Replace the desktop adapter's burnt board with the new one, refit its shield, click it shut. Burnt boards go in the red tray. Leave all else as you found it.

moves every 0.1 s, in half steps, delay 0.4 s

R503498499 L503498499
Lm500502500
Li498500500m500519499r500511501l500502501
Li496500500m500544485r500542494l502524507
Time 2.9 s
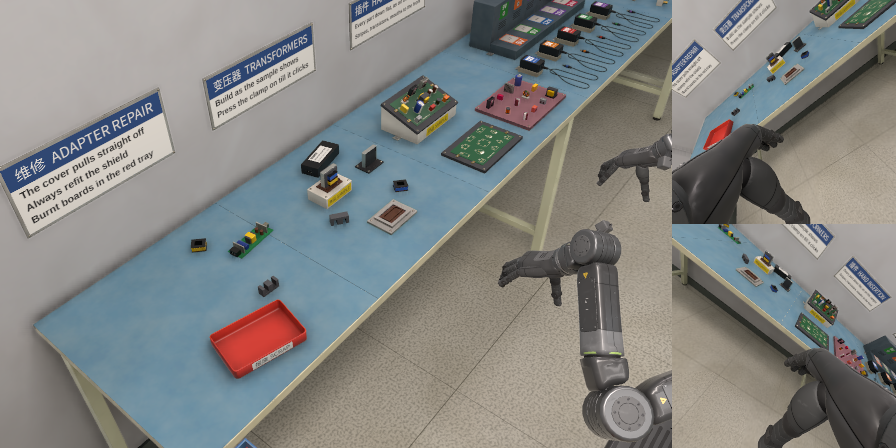C541 R675757577500600500424500565096t515488623i521606624m504606625r487607622l472604602e758732601 L599760495500600500576500435096t515512623i521394624m504394625r487393622l472396602e616752412

Li495500500m501555462r502563467l506554496
Lm502541456r503551448l507561468
Li498500500m502518469l504537454
Lm501504487l502511463
Lm500501494l500500484
Lm500500495r500499495l501500495
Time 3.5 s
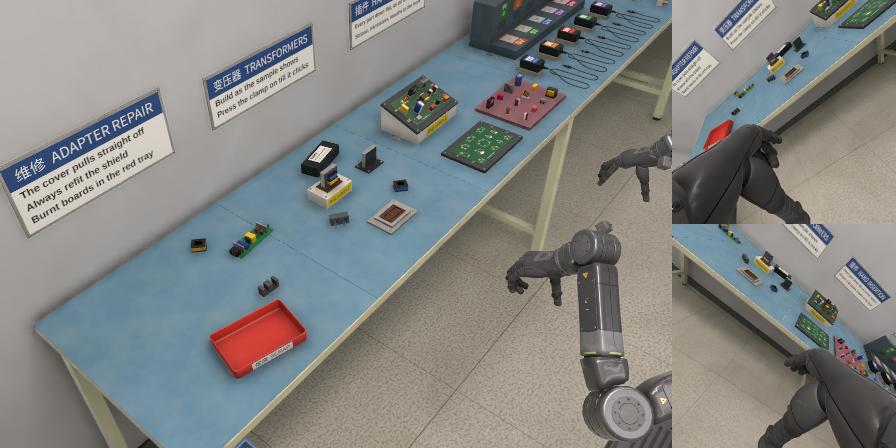C541 R675757577500600500424500565096t515488623i521606624m504606625r487607622l472604602e758732601 L599760495500600500576500435073t515512623i516395624m505452591r489457591l477450598e616752411

R503490499 L503488499l500500498
R503474497e500490496 L503472499e502494512
R505454498501500503500e501474492 L505452498501500503500e507484516
R505442498e503462488 L505442498e510476519
R504446500e502460490 L505446498e510472517
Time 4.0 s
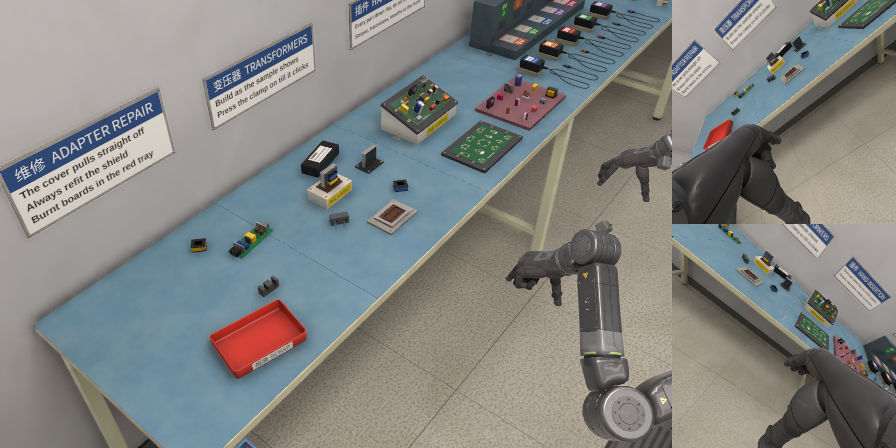C541 R675756577500600500424500565096t515488623i521606624m504606625r487607622l472604602e758732601 L599759495500600500576500435072t515512623i515394624m506456574r490460567l479461560e616752412

R500452500e500460489 L499452502e510470517
R499464504e502462490 L499464504e511472511
R499480502499500497500e503476493 L499482502499500497500e512486509
R500496500 L500496500e507498505
Le502506505
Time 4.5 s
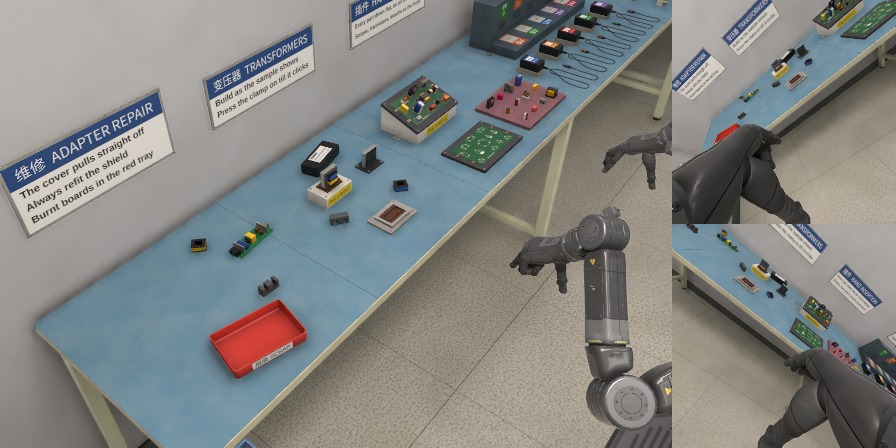C541 R675743576499600500424499565096t515488623i521606624m504606625r487607622l472604602e758724599 L599746495499600501576501435072t515512623i515394624m506456574r490460566l479461560e618746416

R502500501
hold
hold
hold
B503500501
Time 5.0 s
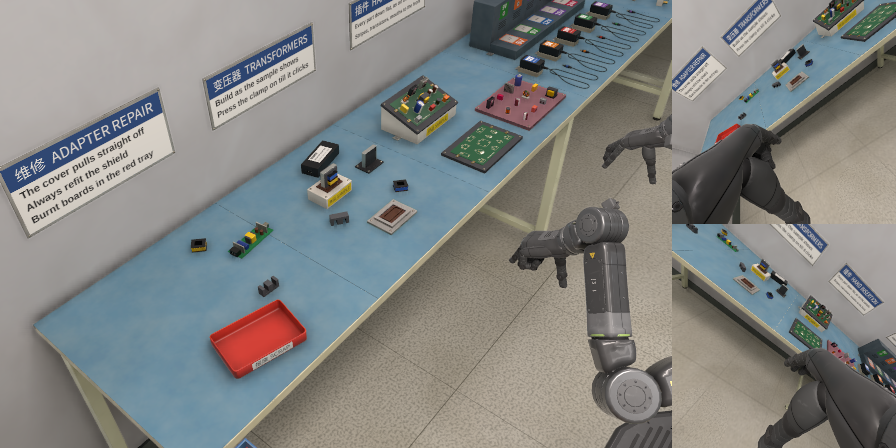C541 R675743577501600500424501565096t515488623i521606624m504606625r487607622l472604602e758721598 L598745495501600500576500435072t515512623i515394624m506456574r490460566l479461560e619745417

B508500501
B514500502
B520499503
L499500504 B526499505
B531499506
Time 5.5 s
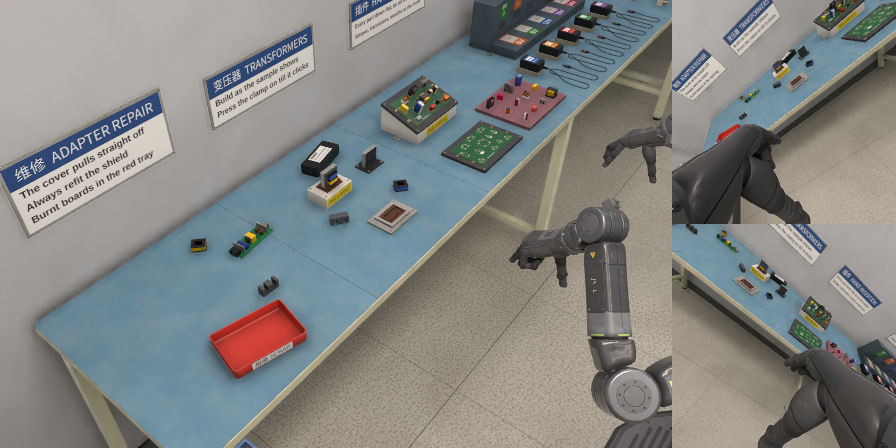C541 R674742577500600500424500565096t515488623i521606624m504606625r487607622l472604602e757721599 L598745495500600501576500435072t515512623i515394624m506456574r490460566l479461560e619745418

B535499507
B540499507
B545499508
B549499509
B552499510
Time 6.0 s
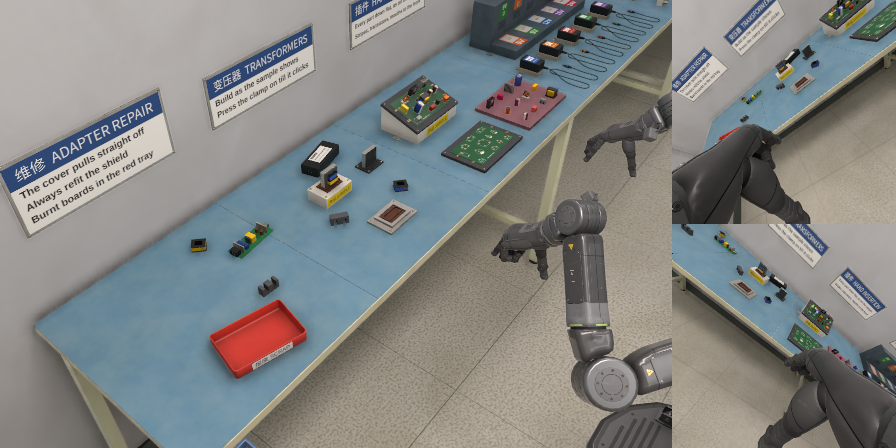C541 R660742587500600500423500564096t515488623i521606624m504606625r487607622l472604602e744721608 L585745504500600500578500437072t515512623i515394624m506456574r490460566l479461560e609745425

B556499510
B559499511
B562499511
B564499512
B565499512
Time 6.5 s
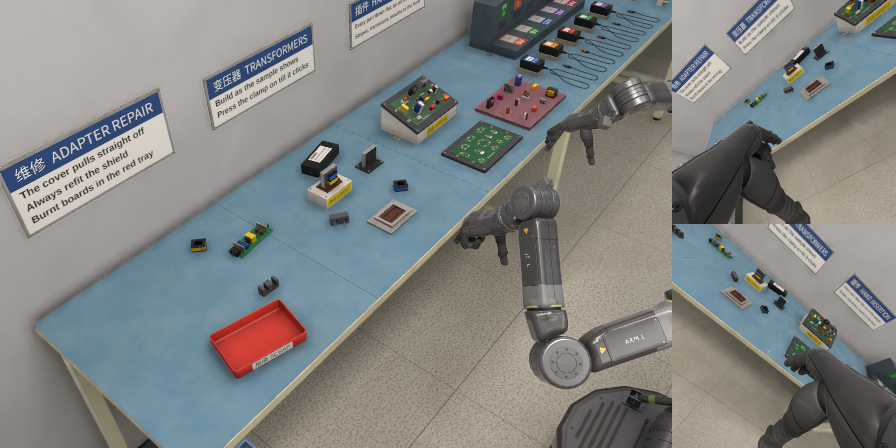C541 R638742600500600500421500561096t515488623i521606624m504606625r487607622l472604602e720721626 L566745515500600500580500439072t515512623i515394624m506456574r490460566l479461560e591745438

B568499512
B568499512
B567499512
B568499513
B567498512
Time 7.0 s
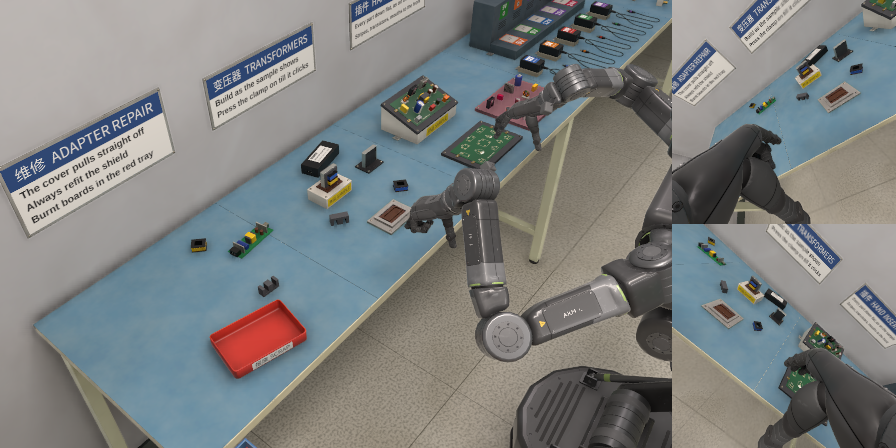C541 R606742618500600500418500558096t515488623i521606624m504606625r487607622l472604602e687721647 L538745530500600500582500443072t515512623i515394624m506456574r490460566l479461560e566745454

B566498512
B563499512
B561499511
B560499511
B556499510
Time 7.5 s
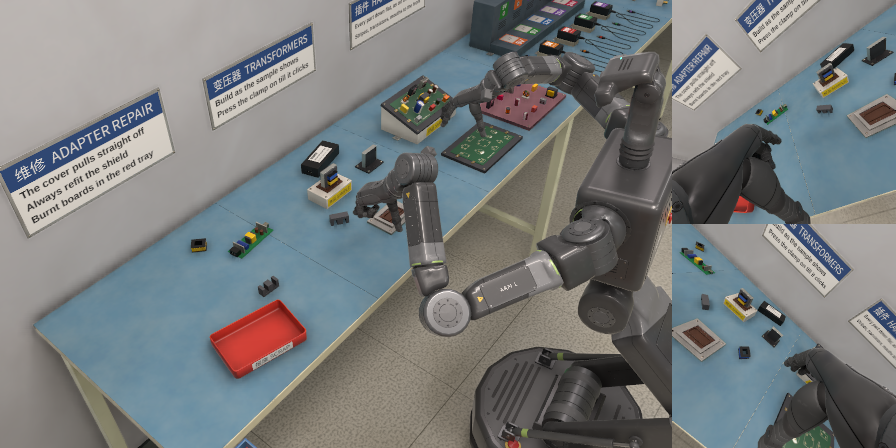C541 R572742635500600500416500554096t515488623i521606624m504606625r487607622l472604602e652721668 L508745544500600500585500447072t515512623i515394624m506456574r490460566l479461560e540745469

B553499510
B549499509
B546499508
B541499507
B537499507
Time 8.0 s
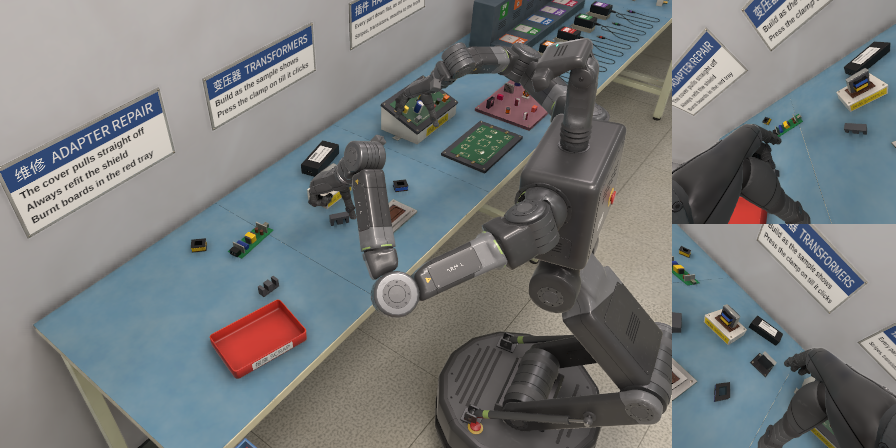C541 R540742650500600500414500550096t515488623i521606624m504606625r487607622l472604602e621721684 L480745556500600500587500450072t515512623i515394624m506456574r490460566l479461560e517745482

B531499506
B525499505
B520500504
B515500503
B509500501
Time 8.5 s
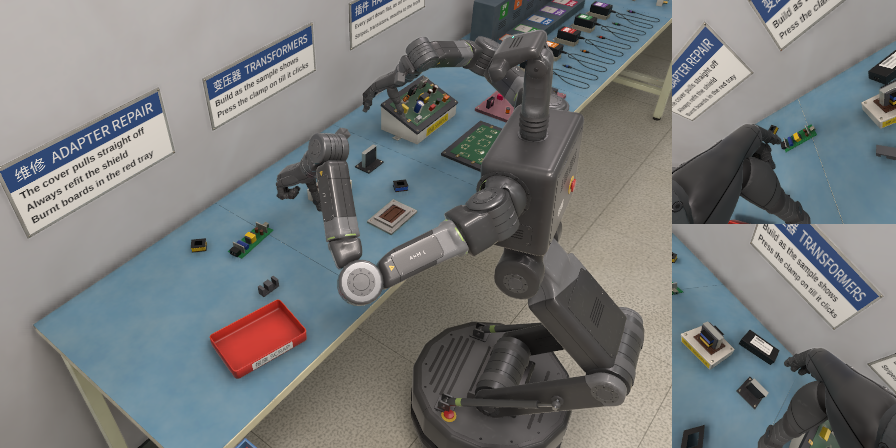C541 R522742658501600500412501548096t515488623i521606624m504606625r487607622l472604602e600721695 L464745562501600500588500452072t515512623i515394624m506456574r490460566l479461560e501745490

hold
hold
hold
hold
hold
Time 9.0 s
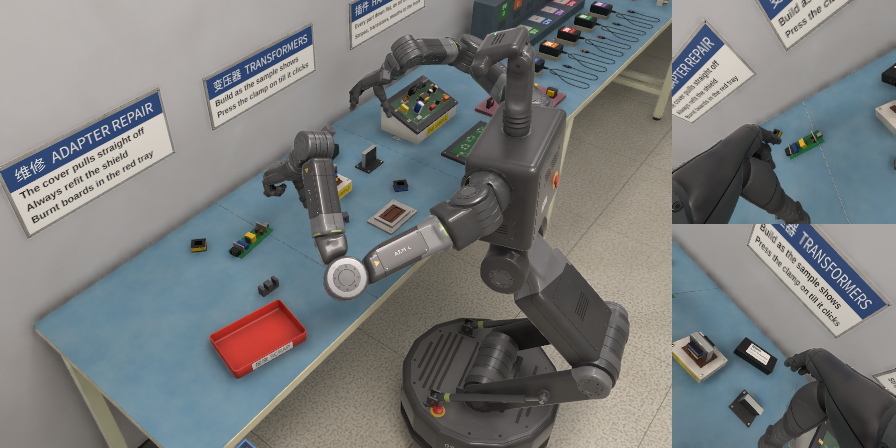C541 R515742660501600500412501547096t515488623i521606624m504606625r487607622l472604602e593721699 L458745564500600500588500453072t515512623i515394624m506456574r490460566l479461560e496745492

R495504502t500502501i500498501m500497500r500497500l500498501 L499500508501500498500t500497501i500502501
R490508503497498501500t500508501i500492501m500492500r500492500l500494503 L502502516503500497500t500492502i500508502
R474524505494496504500t500511501i500489501m500488500r500488500l500492504 L505510541510502496500t500489501i500512501
R458540509491492507500t500512500i500489500m500488500r500488500 L505520569516504491500t500488500i500511500
R439558512487490510500t500509501i500496500m500498500r500495500l501496502 L503530594520504488500t500497501i500501500r500500499
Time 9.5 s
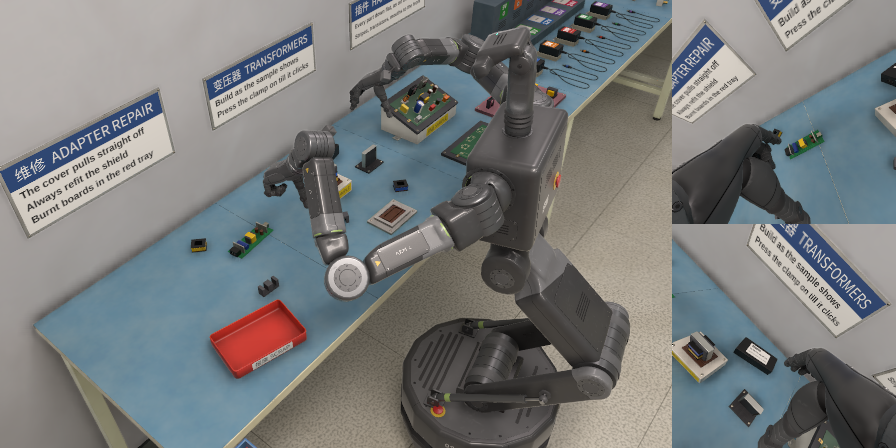C541 R515743660500600500412500548096t515488623i521605624m504606625r487606622l472604603e593721698 L459745564501600501588500453071t515512623i515395624m506456574r490460566l479461560e496745492

R429568515485488511500t500501500m500499500l501496502 L502534608523504486500t500484501i500514501m500500498r500500497l500499498
R425572515485488511500t500501500i500498500m500498500r500499500 L503536616526504484500t500499500i499500500m500500501r499500500l501500500
R425570515485488511500l500498501 L502534613526504484500t500488500i500512500m500500499r500500499l500500499
R426568513487490512500i500498500 L505532612526504484500t501480498i502520498m500500497r500500497l500500498
R428566512487490512500 L504532614527504485500t501470496i502530496r500500497l501500497
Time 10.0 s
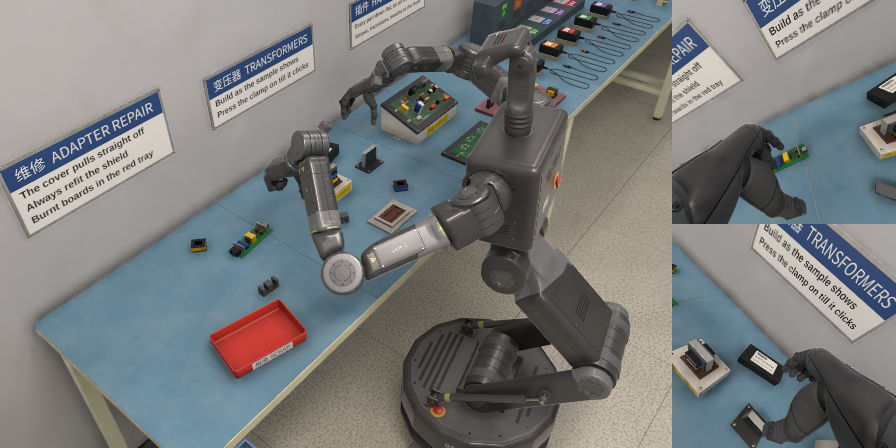C541 R503754662495600491409500541076t515503625i521593626m504595625r488593622l472595607e591729698 L459751582509599514587499451050t515498626i515409627m506456574r490460565l478461559e494751503

R438554510490492509500 L503528616529504486500t500507499i500491499m500500502r500500502l500500501
R447542509493494508500 L502526615530504484500t499514500i498485500m500500502r500500502l500500502
R457528504 L501520617531504482500t499522501i498478501m500500502r500500502
R466520504 L502520615532504480500t500513500i500489500m500500501r500500501l500500501
R475512503 L503520611531504482500i500492500
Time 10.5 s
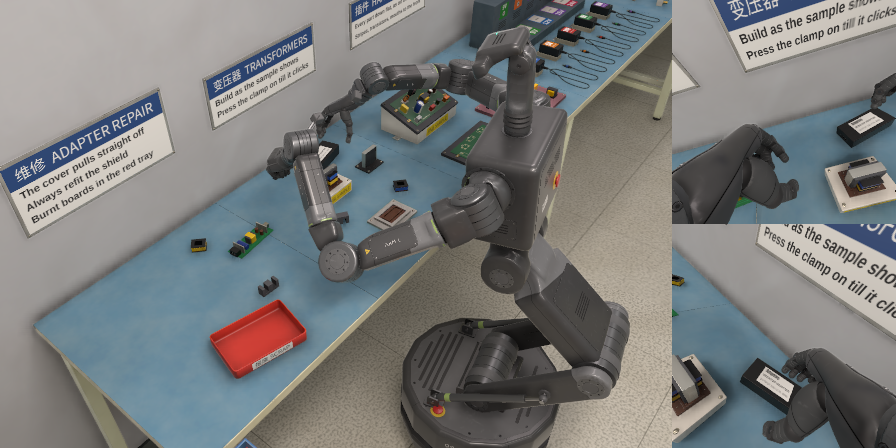C541 R484771665489597478406497533073t515503624i521591625m504591625r488592622l472593608e586739695 L460760615525590536585498447023t516479625i516426626m506456572r490460564l479461558e494759521

R482510501500500500500 L502522602527504485500r500500501
R488506502 L502522582522504489500
R494500500 L502524561516502493500
L502524539
L502526529
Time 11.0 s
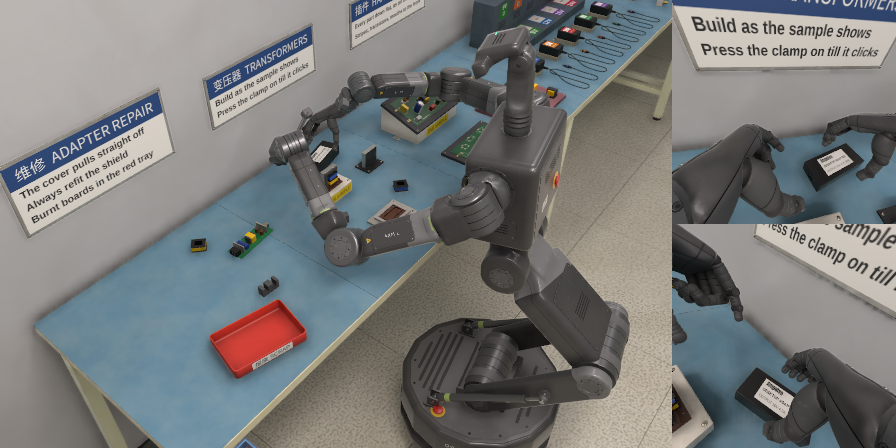C541 R476776666488597477405496532073t515503624i521591625m504591625r488592622l472593608e581742691 L460764640538575553582498443049t515497625i515409626m506456574r490460566l478461559e499764540

L502522522
L501520518
L501512513
L501506507
hold
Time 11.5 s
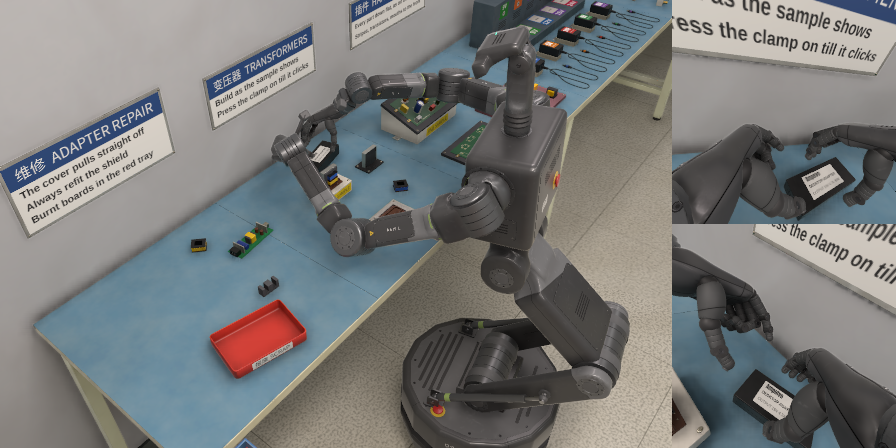C541 R476776666488597477405496532073t515503624i521591625m504591625r488592622l472593608e580742691 L461771652541570558582500442050t515498625i515409626m506456574r490460566l478461559e502766548

hold
L501498496
hold
hold
hold
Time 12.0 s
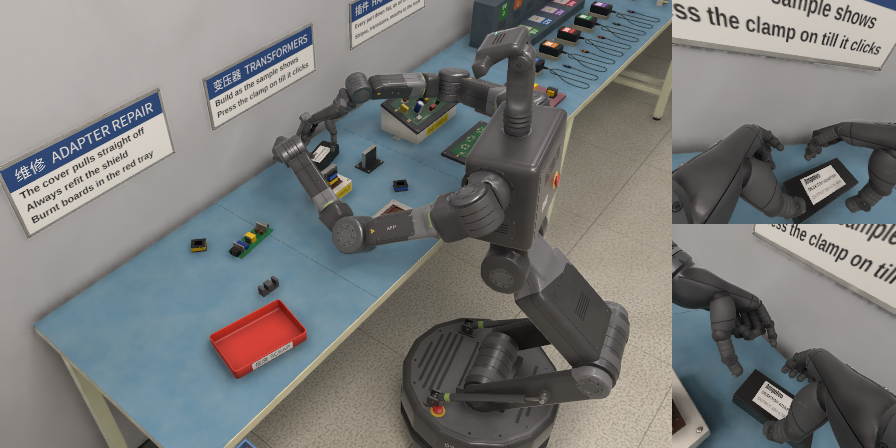C541 R476776666488597477405496532073t515503624i521591625m504591625r488592622l472593608e580742691 L461773654541570558582500442050t515498625i515409626m506456574r490460566l478461559e503766550

hold
hold
R502496494 L501494496
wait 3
R501500498 L503498497
R500504496
R495516491499500502500
R491526486
R491536486
R491538486
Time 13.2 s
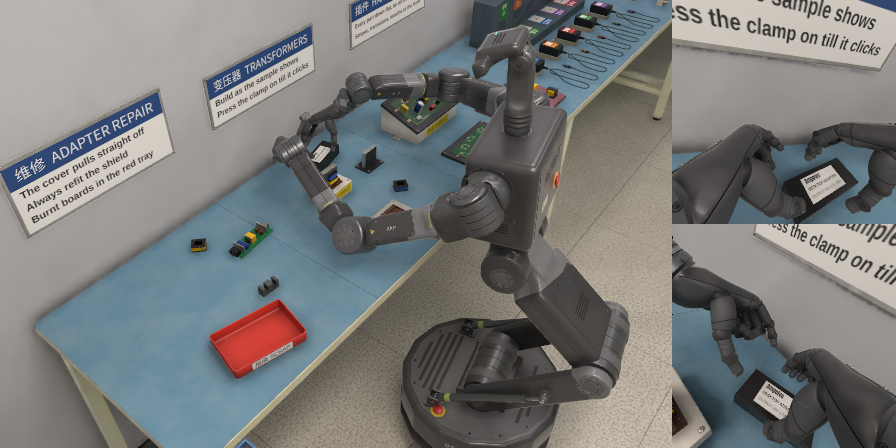C541 R476776666488597477405496532073t515503624i521591625m504591625r488592622l472593608e580742691 L461773654541570558582500442050t515498625i515409626m506456574r490460566l478461559e502766549

R494538489
R497534490498500499500 L501496498
R500528496
R500524496
R500516496
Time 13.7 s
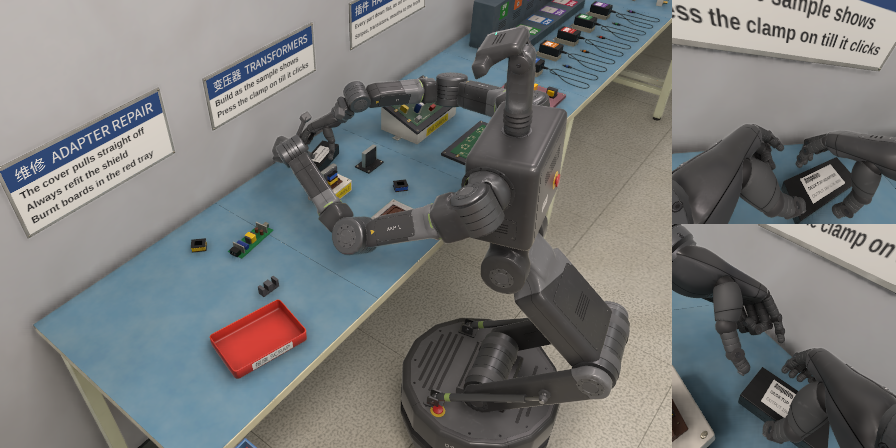C541 R473785663487596477405495532073t515503624i521591625m504591625r488592622l472593608e579746689 L461773654541570558582500442050t515498625i515409626m506456574r490460566l478461559e502766549

R500508496
hold
hold
hold
R503500499
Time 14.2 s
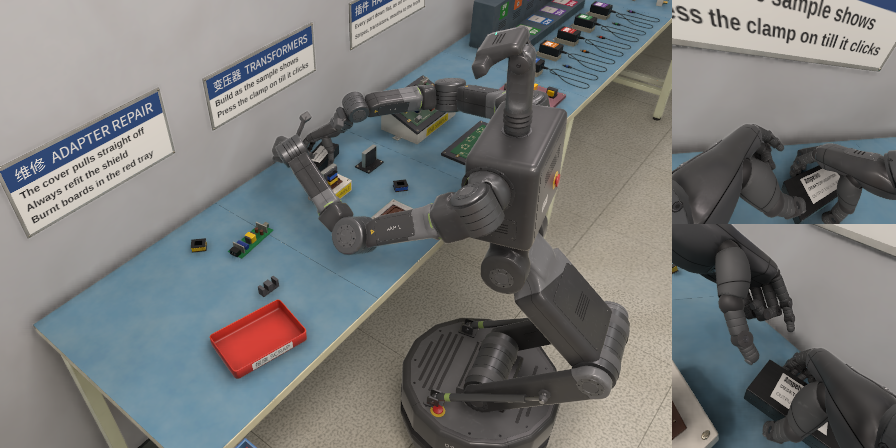C541 R473791662488596476405496532073t515503624i521591625m504591625r488592622l472593608e578749688 L461773654541570558582500442050t515498625i515409626m506456574r490460566l478461559e502766549

R503504499
hold
hold
R501500498t500505500i500496500m500495500r500495500l500496501
R501498498
Ri500496500m500495500l500496501
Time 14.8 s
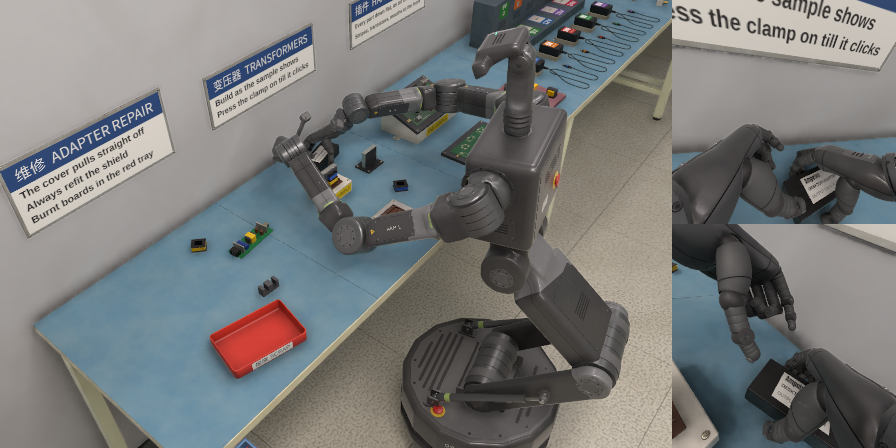C541 R473791662487596476405495532073t515503624i521591625m504591625r488592622l472593608e579749688 L461773654541570558582500442050t515498625i515409626m506456574r490460566l478461559e502766549

Rt500505500i500496500m500495500r500495500l500494500
Rt500505500i500495500m500495500r500495500l500494500
Rm500495500r500495500l500495500
Rt500499500i500501500m500495500r500495500l500495500
Ri500501500m500495500r500495500l500495500
R501498498500502500500t500507500i500496500m500499500r499495500l500498500
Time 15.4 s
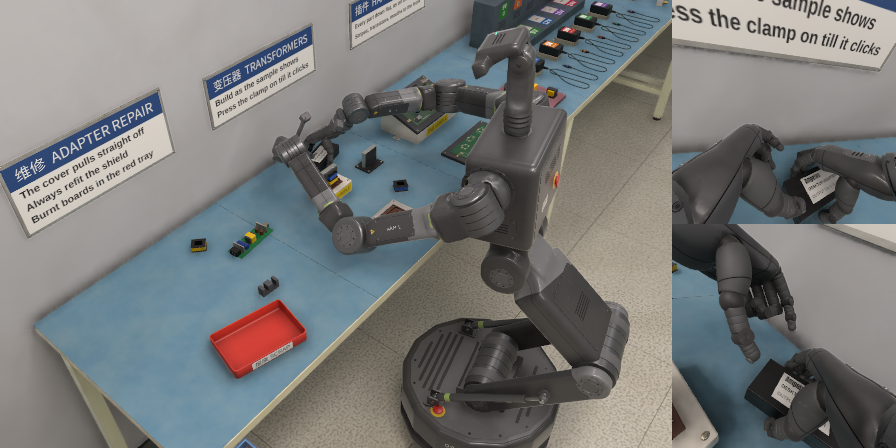C541 R473791662487596476405496532061t515509624i521585625m504585625r488587621l473585609e578749688 L461773654541570558582500442050t515498625i515409626m506456574r490460566l478461559e502766549

R499498497500504500500t501522498i500489499m500495499r499496500
R493498497500510500500t502535493i500482498m500492498
R486498497499516502500t502536491i500481497m500489497
R482498497499522502500t502537491i499479497m500487497r500495500l500499500 L501500498
R479498498500526500500t502536491l500498500 L500504500
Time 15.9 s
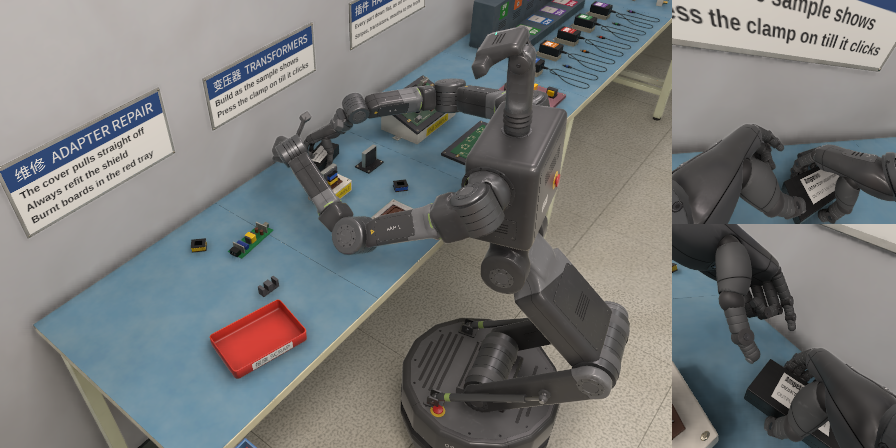C541 R472791662487596476406495533056t515511625i521583625m504581626r487580621l472579609e578749687 L461773654541570558582500442050t515498625i515409626m506456574r490460566l478461559e502766549

R480498496500524500500 L501512503
R482498497500522500500i500479497 L500522506
R488498497500514500500 L501530509
R494498498500508500500 L501534509497500501500
R498498499 L501532507
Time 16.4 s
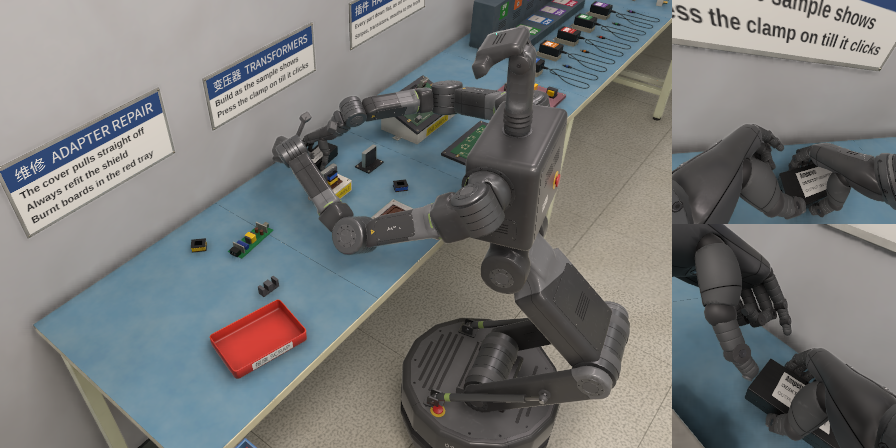C541 R468791662483596479412495547054t516513625i520583625m504581625r487579621l472578609e574750684 L461773654541571558582500442050t515498625i515409626m506456574r490460566l478461559e503766550

L502528505
R501498498 L504528501
L504528501
L504524501
L504518501
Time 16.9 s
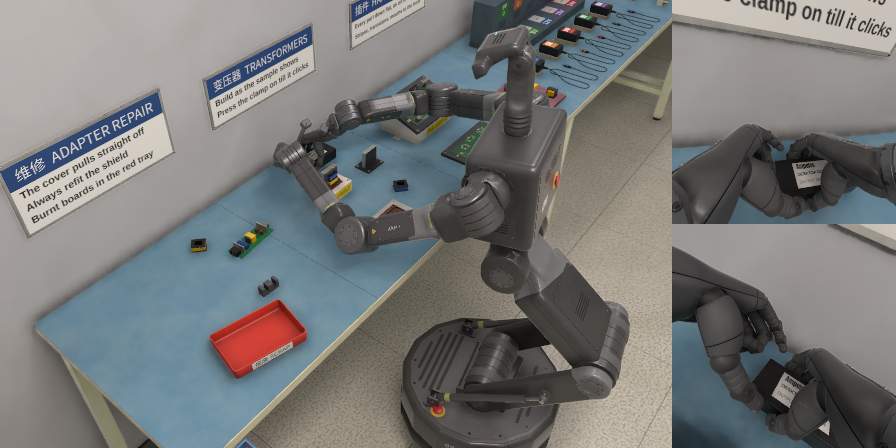C541 R466791662481596480417495555054t516512625i520583625m504581625r487578621l472578609e572750682 L461781656541571557582499442050t515498625i515409626m506456574r490460566l478461559e505768552

L504512500
L503506499
hold
Rt500536491r501495499
hold
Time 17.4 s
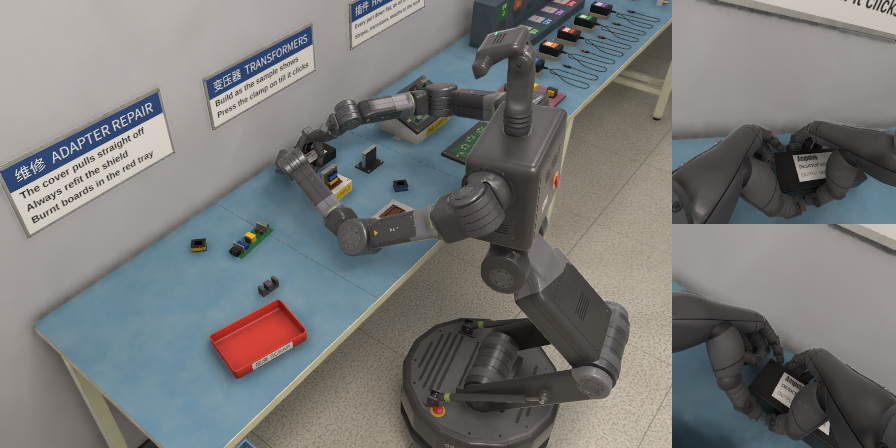C541 R466791662481596480417495555054t516512625i520583625m504581625r487579622l472578609e572750682 L461788657541571557582499442050t515498625i515409626m506456574r490460566l478461559e506770552

hold
Lt499497500i500503500
hold
Li500503500
Lt500497500i500503500
Li500504500
hold
Lt500498500i500504500
Lt500498500i500504500
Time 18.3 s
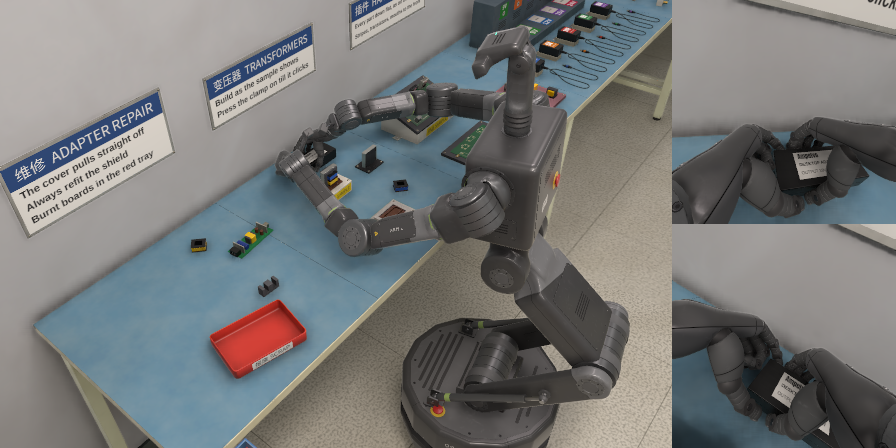C541 R466791662481596480417495555054t516512625i520583625m504581625r487579621l472578609e572750682 L461788657541571557582500442044t515494625i515413626m506456574r490460566l478461559e506770552

R501498498 Lt500498500i500504500
Lt500497500i500499500
hold
Lt500497500
Lt500501500i500501500
Lt501488499i501514499m500500499r500500499l501500499
Lt502474496i503527496m500500497r500500497l501500497
Lt503465492i504535491
Lm500500497r500500497
Lt503463491i503537490m500500497r500500497l501499498
Rt499536491 Lm500500497l501499498
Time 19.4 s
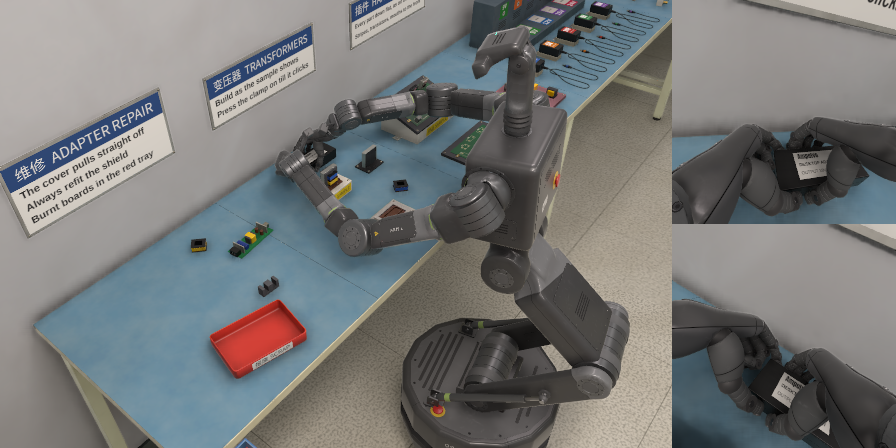C541 R466791662481596480417495555054t516512625i520583625m504581625r487579621l472578609e572750682 L461788657541571557582500442036t515488625i515418626m506456573r490460565l479461558e506770552

R501500498 Lm500500497r500500497l500499498
Lm500500497r500500497l500500498
hold
Lm500500497r500499497l500499498
hold
hold
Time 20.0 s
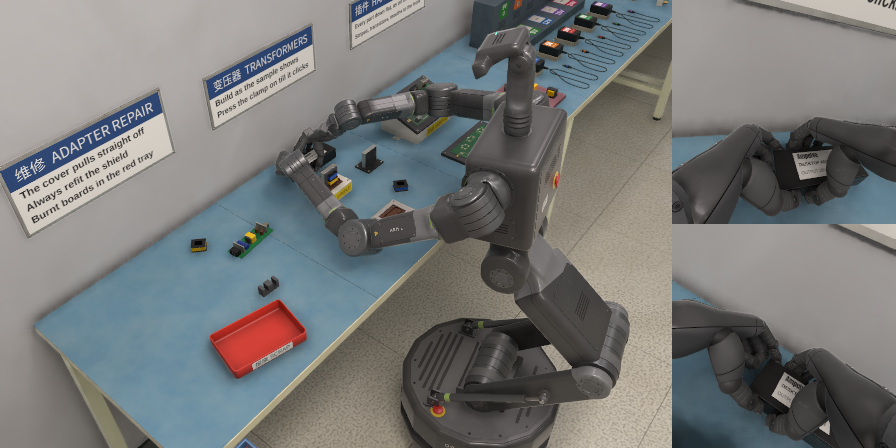C541 R466791662481596480417495555054t515512625i521583625m504581625r487579621l472578609e572750682 L461788657541571557582500442035t514488625i515419625m506456567r490460560l479460554e506770552

R503506499 L501496498m500499498r499499499l500499499
R503512499 L501494498
R503516499 L501490498
R503520499 L501488498r500498499
R503522499 L501484498
R503524499 L501482498e491492494
Rt503538490i500480497m500489498r500496500 L499480497
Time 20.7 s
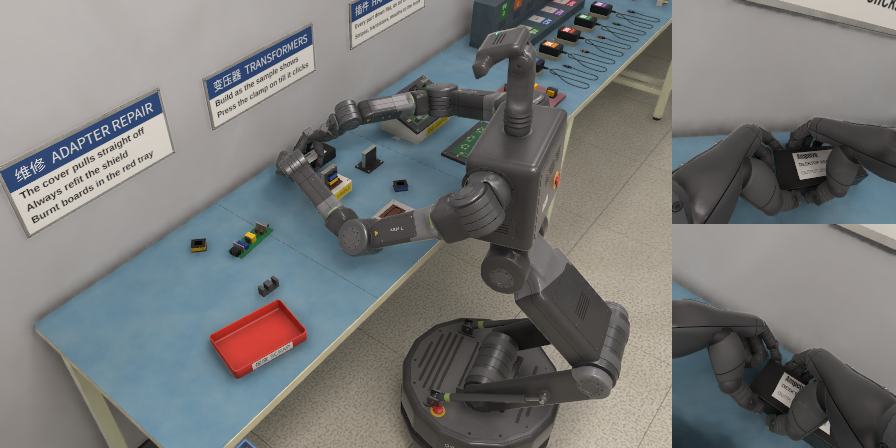C541 R466791662481596480417495555054t515512625i521582625m504581625r487579621l472578609e572750682 L461788657541571557582499442035t514487625i514419625m506455563r490458556l478458551e506770552

L499490497
L500494500
hold
hold
hold
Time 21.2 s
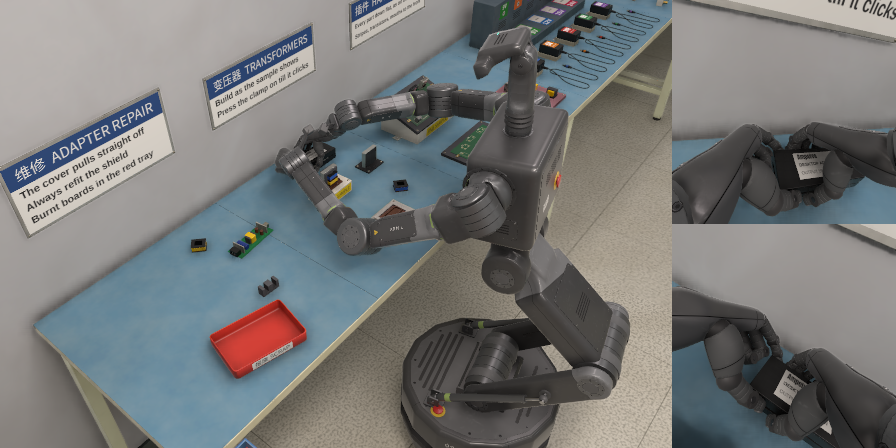C541 R466791662481596480416495555054t515512624i521582625m504581625r488578621l472578609e571750682 L462785657540571557582500442035t514487625i514419625m506455563r490457556l478458551e505769551

hold
L498498499
L497498501
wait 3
R503510499t501520497i500490499m500494499r500498500
R501500498t501500500i500499500m500499500r500499500
R501496498t500499500i500501500m500501500r500501500l500501500
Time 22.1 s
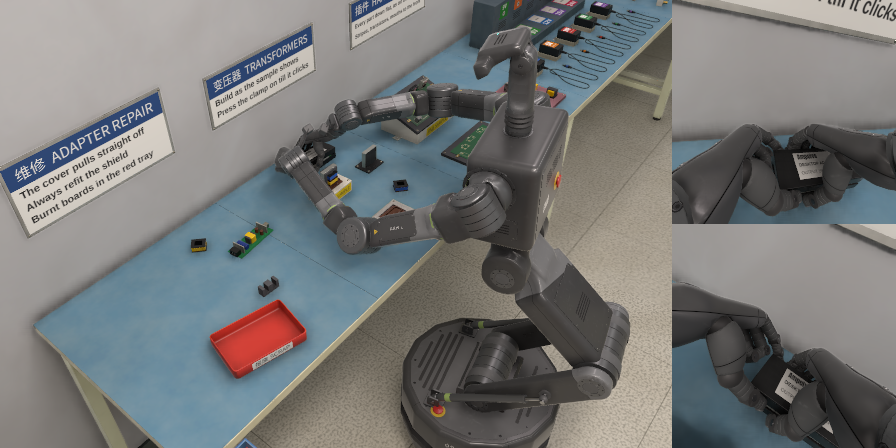C541 R466791662481596480416495554054t515512624i521582625m504580625r488578621l472578609e571750682 L461785657541571557582500442035t514487625i514419625m506455563r490457556l478458551e505768552

R503496497499500502500t500499500i500502500m500502500r500502500l500502500
Rt500499500i500503500m500503500r500503500l500503500
R503494497t500499500i500503500m500503500r500503500l500504500 L503492497
R503492499t500492500i500508500m500508500r500509500l500512499 L501486498
R503488503503500497500t500493500r500509500l500512499 L501480498
R509488510507502494500t499496500i500504500 L501478498
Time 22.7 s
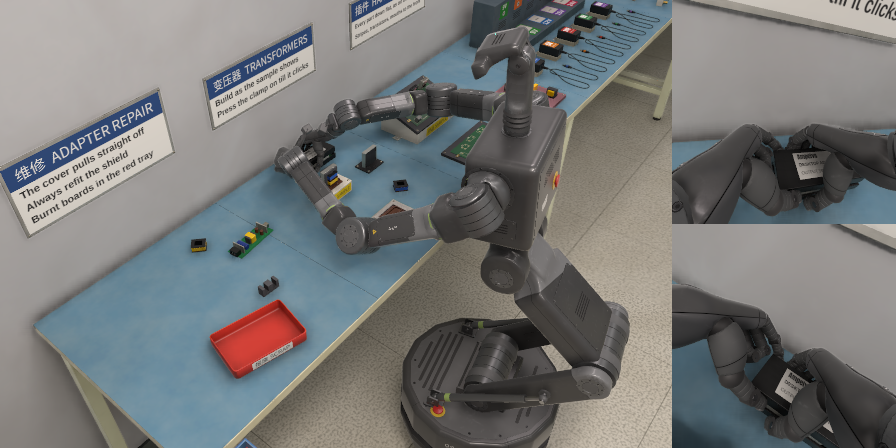C541 R466791662481596480416495555060t516509624i521585625m504582625r488580621l472579609e572750683 L461785657541571557582499442035t514487625i514419625m506455563r490457556l478458551e505768552

R515486517511502489500i500499500m500501500 L503478499
R520488521513502488500i500498500 L503484499
R518486520513502488500t500501500 L503488499t502464490
R514492514510502491500
R508492507507500494500
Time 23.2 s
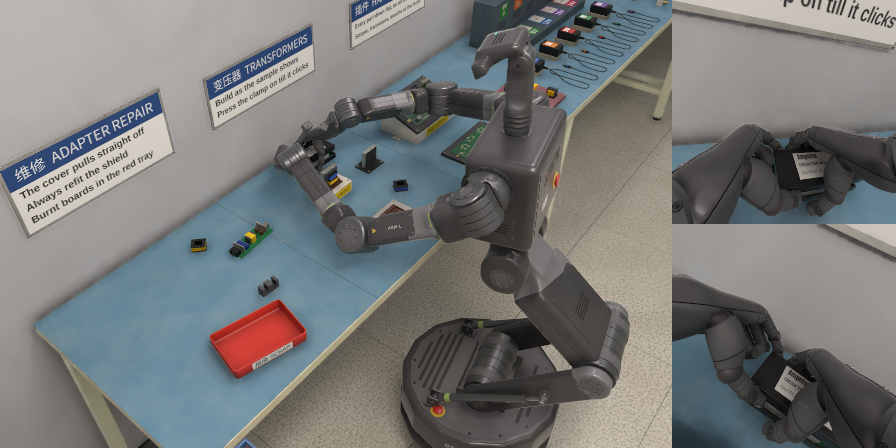C541 R467790664483597483417495555074t515502624i521592625m504590625r488590621l472593608e572748683 L461782657541571557582500442035t514487625i514419625m506455563r490457556l478458551e504767552

hold
hold
hold
hold
hold
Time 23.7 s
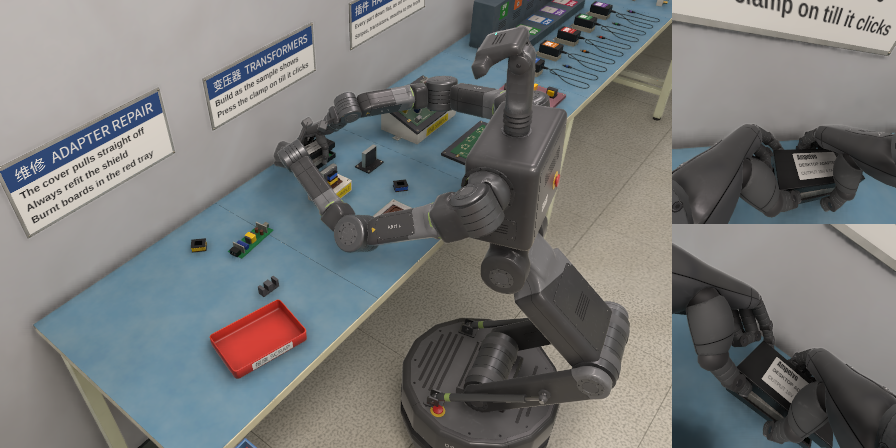C541 R470788668491599491417497556072t515503624i521591625m504590625r488590621l472593608e571744684 L461780657541571557582500442035t513487624i514419625m506455563r490457556l478458551e504767552

L503498497
L504498495
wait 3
L501498498501500498500
L497498492503500497500
L488498482507498494500
L475498466509498493500
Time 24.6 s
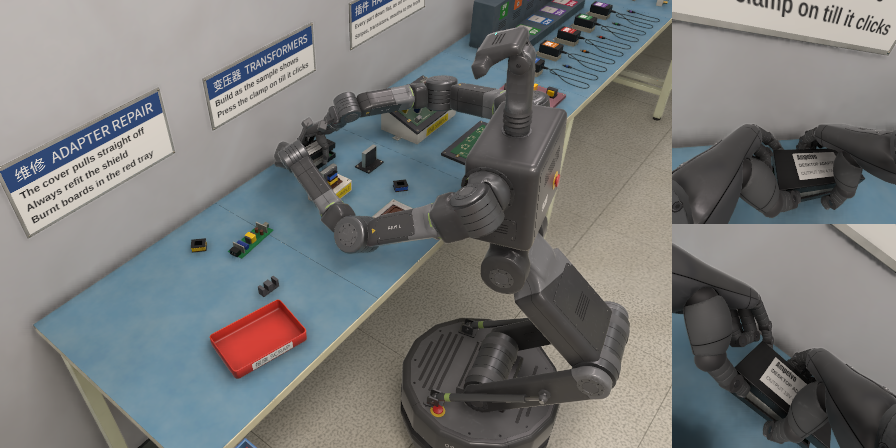C541 R470788668491599491417497555072t515503624i521591625m504590625r488590621l472593608e571744684 L461780657541571557582500442035t513487624i514419625m506455563r490457556l478458551e504767551

L458496449509498493500
L446494435
L437494425503500499500
L436492423
R502498501 L435494416
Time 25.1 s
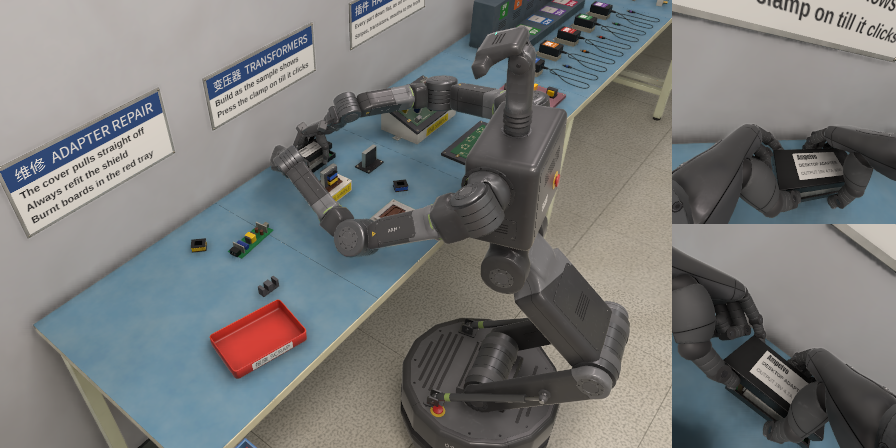C541 R470788668491599491417497555072t515503624i521591625m504590625r488590621l472593608e571744684 L457780652543567561582499443035t513487624i514419625m506455563r490457556l478458551e503768548

L436498412
L439506411
R500498500500498500500 L443512415500502500500
L454520428t504464491
R500498500500498500500 L462530439
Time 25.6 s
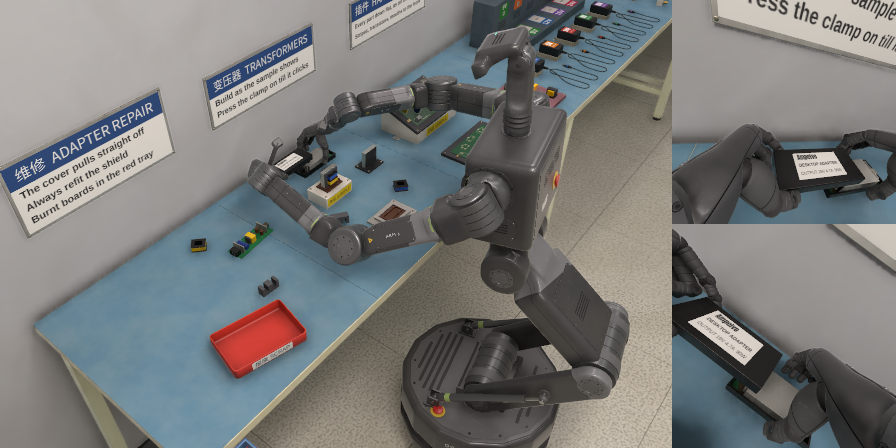C541 R470788668491599491417497555072t515503624i521591625m504590625r488590621l472593608e571744684 L439780630544566561582499443035t513487624i514419625m506455563r490457556l478458551e499765539

L474538457
L484536470
L493528484
L499520493
L503510499
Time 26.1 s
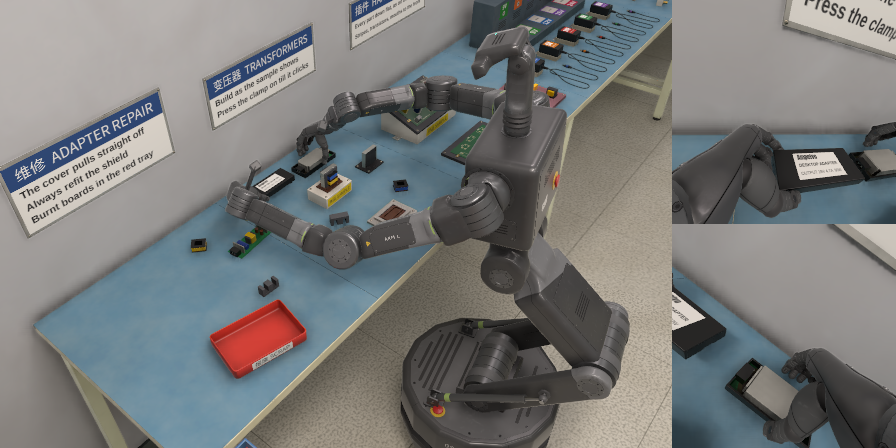C541 R470788668491599491416497554072t515503624i521591625m504590625r488590621l472593608e571744684 L429786615544566561582499442035t514487624i514419625m506455563r490457556l478458551e496762535

L502504501
hold
hold
hold
hold
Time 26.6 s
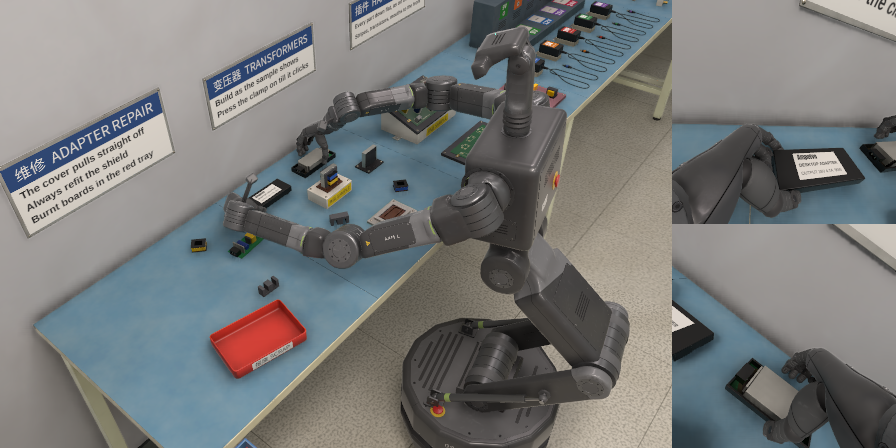C541 R470788668491599491416497554072t515503624i521591625m504590625r488590621l472593608e571744684 L428791613544566561582499442035t514488624i514419625m506455563r490457556l478458551e496762536

hold
R502498501
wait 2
R504498501500498500500t500506500i500495500m500495500r500494501l500495501 Lt501481497i502519497
Lt500499500i500501500
Ri500495500m500495500l500495501 Lt500501500i500499500
Rt500505500i500495500m500495500r500495500l500495500 Lt500501500i500498500
Rt500505500i500495500m500495500r500495500l500495500 Lt500501500i500498500
Rt500505500i500495500m500495500r500495500l500496500 Lt500502500i500498500
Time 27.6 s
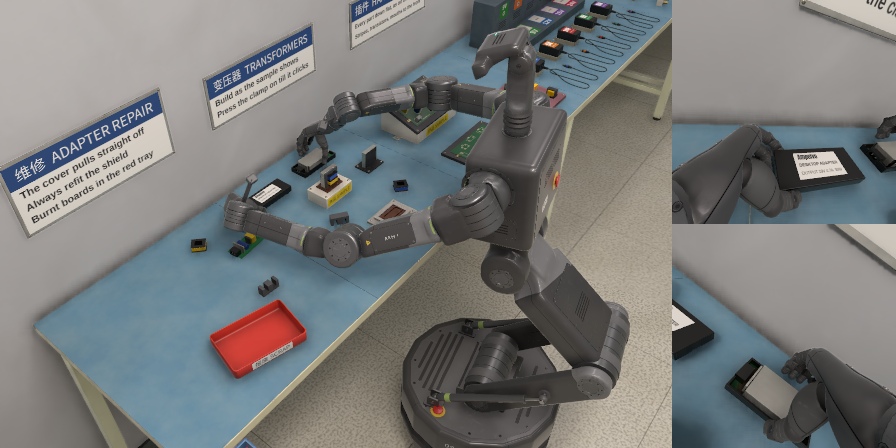C541 R470788669491599491416497554063t515508624i521586625m504586625r488585622l472588609e571744684 L428791614544566561582499442038t514490624i514418625m506455563r490457556l478458551e496761536

Rt500504500i500495500m500495500r500495500l500495500 Lt500508500i500492500m500501504r500502504l501502502
Rt500504500i500495500m500495500r500495500l500495500 Li500492500m500501506r500501503l500501503
Rt500504500i500495500m500495500r500495500l500496500 L503492499t500505500i500495500m500500506r500502507l501502505
Rt500505500i500495500m500495500r500494500l500495500 L503488499t501501500i501500500m500500506r500500504l500501504
Rt500499500i500501500m500495500r500494500l500495500 L503480499m500500506r500500504
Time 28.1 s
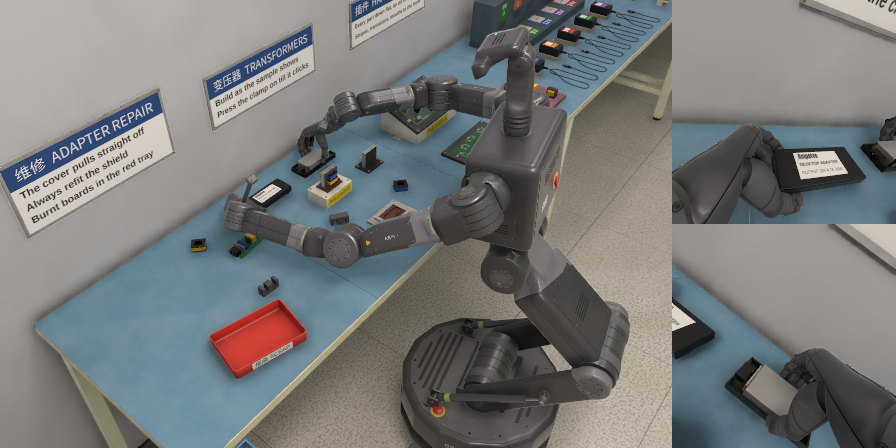C541 R470788668491599491416497554051t515513624i521579625m504578625r488578622l473580609e571744684 L428792614544566561582499442046t514495624i514411625m506456565r490458558l479459552e496761536

Rt500501500i500499500m500499500r500496500l500495500 L504470500497502503500t500499500r500500502l500500502
R503496499t500506499i500497499r500499500 L504464501490504509500r500500502
R503492499t500512499i500494499m500499499r500499499 L504462501484504513500t500499500r500500502l500500502
R503482499t500514498i500494499m500497499r500498499 L504466501480506518500
R502470501t500513499 L504468501477508521500r500501501
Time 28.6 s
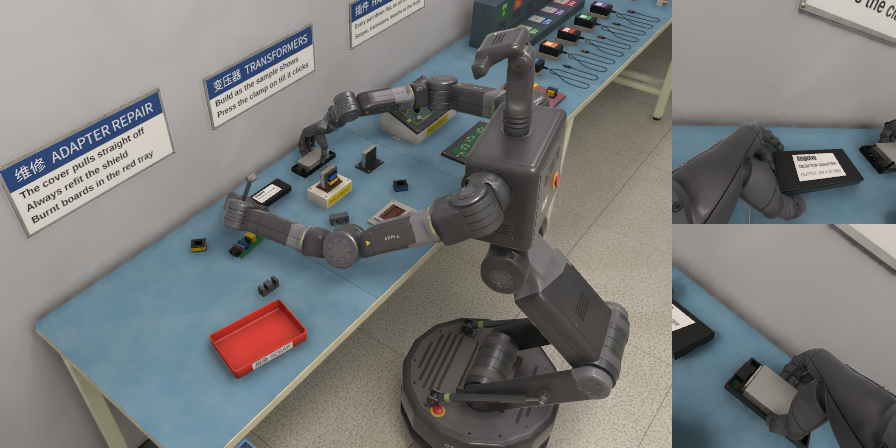C541 R470788669491599491416497554048t515512624i521577626m504574626r488571622l472573609e571744684 L428788613544567560581499442049t515498624i515410625m506456574r490459564l478460558e496761535

R502458501i500493499m500496499r500498500l500499500 L506470502474508522500r500501501l501501501
R502454501 L505472504474508522500
R503456499 L505472504477508519500l501500500e490470504
R503462499 L506476502481506516500
R503472499 L504484500485504511500
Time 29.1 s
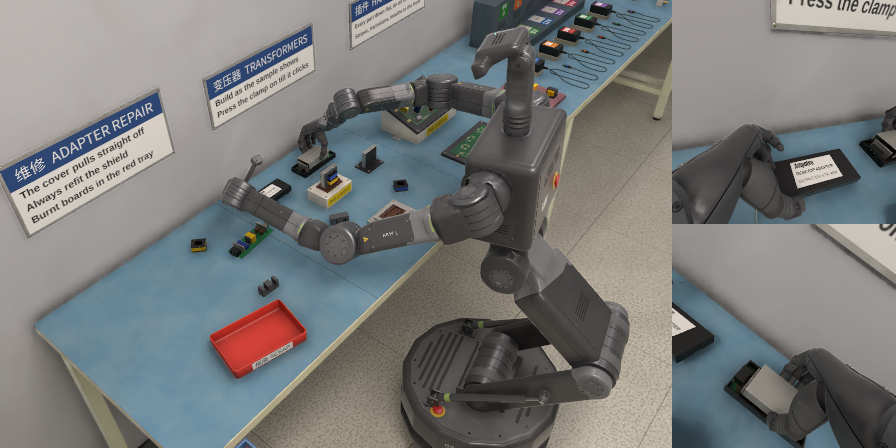C541 R470782669491599491416497554046t515514624i521576625m504574625r487572622l472571609e571742684 L428781613534583543578500437049t515497624i515410625m506456574r490460566l479461560e494757535

R500484500 L504492500491502507500
R500492500 L502494501
hold
hold
hold
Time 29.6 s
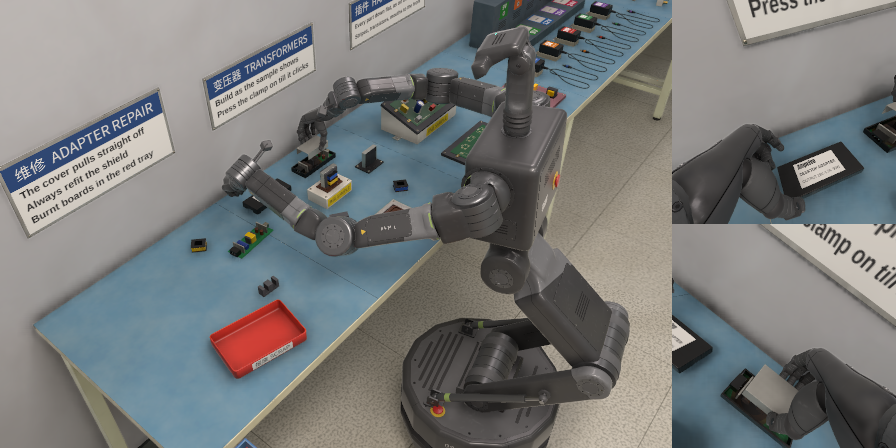C541 R470776669491599491416497554046t515514624i521576625m504574625r487572622l472571609e571738685 L428778614527591531575500434049t515497624i515410625m506456574r490460566l479461559e492752535

hold
R503498499
L504498500
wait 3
R507498503 L507496505t500494500i500505500
R516496509497500501500 L512496513499500502500t500488500i500511500
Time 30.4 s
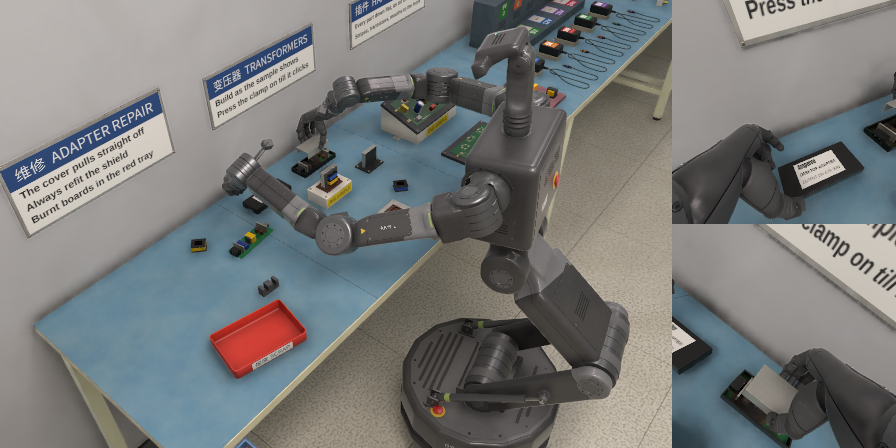C541 R470775669491599491416497554046t515514624i521576625m504574625r487572622l472571609e570738685 L428777614527591531575500434049t515497624i515410625m506456574r490460566l479461559e492752535

R533496524 L530496533495500507500t500488500i500512500
R553494540496500500500 L546496553490500509500t500489500i500512500
R571494554495502502500 L561496574487500512500t500490500i500512500
R581494560493502501500 L568496583486500514500t500491500i500505500
R586496565493502501500t499513498r501497499 L573496587485500516500t500498500i500505500
R584494564493500501500 L571496586485498516500t500498500
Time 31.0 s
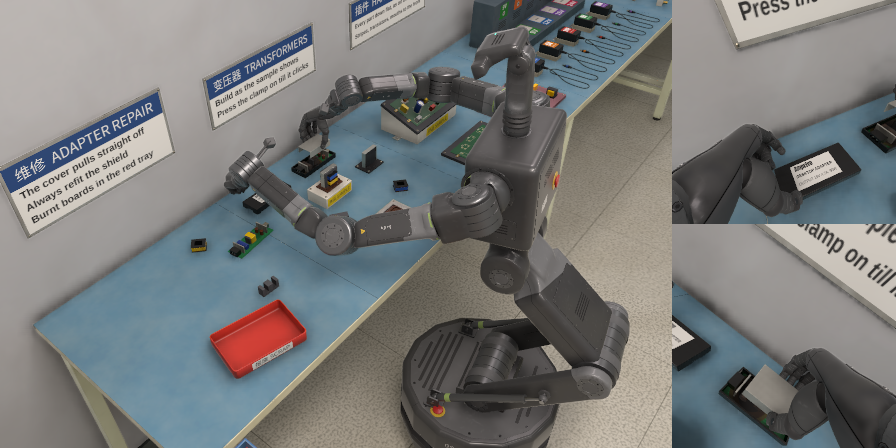C541 R475775673491599490416498554046t515514624i521576625m504574625r487572622l472571609e576739689 L432777619524593528575500434030t515485624i515422626m506456574r490460566l479461559e493754537

R581494562495500502500 L569496586486498514500i500504499
R577494556495502502500 L571496586486500514500t500493499i500508499m500500498r500500498l500500498
R565494547496502500500 L571496586485500516500t500499500i500501500m500500501r499500500l500500501e524476574
R549494535 L570496584485500516500t500496499i500503499m500501500r500500499l500500499
R529496520 L567496581488498514500t500501500i500496500m500500501r500500501l500500501e531464575
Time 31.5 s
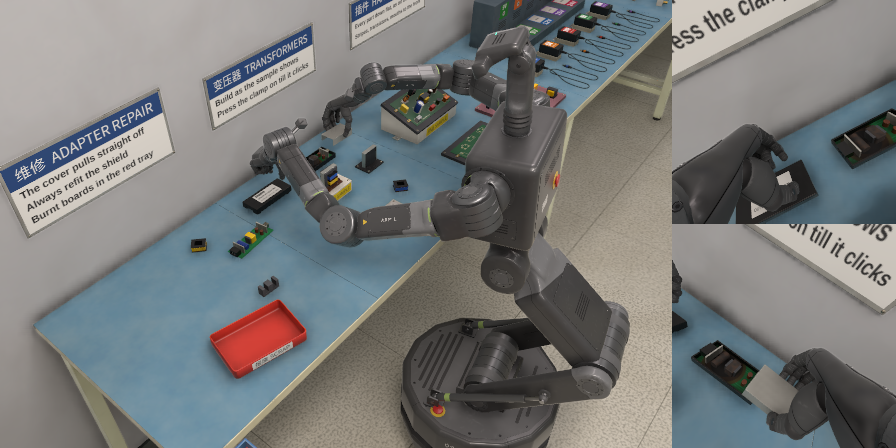C541 R493774687489598485416499555046t515514624i521576625m504574625r488572622l472571609e598739699 L447777638513598517576501435019t515478624i515430626m506456574r490460566l479461559e496754550

R514498508 L565498575489500511500e530454570
R504496500 L550498559493500508500i499497501e523452555
L536498540496500505500e518460542
L520498521e510474523
L510496508e503482514
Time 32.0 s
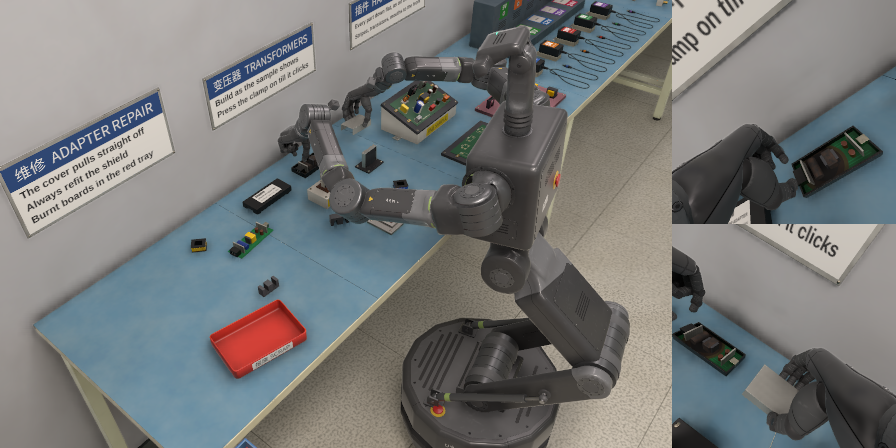C541 R506774697488598482417500556046t515514624i521576625m504574625r488572622l472571609e610738702 L464777659501600505576502435014t515474624i516433625m506457574r490460565l479461559e503746568

L502496501500500500500
R501498498
hold
hold
Rm501497499r500498499
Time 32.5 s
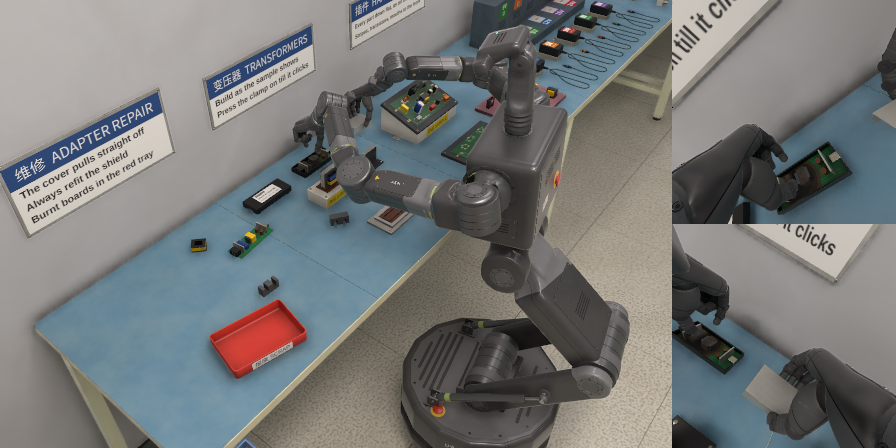C541 R506774697489598482417500555046t515514624i521576625m504574625r488572622l472571609e610738702 L470777667498600502576503435016t515475624i515431626m506456574r490460566l479461559e505739573

hold
hold
L501498496
Rr500499500
R500496494
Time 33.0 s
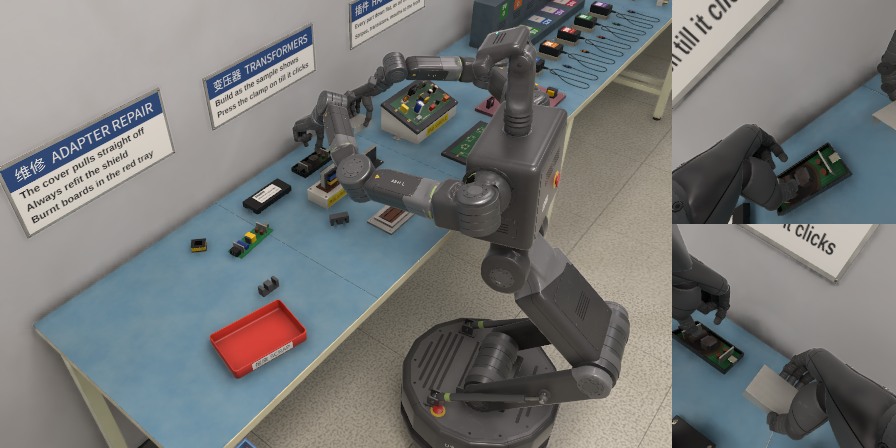C541 R506774697489598482417500555046t515514624i521576625m504574625r488572621l472571609e610738702 L470777667498600502576502435016t515475624i515431626m506456574r490460566l479461559e505739573

hold
hold
hold
Rt501512499 L501500496
L501506496e500498500
L502520494e497496497
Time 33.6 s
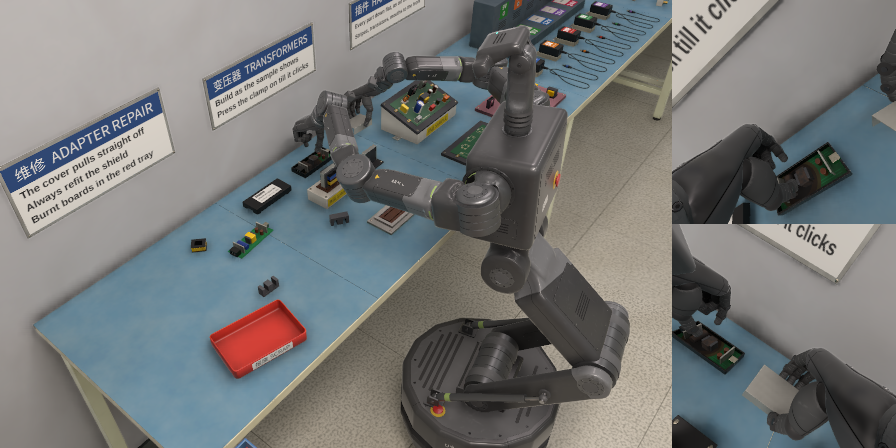C541 R506774696489598482417500555046t514515624i521576625m504574625r488573622l472571609e610738702 L470777667498600502576502435016t515475624i515431626m506456574r490460566l479461559e505740573

L502530494e496498494
L504536495e497500497
L503534497e498498499
L501528496e500496500
L500520496e502498501
L501512496e501498503
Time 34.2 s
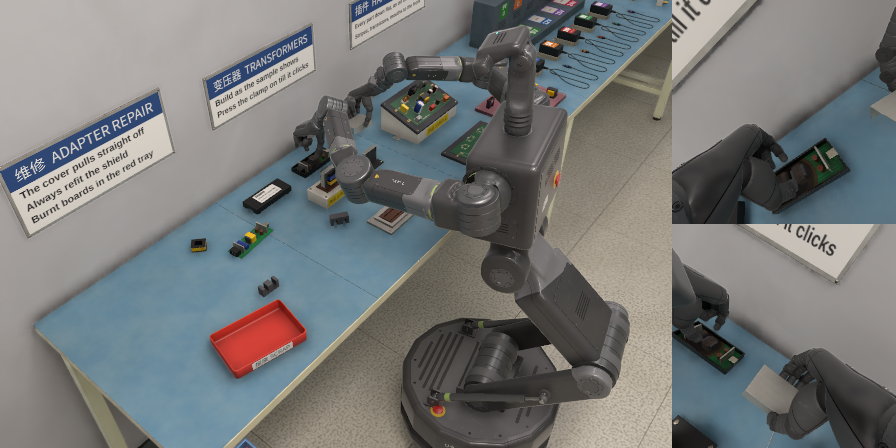C541 R506774696489598482417500555046t515514624i521576625m504574625r488573622l472571609e610738702 L470784667498600502576502435016t515475624i515431626m506456574r490460566l479461559e504739571

L501508498e501496503
Rt502513498
Lt500502501
hold
Lt500503501
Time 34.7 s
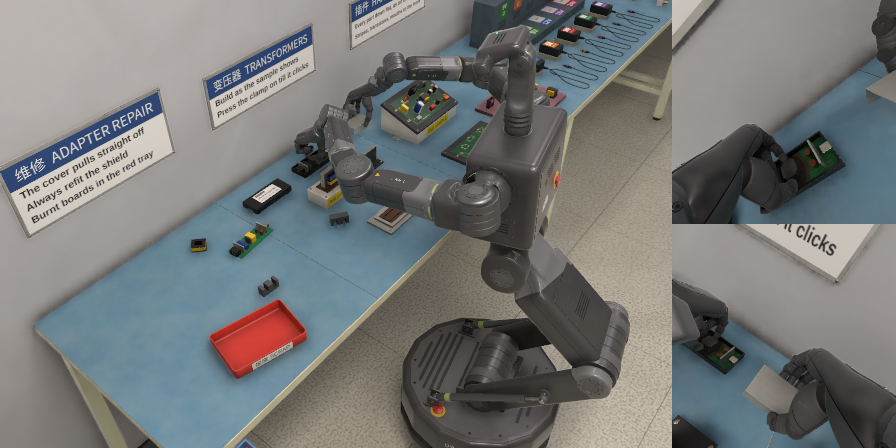C541 R506774696489598482417500555046t515514624i521576625m504574625r488573622l472571609e610738702 L470788667498600502576503435015t515474624i515431626m506456574r490460566l479461559e504739571

L501498496
Lt500496500i500506500
hold
Lt500495500i501506500
Lt500496499i501505499
Lt501490497i502511496m500500498r500500498l500500498
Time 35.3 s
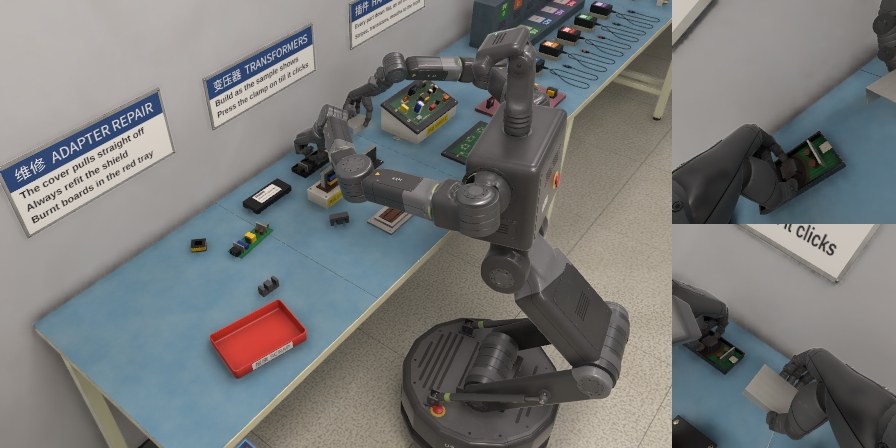C541 R506774696489598482417500555046t516515624i521576625m504574625r488572622l472571609e610738702 L470788667498600502576502435013t515473624i515433626m506456574r490460566l479461559e504738571

L501498498t501484495i502517494m500500497r500500497l501500497
Lt501483495m500500497
Lt501483495i502517495m500500497r500500497l501499497
Rt500512499 Lm500500497r500500497
Lt502483495m500500497l500500498
Li503517495m500500497r500500497l500500498
L501492496
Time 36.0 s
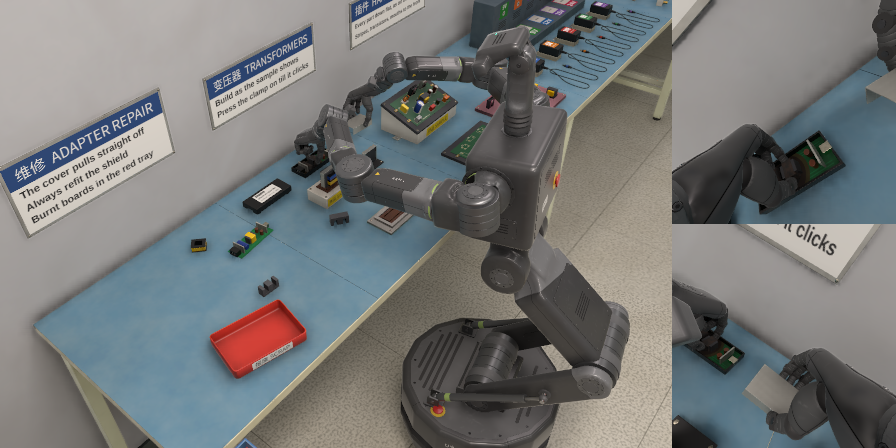C541 R506774696489598482417500555046t516515624i521576625m504574625r488572622l472571609e610738702 L470789667498600502576502435011t515471624i515435625m506456571r490460563l479461556e504738571

L501482496m500500497r500499497l500499498
L501466496
L500448494m500500497l500499498
L499432491m500499498r500499499e493458495
L499416482e486440486
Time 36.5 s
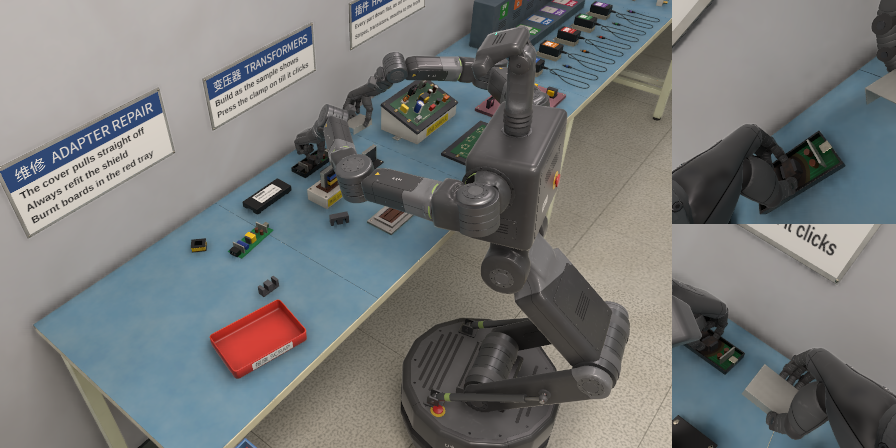C541 R506774696489598482417500555046t516515625i521576625m504574625r488572622l472571609e610738702 L470787667498600502576502435011t515471624i515435625m507456566r490459558l479460553e504738571

L496402473e483436478
L496400457r499499499e477446465
L493406443e473456455
L489430425500502500500e465470437
L484460405
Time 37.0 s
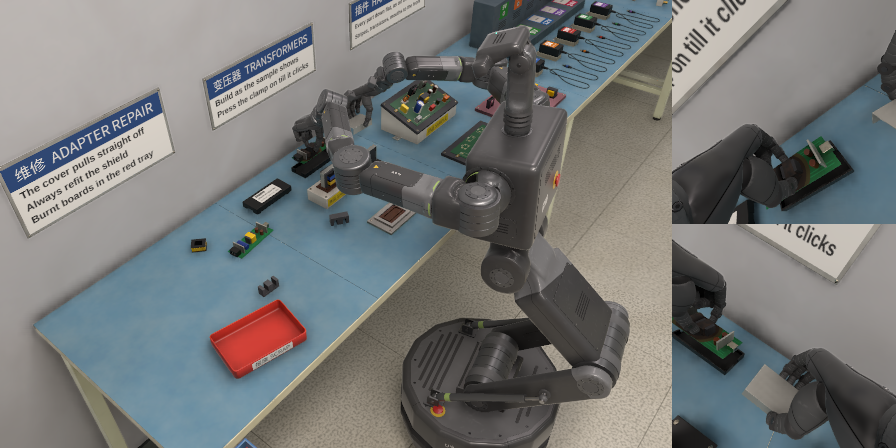C541 R506774696489598482417500555046t516515625i521576625m504574625r488572622l472571609e610738702 L469768663498600502576503435011t515471624i515435625m507455563r490458557l478459551e500727568

L480482389500502500500
Rt499513498 L479494380498502499500
L481498376498502499500
L481498376
L482498377500502500500
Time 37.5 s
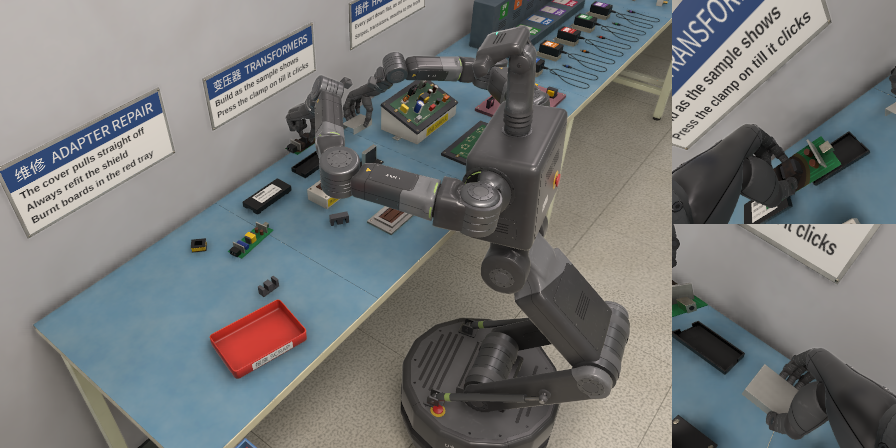C541 R506774696489598482417500555046t516515625i521576625m504574625r488572622l472571609e610738702 L466756645497600502575503434011t515471624i515435625m507455563r490458556l478459551e491721549

L481500376
L480500378498502499500
L480498378498502499500
L480498378498504499500e521504388
L481498376e529502389
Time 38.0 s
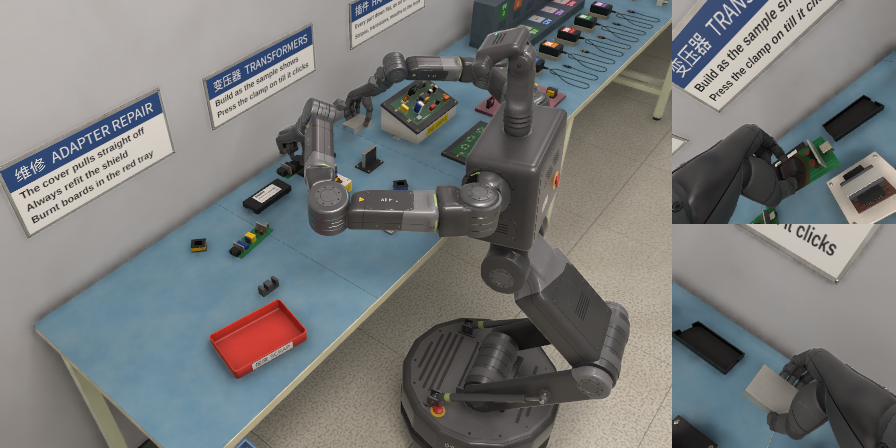C541 R506774696489598482417500555046t515515624i521576625m504574625r488573622l472571609e610738702 L461756615497600502574504433011t515471624i515435625m507455563r490458556l478459551e487725520

L480502378e536502394
L480506378500502500500
L481514380
L480518382497502501500
L480522382
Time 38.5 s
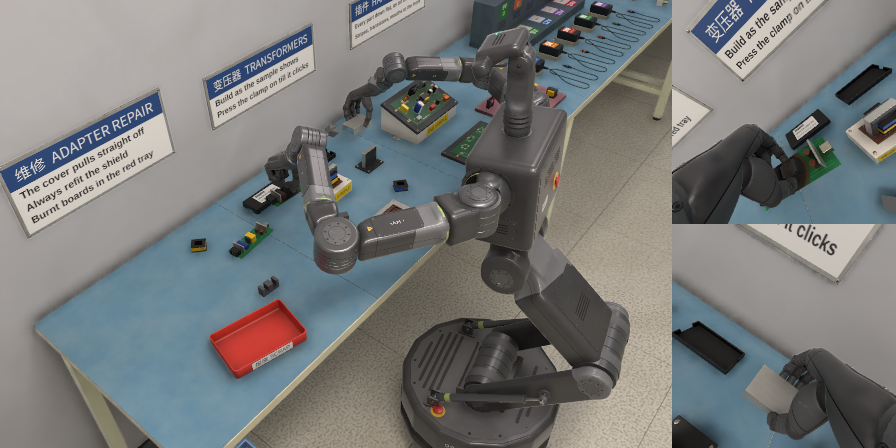C541 R506774696489598482417500555046t515515624i521576625m504574625r488573622l472571609e610738702 L456757582497600501573503432011t515471624i515435625m507455563r490458556l478459551e493726492

Rt501512499m499496500 L482524383498502499500
L481526380500502500500
L481524380500502500500
L480524382
L481524385500502500500
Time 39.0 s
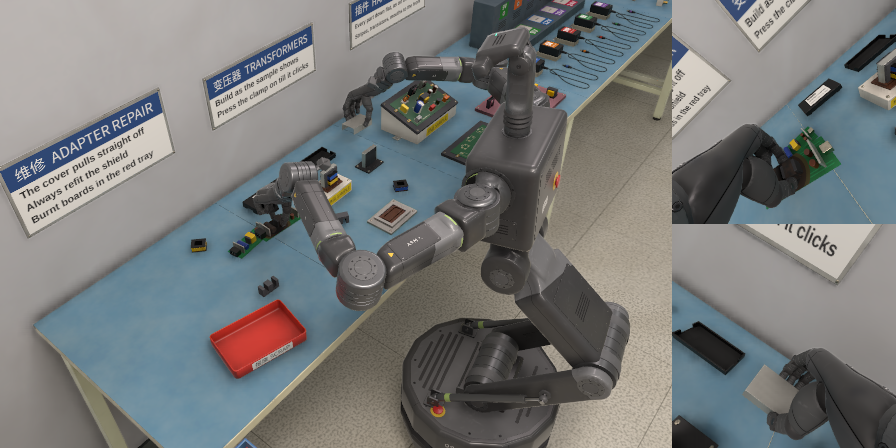C541 R506774696489598482417500555046t515515624i521576625m504574625r488573622l472571609e610738702 L451761556497600500572503431011t515471624i515435625m507455563r490458556l478459551e506728471

L482526383
L483524381497502501500
L483524381497502501500
L483524386
L483526392500502500500
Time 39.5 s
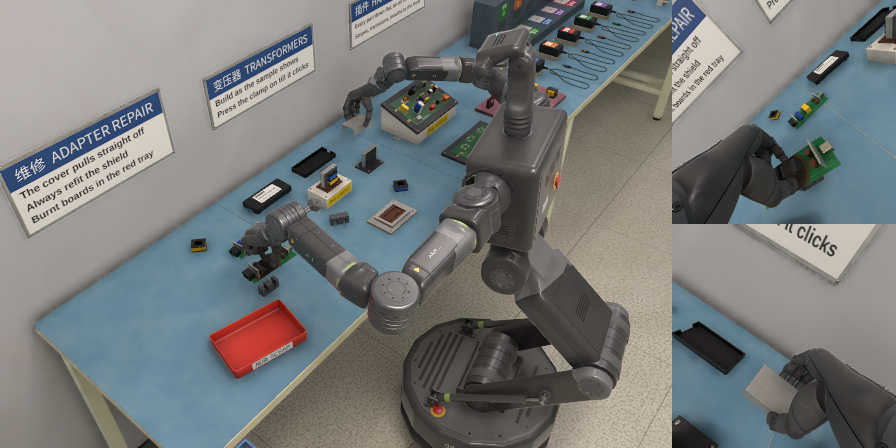C541 R506774696489598483417500555046t515514625i521576625m503574626r488572622l472571609e610738702 L446769524496600501571503429011t515471624i515435625m507455563r490458556l478459551e521727457

L485524403
L488522422499502502500
L491516441
L495512464
L497506480t503483495m500500499r500499499l500499500
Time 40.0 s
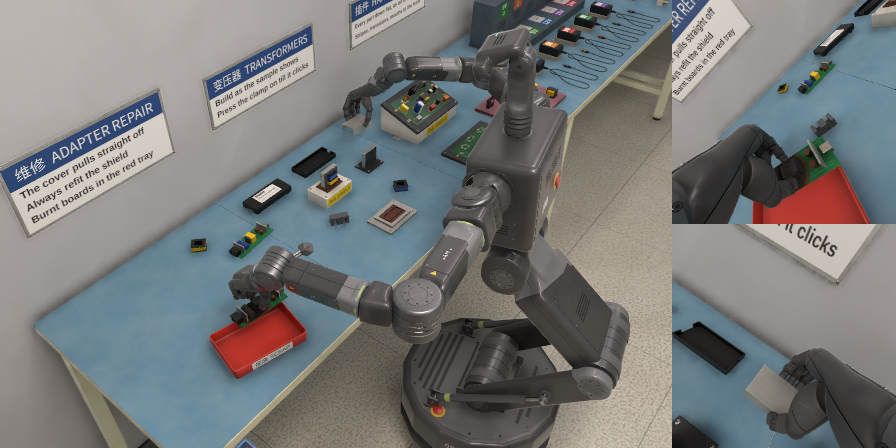C541 R506774696489598483417500555046t515514625i521576625m503574626r488572622l472571609e610738702 L442775500496600500570503428011t515471624i515435625m507455563r490458556l478459551e530725451

L501502492
hold
L502496501
hold
hold
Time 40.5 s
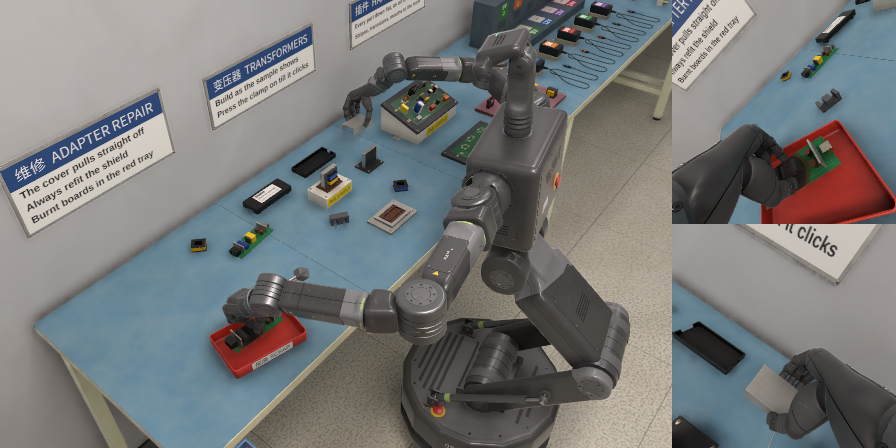C541 R506774696489598483417500555046t515514625i521576625m503574626r488572622l472571609e610738702 L440779490496600500569503428011t516471624i515435625m507455563r490457556l478458551e531725451

hold
hold
L500496504
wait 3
L504498501
L503504503
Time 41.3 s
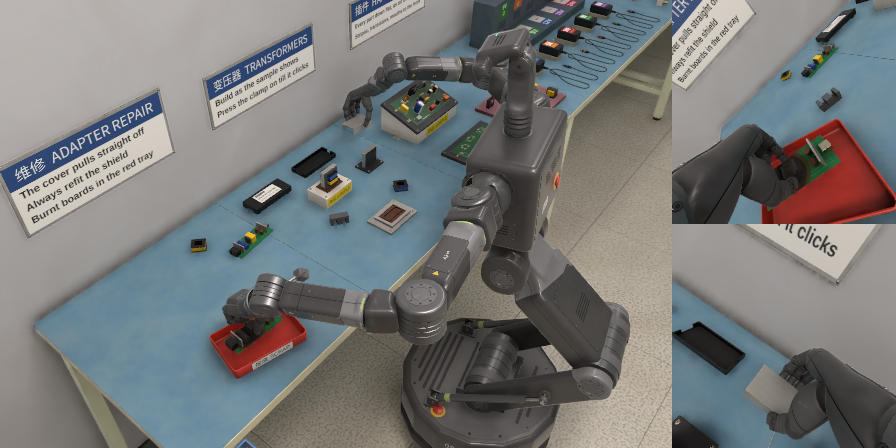C541 R506774696489598483417500555046t515514625i521576625m503574626r488572622l472571609e610738702 L440779490496600500569503428011t517471624i516435625m507455562r490457556l478458551e531725451

L503516508497502501500
L504526512495504502500
L504532512495504502500
L503534510495502502500
L501528507
L503520503t500483495
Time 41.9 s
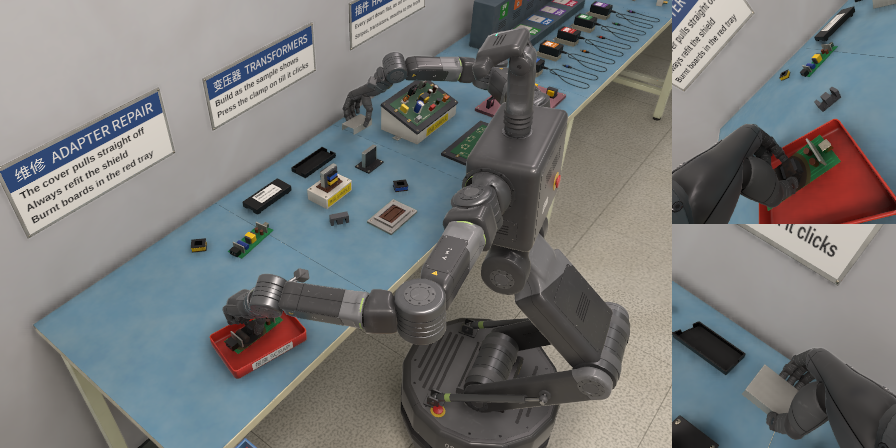C541 R506774696489598483417500555046t515514625i521576625m503574626r488572622l472571609e610738702 L440782491495600499568502427011t517471624i516435625m507455562r490457556l478458551e531725451

L504510501
hold
L502498501
hold
hold
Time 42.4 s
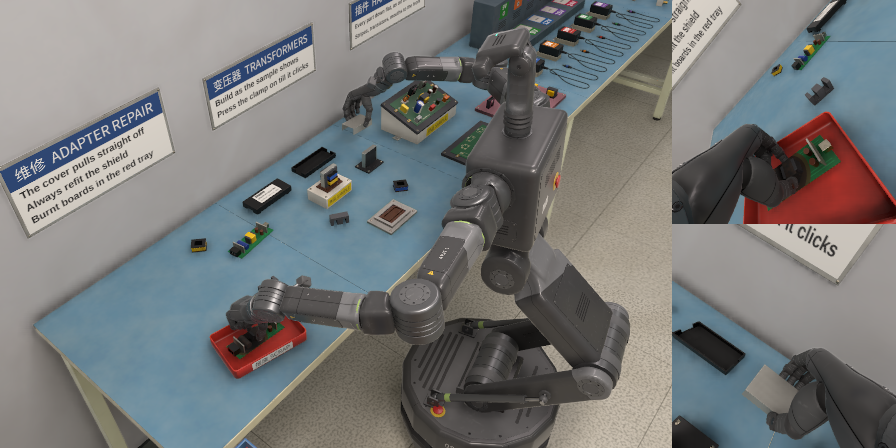C541 R506774696489598483417500555046t515514625i521576625m503574626r488572622l472571609e610738702 L440788493494600496568501427011t516471624i515435625m507455562r490457556l478458551e530726452

hold
Rt500513498m501496498 Lt501487496i501513496
Lt500496499i500504499
Lt500501500i500499500
Lt500501500i501499500
Lt500502500i501498500
Lt500502500i500498500
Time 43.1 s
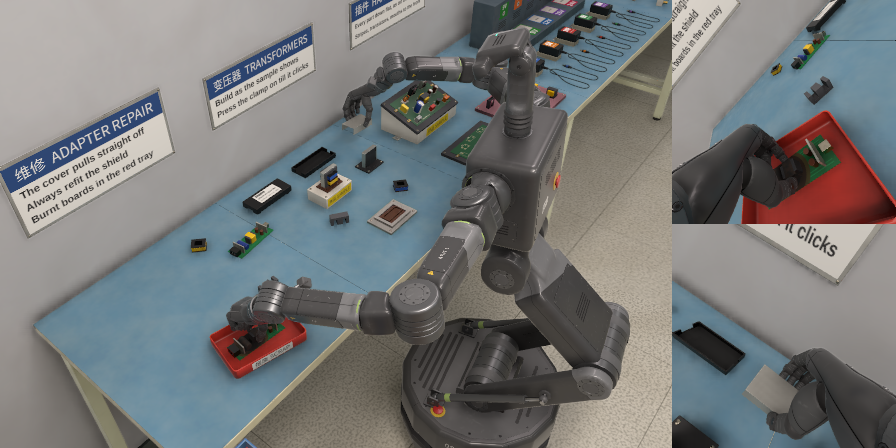C541 R506774696489598483417500555046t515515624i521576625m504574625r488572622l472571609e610738702 L440789493494600496568501427012t516472624i515435625m507455562r490457556l478458551e530726452

Lt500504500i500496500
Lt500503500m500501502r500501502l500501501
Li500498500m500501506r500502504l500501502
Lr500503505l501502505
Lm500500506r500501506l501501503
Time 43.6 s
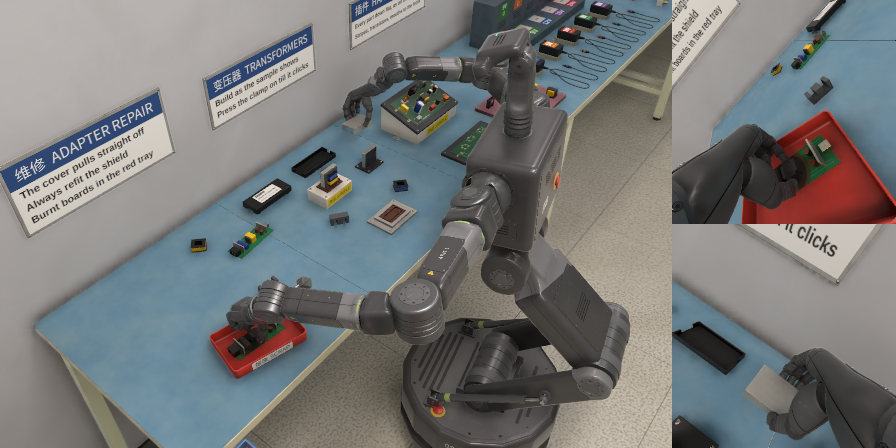C541 R506774696489598483417500555046t515515624i521576625m504574625r488572622l472571609e610738702 L440789493494600496568501427016t516475624i515432626m507455562r490457556l478458551e530726452

Lm500500506l501501505
Lm500500505r500500504l501501504
L502494501r500500502
L501486503m500500502r500500502
L501470507l500500501
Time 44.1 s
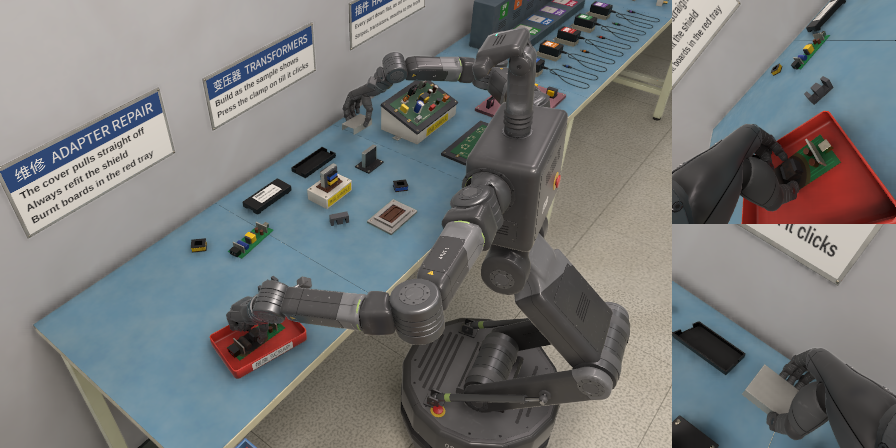C541 R506774696489598483417500555046t515515624i521576625m504574625r488572622l472571609e610738702 L440789493494600496568501427019t515477624i515429626m507456569r490460562l478460555e530726452

L500454517
L498448542
L495454571500498500500
L491468598503494499500
L490482612503492499500
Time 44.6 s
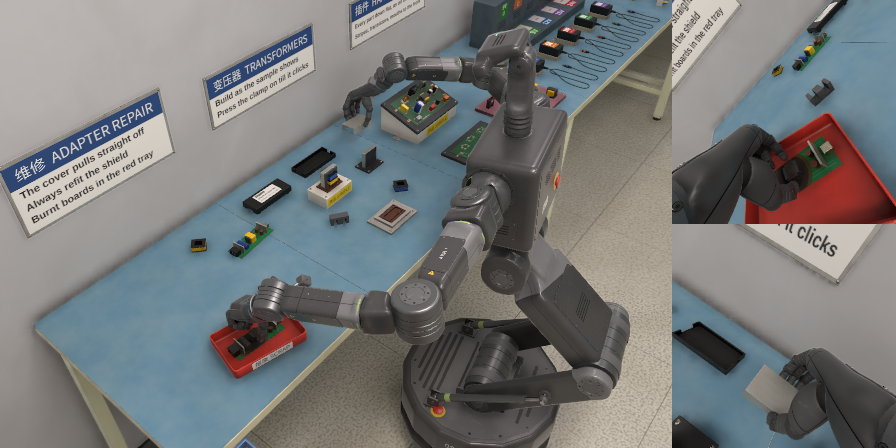C541 R506774696489598483417500555046t515515624i521576625m504574625r488572622l472571609e610738702 L440784494494600496568502427019t515477624i515429626m507457574r490459566l479461559e530725452

L489494618503492499500e445510536
L489498620503492499500
L489498620503490499500
L491502619503490499500
L489498618503490499500
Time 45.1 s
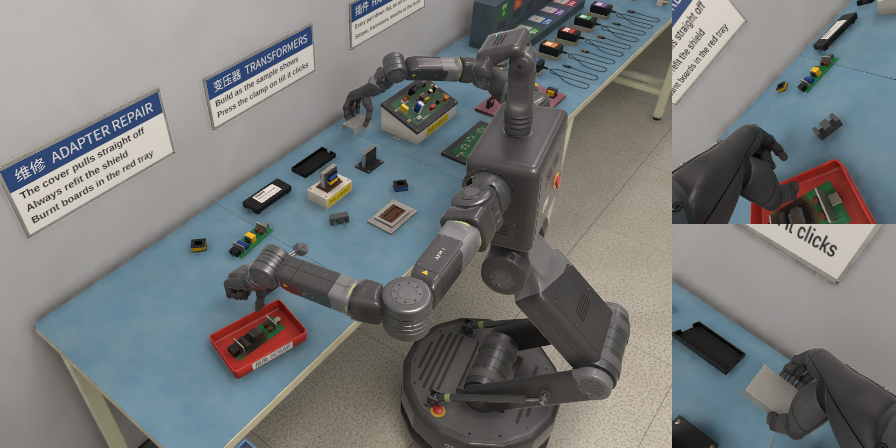C541 R506774696489598483417500555046t515515624i521576625m504574625r488572622l472571609e610738702 L438777514495600497571502429019t515477624i515429626m507457574r490459566l479461559e521728457

L489496618503490499500
L490498621503490499500
L490498617503490499500e447508578
L490500617503490499500e449504585
L491498608503490499500e456502584
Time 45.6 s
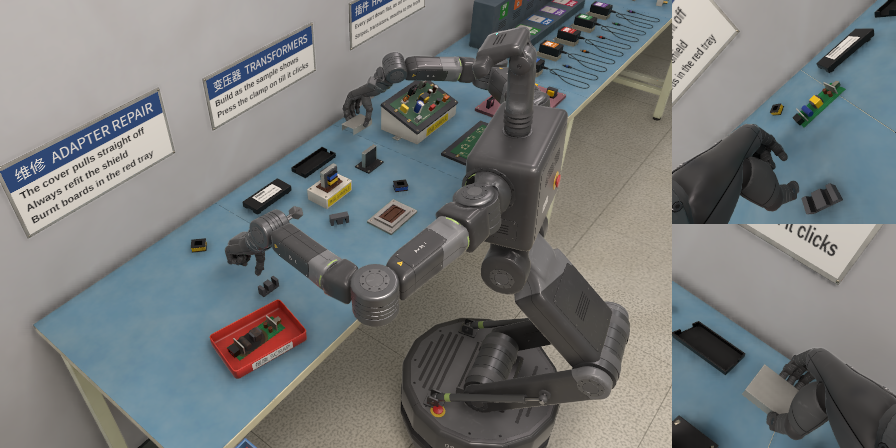C541 R506774696489598483417500555046t515515624i521576625m504574625r488572622l472571609e610738702 L434778543497600499576502435019t515477624i515429626m507457574r490459566l479461559e506731472

L494498590
L495496571502496501500
L497496540
L499498519
hold
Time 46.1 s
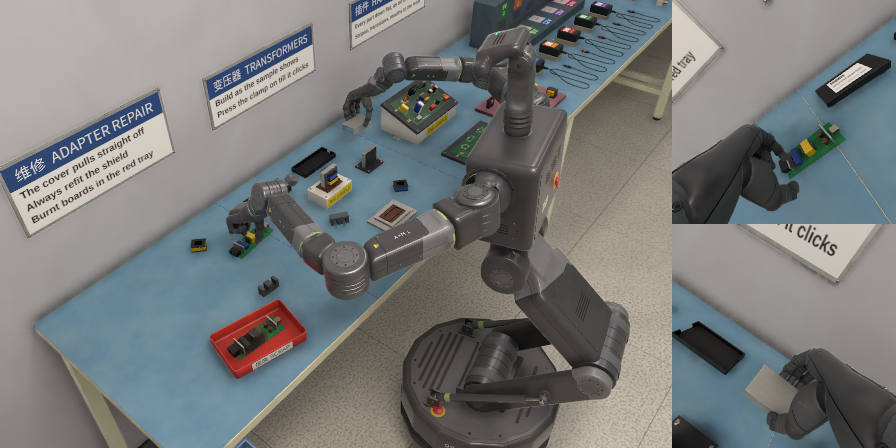C541 R506774696489598482417500555046t515515624i521576625m504574625r488572622l472571609e610738702 L431778574498600501581502442019t515477624i515429626m507457574r490459566l479461559e494733492

L502498501
hold
hold
hold
hold
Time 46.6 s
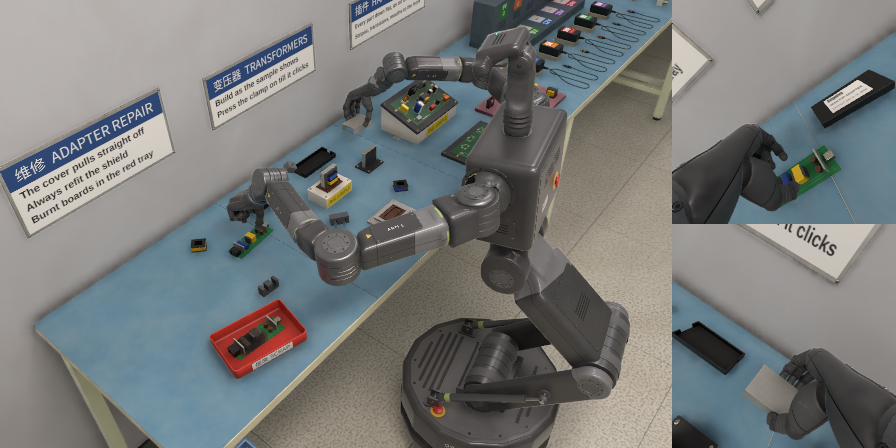C541 R506774696489598483417500555046t515515624i521576625m504574625r488572622l472571609e610738702 L431778580498600501582502443019t515477624i515429626m507457574r490459566l479461559e492733497

L501498496
L502498494
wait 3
Rt501513499m500496500 L500502500
L498508499
L494520498
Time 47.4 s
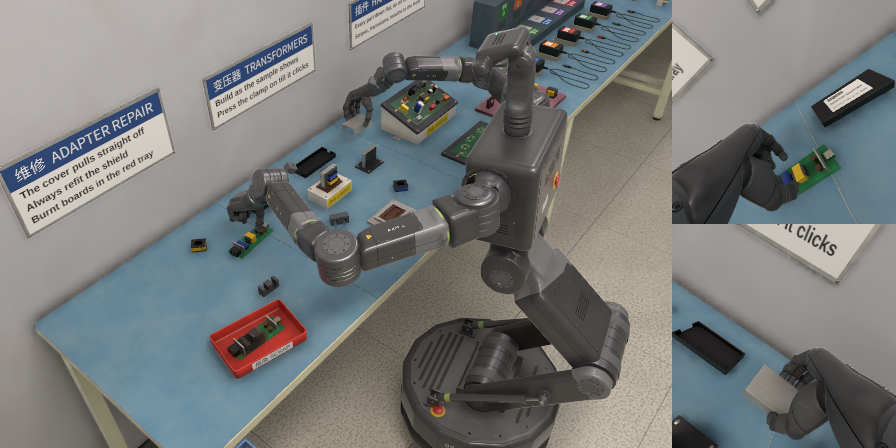C541 R506774696489598482417500555046t515515624i521576625m504574625r488572622l472571609e610738702 L431778579498600501582502443019t515477624i515429626m507457574r490459566l479461559e492733496

L491530496
L491536496
L494536498
L499530497
L501524498
L501512498
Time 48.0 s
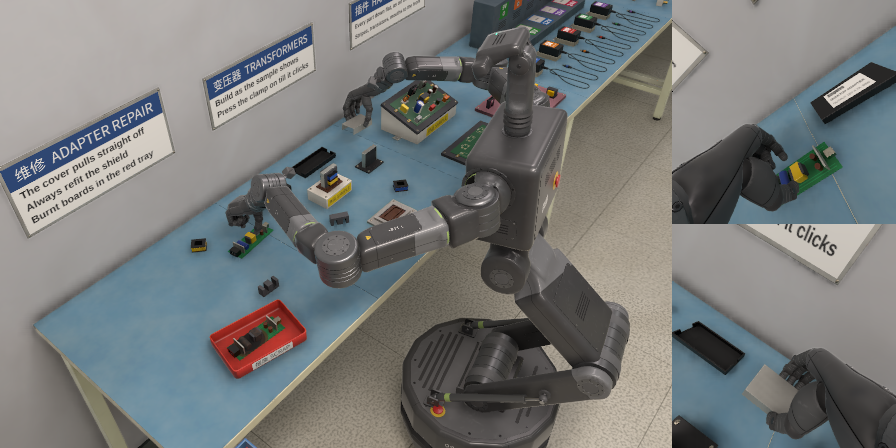C541 R506774696489598482417500555046t515515625i521576625m504574626r488572622l472571609e610738702 L429784579498600501582502443019t515477624i515429626m507457574r490459566l479461559e492736497

L501506498
hold
hold
hold
L502498501t500497500i500503500
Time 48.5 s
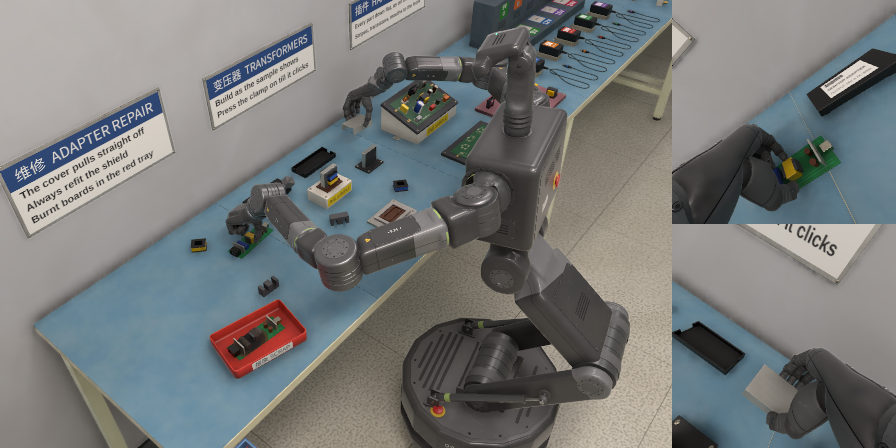C541 R506774696489598482417500555046t515515625i521576625m504574626r488572622l472571609e610738702 L428789579498600501582502442019t515477624i515429626m507457574r490459566l479461559e492738497

L503498503t500495500i500505500
Li500506500
Lt500496500i500506500
Lt499500500i500502500
Lt500496499i500505499m500500499
Lt500491498i501509497m500500497r500500497l501500497
Lt501491498
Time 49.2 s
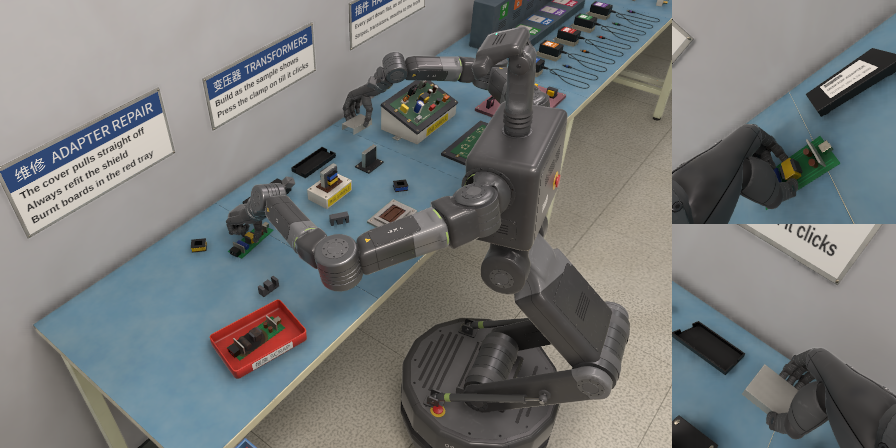C541 R506774696489598482417500555046t515515625i521576625m504574626r488572622l472571609e610738702 L428790579498600501582502443013t516473624i515433626m507457574r490459566l479461559e492738498

Lt501490498i501509498m500500497r500500497
L503496499m500500497r500500497l501500498
L503492499m500500497l501500498
L503488499m500500497r500500497l500500498
L503472503m500500497r500500497l500500498
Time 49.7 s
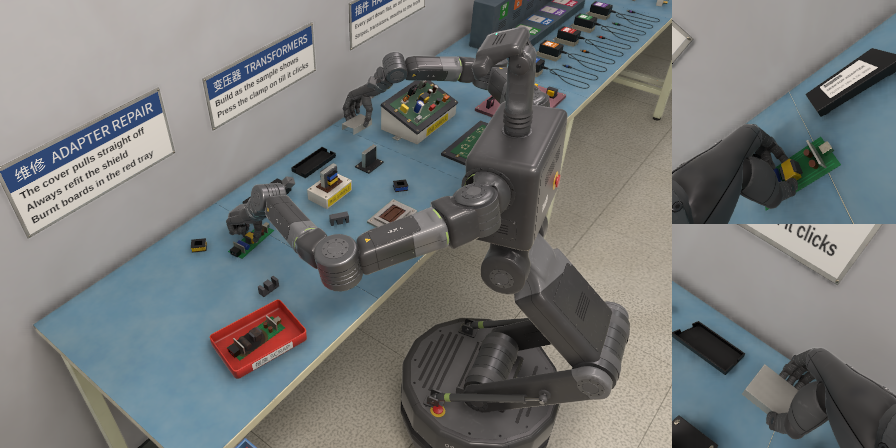C541 R506774696489598482417500555046t515515625i521576625m504574626r488572622l472571609e610738702 L428790579498600501582502443012t515473624i515435625m507456572r490459563l479461557e492738498

L507456514e495478507
L517438533m500500497r500499497l500499498
L527434552501500503500
L537448575501502503500m500500497l500499498
L545466591500502504500
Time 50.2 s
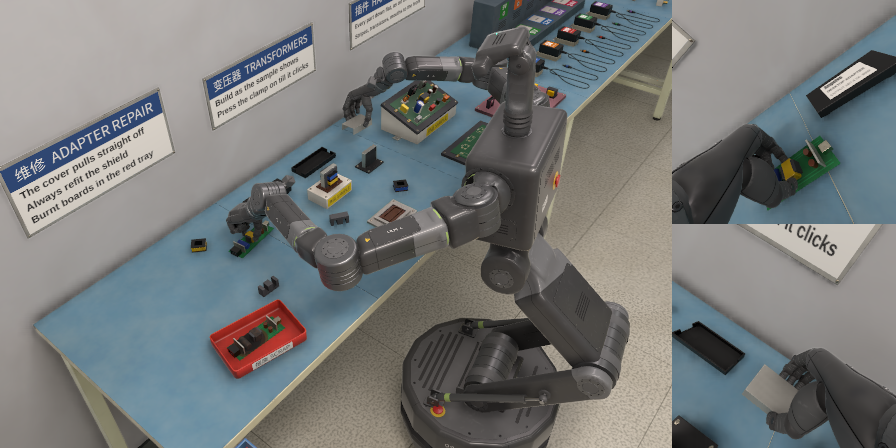C541 R506774696489598482417500555046t515515625i521576625m504574626r488572622l472571609e610738702 L429787579498600501582502443011t515472624i515435626m507456567r490460559l479461554e492736498

L552484602500504504500m500499498r500499499l500499499
L553490605501504507500e488496573
L554496608501504507500e492496581
L554496608501504507500e496498587
L555498606500504504500e500502591
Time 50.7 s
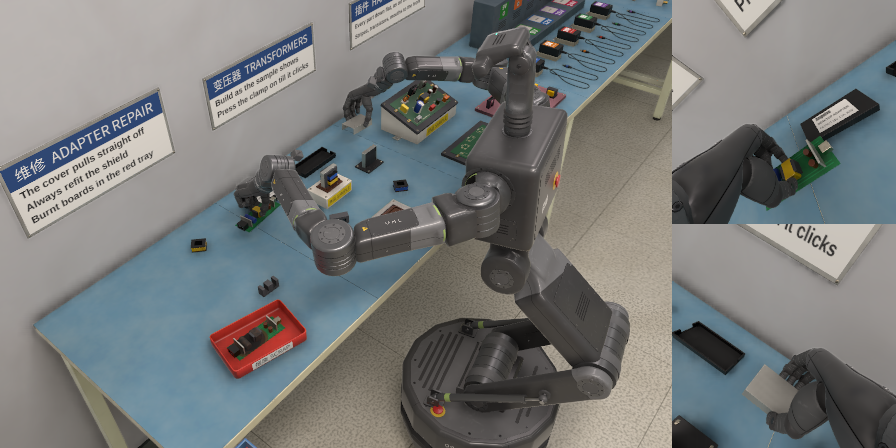C541 R506774696489598483417500555046t515515625i521576625m504574626r488572622l472571609e610738702 L438775599496600502581505441012t515472624i515435626m507456563r490459557l478459551e489733509

L554498603500504504500e504502592
L554498608502506505500e510500594
L553498605501504507500
L553496605501504507500
L552496602501504507500
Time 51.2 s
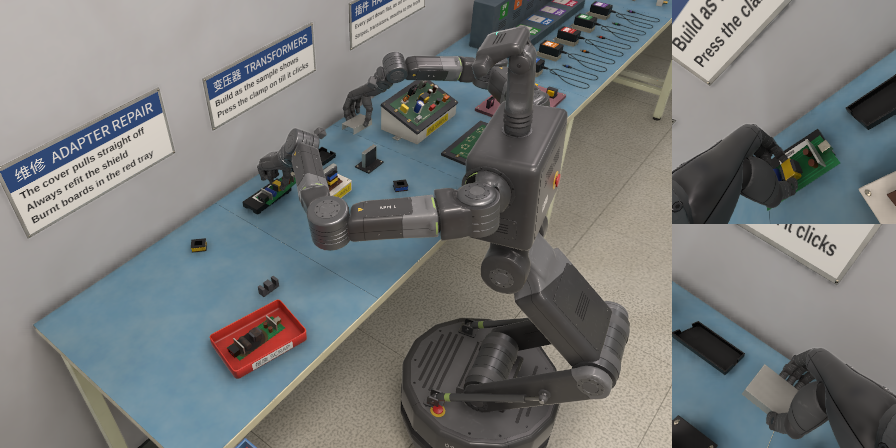C541 R506774696489598482417500555046t515515625i521576625m504574626r488572622l472571609e610738702 L450775626491600503578509439012t515472624i515435626m507455562r490458556l478459551e488733530

L551500600502504505500
L547502592502504505500e538498593
L539510576e537500575
L530516559503502503500e534504561
L521520539
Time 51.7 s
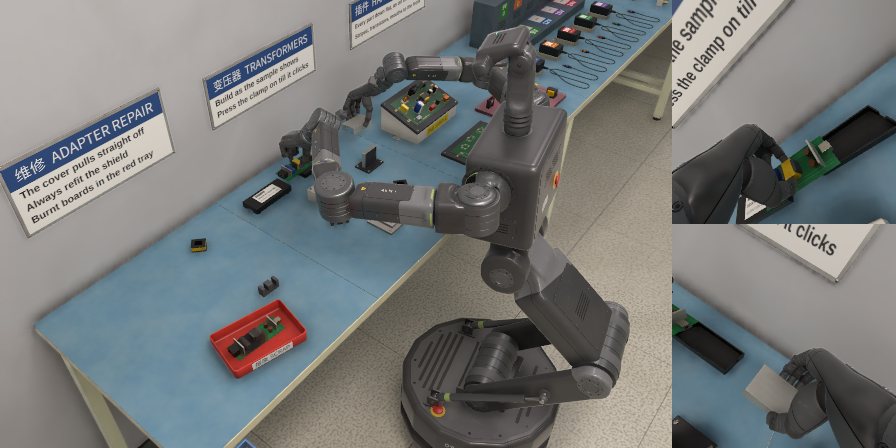C541 R506774696489598482417500555046t515515625i521576625m504574626r488572622l472571609e610738702 L462775650486599504576513436012t515472624i515435626m507455562r490458556l478459551e494733554

L516518526
L508516512
L503510503
L501506498
L501504498
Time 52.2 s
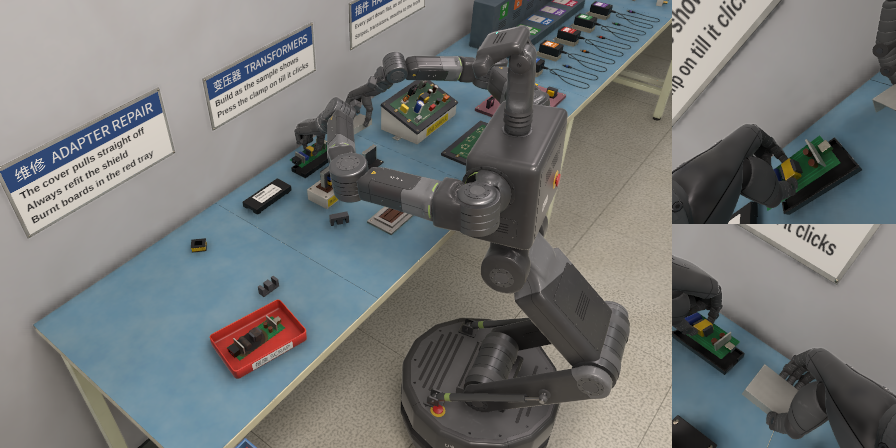C541 R506774696489598482417500555046t515515625i521576625m504574626r488572622l472571609e610738702 L470779667485599505574515435012t515472624i515435626m507455562r490458556l478459551e501734568

hold
hold
hold
hold
Lt500491498r499499499
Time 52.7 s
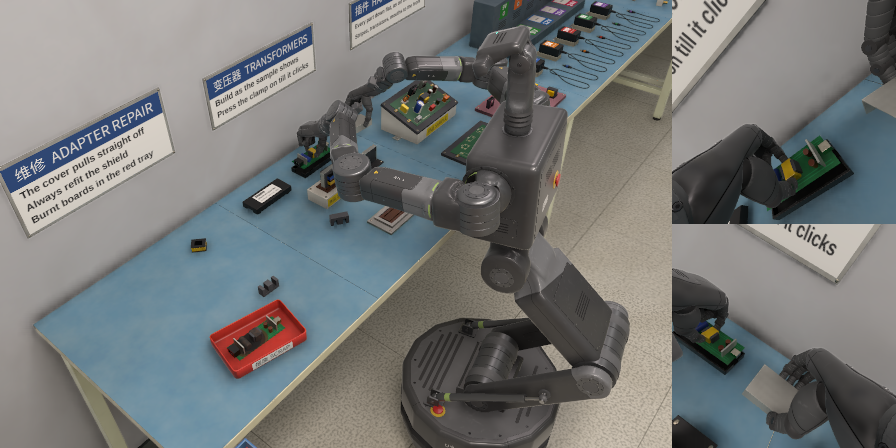C541 R506774696489598482417500555046t515515625i521576625m504574626r488572622l472571609e610738702 L470782668484599505574515435012t515472624i515435626m507455562r490458556l478459551e502736569

hold
hold
hold
Rt500513498m500496499r500499500
L502496494
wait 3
L499504497493500497500
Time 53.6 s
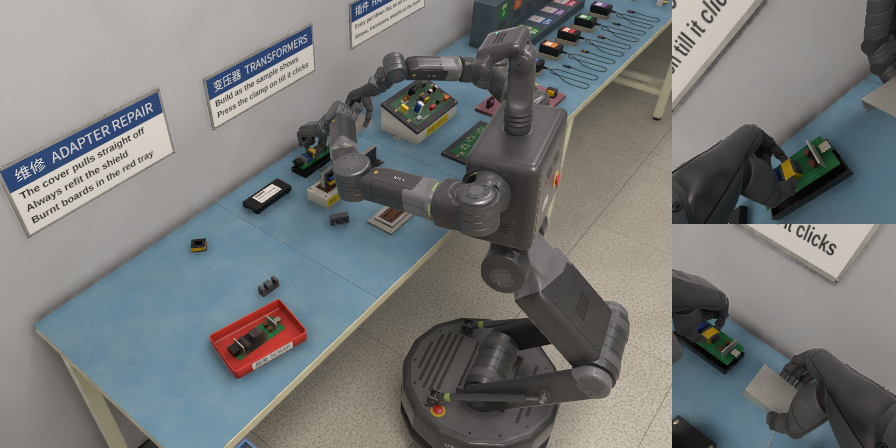C541 R506774696489598482417500555046t515515625i521576625m504574626r488573622l472571609e610738702 L470782668484599505574515435012t515472624i515435626m507455562r490457556l478459551e502736569

L500508496490498494500
L500510496491498494500
L501508496
L503506499
L506502500
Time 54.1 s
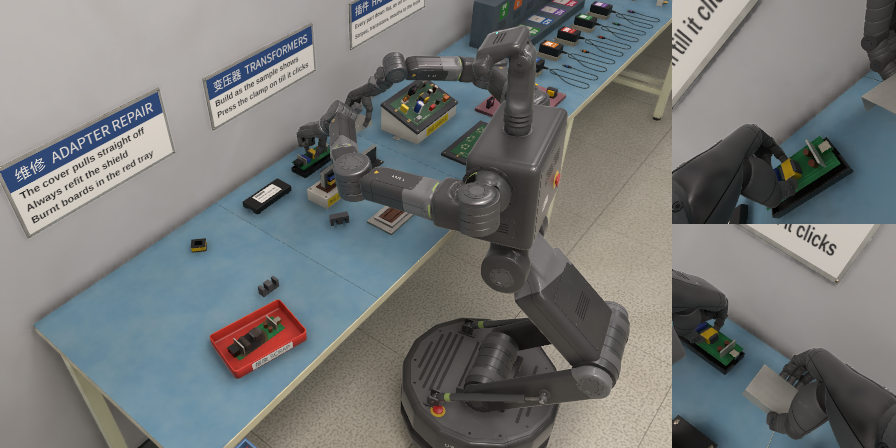C541 R506774696489598482417500555046t515515625i521576625m504574626r488573622l472571609e610738702 L470783667486599501575511435012t515472624i515435626m507455562r490457556l478459551e503735570

L504500500503500499500
L503500497504500495500
L503500493504500495500
L508500490
L506498491497500497500
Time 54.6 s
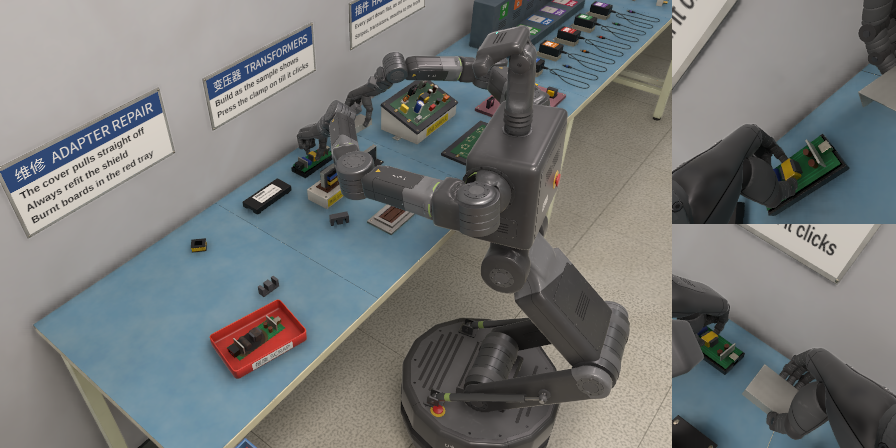C541 R506774696489598482417500555046t515515625i521576625m504574626r488573622l472571609e610738702 L471785667488599501575509435012t515472624i515435626m507455562r490457556l478459551e504736572

L501498498492500493500
L497498501491500490500
L499500504492500488500
L497500501493500491500
L496500500496500494500
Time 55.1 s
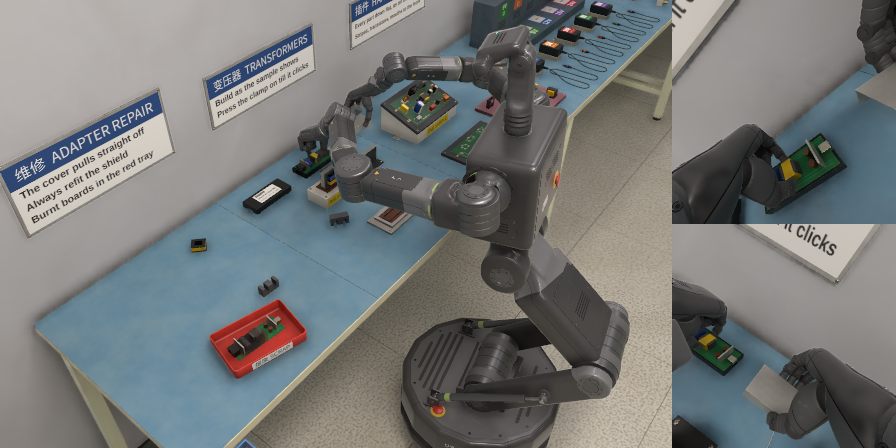C541 R506774696489598482417500555046t515515625i521576625m504574626r488573622l472571609e610738702 L471786666492600499576506435012t515472624i515435626m507455562r490457556l478459551e504737571

L496502499
L498504499
L501502498
hold
hold
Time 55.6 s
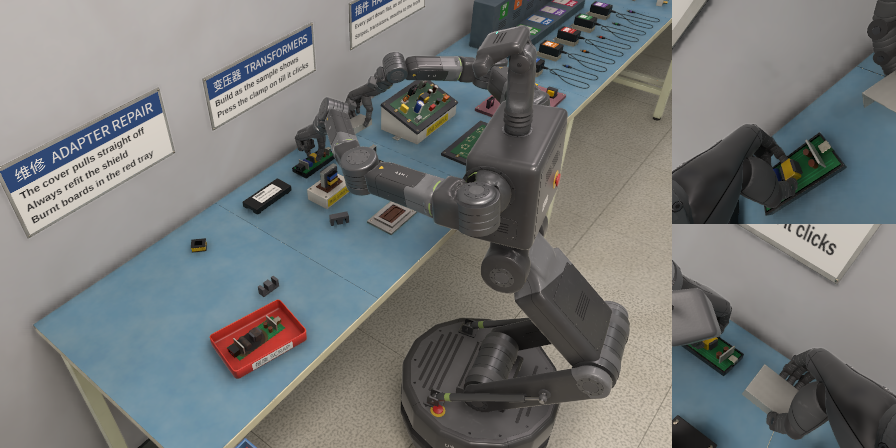C541 R506774696489598482417500555046t515515625i521576625m504574626r488573622l472571609e610738702 L470787667499600494576497435012t515472624i515435626m507455562r490457556l478459551e507736576

L501500496
L501504496
L501506496
L501504496
hold
Rm500495498
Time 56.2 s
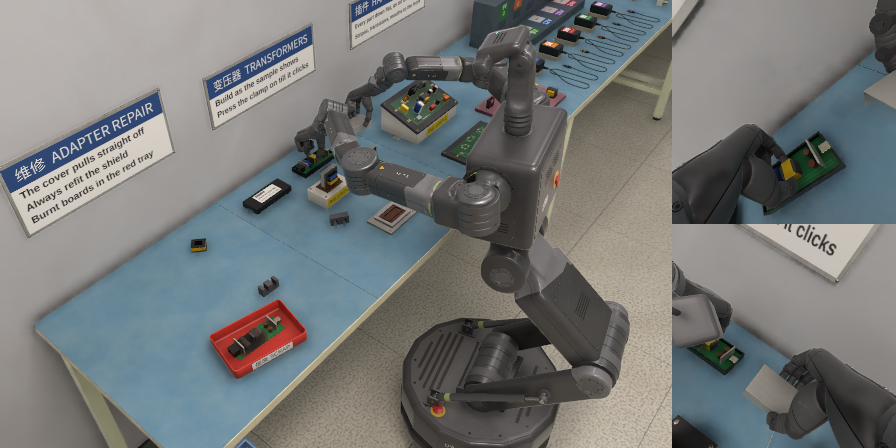C541 R506774696489598482417500555046t515515625i521576625m504574626r488573622l472571609e610738702 L470788667499600494576497435012t515472624i515435626m507455562r490457556l478459551e507736576

hold
hold
Lt500495499i501505499
Lt500499500i500499500
Lt500501500
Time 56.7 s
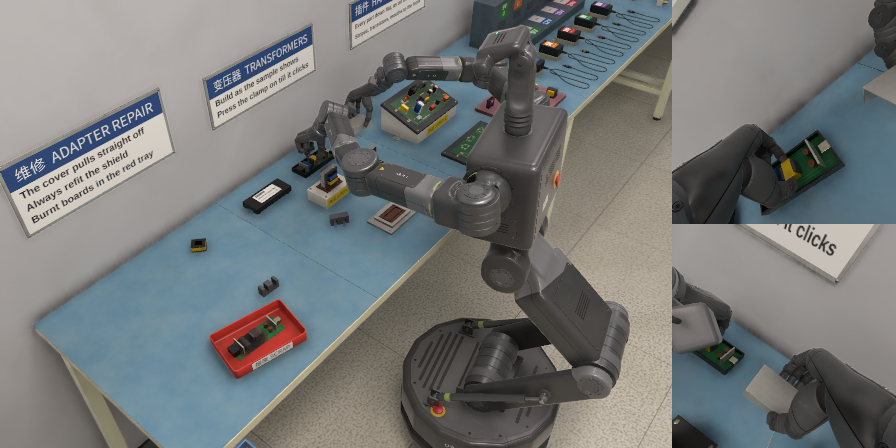C541 R506774696489598482417500555046t515515625i521576625m504574625r488573622l472571609e610738702 L470789667498600495576498435012t515472624i515435626m507455562r490457556l478459551e507737576

Lt500502500i500498500
Lt500502500i500498500
L501498498t500503500i500497500
Lt500504500i500495500
Lt500504500
Lt500505500i499494501
Li499493501
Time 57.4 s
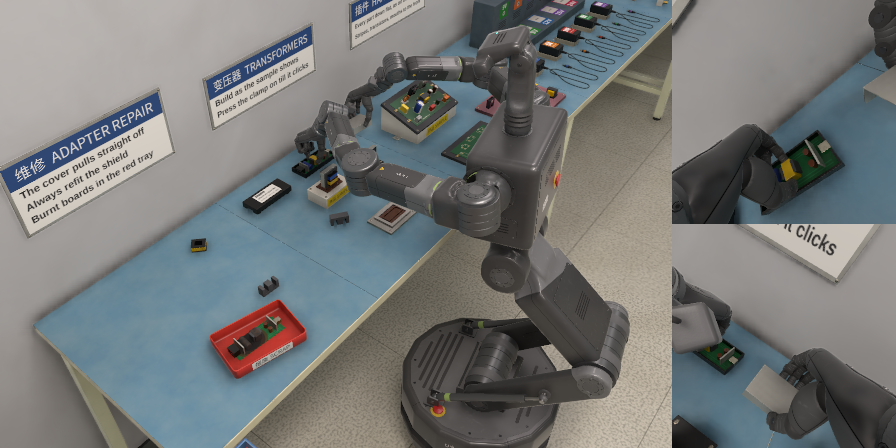C541 R506774696489598482417500555046t515515625i521576625m504574625r488573622l472571609e610738702 L470789667499600494576497435014t515474625i515434625m507455562r490457556l478459551e508737576

Lt500505500
Li499493501
L500498496t500506501i499492501
L500494496t500506501
R498496495 L497482492i499492501
R493496491 L491464486t500506501i499492501
R477498478503500499500 L477454467t500501500i500495500
R455500461505500498500 L459454445t500496500i501503500m500501505r500501502l501502502e461478452
R431502442507500499500 L441466422503500499500i501506499m500502507r500502506l501502505e449484428
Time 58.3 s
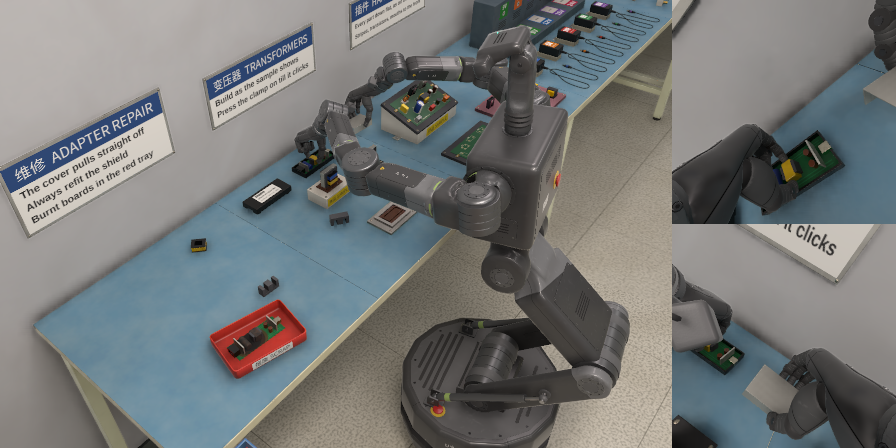C541 R506774696489598482417500555046t515515625i521576625m504574625r488573622l472571609e610738702 L470787667499600494576497435022t515479624i514429626m507455562r490457556l478459551e507736576

R415504427508498497500 L430480410504500500500t500496500m499501509r500501504l500501504
R408506422508498497500 L427492402504500500500m499500506r500501507l500501503
R410504423510500497500 L427496402506502500500i500501500m500500502l500500502
R418506431507500499500 L427496402506502500500i500501500m500500502r500501505
R431508440506500500500 L430498405m500500502l501500502e476504419
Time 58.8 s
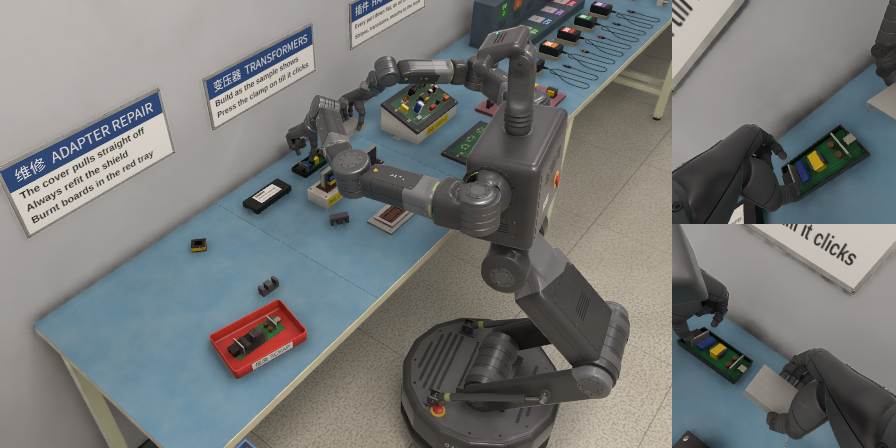C541 R496775688490598485417500555046t515515625i521576625m504574625r488573622l472571609e595739698 L461779656499600495576498435020t515478625i515429626m507457568r490459560l479461554e497733562

R446510452 L436496416504500500500
R464512466502500501500 L449496432l501500502
R478512480 L465496454m500499501
R490510492 L483496474
R497506497 L496498490l500500501
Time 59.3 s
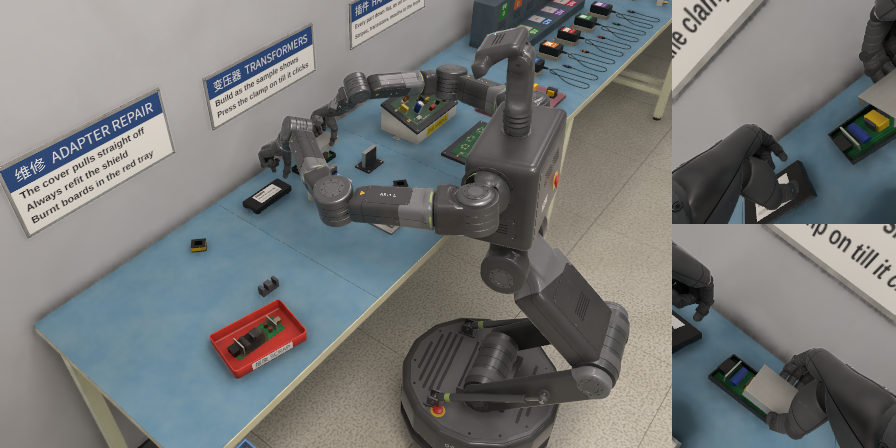C541 R475777672492599491416498555046t515515625i521576625m504574625r488573622l472571609e574739687 L443779633498600499575501434017t515476625i515430625m506457573r490460566l478461557e490734541

R503504499
R503502499
R503502499
hold
hold
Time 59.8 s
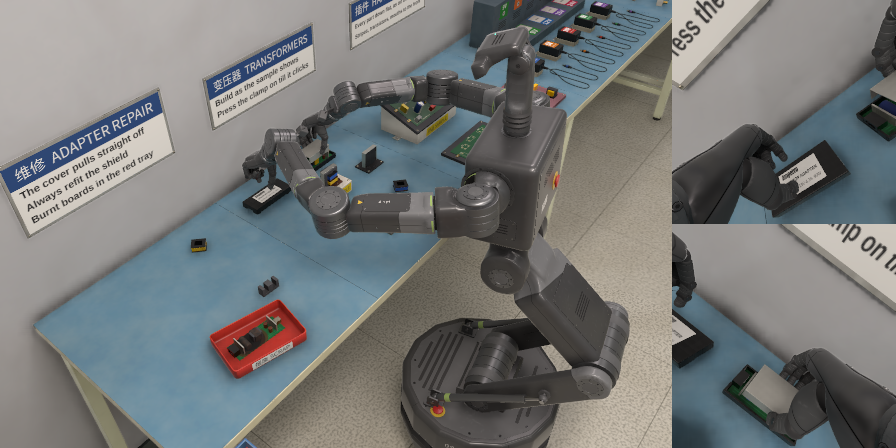C541 R471780668492599491416498555046t515515625i521576625m504574625r488573622l472571609e571740685 L436779625498600501575502434018t515476625i515430625m506456574r490460566l479461559e489735536

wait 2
L501496498502500501500
hold
R504496501
L503498499
hold
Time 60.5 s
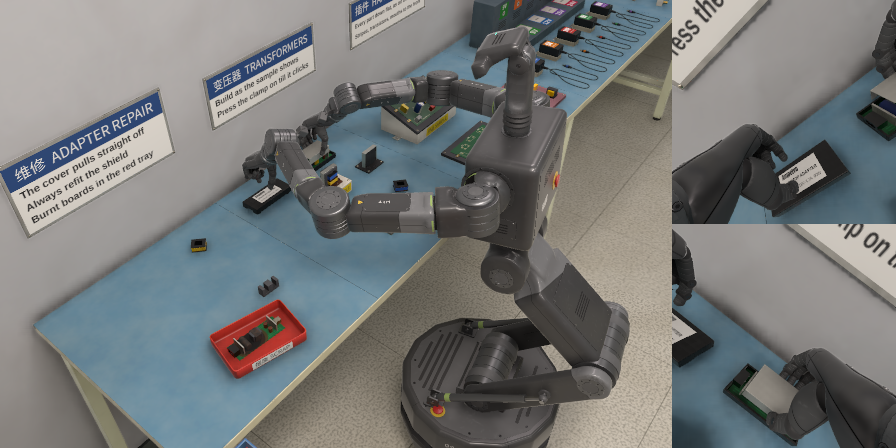C541 R471780668492599491416498555046t515515625i521576625m504574625r488573622l472571609e571741685 L436779625498600501575502434018t515476625i515430625m506456574r490460566l478461559e489735536

hold
R502506501497498501500 Lt500502500i500498500
R501514503497498503500 Lt500508500i500492500
R503522503497498503500 Lt500513500i500487500
R502520501 Lt500517500i500483500
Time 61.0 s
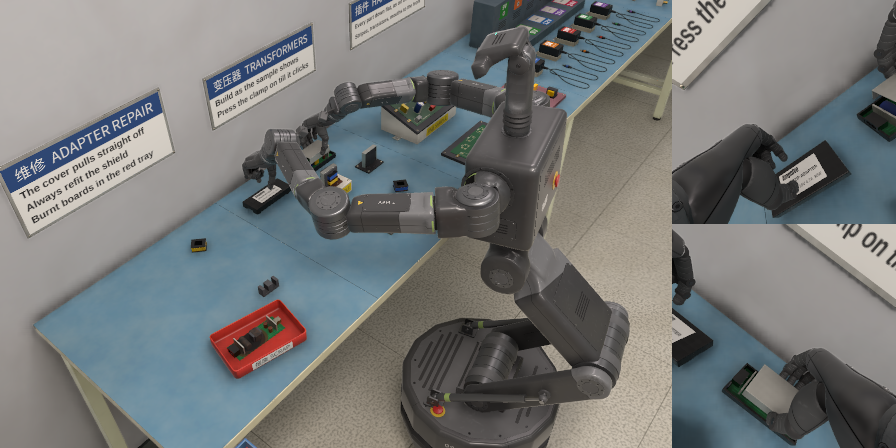C541 R471780669492599491416498554046t515515625i521576625m504574625r488573622l472571609e571741685 L436778625498600501575502434018t515476625i515430625m506456574r490460566l478461559e489735536

R503520497 Lt500513500i500487500
R501516496 L503498499
R501512496 L503500499
R501508498 L503506499
R501504498 L503518499t500501500
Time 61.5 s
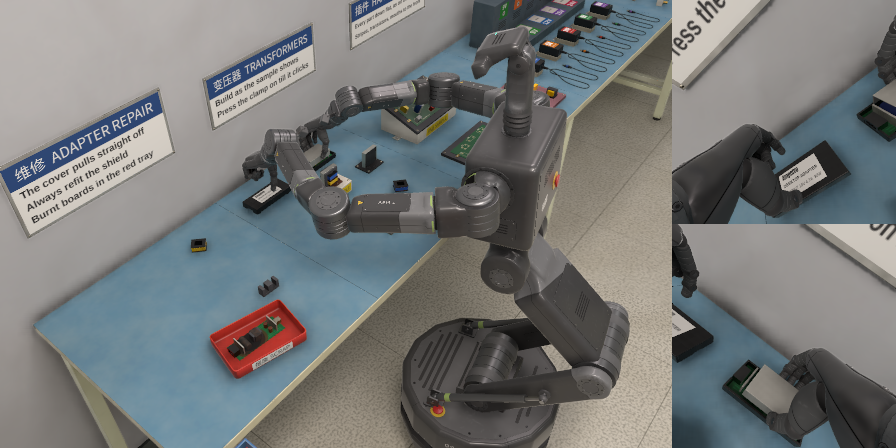C541 R471785669491599489416498553046t515515625i521576625m504574625r488573622l472571609e573743685 L436778625498600501575502434044t515493625i515412626m506456574r490460566l478461559e489735536

R501502498 L503530497
R501502498 L501536496
L501536498
L501532498
L503526499
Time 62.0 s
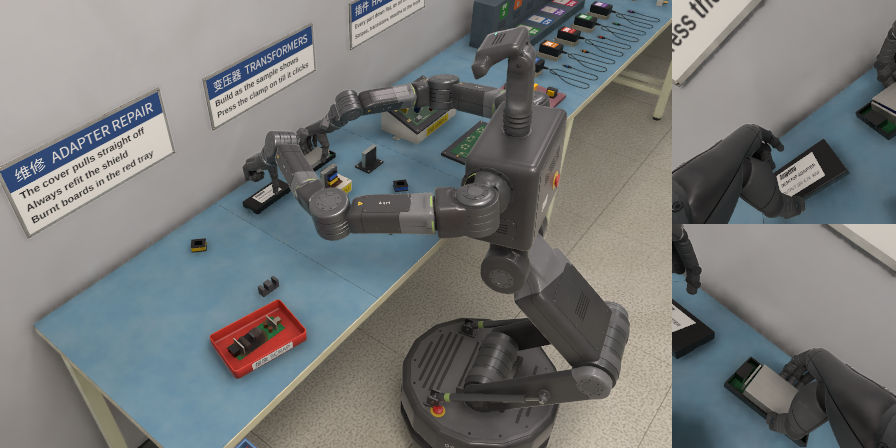C541 R471787669490599489416498553045t515514625i521576625m504574625r488572622l472571609e573744685 L437782625498600501575502434048t515497625i515410626m506456574r490460566l478461559e489737536

L503516499
Rt500513498m501497500 L503508499
hold
L501498498
hold
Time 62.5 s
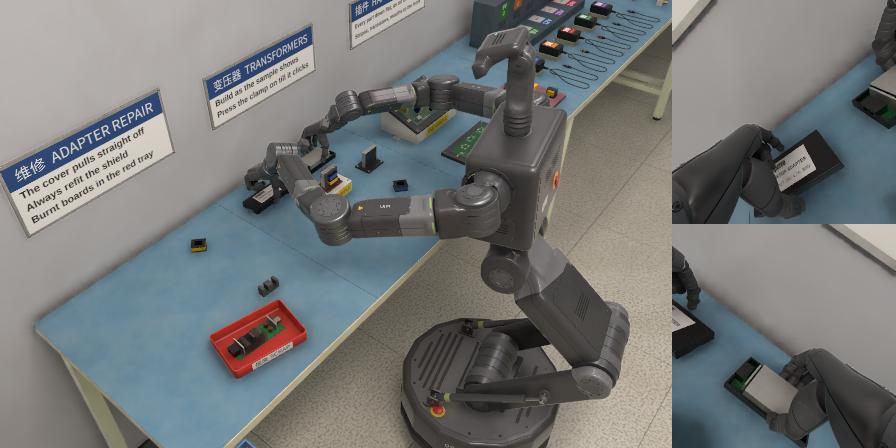C541 R471787669490599489416497554045t515514624i521576625m504574624r488572622l472571609e573744685 L437790624498600501575502434049t515497625i515410626m506456574r490460566l478461559e490741536

hold
hold
hold
L502498501
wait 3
Rt500507500i500497500m500498500 L502496501t500497500i500504500
Rt500499500i500499500m500499500r500499500
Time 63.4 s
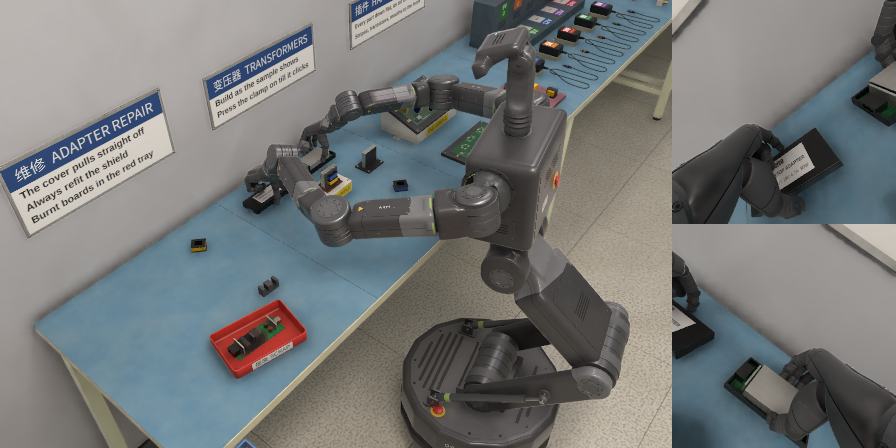C541 R471787669490599489416497554046t515514624i521576625m504574625r488572622l472571609e573744685 L436790624498600501575502434049t515497625i515410626m506456574r490460566l478461559e490741536

Ri500501500m500501500r500501500l500501500 Lt500497500i500504500
Rt500499500i500502500m500502500r500502500l500502500 Lt500497500i500504500
Rt500499500i500503500m500503500r500504500l500503500 Lt500497500i500504500
Rt500498500i500503500m500504501r500504500l500504500 L503498499t500497500i500504500
R503498499t500493500i500508500m500513501r500513500l500513500 Lt500497500i500505500
R504492500i500509500m500517501r500513500l501513500 Lt500497500i500505500
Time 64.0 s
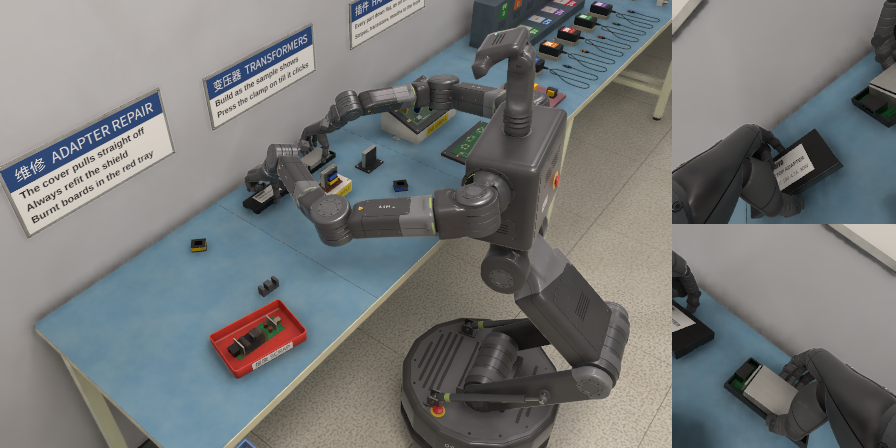C541 R471787669490599489416497553048t515512624i521577625m504574625r488573622l472571609e573744685 L436790625498600501575502434044t515494625i515414626m506456574r490460566l478461559e490741536

R511476504t500496500m500513500 Lt500501500i500501500
R524460510m500503500r500503500e518492514 Lt500495500i500505500m500500499r500499499l500500499
R548456519497502501500m500498500l500501500 Lt501488499i501510499m500500497r500500497l501500497
R570460530l500501500 Lt501485499i501513498
R586468539496502500500l500501500 L502494501i501513498m500500497r500500497l501499497
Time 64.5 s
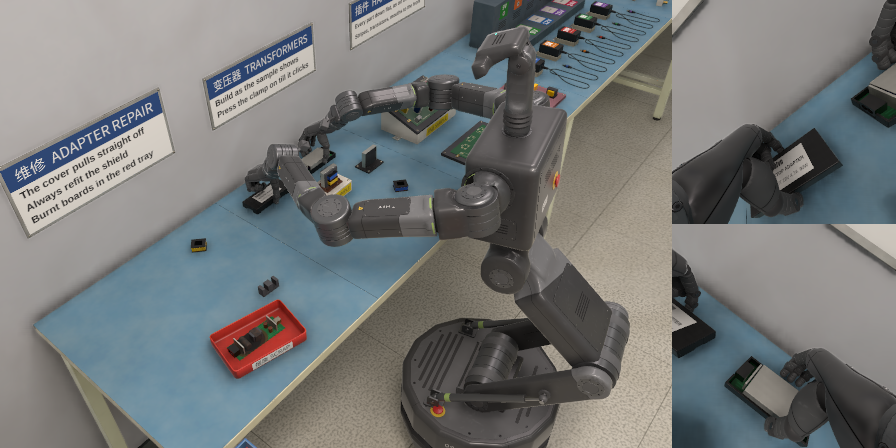C541 R472786669491599489415498553068t515506625i521587625m504590625r488588622l473587609e573744686 L436790625498600502575502434039t515492625i515419626m506456574r490460566l478461559e490741536

R593472542493502501500l499502500 L502488501t501484499i501516498m500500497r500500497l501499498
R596476540493502501500 L505474504m500500497r500500497l500500498
R590476538493502501500 L511462511m500500497r500500497l500500498
R575480532 L523450529e499472523
R555484524496500499500 L537450547m500500497r500499497l500499498
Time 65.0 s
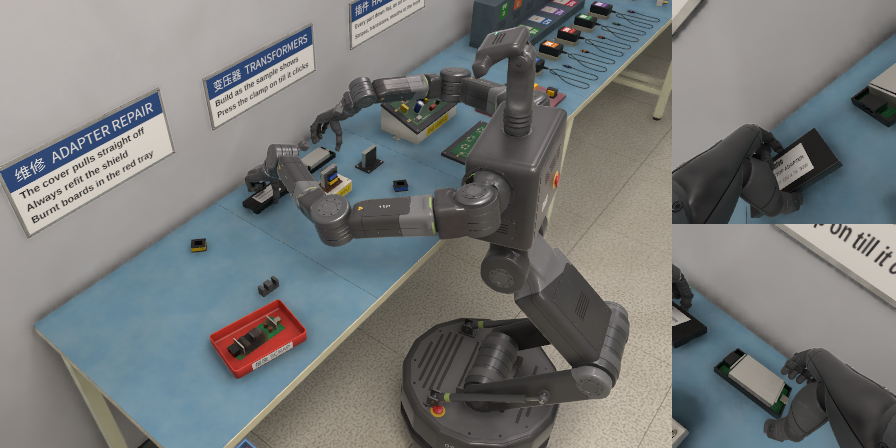C541 R486778675489599487416498555068t515505624i521588625m504588625r488588622l473588609e589742695 L436790625498600501575502434037t515490625i515420625m506456571r490460563l479460556e490741536

R533490513 L551458566500498500500
R517494507 L559474578i502515498m500500497r500499498l500499498
L564486584
L565490586t500484498m500499498r500499498
L559492578e528490576
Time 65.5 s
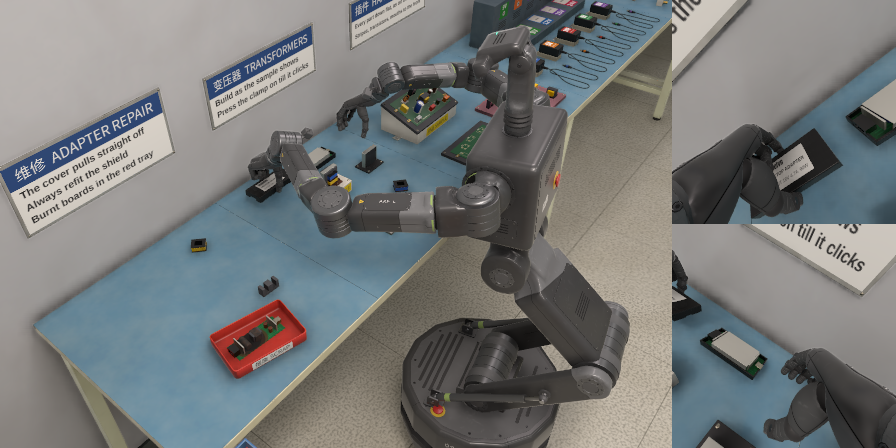C541 R504774684489598483417500556068t515505624i521588625m504588625r488588622l472590609e606739701 L443780634498600502576502435037t515490625i515421625m506456566r490459558l478459553e490736542

R501496496 L551492566e528486561
L537494543m500500499r500498499l500499499
L522496526500498500500
L510500508
L504502501
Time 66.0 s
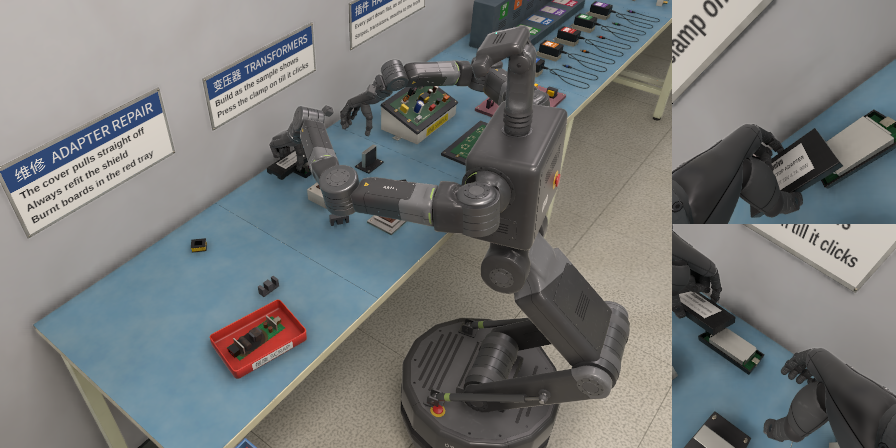C541 R505774684489598483417500556068t515505624i521588625m504588625r488588622l472590609e606739701 L457778654498600501576502435037t515490624i515420625m506455563r490458556l478459551e496733560

L501504496
L501504498
hold
Lt502484499i501515498
L501498496
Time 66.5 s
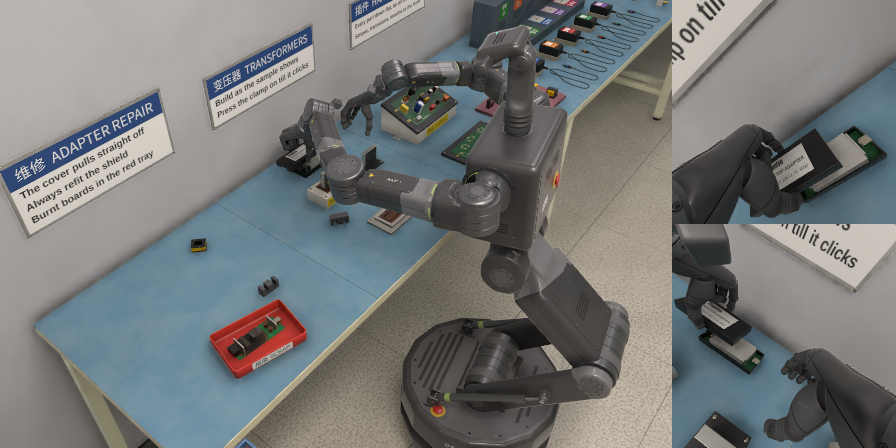C541 R505774684489598483417500556068t515505624i521588625m504588625r488588622l472590609e606739701 L460778658498600501576502436037t514490624i515420625m506455563r490457555l478458550e498733563

hold
hold
hold
hold
hold
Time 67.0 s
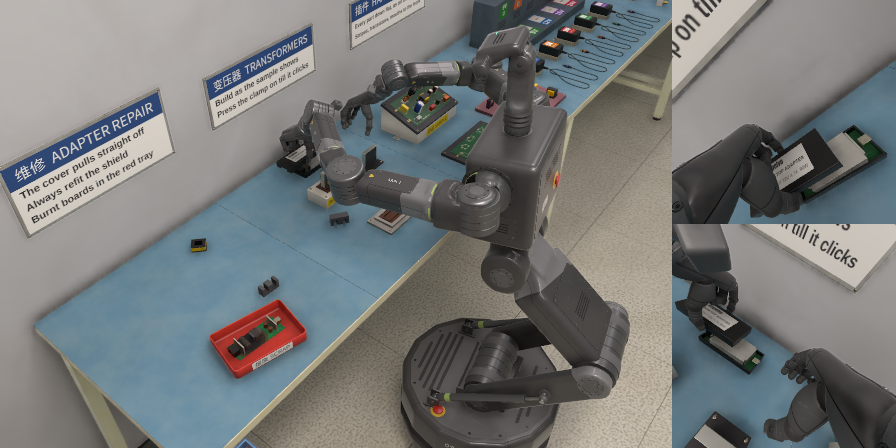C541 R505774684489598483417500556068t515505624i521588625m504588625r488588622l472590609e606739701 L460779658498600501576502436037t515490624i515420625m506455563r490457555l478458550e498734563

hold
R500498496
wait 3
L506498502
L512500507
L524504520
L534506529500502500500
L540508535
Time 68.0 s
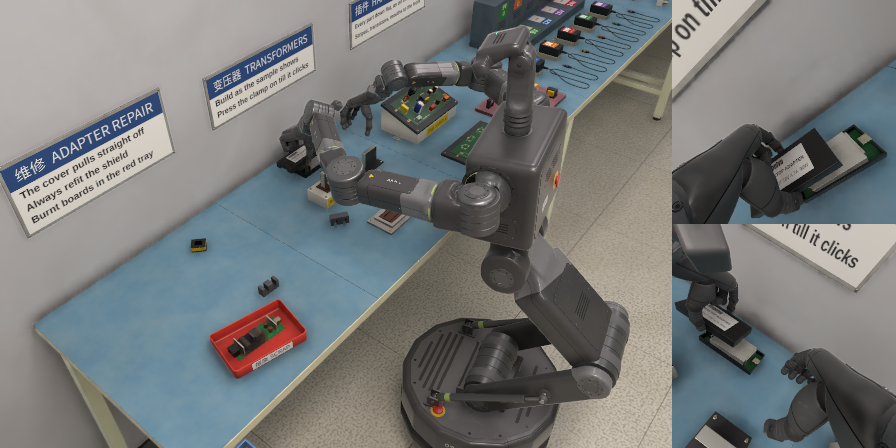C541 R505774684489598483417500556068t515505624i521588625m504588625r488588622l472590609e606739701 L460779658498600501576502436037t515490624i515420625m506455563r490457555l478458550e498734564

L538508535
L529506524
L520502514502502501500
L509506504
L504512500
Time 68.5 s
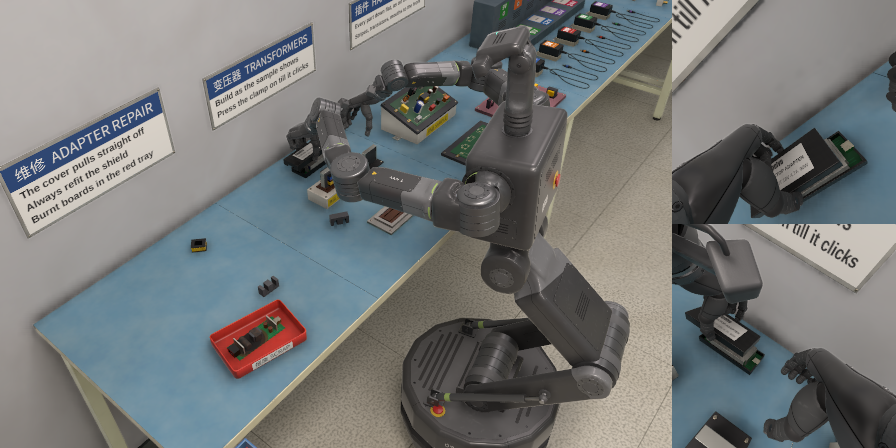C541 R505774684489598483417500556068t515505624i521588625m504588625r488588622l472590609e606739701 L467781664499600501576502435037t515490624i515420625m506455563r490457555l478458550e502735570

L501514498
L499512497
L498508499
L501506498
L501504498
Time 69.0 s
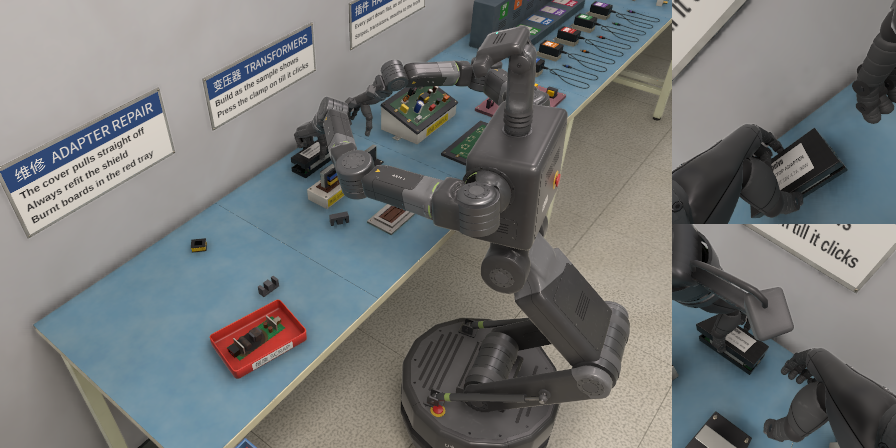C541 R505774684489598483417500556068t515505624i521588625m504588625r488588622l472590609e606739701 L470784668498600501575502434037t515490624i515420625m506455563r490457555l478458550e504736572

L501504496
hold
L504500495
L501498498
L498500499
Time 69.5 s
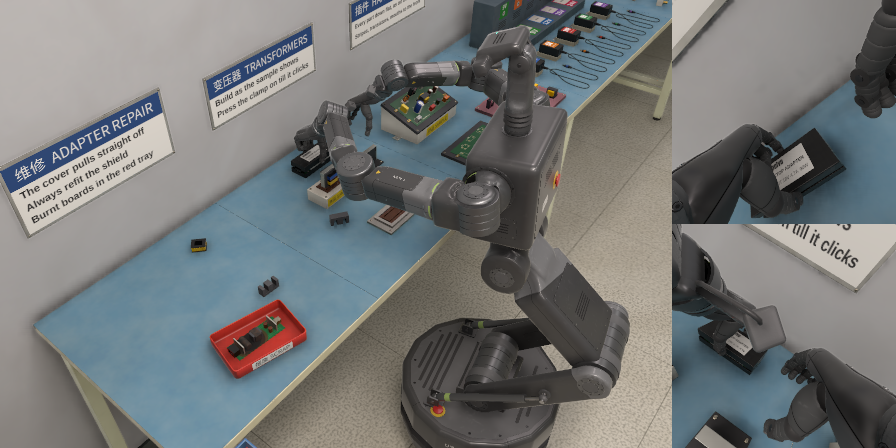C541 R505774684489598483417500556068t515505624i521588625m504588625r488588622l472590609e606739701 L470786668498600501575502434037t515490624i515420625m506455563r490457555l478458550e504737572

hold
L501500496
hold
hold
L501498496
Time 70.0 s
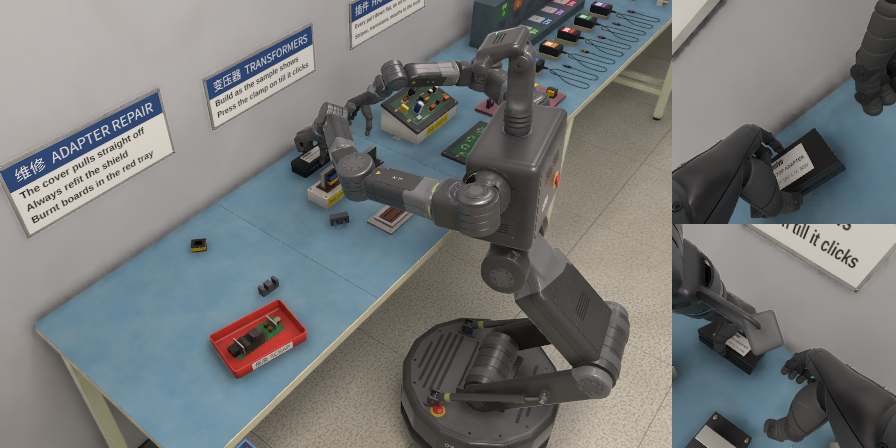C541 R505774684489598483417500556068t515505624i521588625m504588625r488588622l472590609e606739701 L470787668498600501575502434037t515490624i515420625m506455563r490457555l478458550e505738573

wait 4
L501498496
hold
Lt500484499
hold
hold
L501502496t500475496i502524495m500500501r499500501l501501501
L501506496t502464492i504535490
L500510496t502463492i504536490
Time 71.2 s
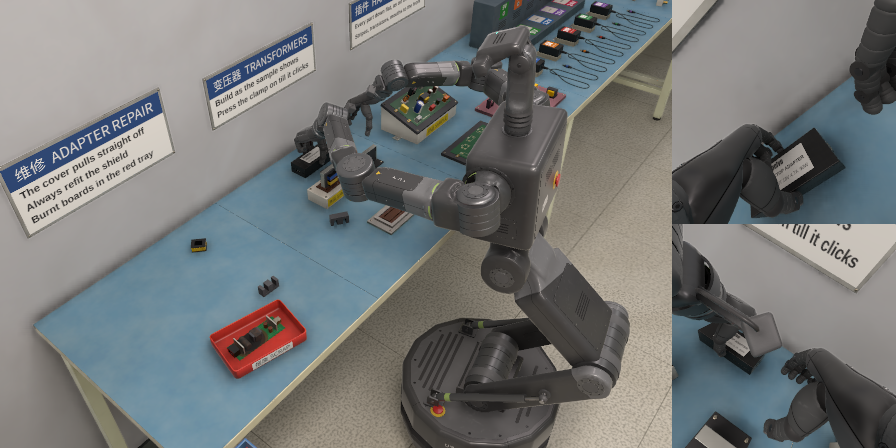C541 R505774684489598483417500556068t515505624i521588625m504588625r488588622l472590609e606739701 L470787668498600501575502434037t515490625i515420625m506455563r490457556l478458551e505738572

L500514496t502462491i504537489
L500518496m500500499r500500499
L500520496
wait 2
L500522496
L500526496
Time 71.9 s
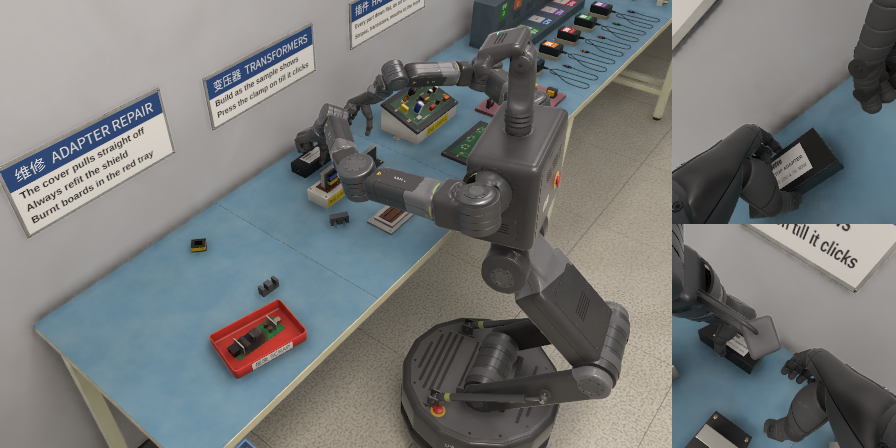C541 R505773684489598483417500556068t515505624i521588625m504588625r488588622l472590609e606739701 L470788668498600502575503434036t514489624i513421625m506455563r490457556l478459551e505739573

hold
L499528493
hold
hold
L499514493
L499502493
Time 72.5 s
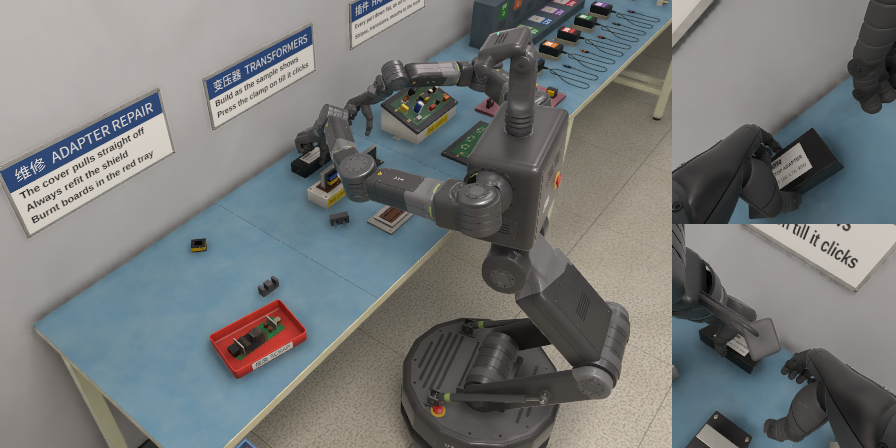C541 R505773684489598483417500556068t515505624i521588625m504588625r488588622l472590609e606740701 L470788668498600502575503434036t514489624i513421625m506455563r490457556l478459551e505739573

L498496495
L500492494e496490499
L500488494
L500486496
hold
hold
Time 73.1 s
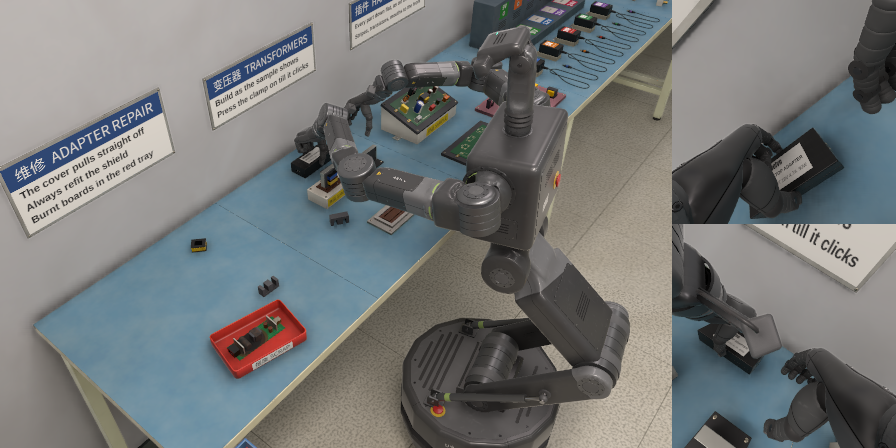C541 R505774684489598483417501556068t515505624i521588625m504588625r488588622l472590609e606740701 L470788668499600501575502434036t514489624i513421625m506455563r490457556l478459551e505738573

hold
hold
L501500496
L501502496
L501504496
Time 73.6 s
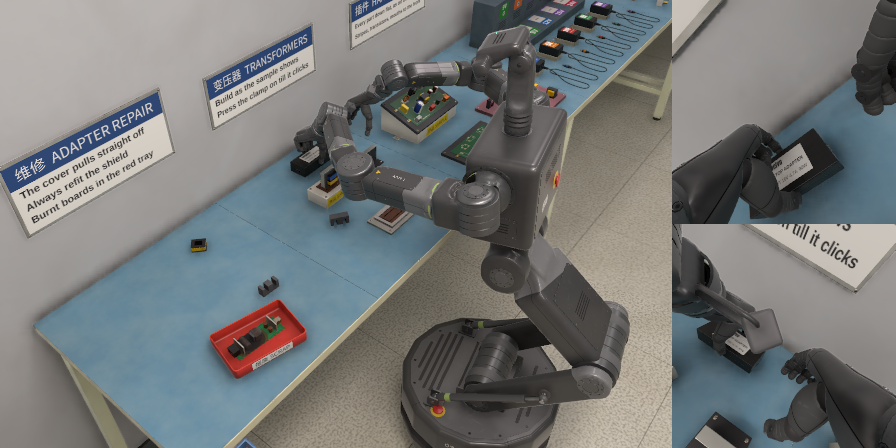C541 R505774684489598483417500556068t515505624i521588625m504588625r488588622l472590609e606739701 L470787668498600501575502434036t514489624i513421625m506455563r490457556l478459551e504737572

hold
hold
hold
L501498496t503471495i505528494
Lt501490499i502510499
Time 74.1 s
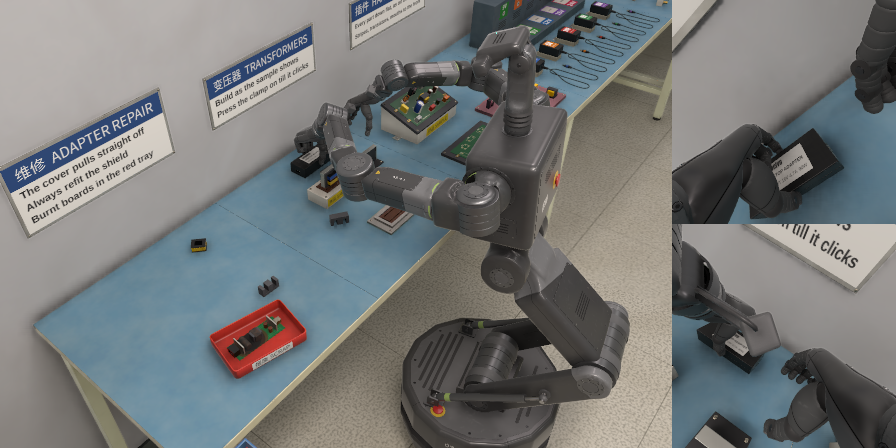C541 R505774684489598483417500556068t515505624i521588625m504588625r488588622l472590609e606739701 L470788668498600501575502434036t514489624i513421625m506455563r490457556l478459551e504738572

Lt500501500i500499500
Lt499501500i499499500
Lt499502500i499499500
Lt500502500i500499500
Lt500505500i500495500m500500502r500501501l500501501
Lt500508500i501489500m500501506r500500503l500501504
Lt500506500i501491500r500501504l500501503
Lt501502500m500500506r500502507l501501506
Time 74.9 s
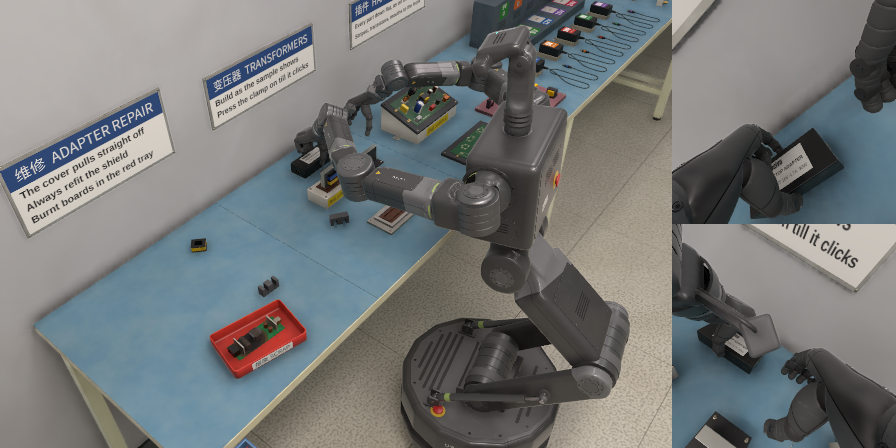C541 R505774684489598483417500556068t515505624i521588625m504588625r488588622l472590609e606739701 L470788668498600501575502434040t514492624i513418625m506455563r490457556l478459551e504738572

Li501500500m500500506
Lm500500505r500501505l501501504
hold
hold
L501496498m500500501
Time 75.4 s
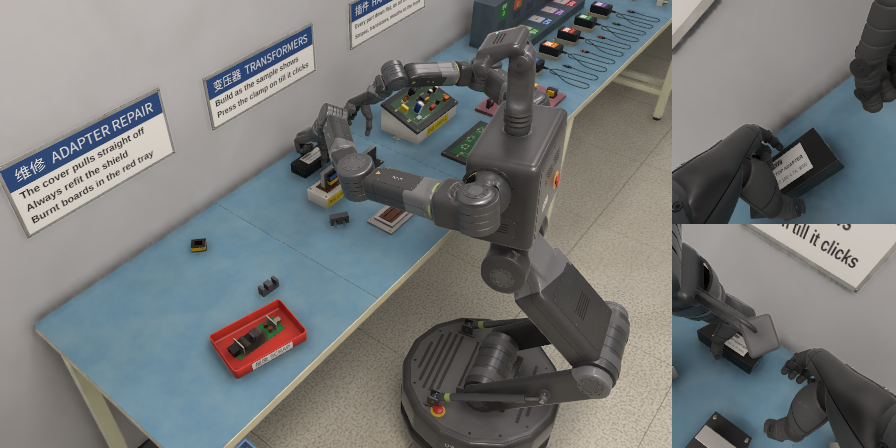C541 R505774684489598483417500556068t515505624i521588625m504588625r488588622l472590609e606739701 L470788668498600501575502434051t515499624i514408625m506456572r490460564l479461558e504738572

L501492498
L501486498
L500470494
L499456487
L494444467e474466473
L485446445e462466448
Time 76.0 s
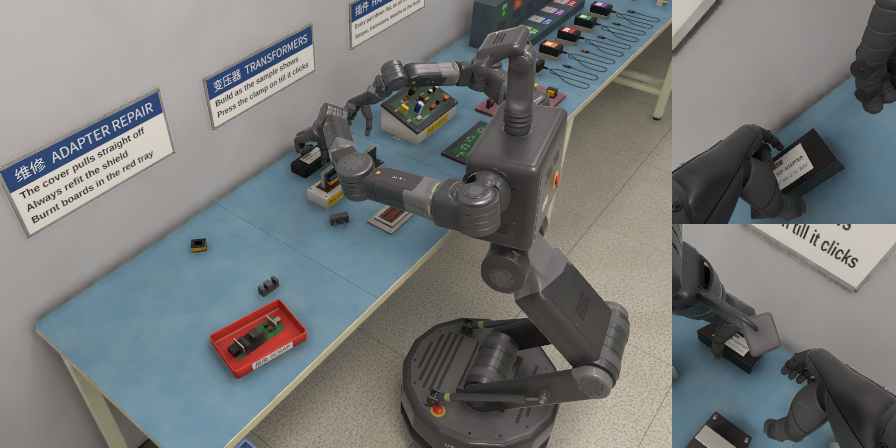C541 R505774684489598483417500556068t515505624i521588625m504588625r488588622l472590609e606739701 L470786668498600501575502434051t515498624i515409625m506456574r490460566l479461559e504737572

L479450423
L479458412
L482468422
L485474440
L492484467
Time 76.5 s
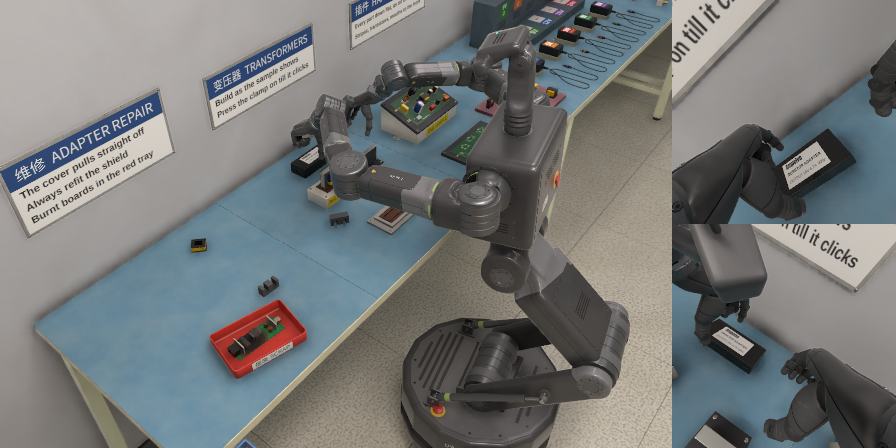C541 R505774684489598483417500556068t515505624i521588625m504588625r488588622l472590609e606739701 L467775659498600502575503434051t515498624i515409625m506456574r490460566l479461559e497731562

L498490484
hold
hold
hold
hold
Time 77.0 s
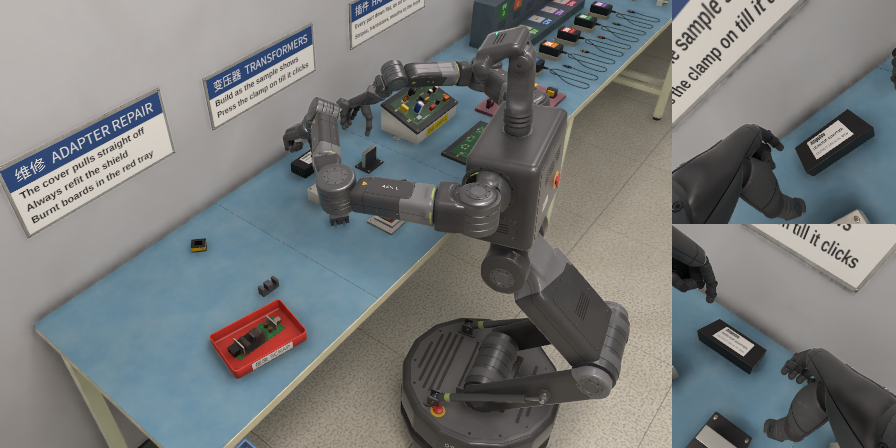C541 R505774684489598483417500556068t515505624i521588625m504588625r488588622l472590609e606739701 L464770646498600502575503434051t515498624i515409625m506456574r490460566l479461559e492730550

hold
hold
hold
hold
hold
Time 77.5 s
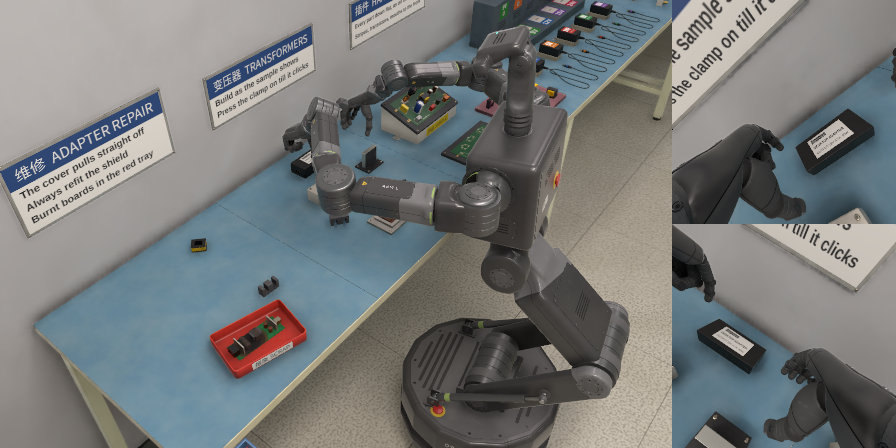C541 R505774684489598483417500556068t515505624i521588625m504588625r488588622l472590609e606739701 L464770646498600501575502434051t515498624i515409625m506456574r490460566l479461559e492730550

hold
hold
hold
hold
hold
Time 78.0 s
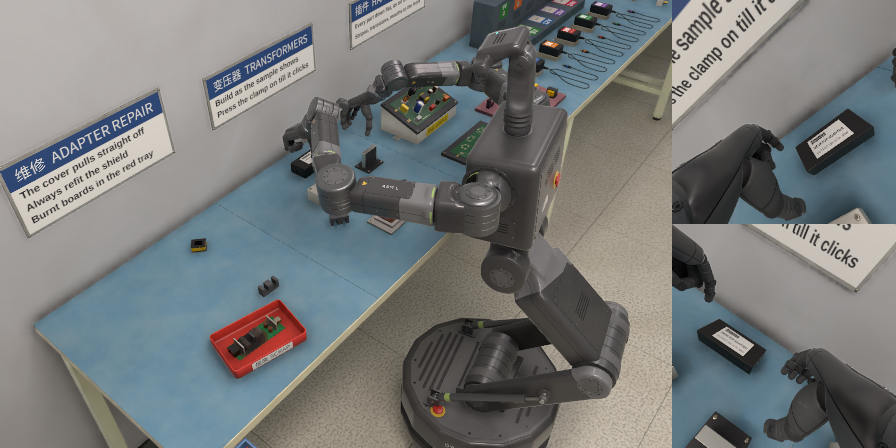C541 R505774684489598483417500556068t515505624i521588625m504588625r488588622l472590609e606739701 L464770646498600501575502434051t515498624i515409625m506456574r490460566l479461559e492730550

done
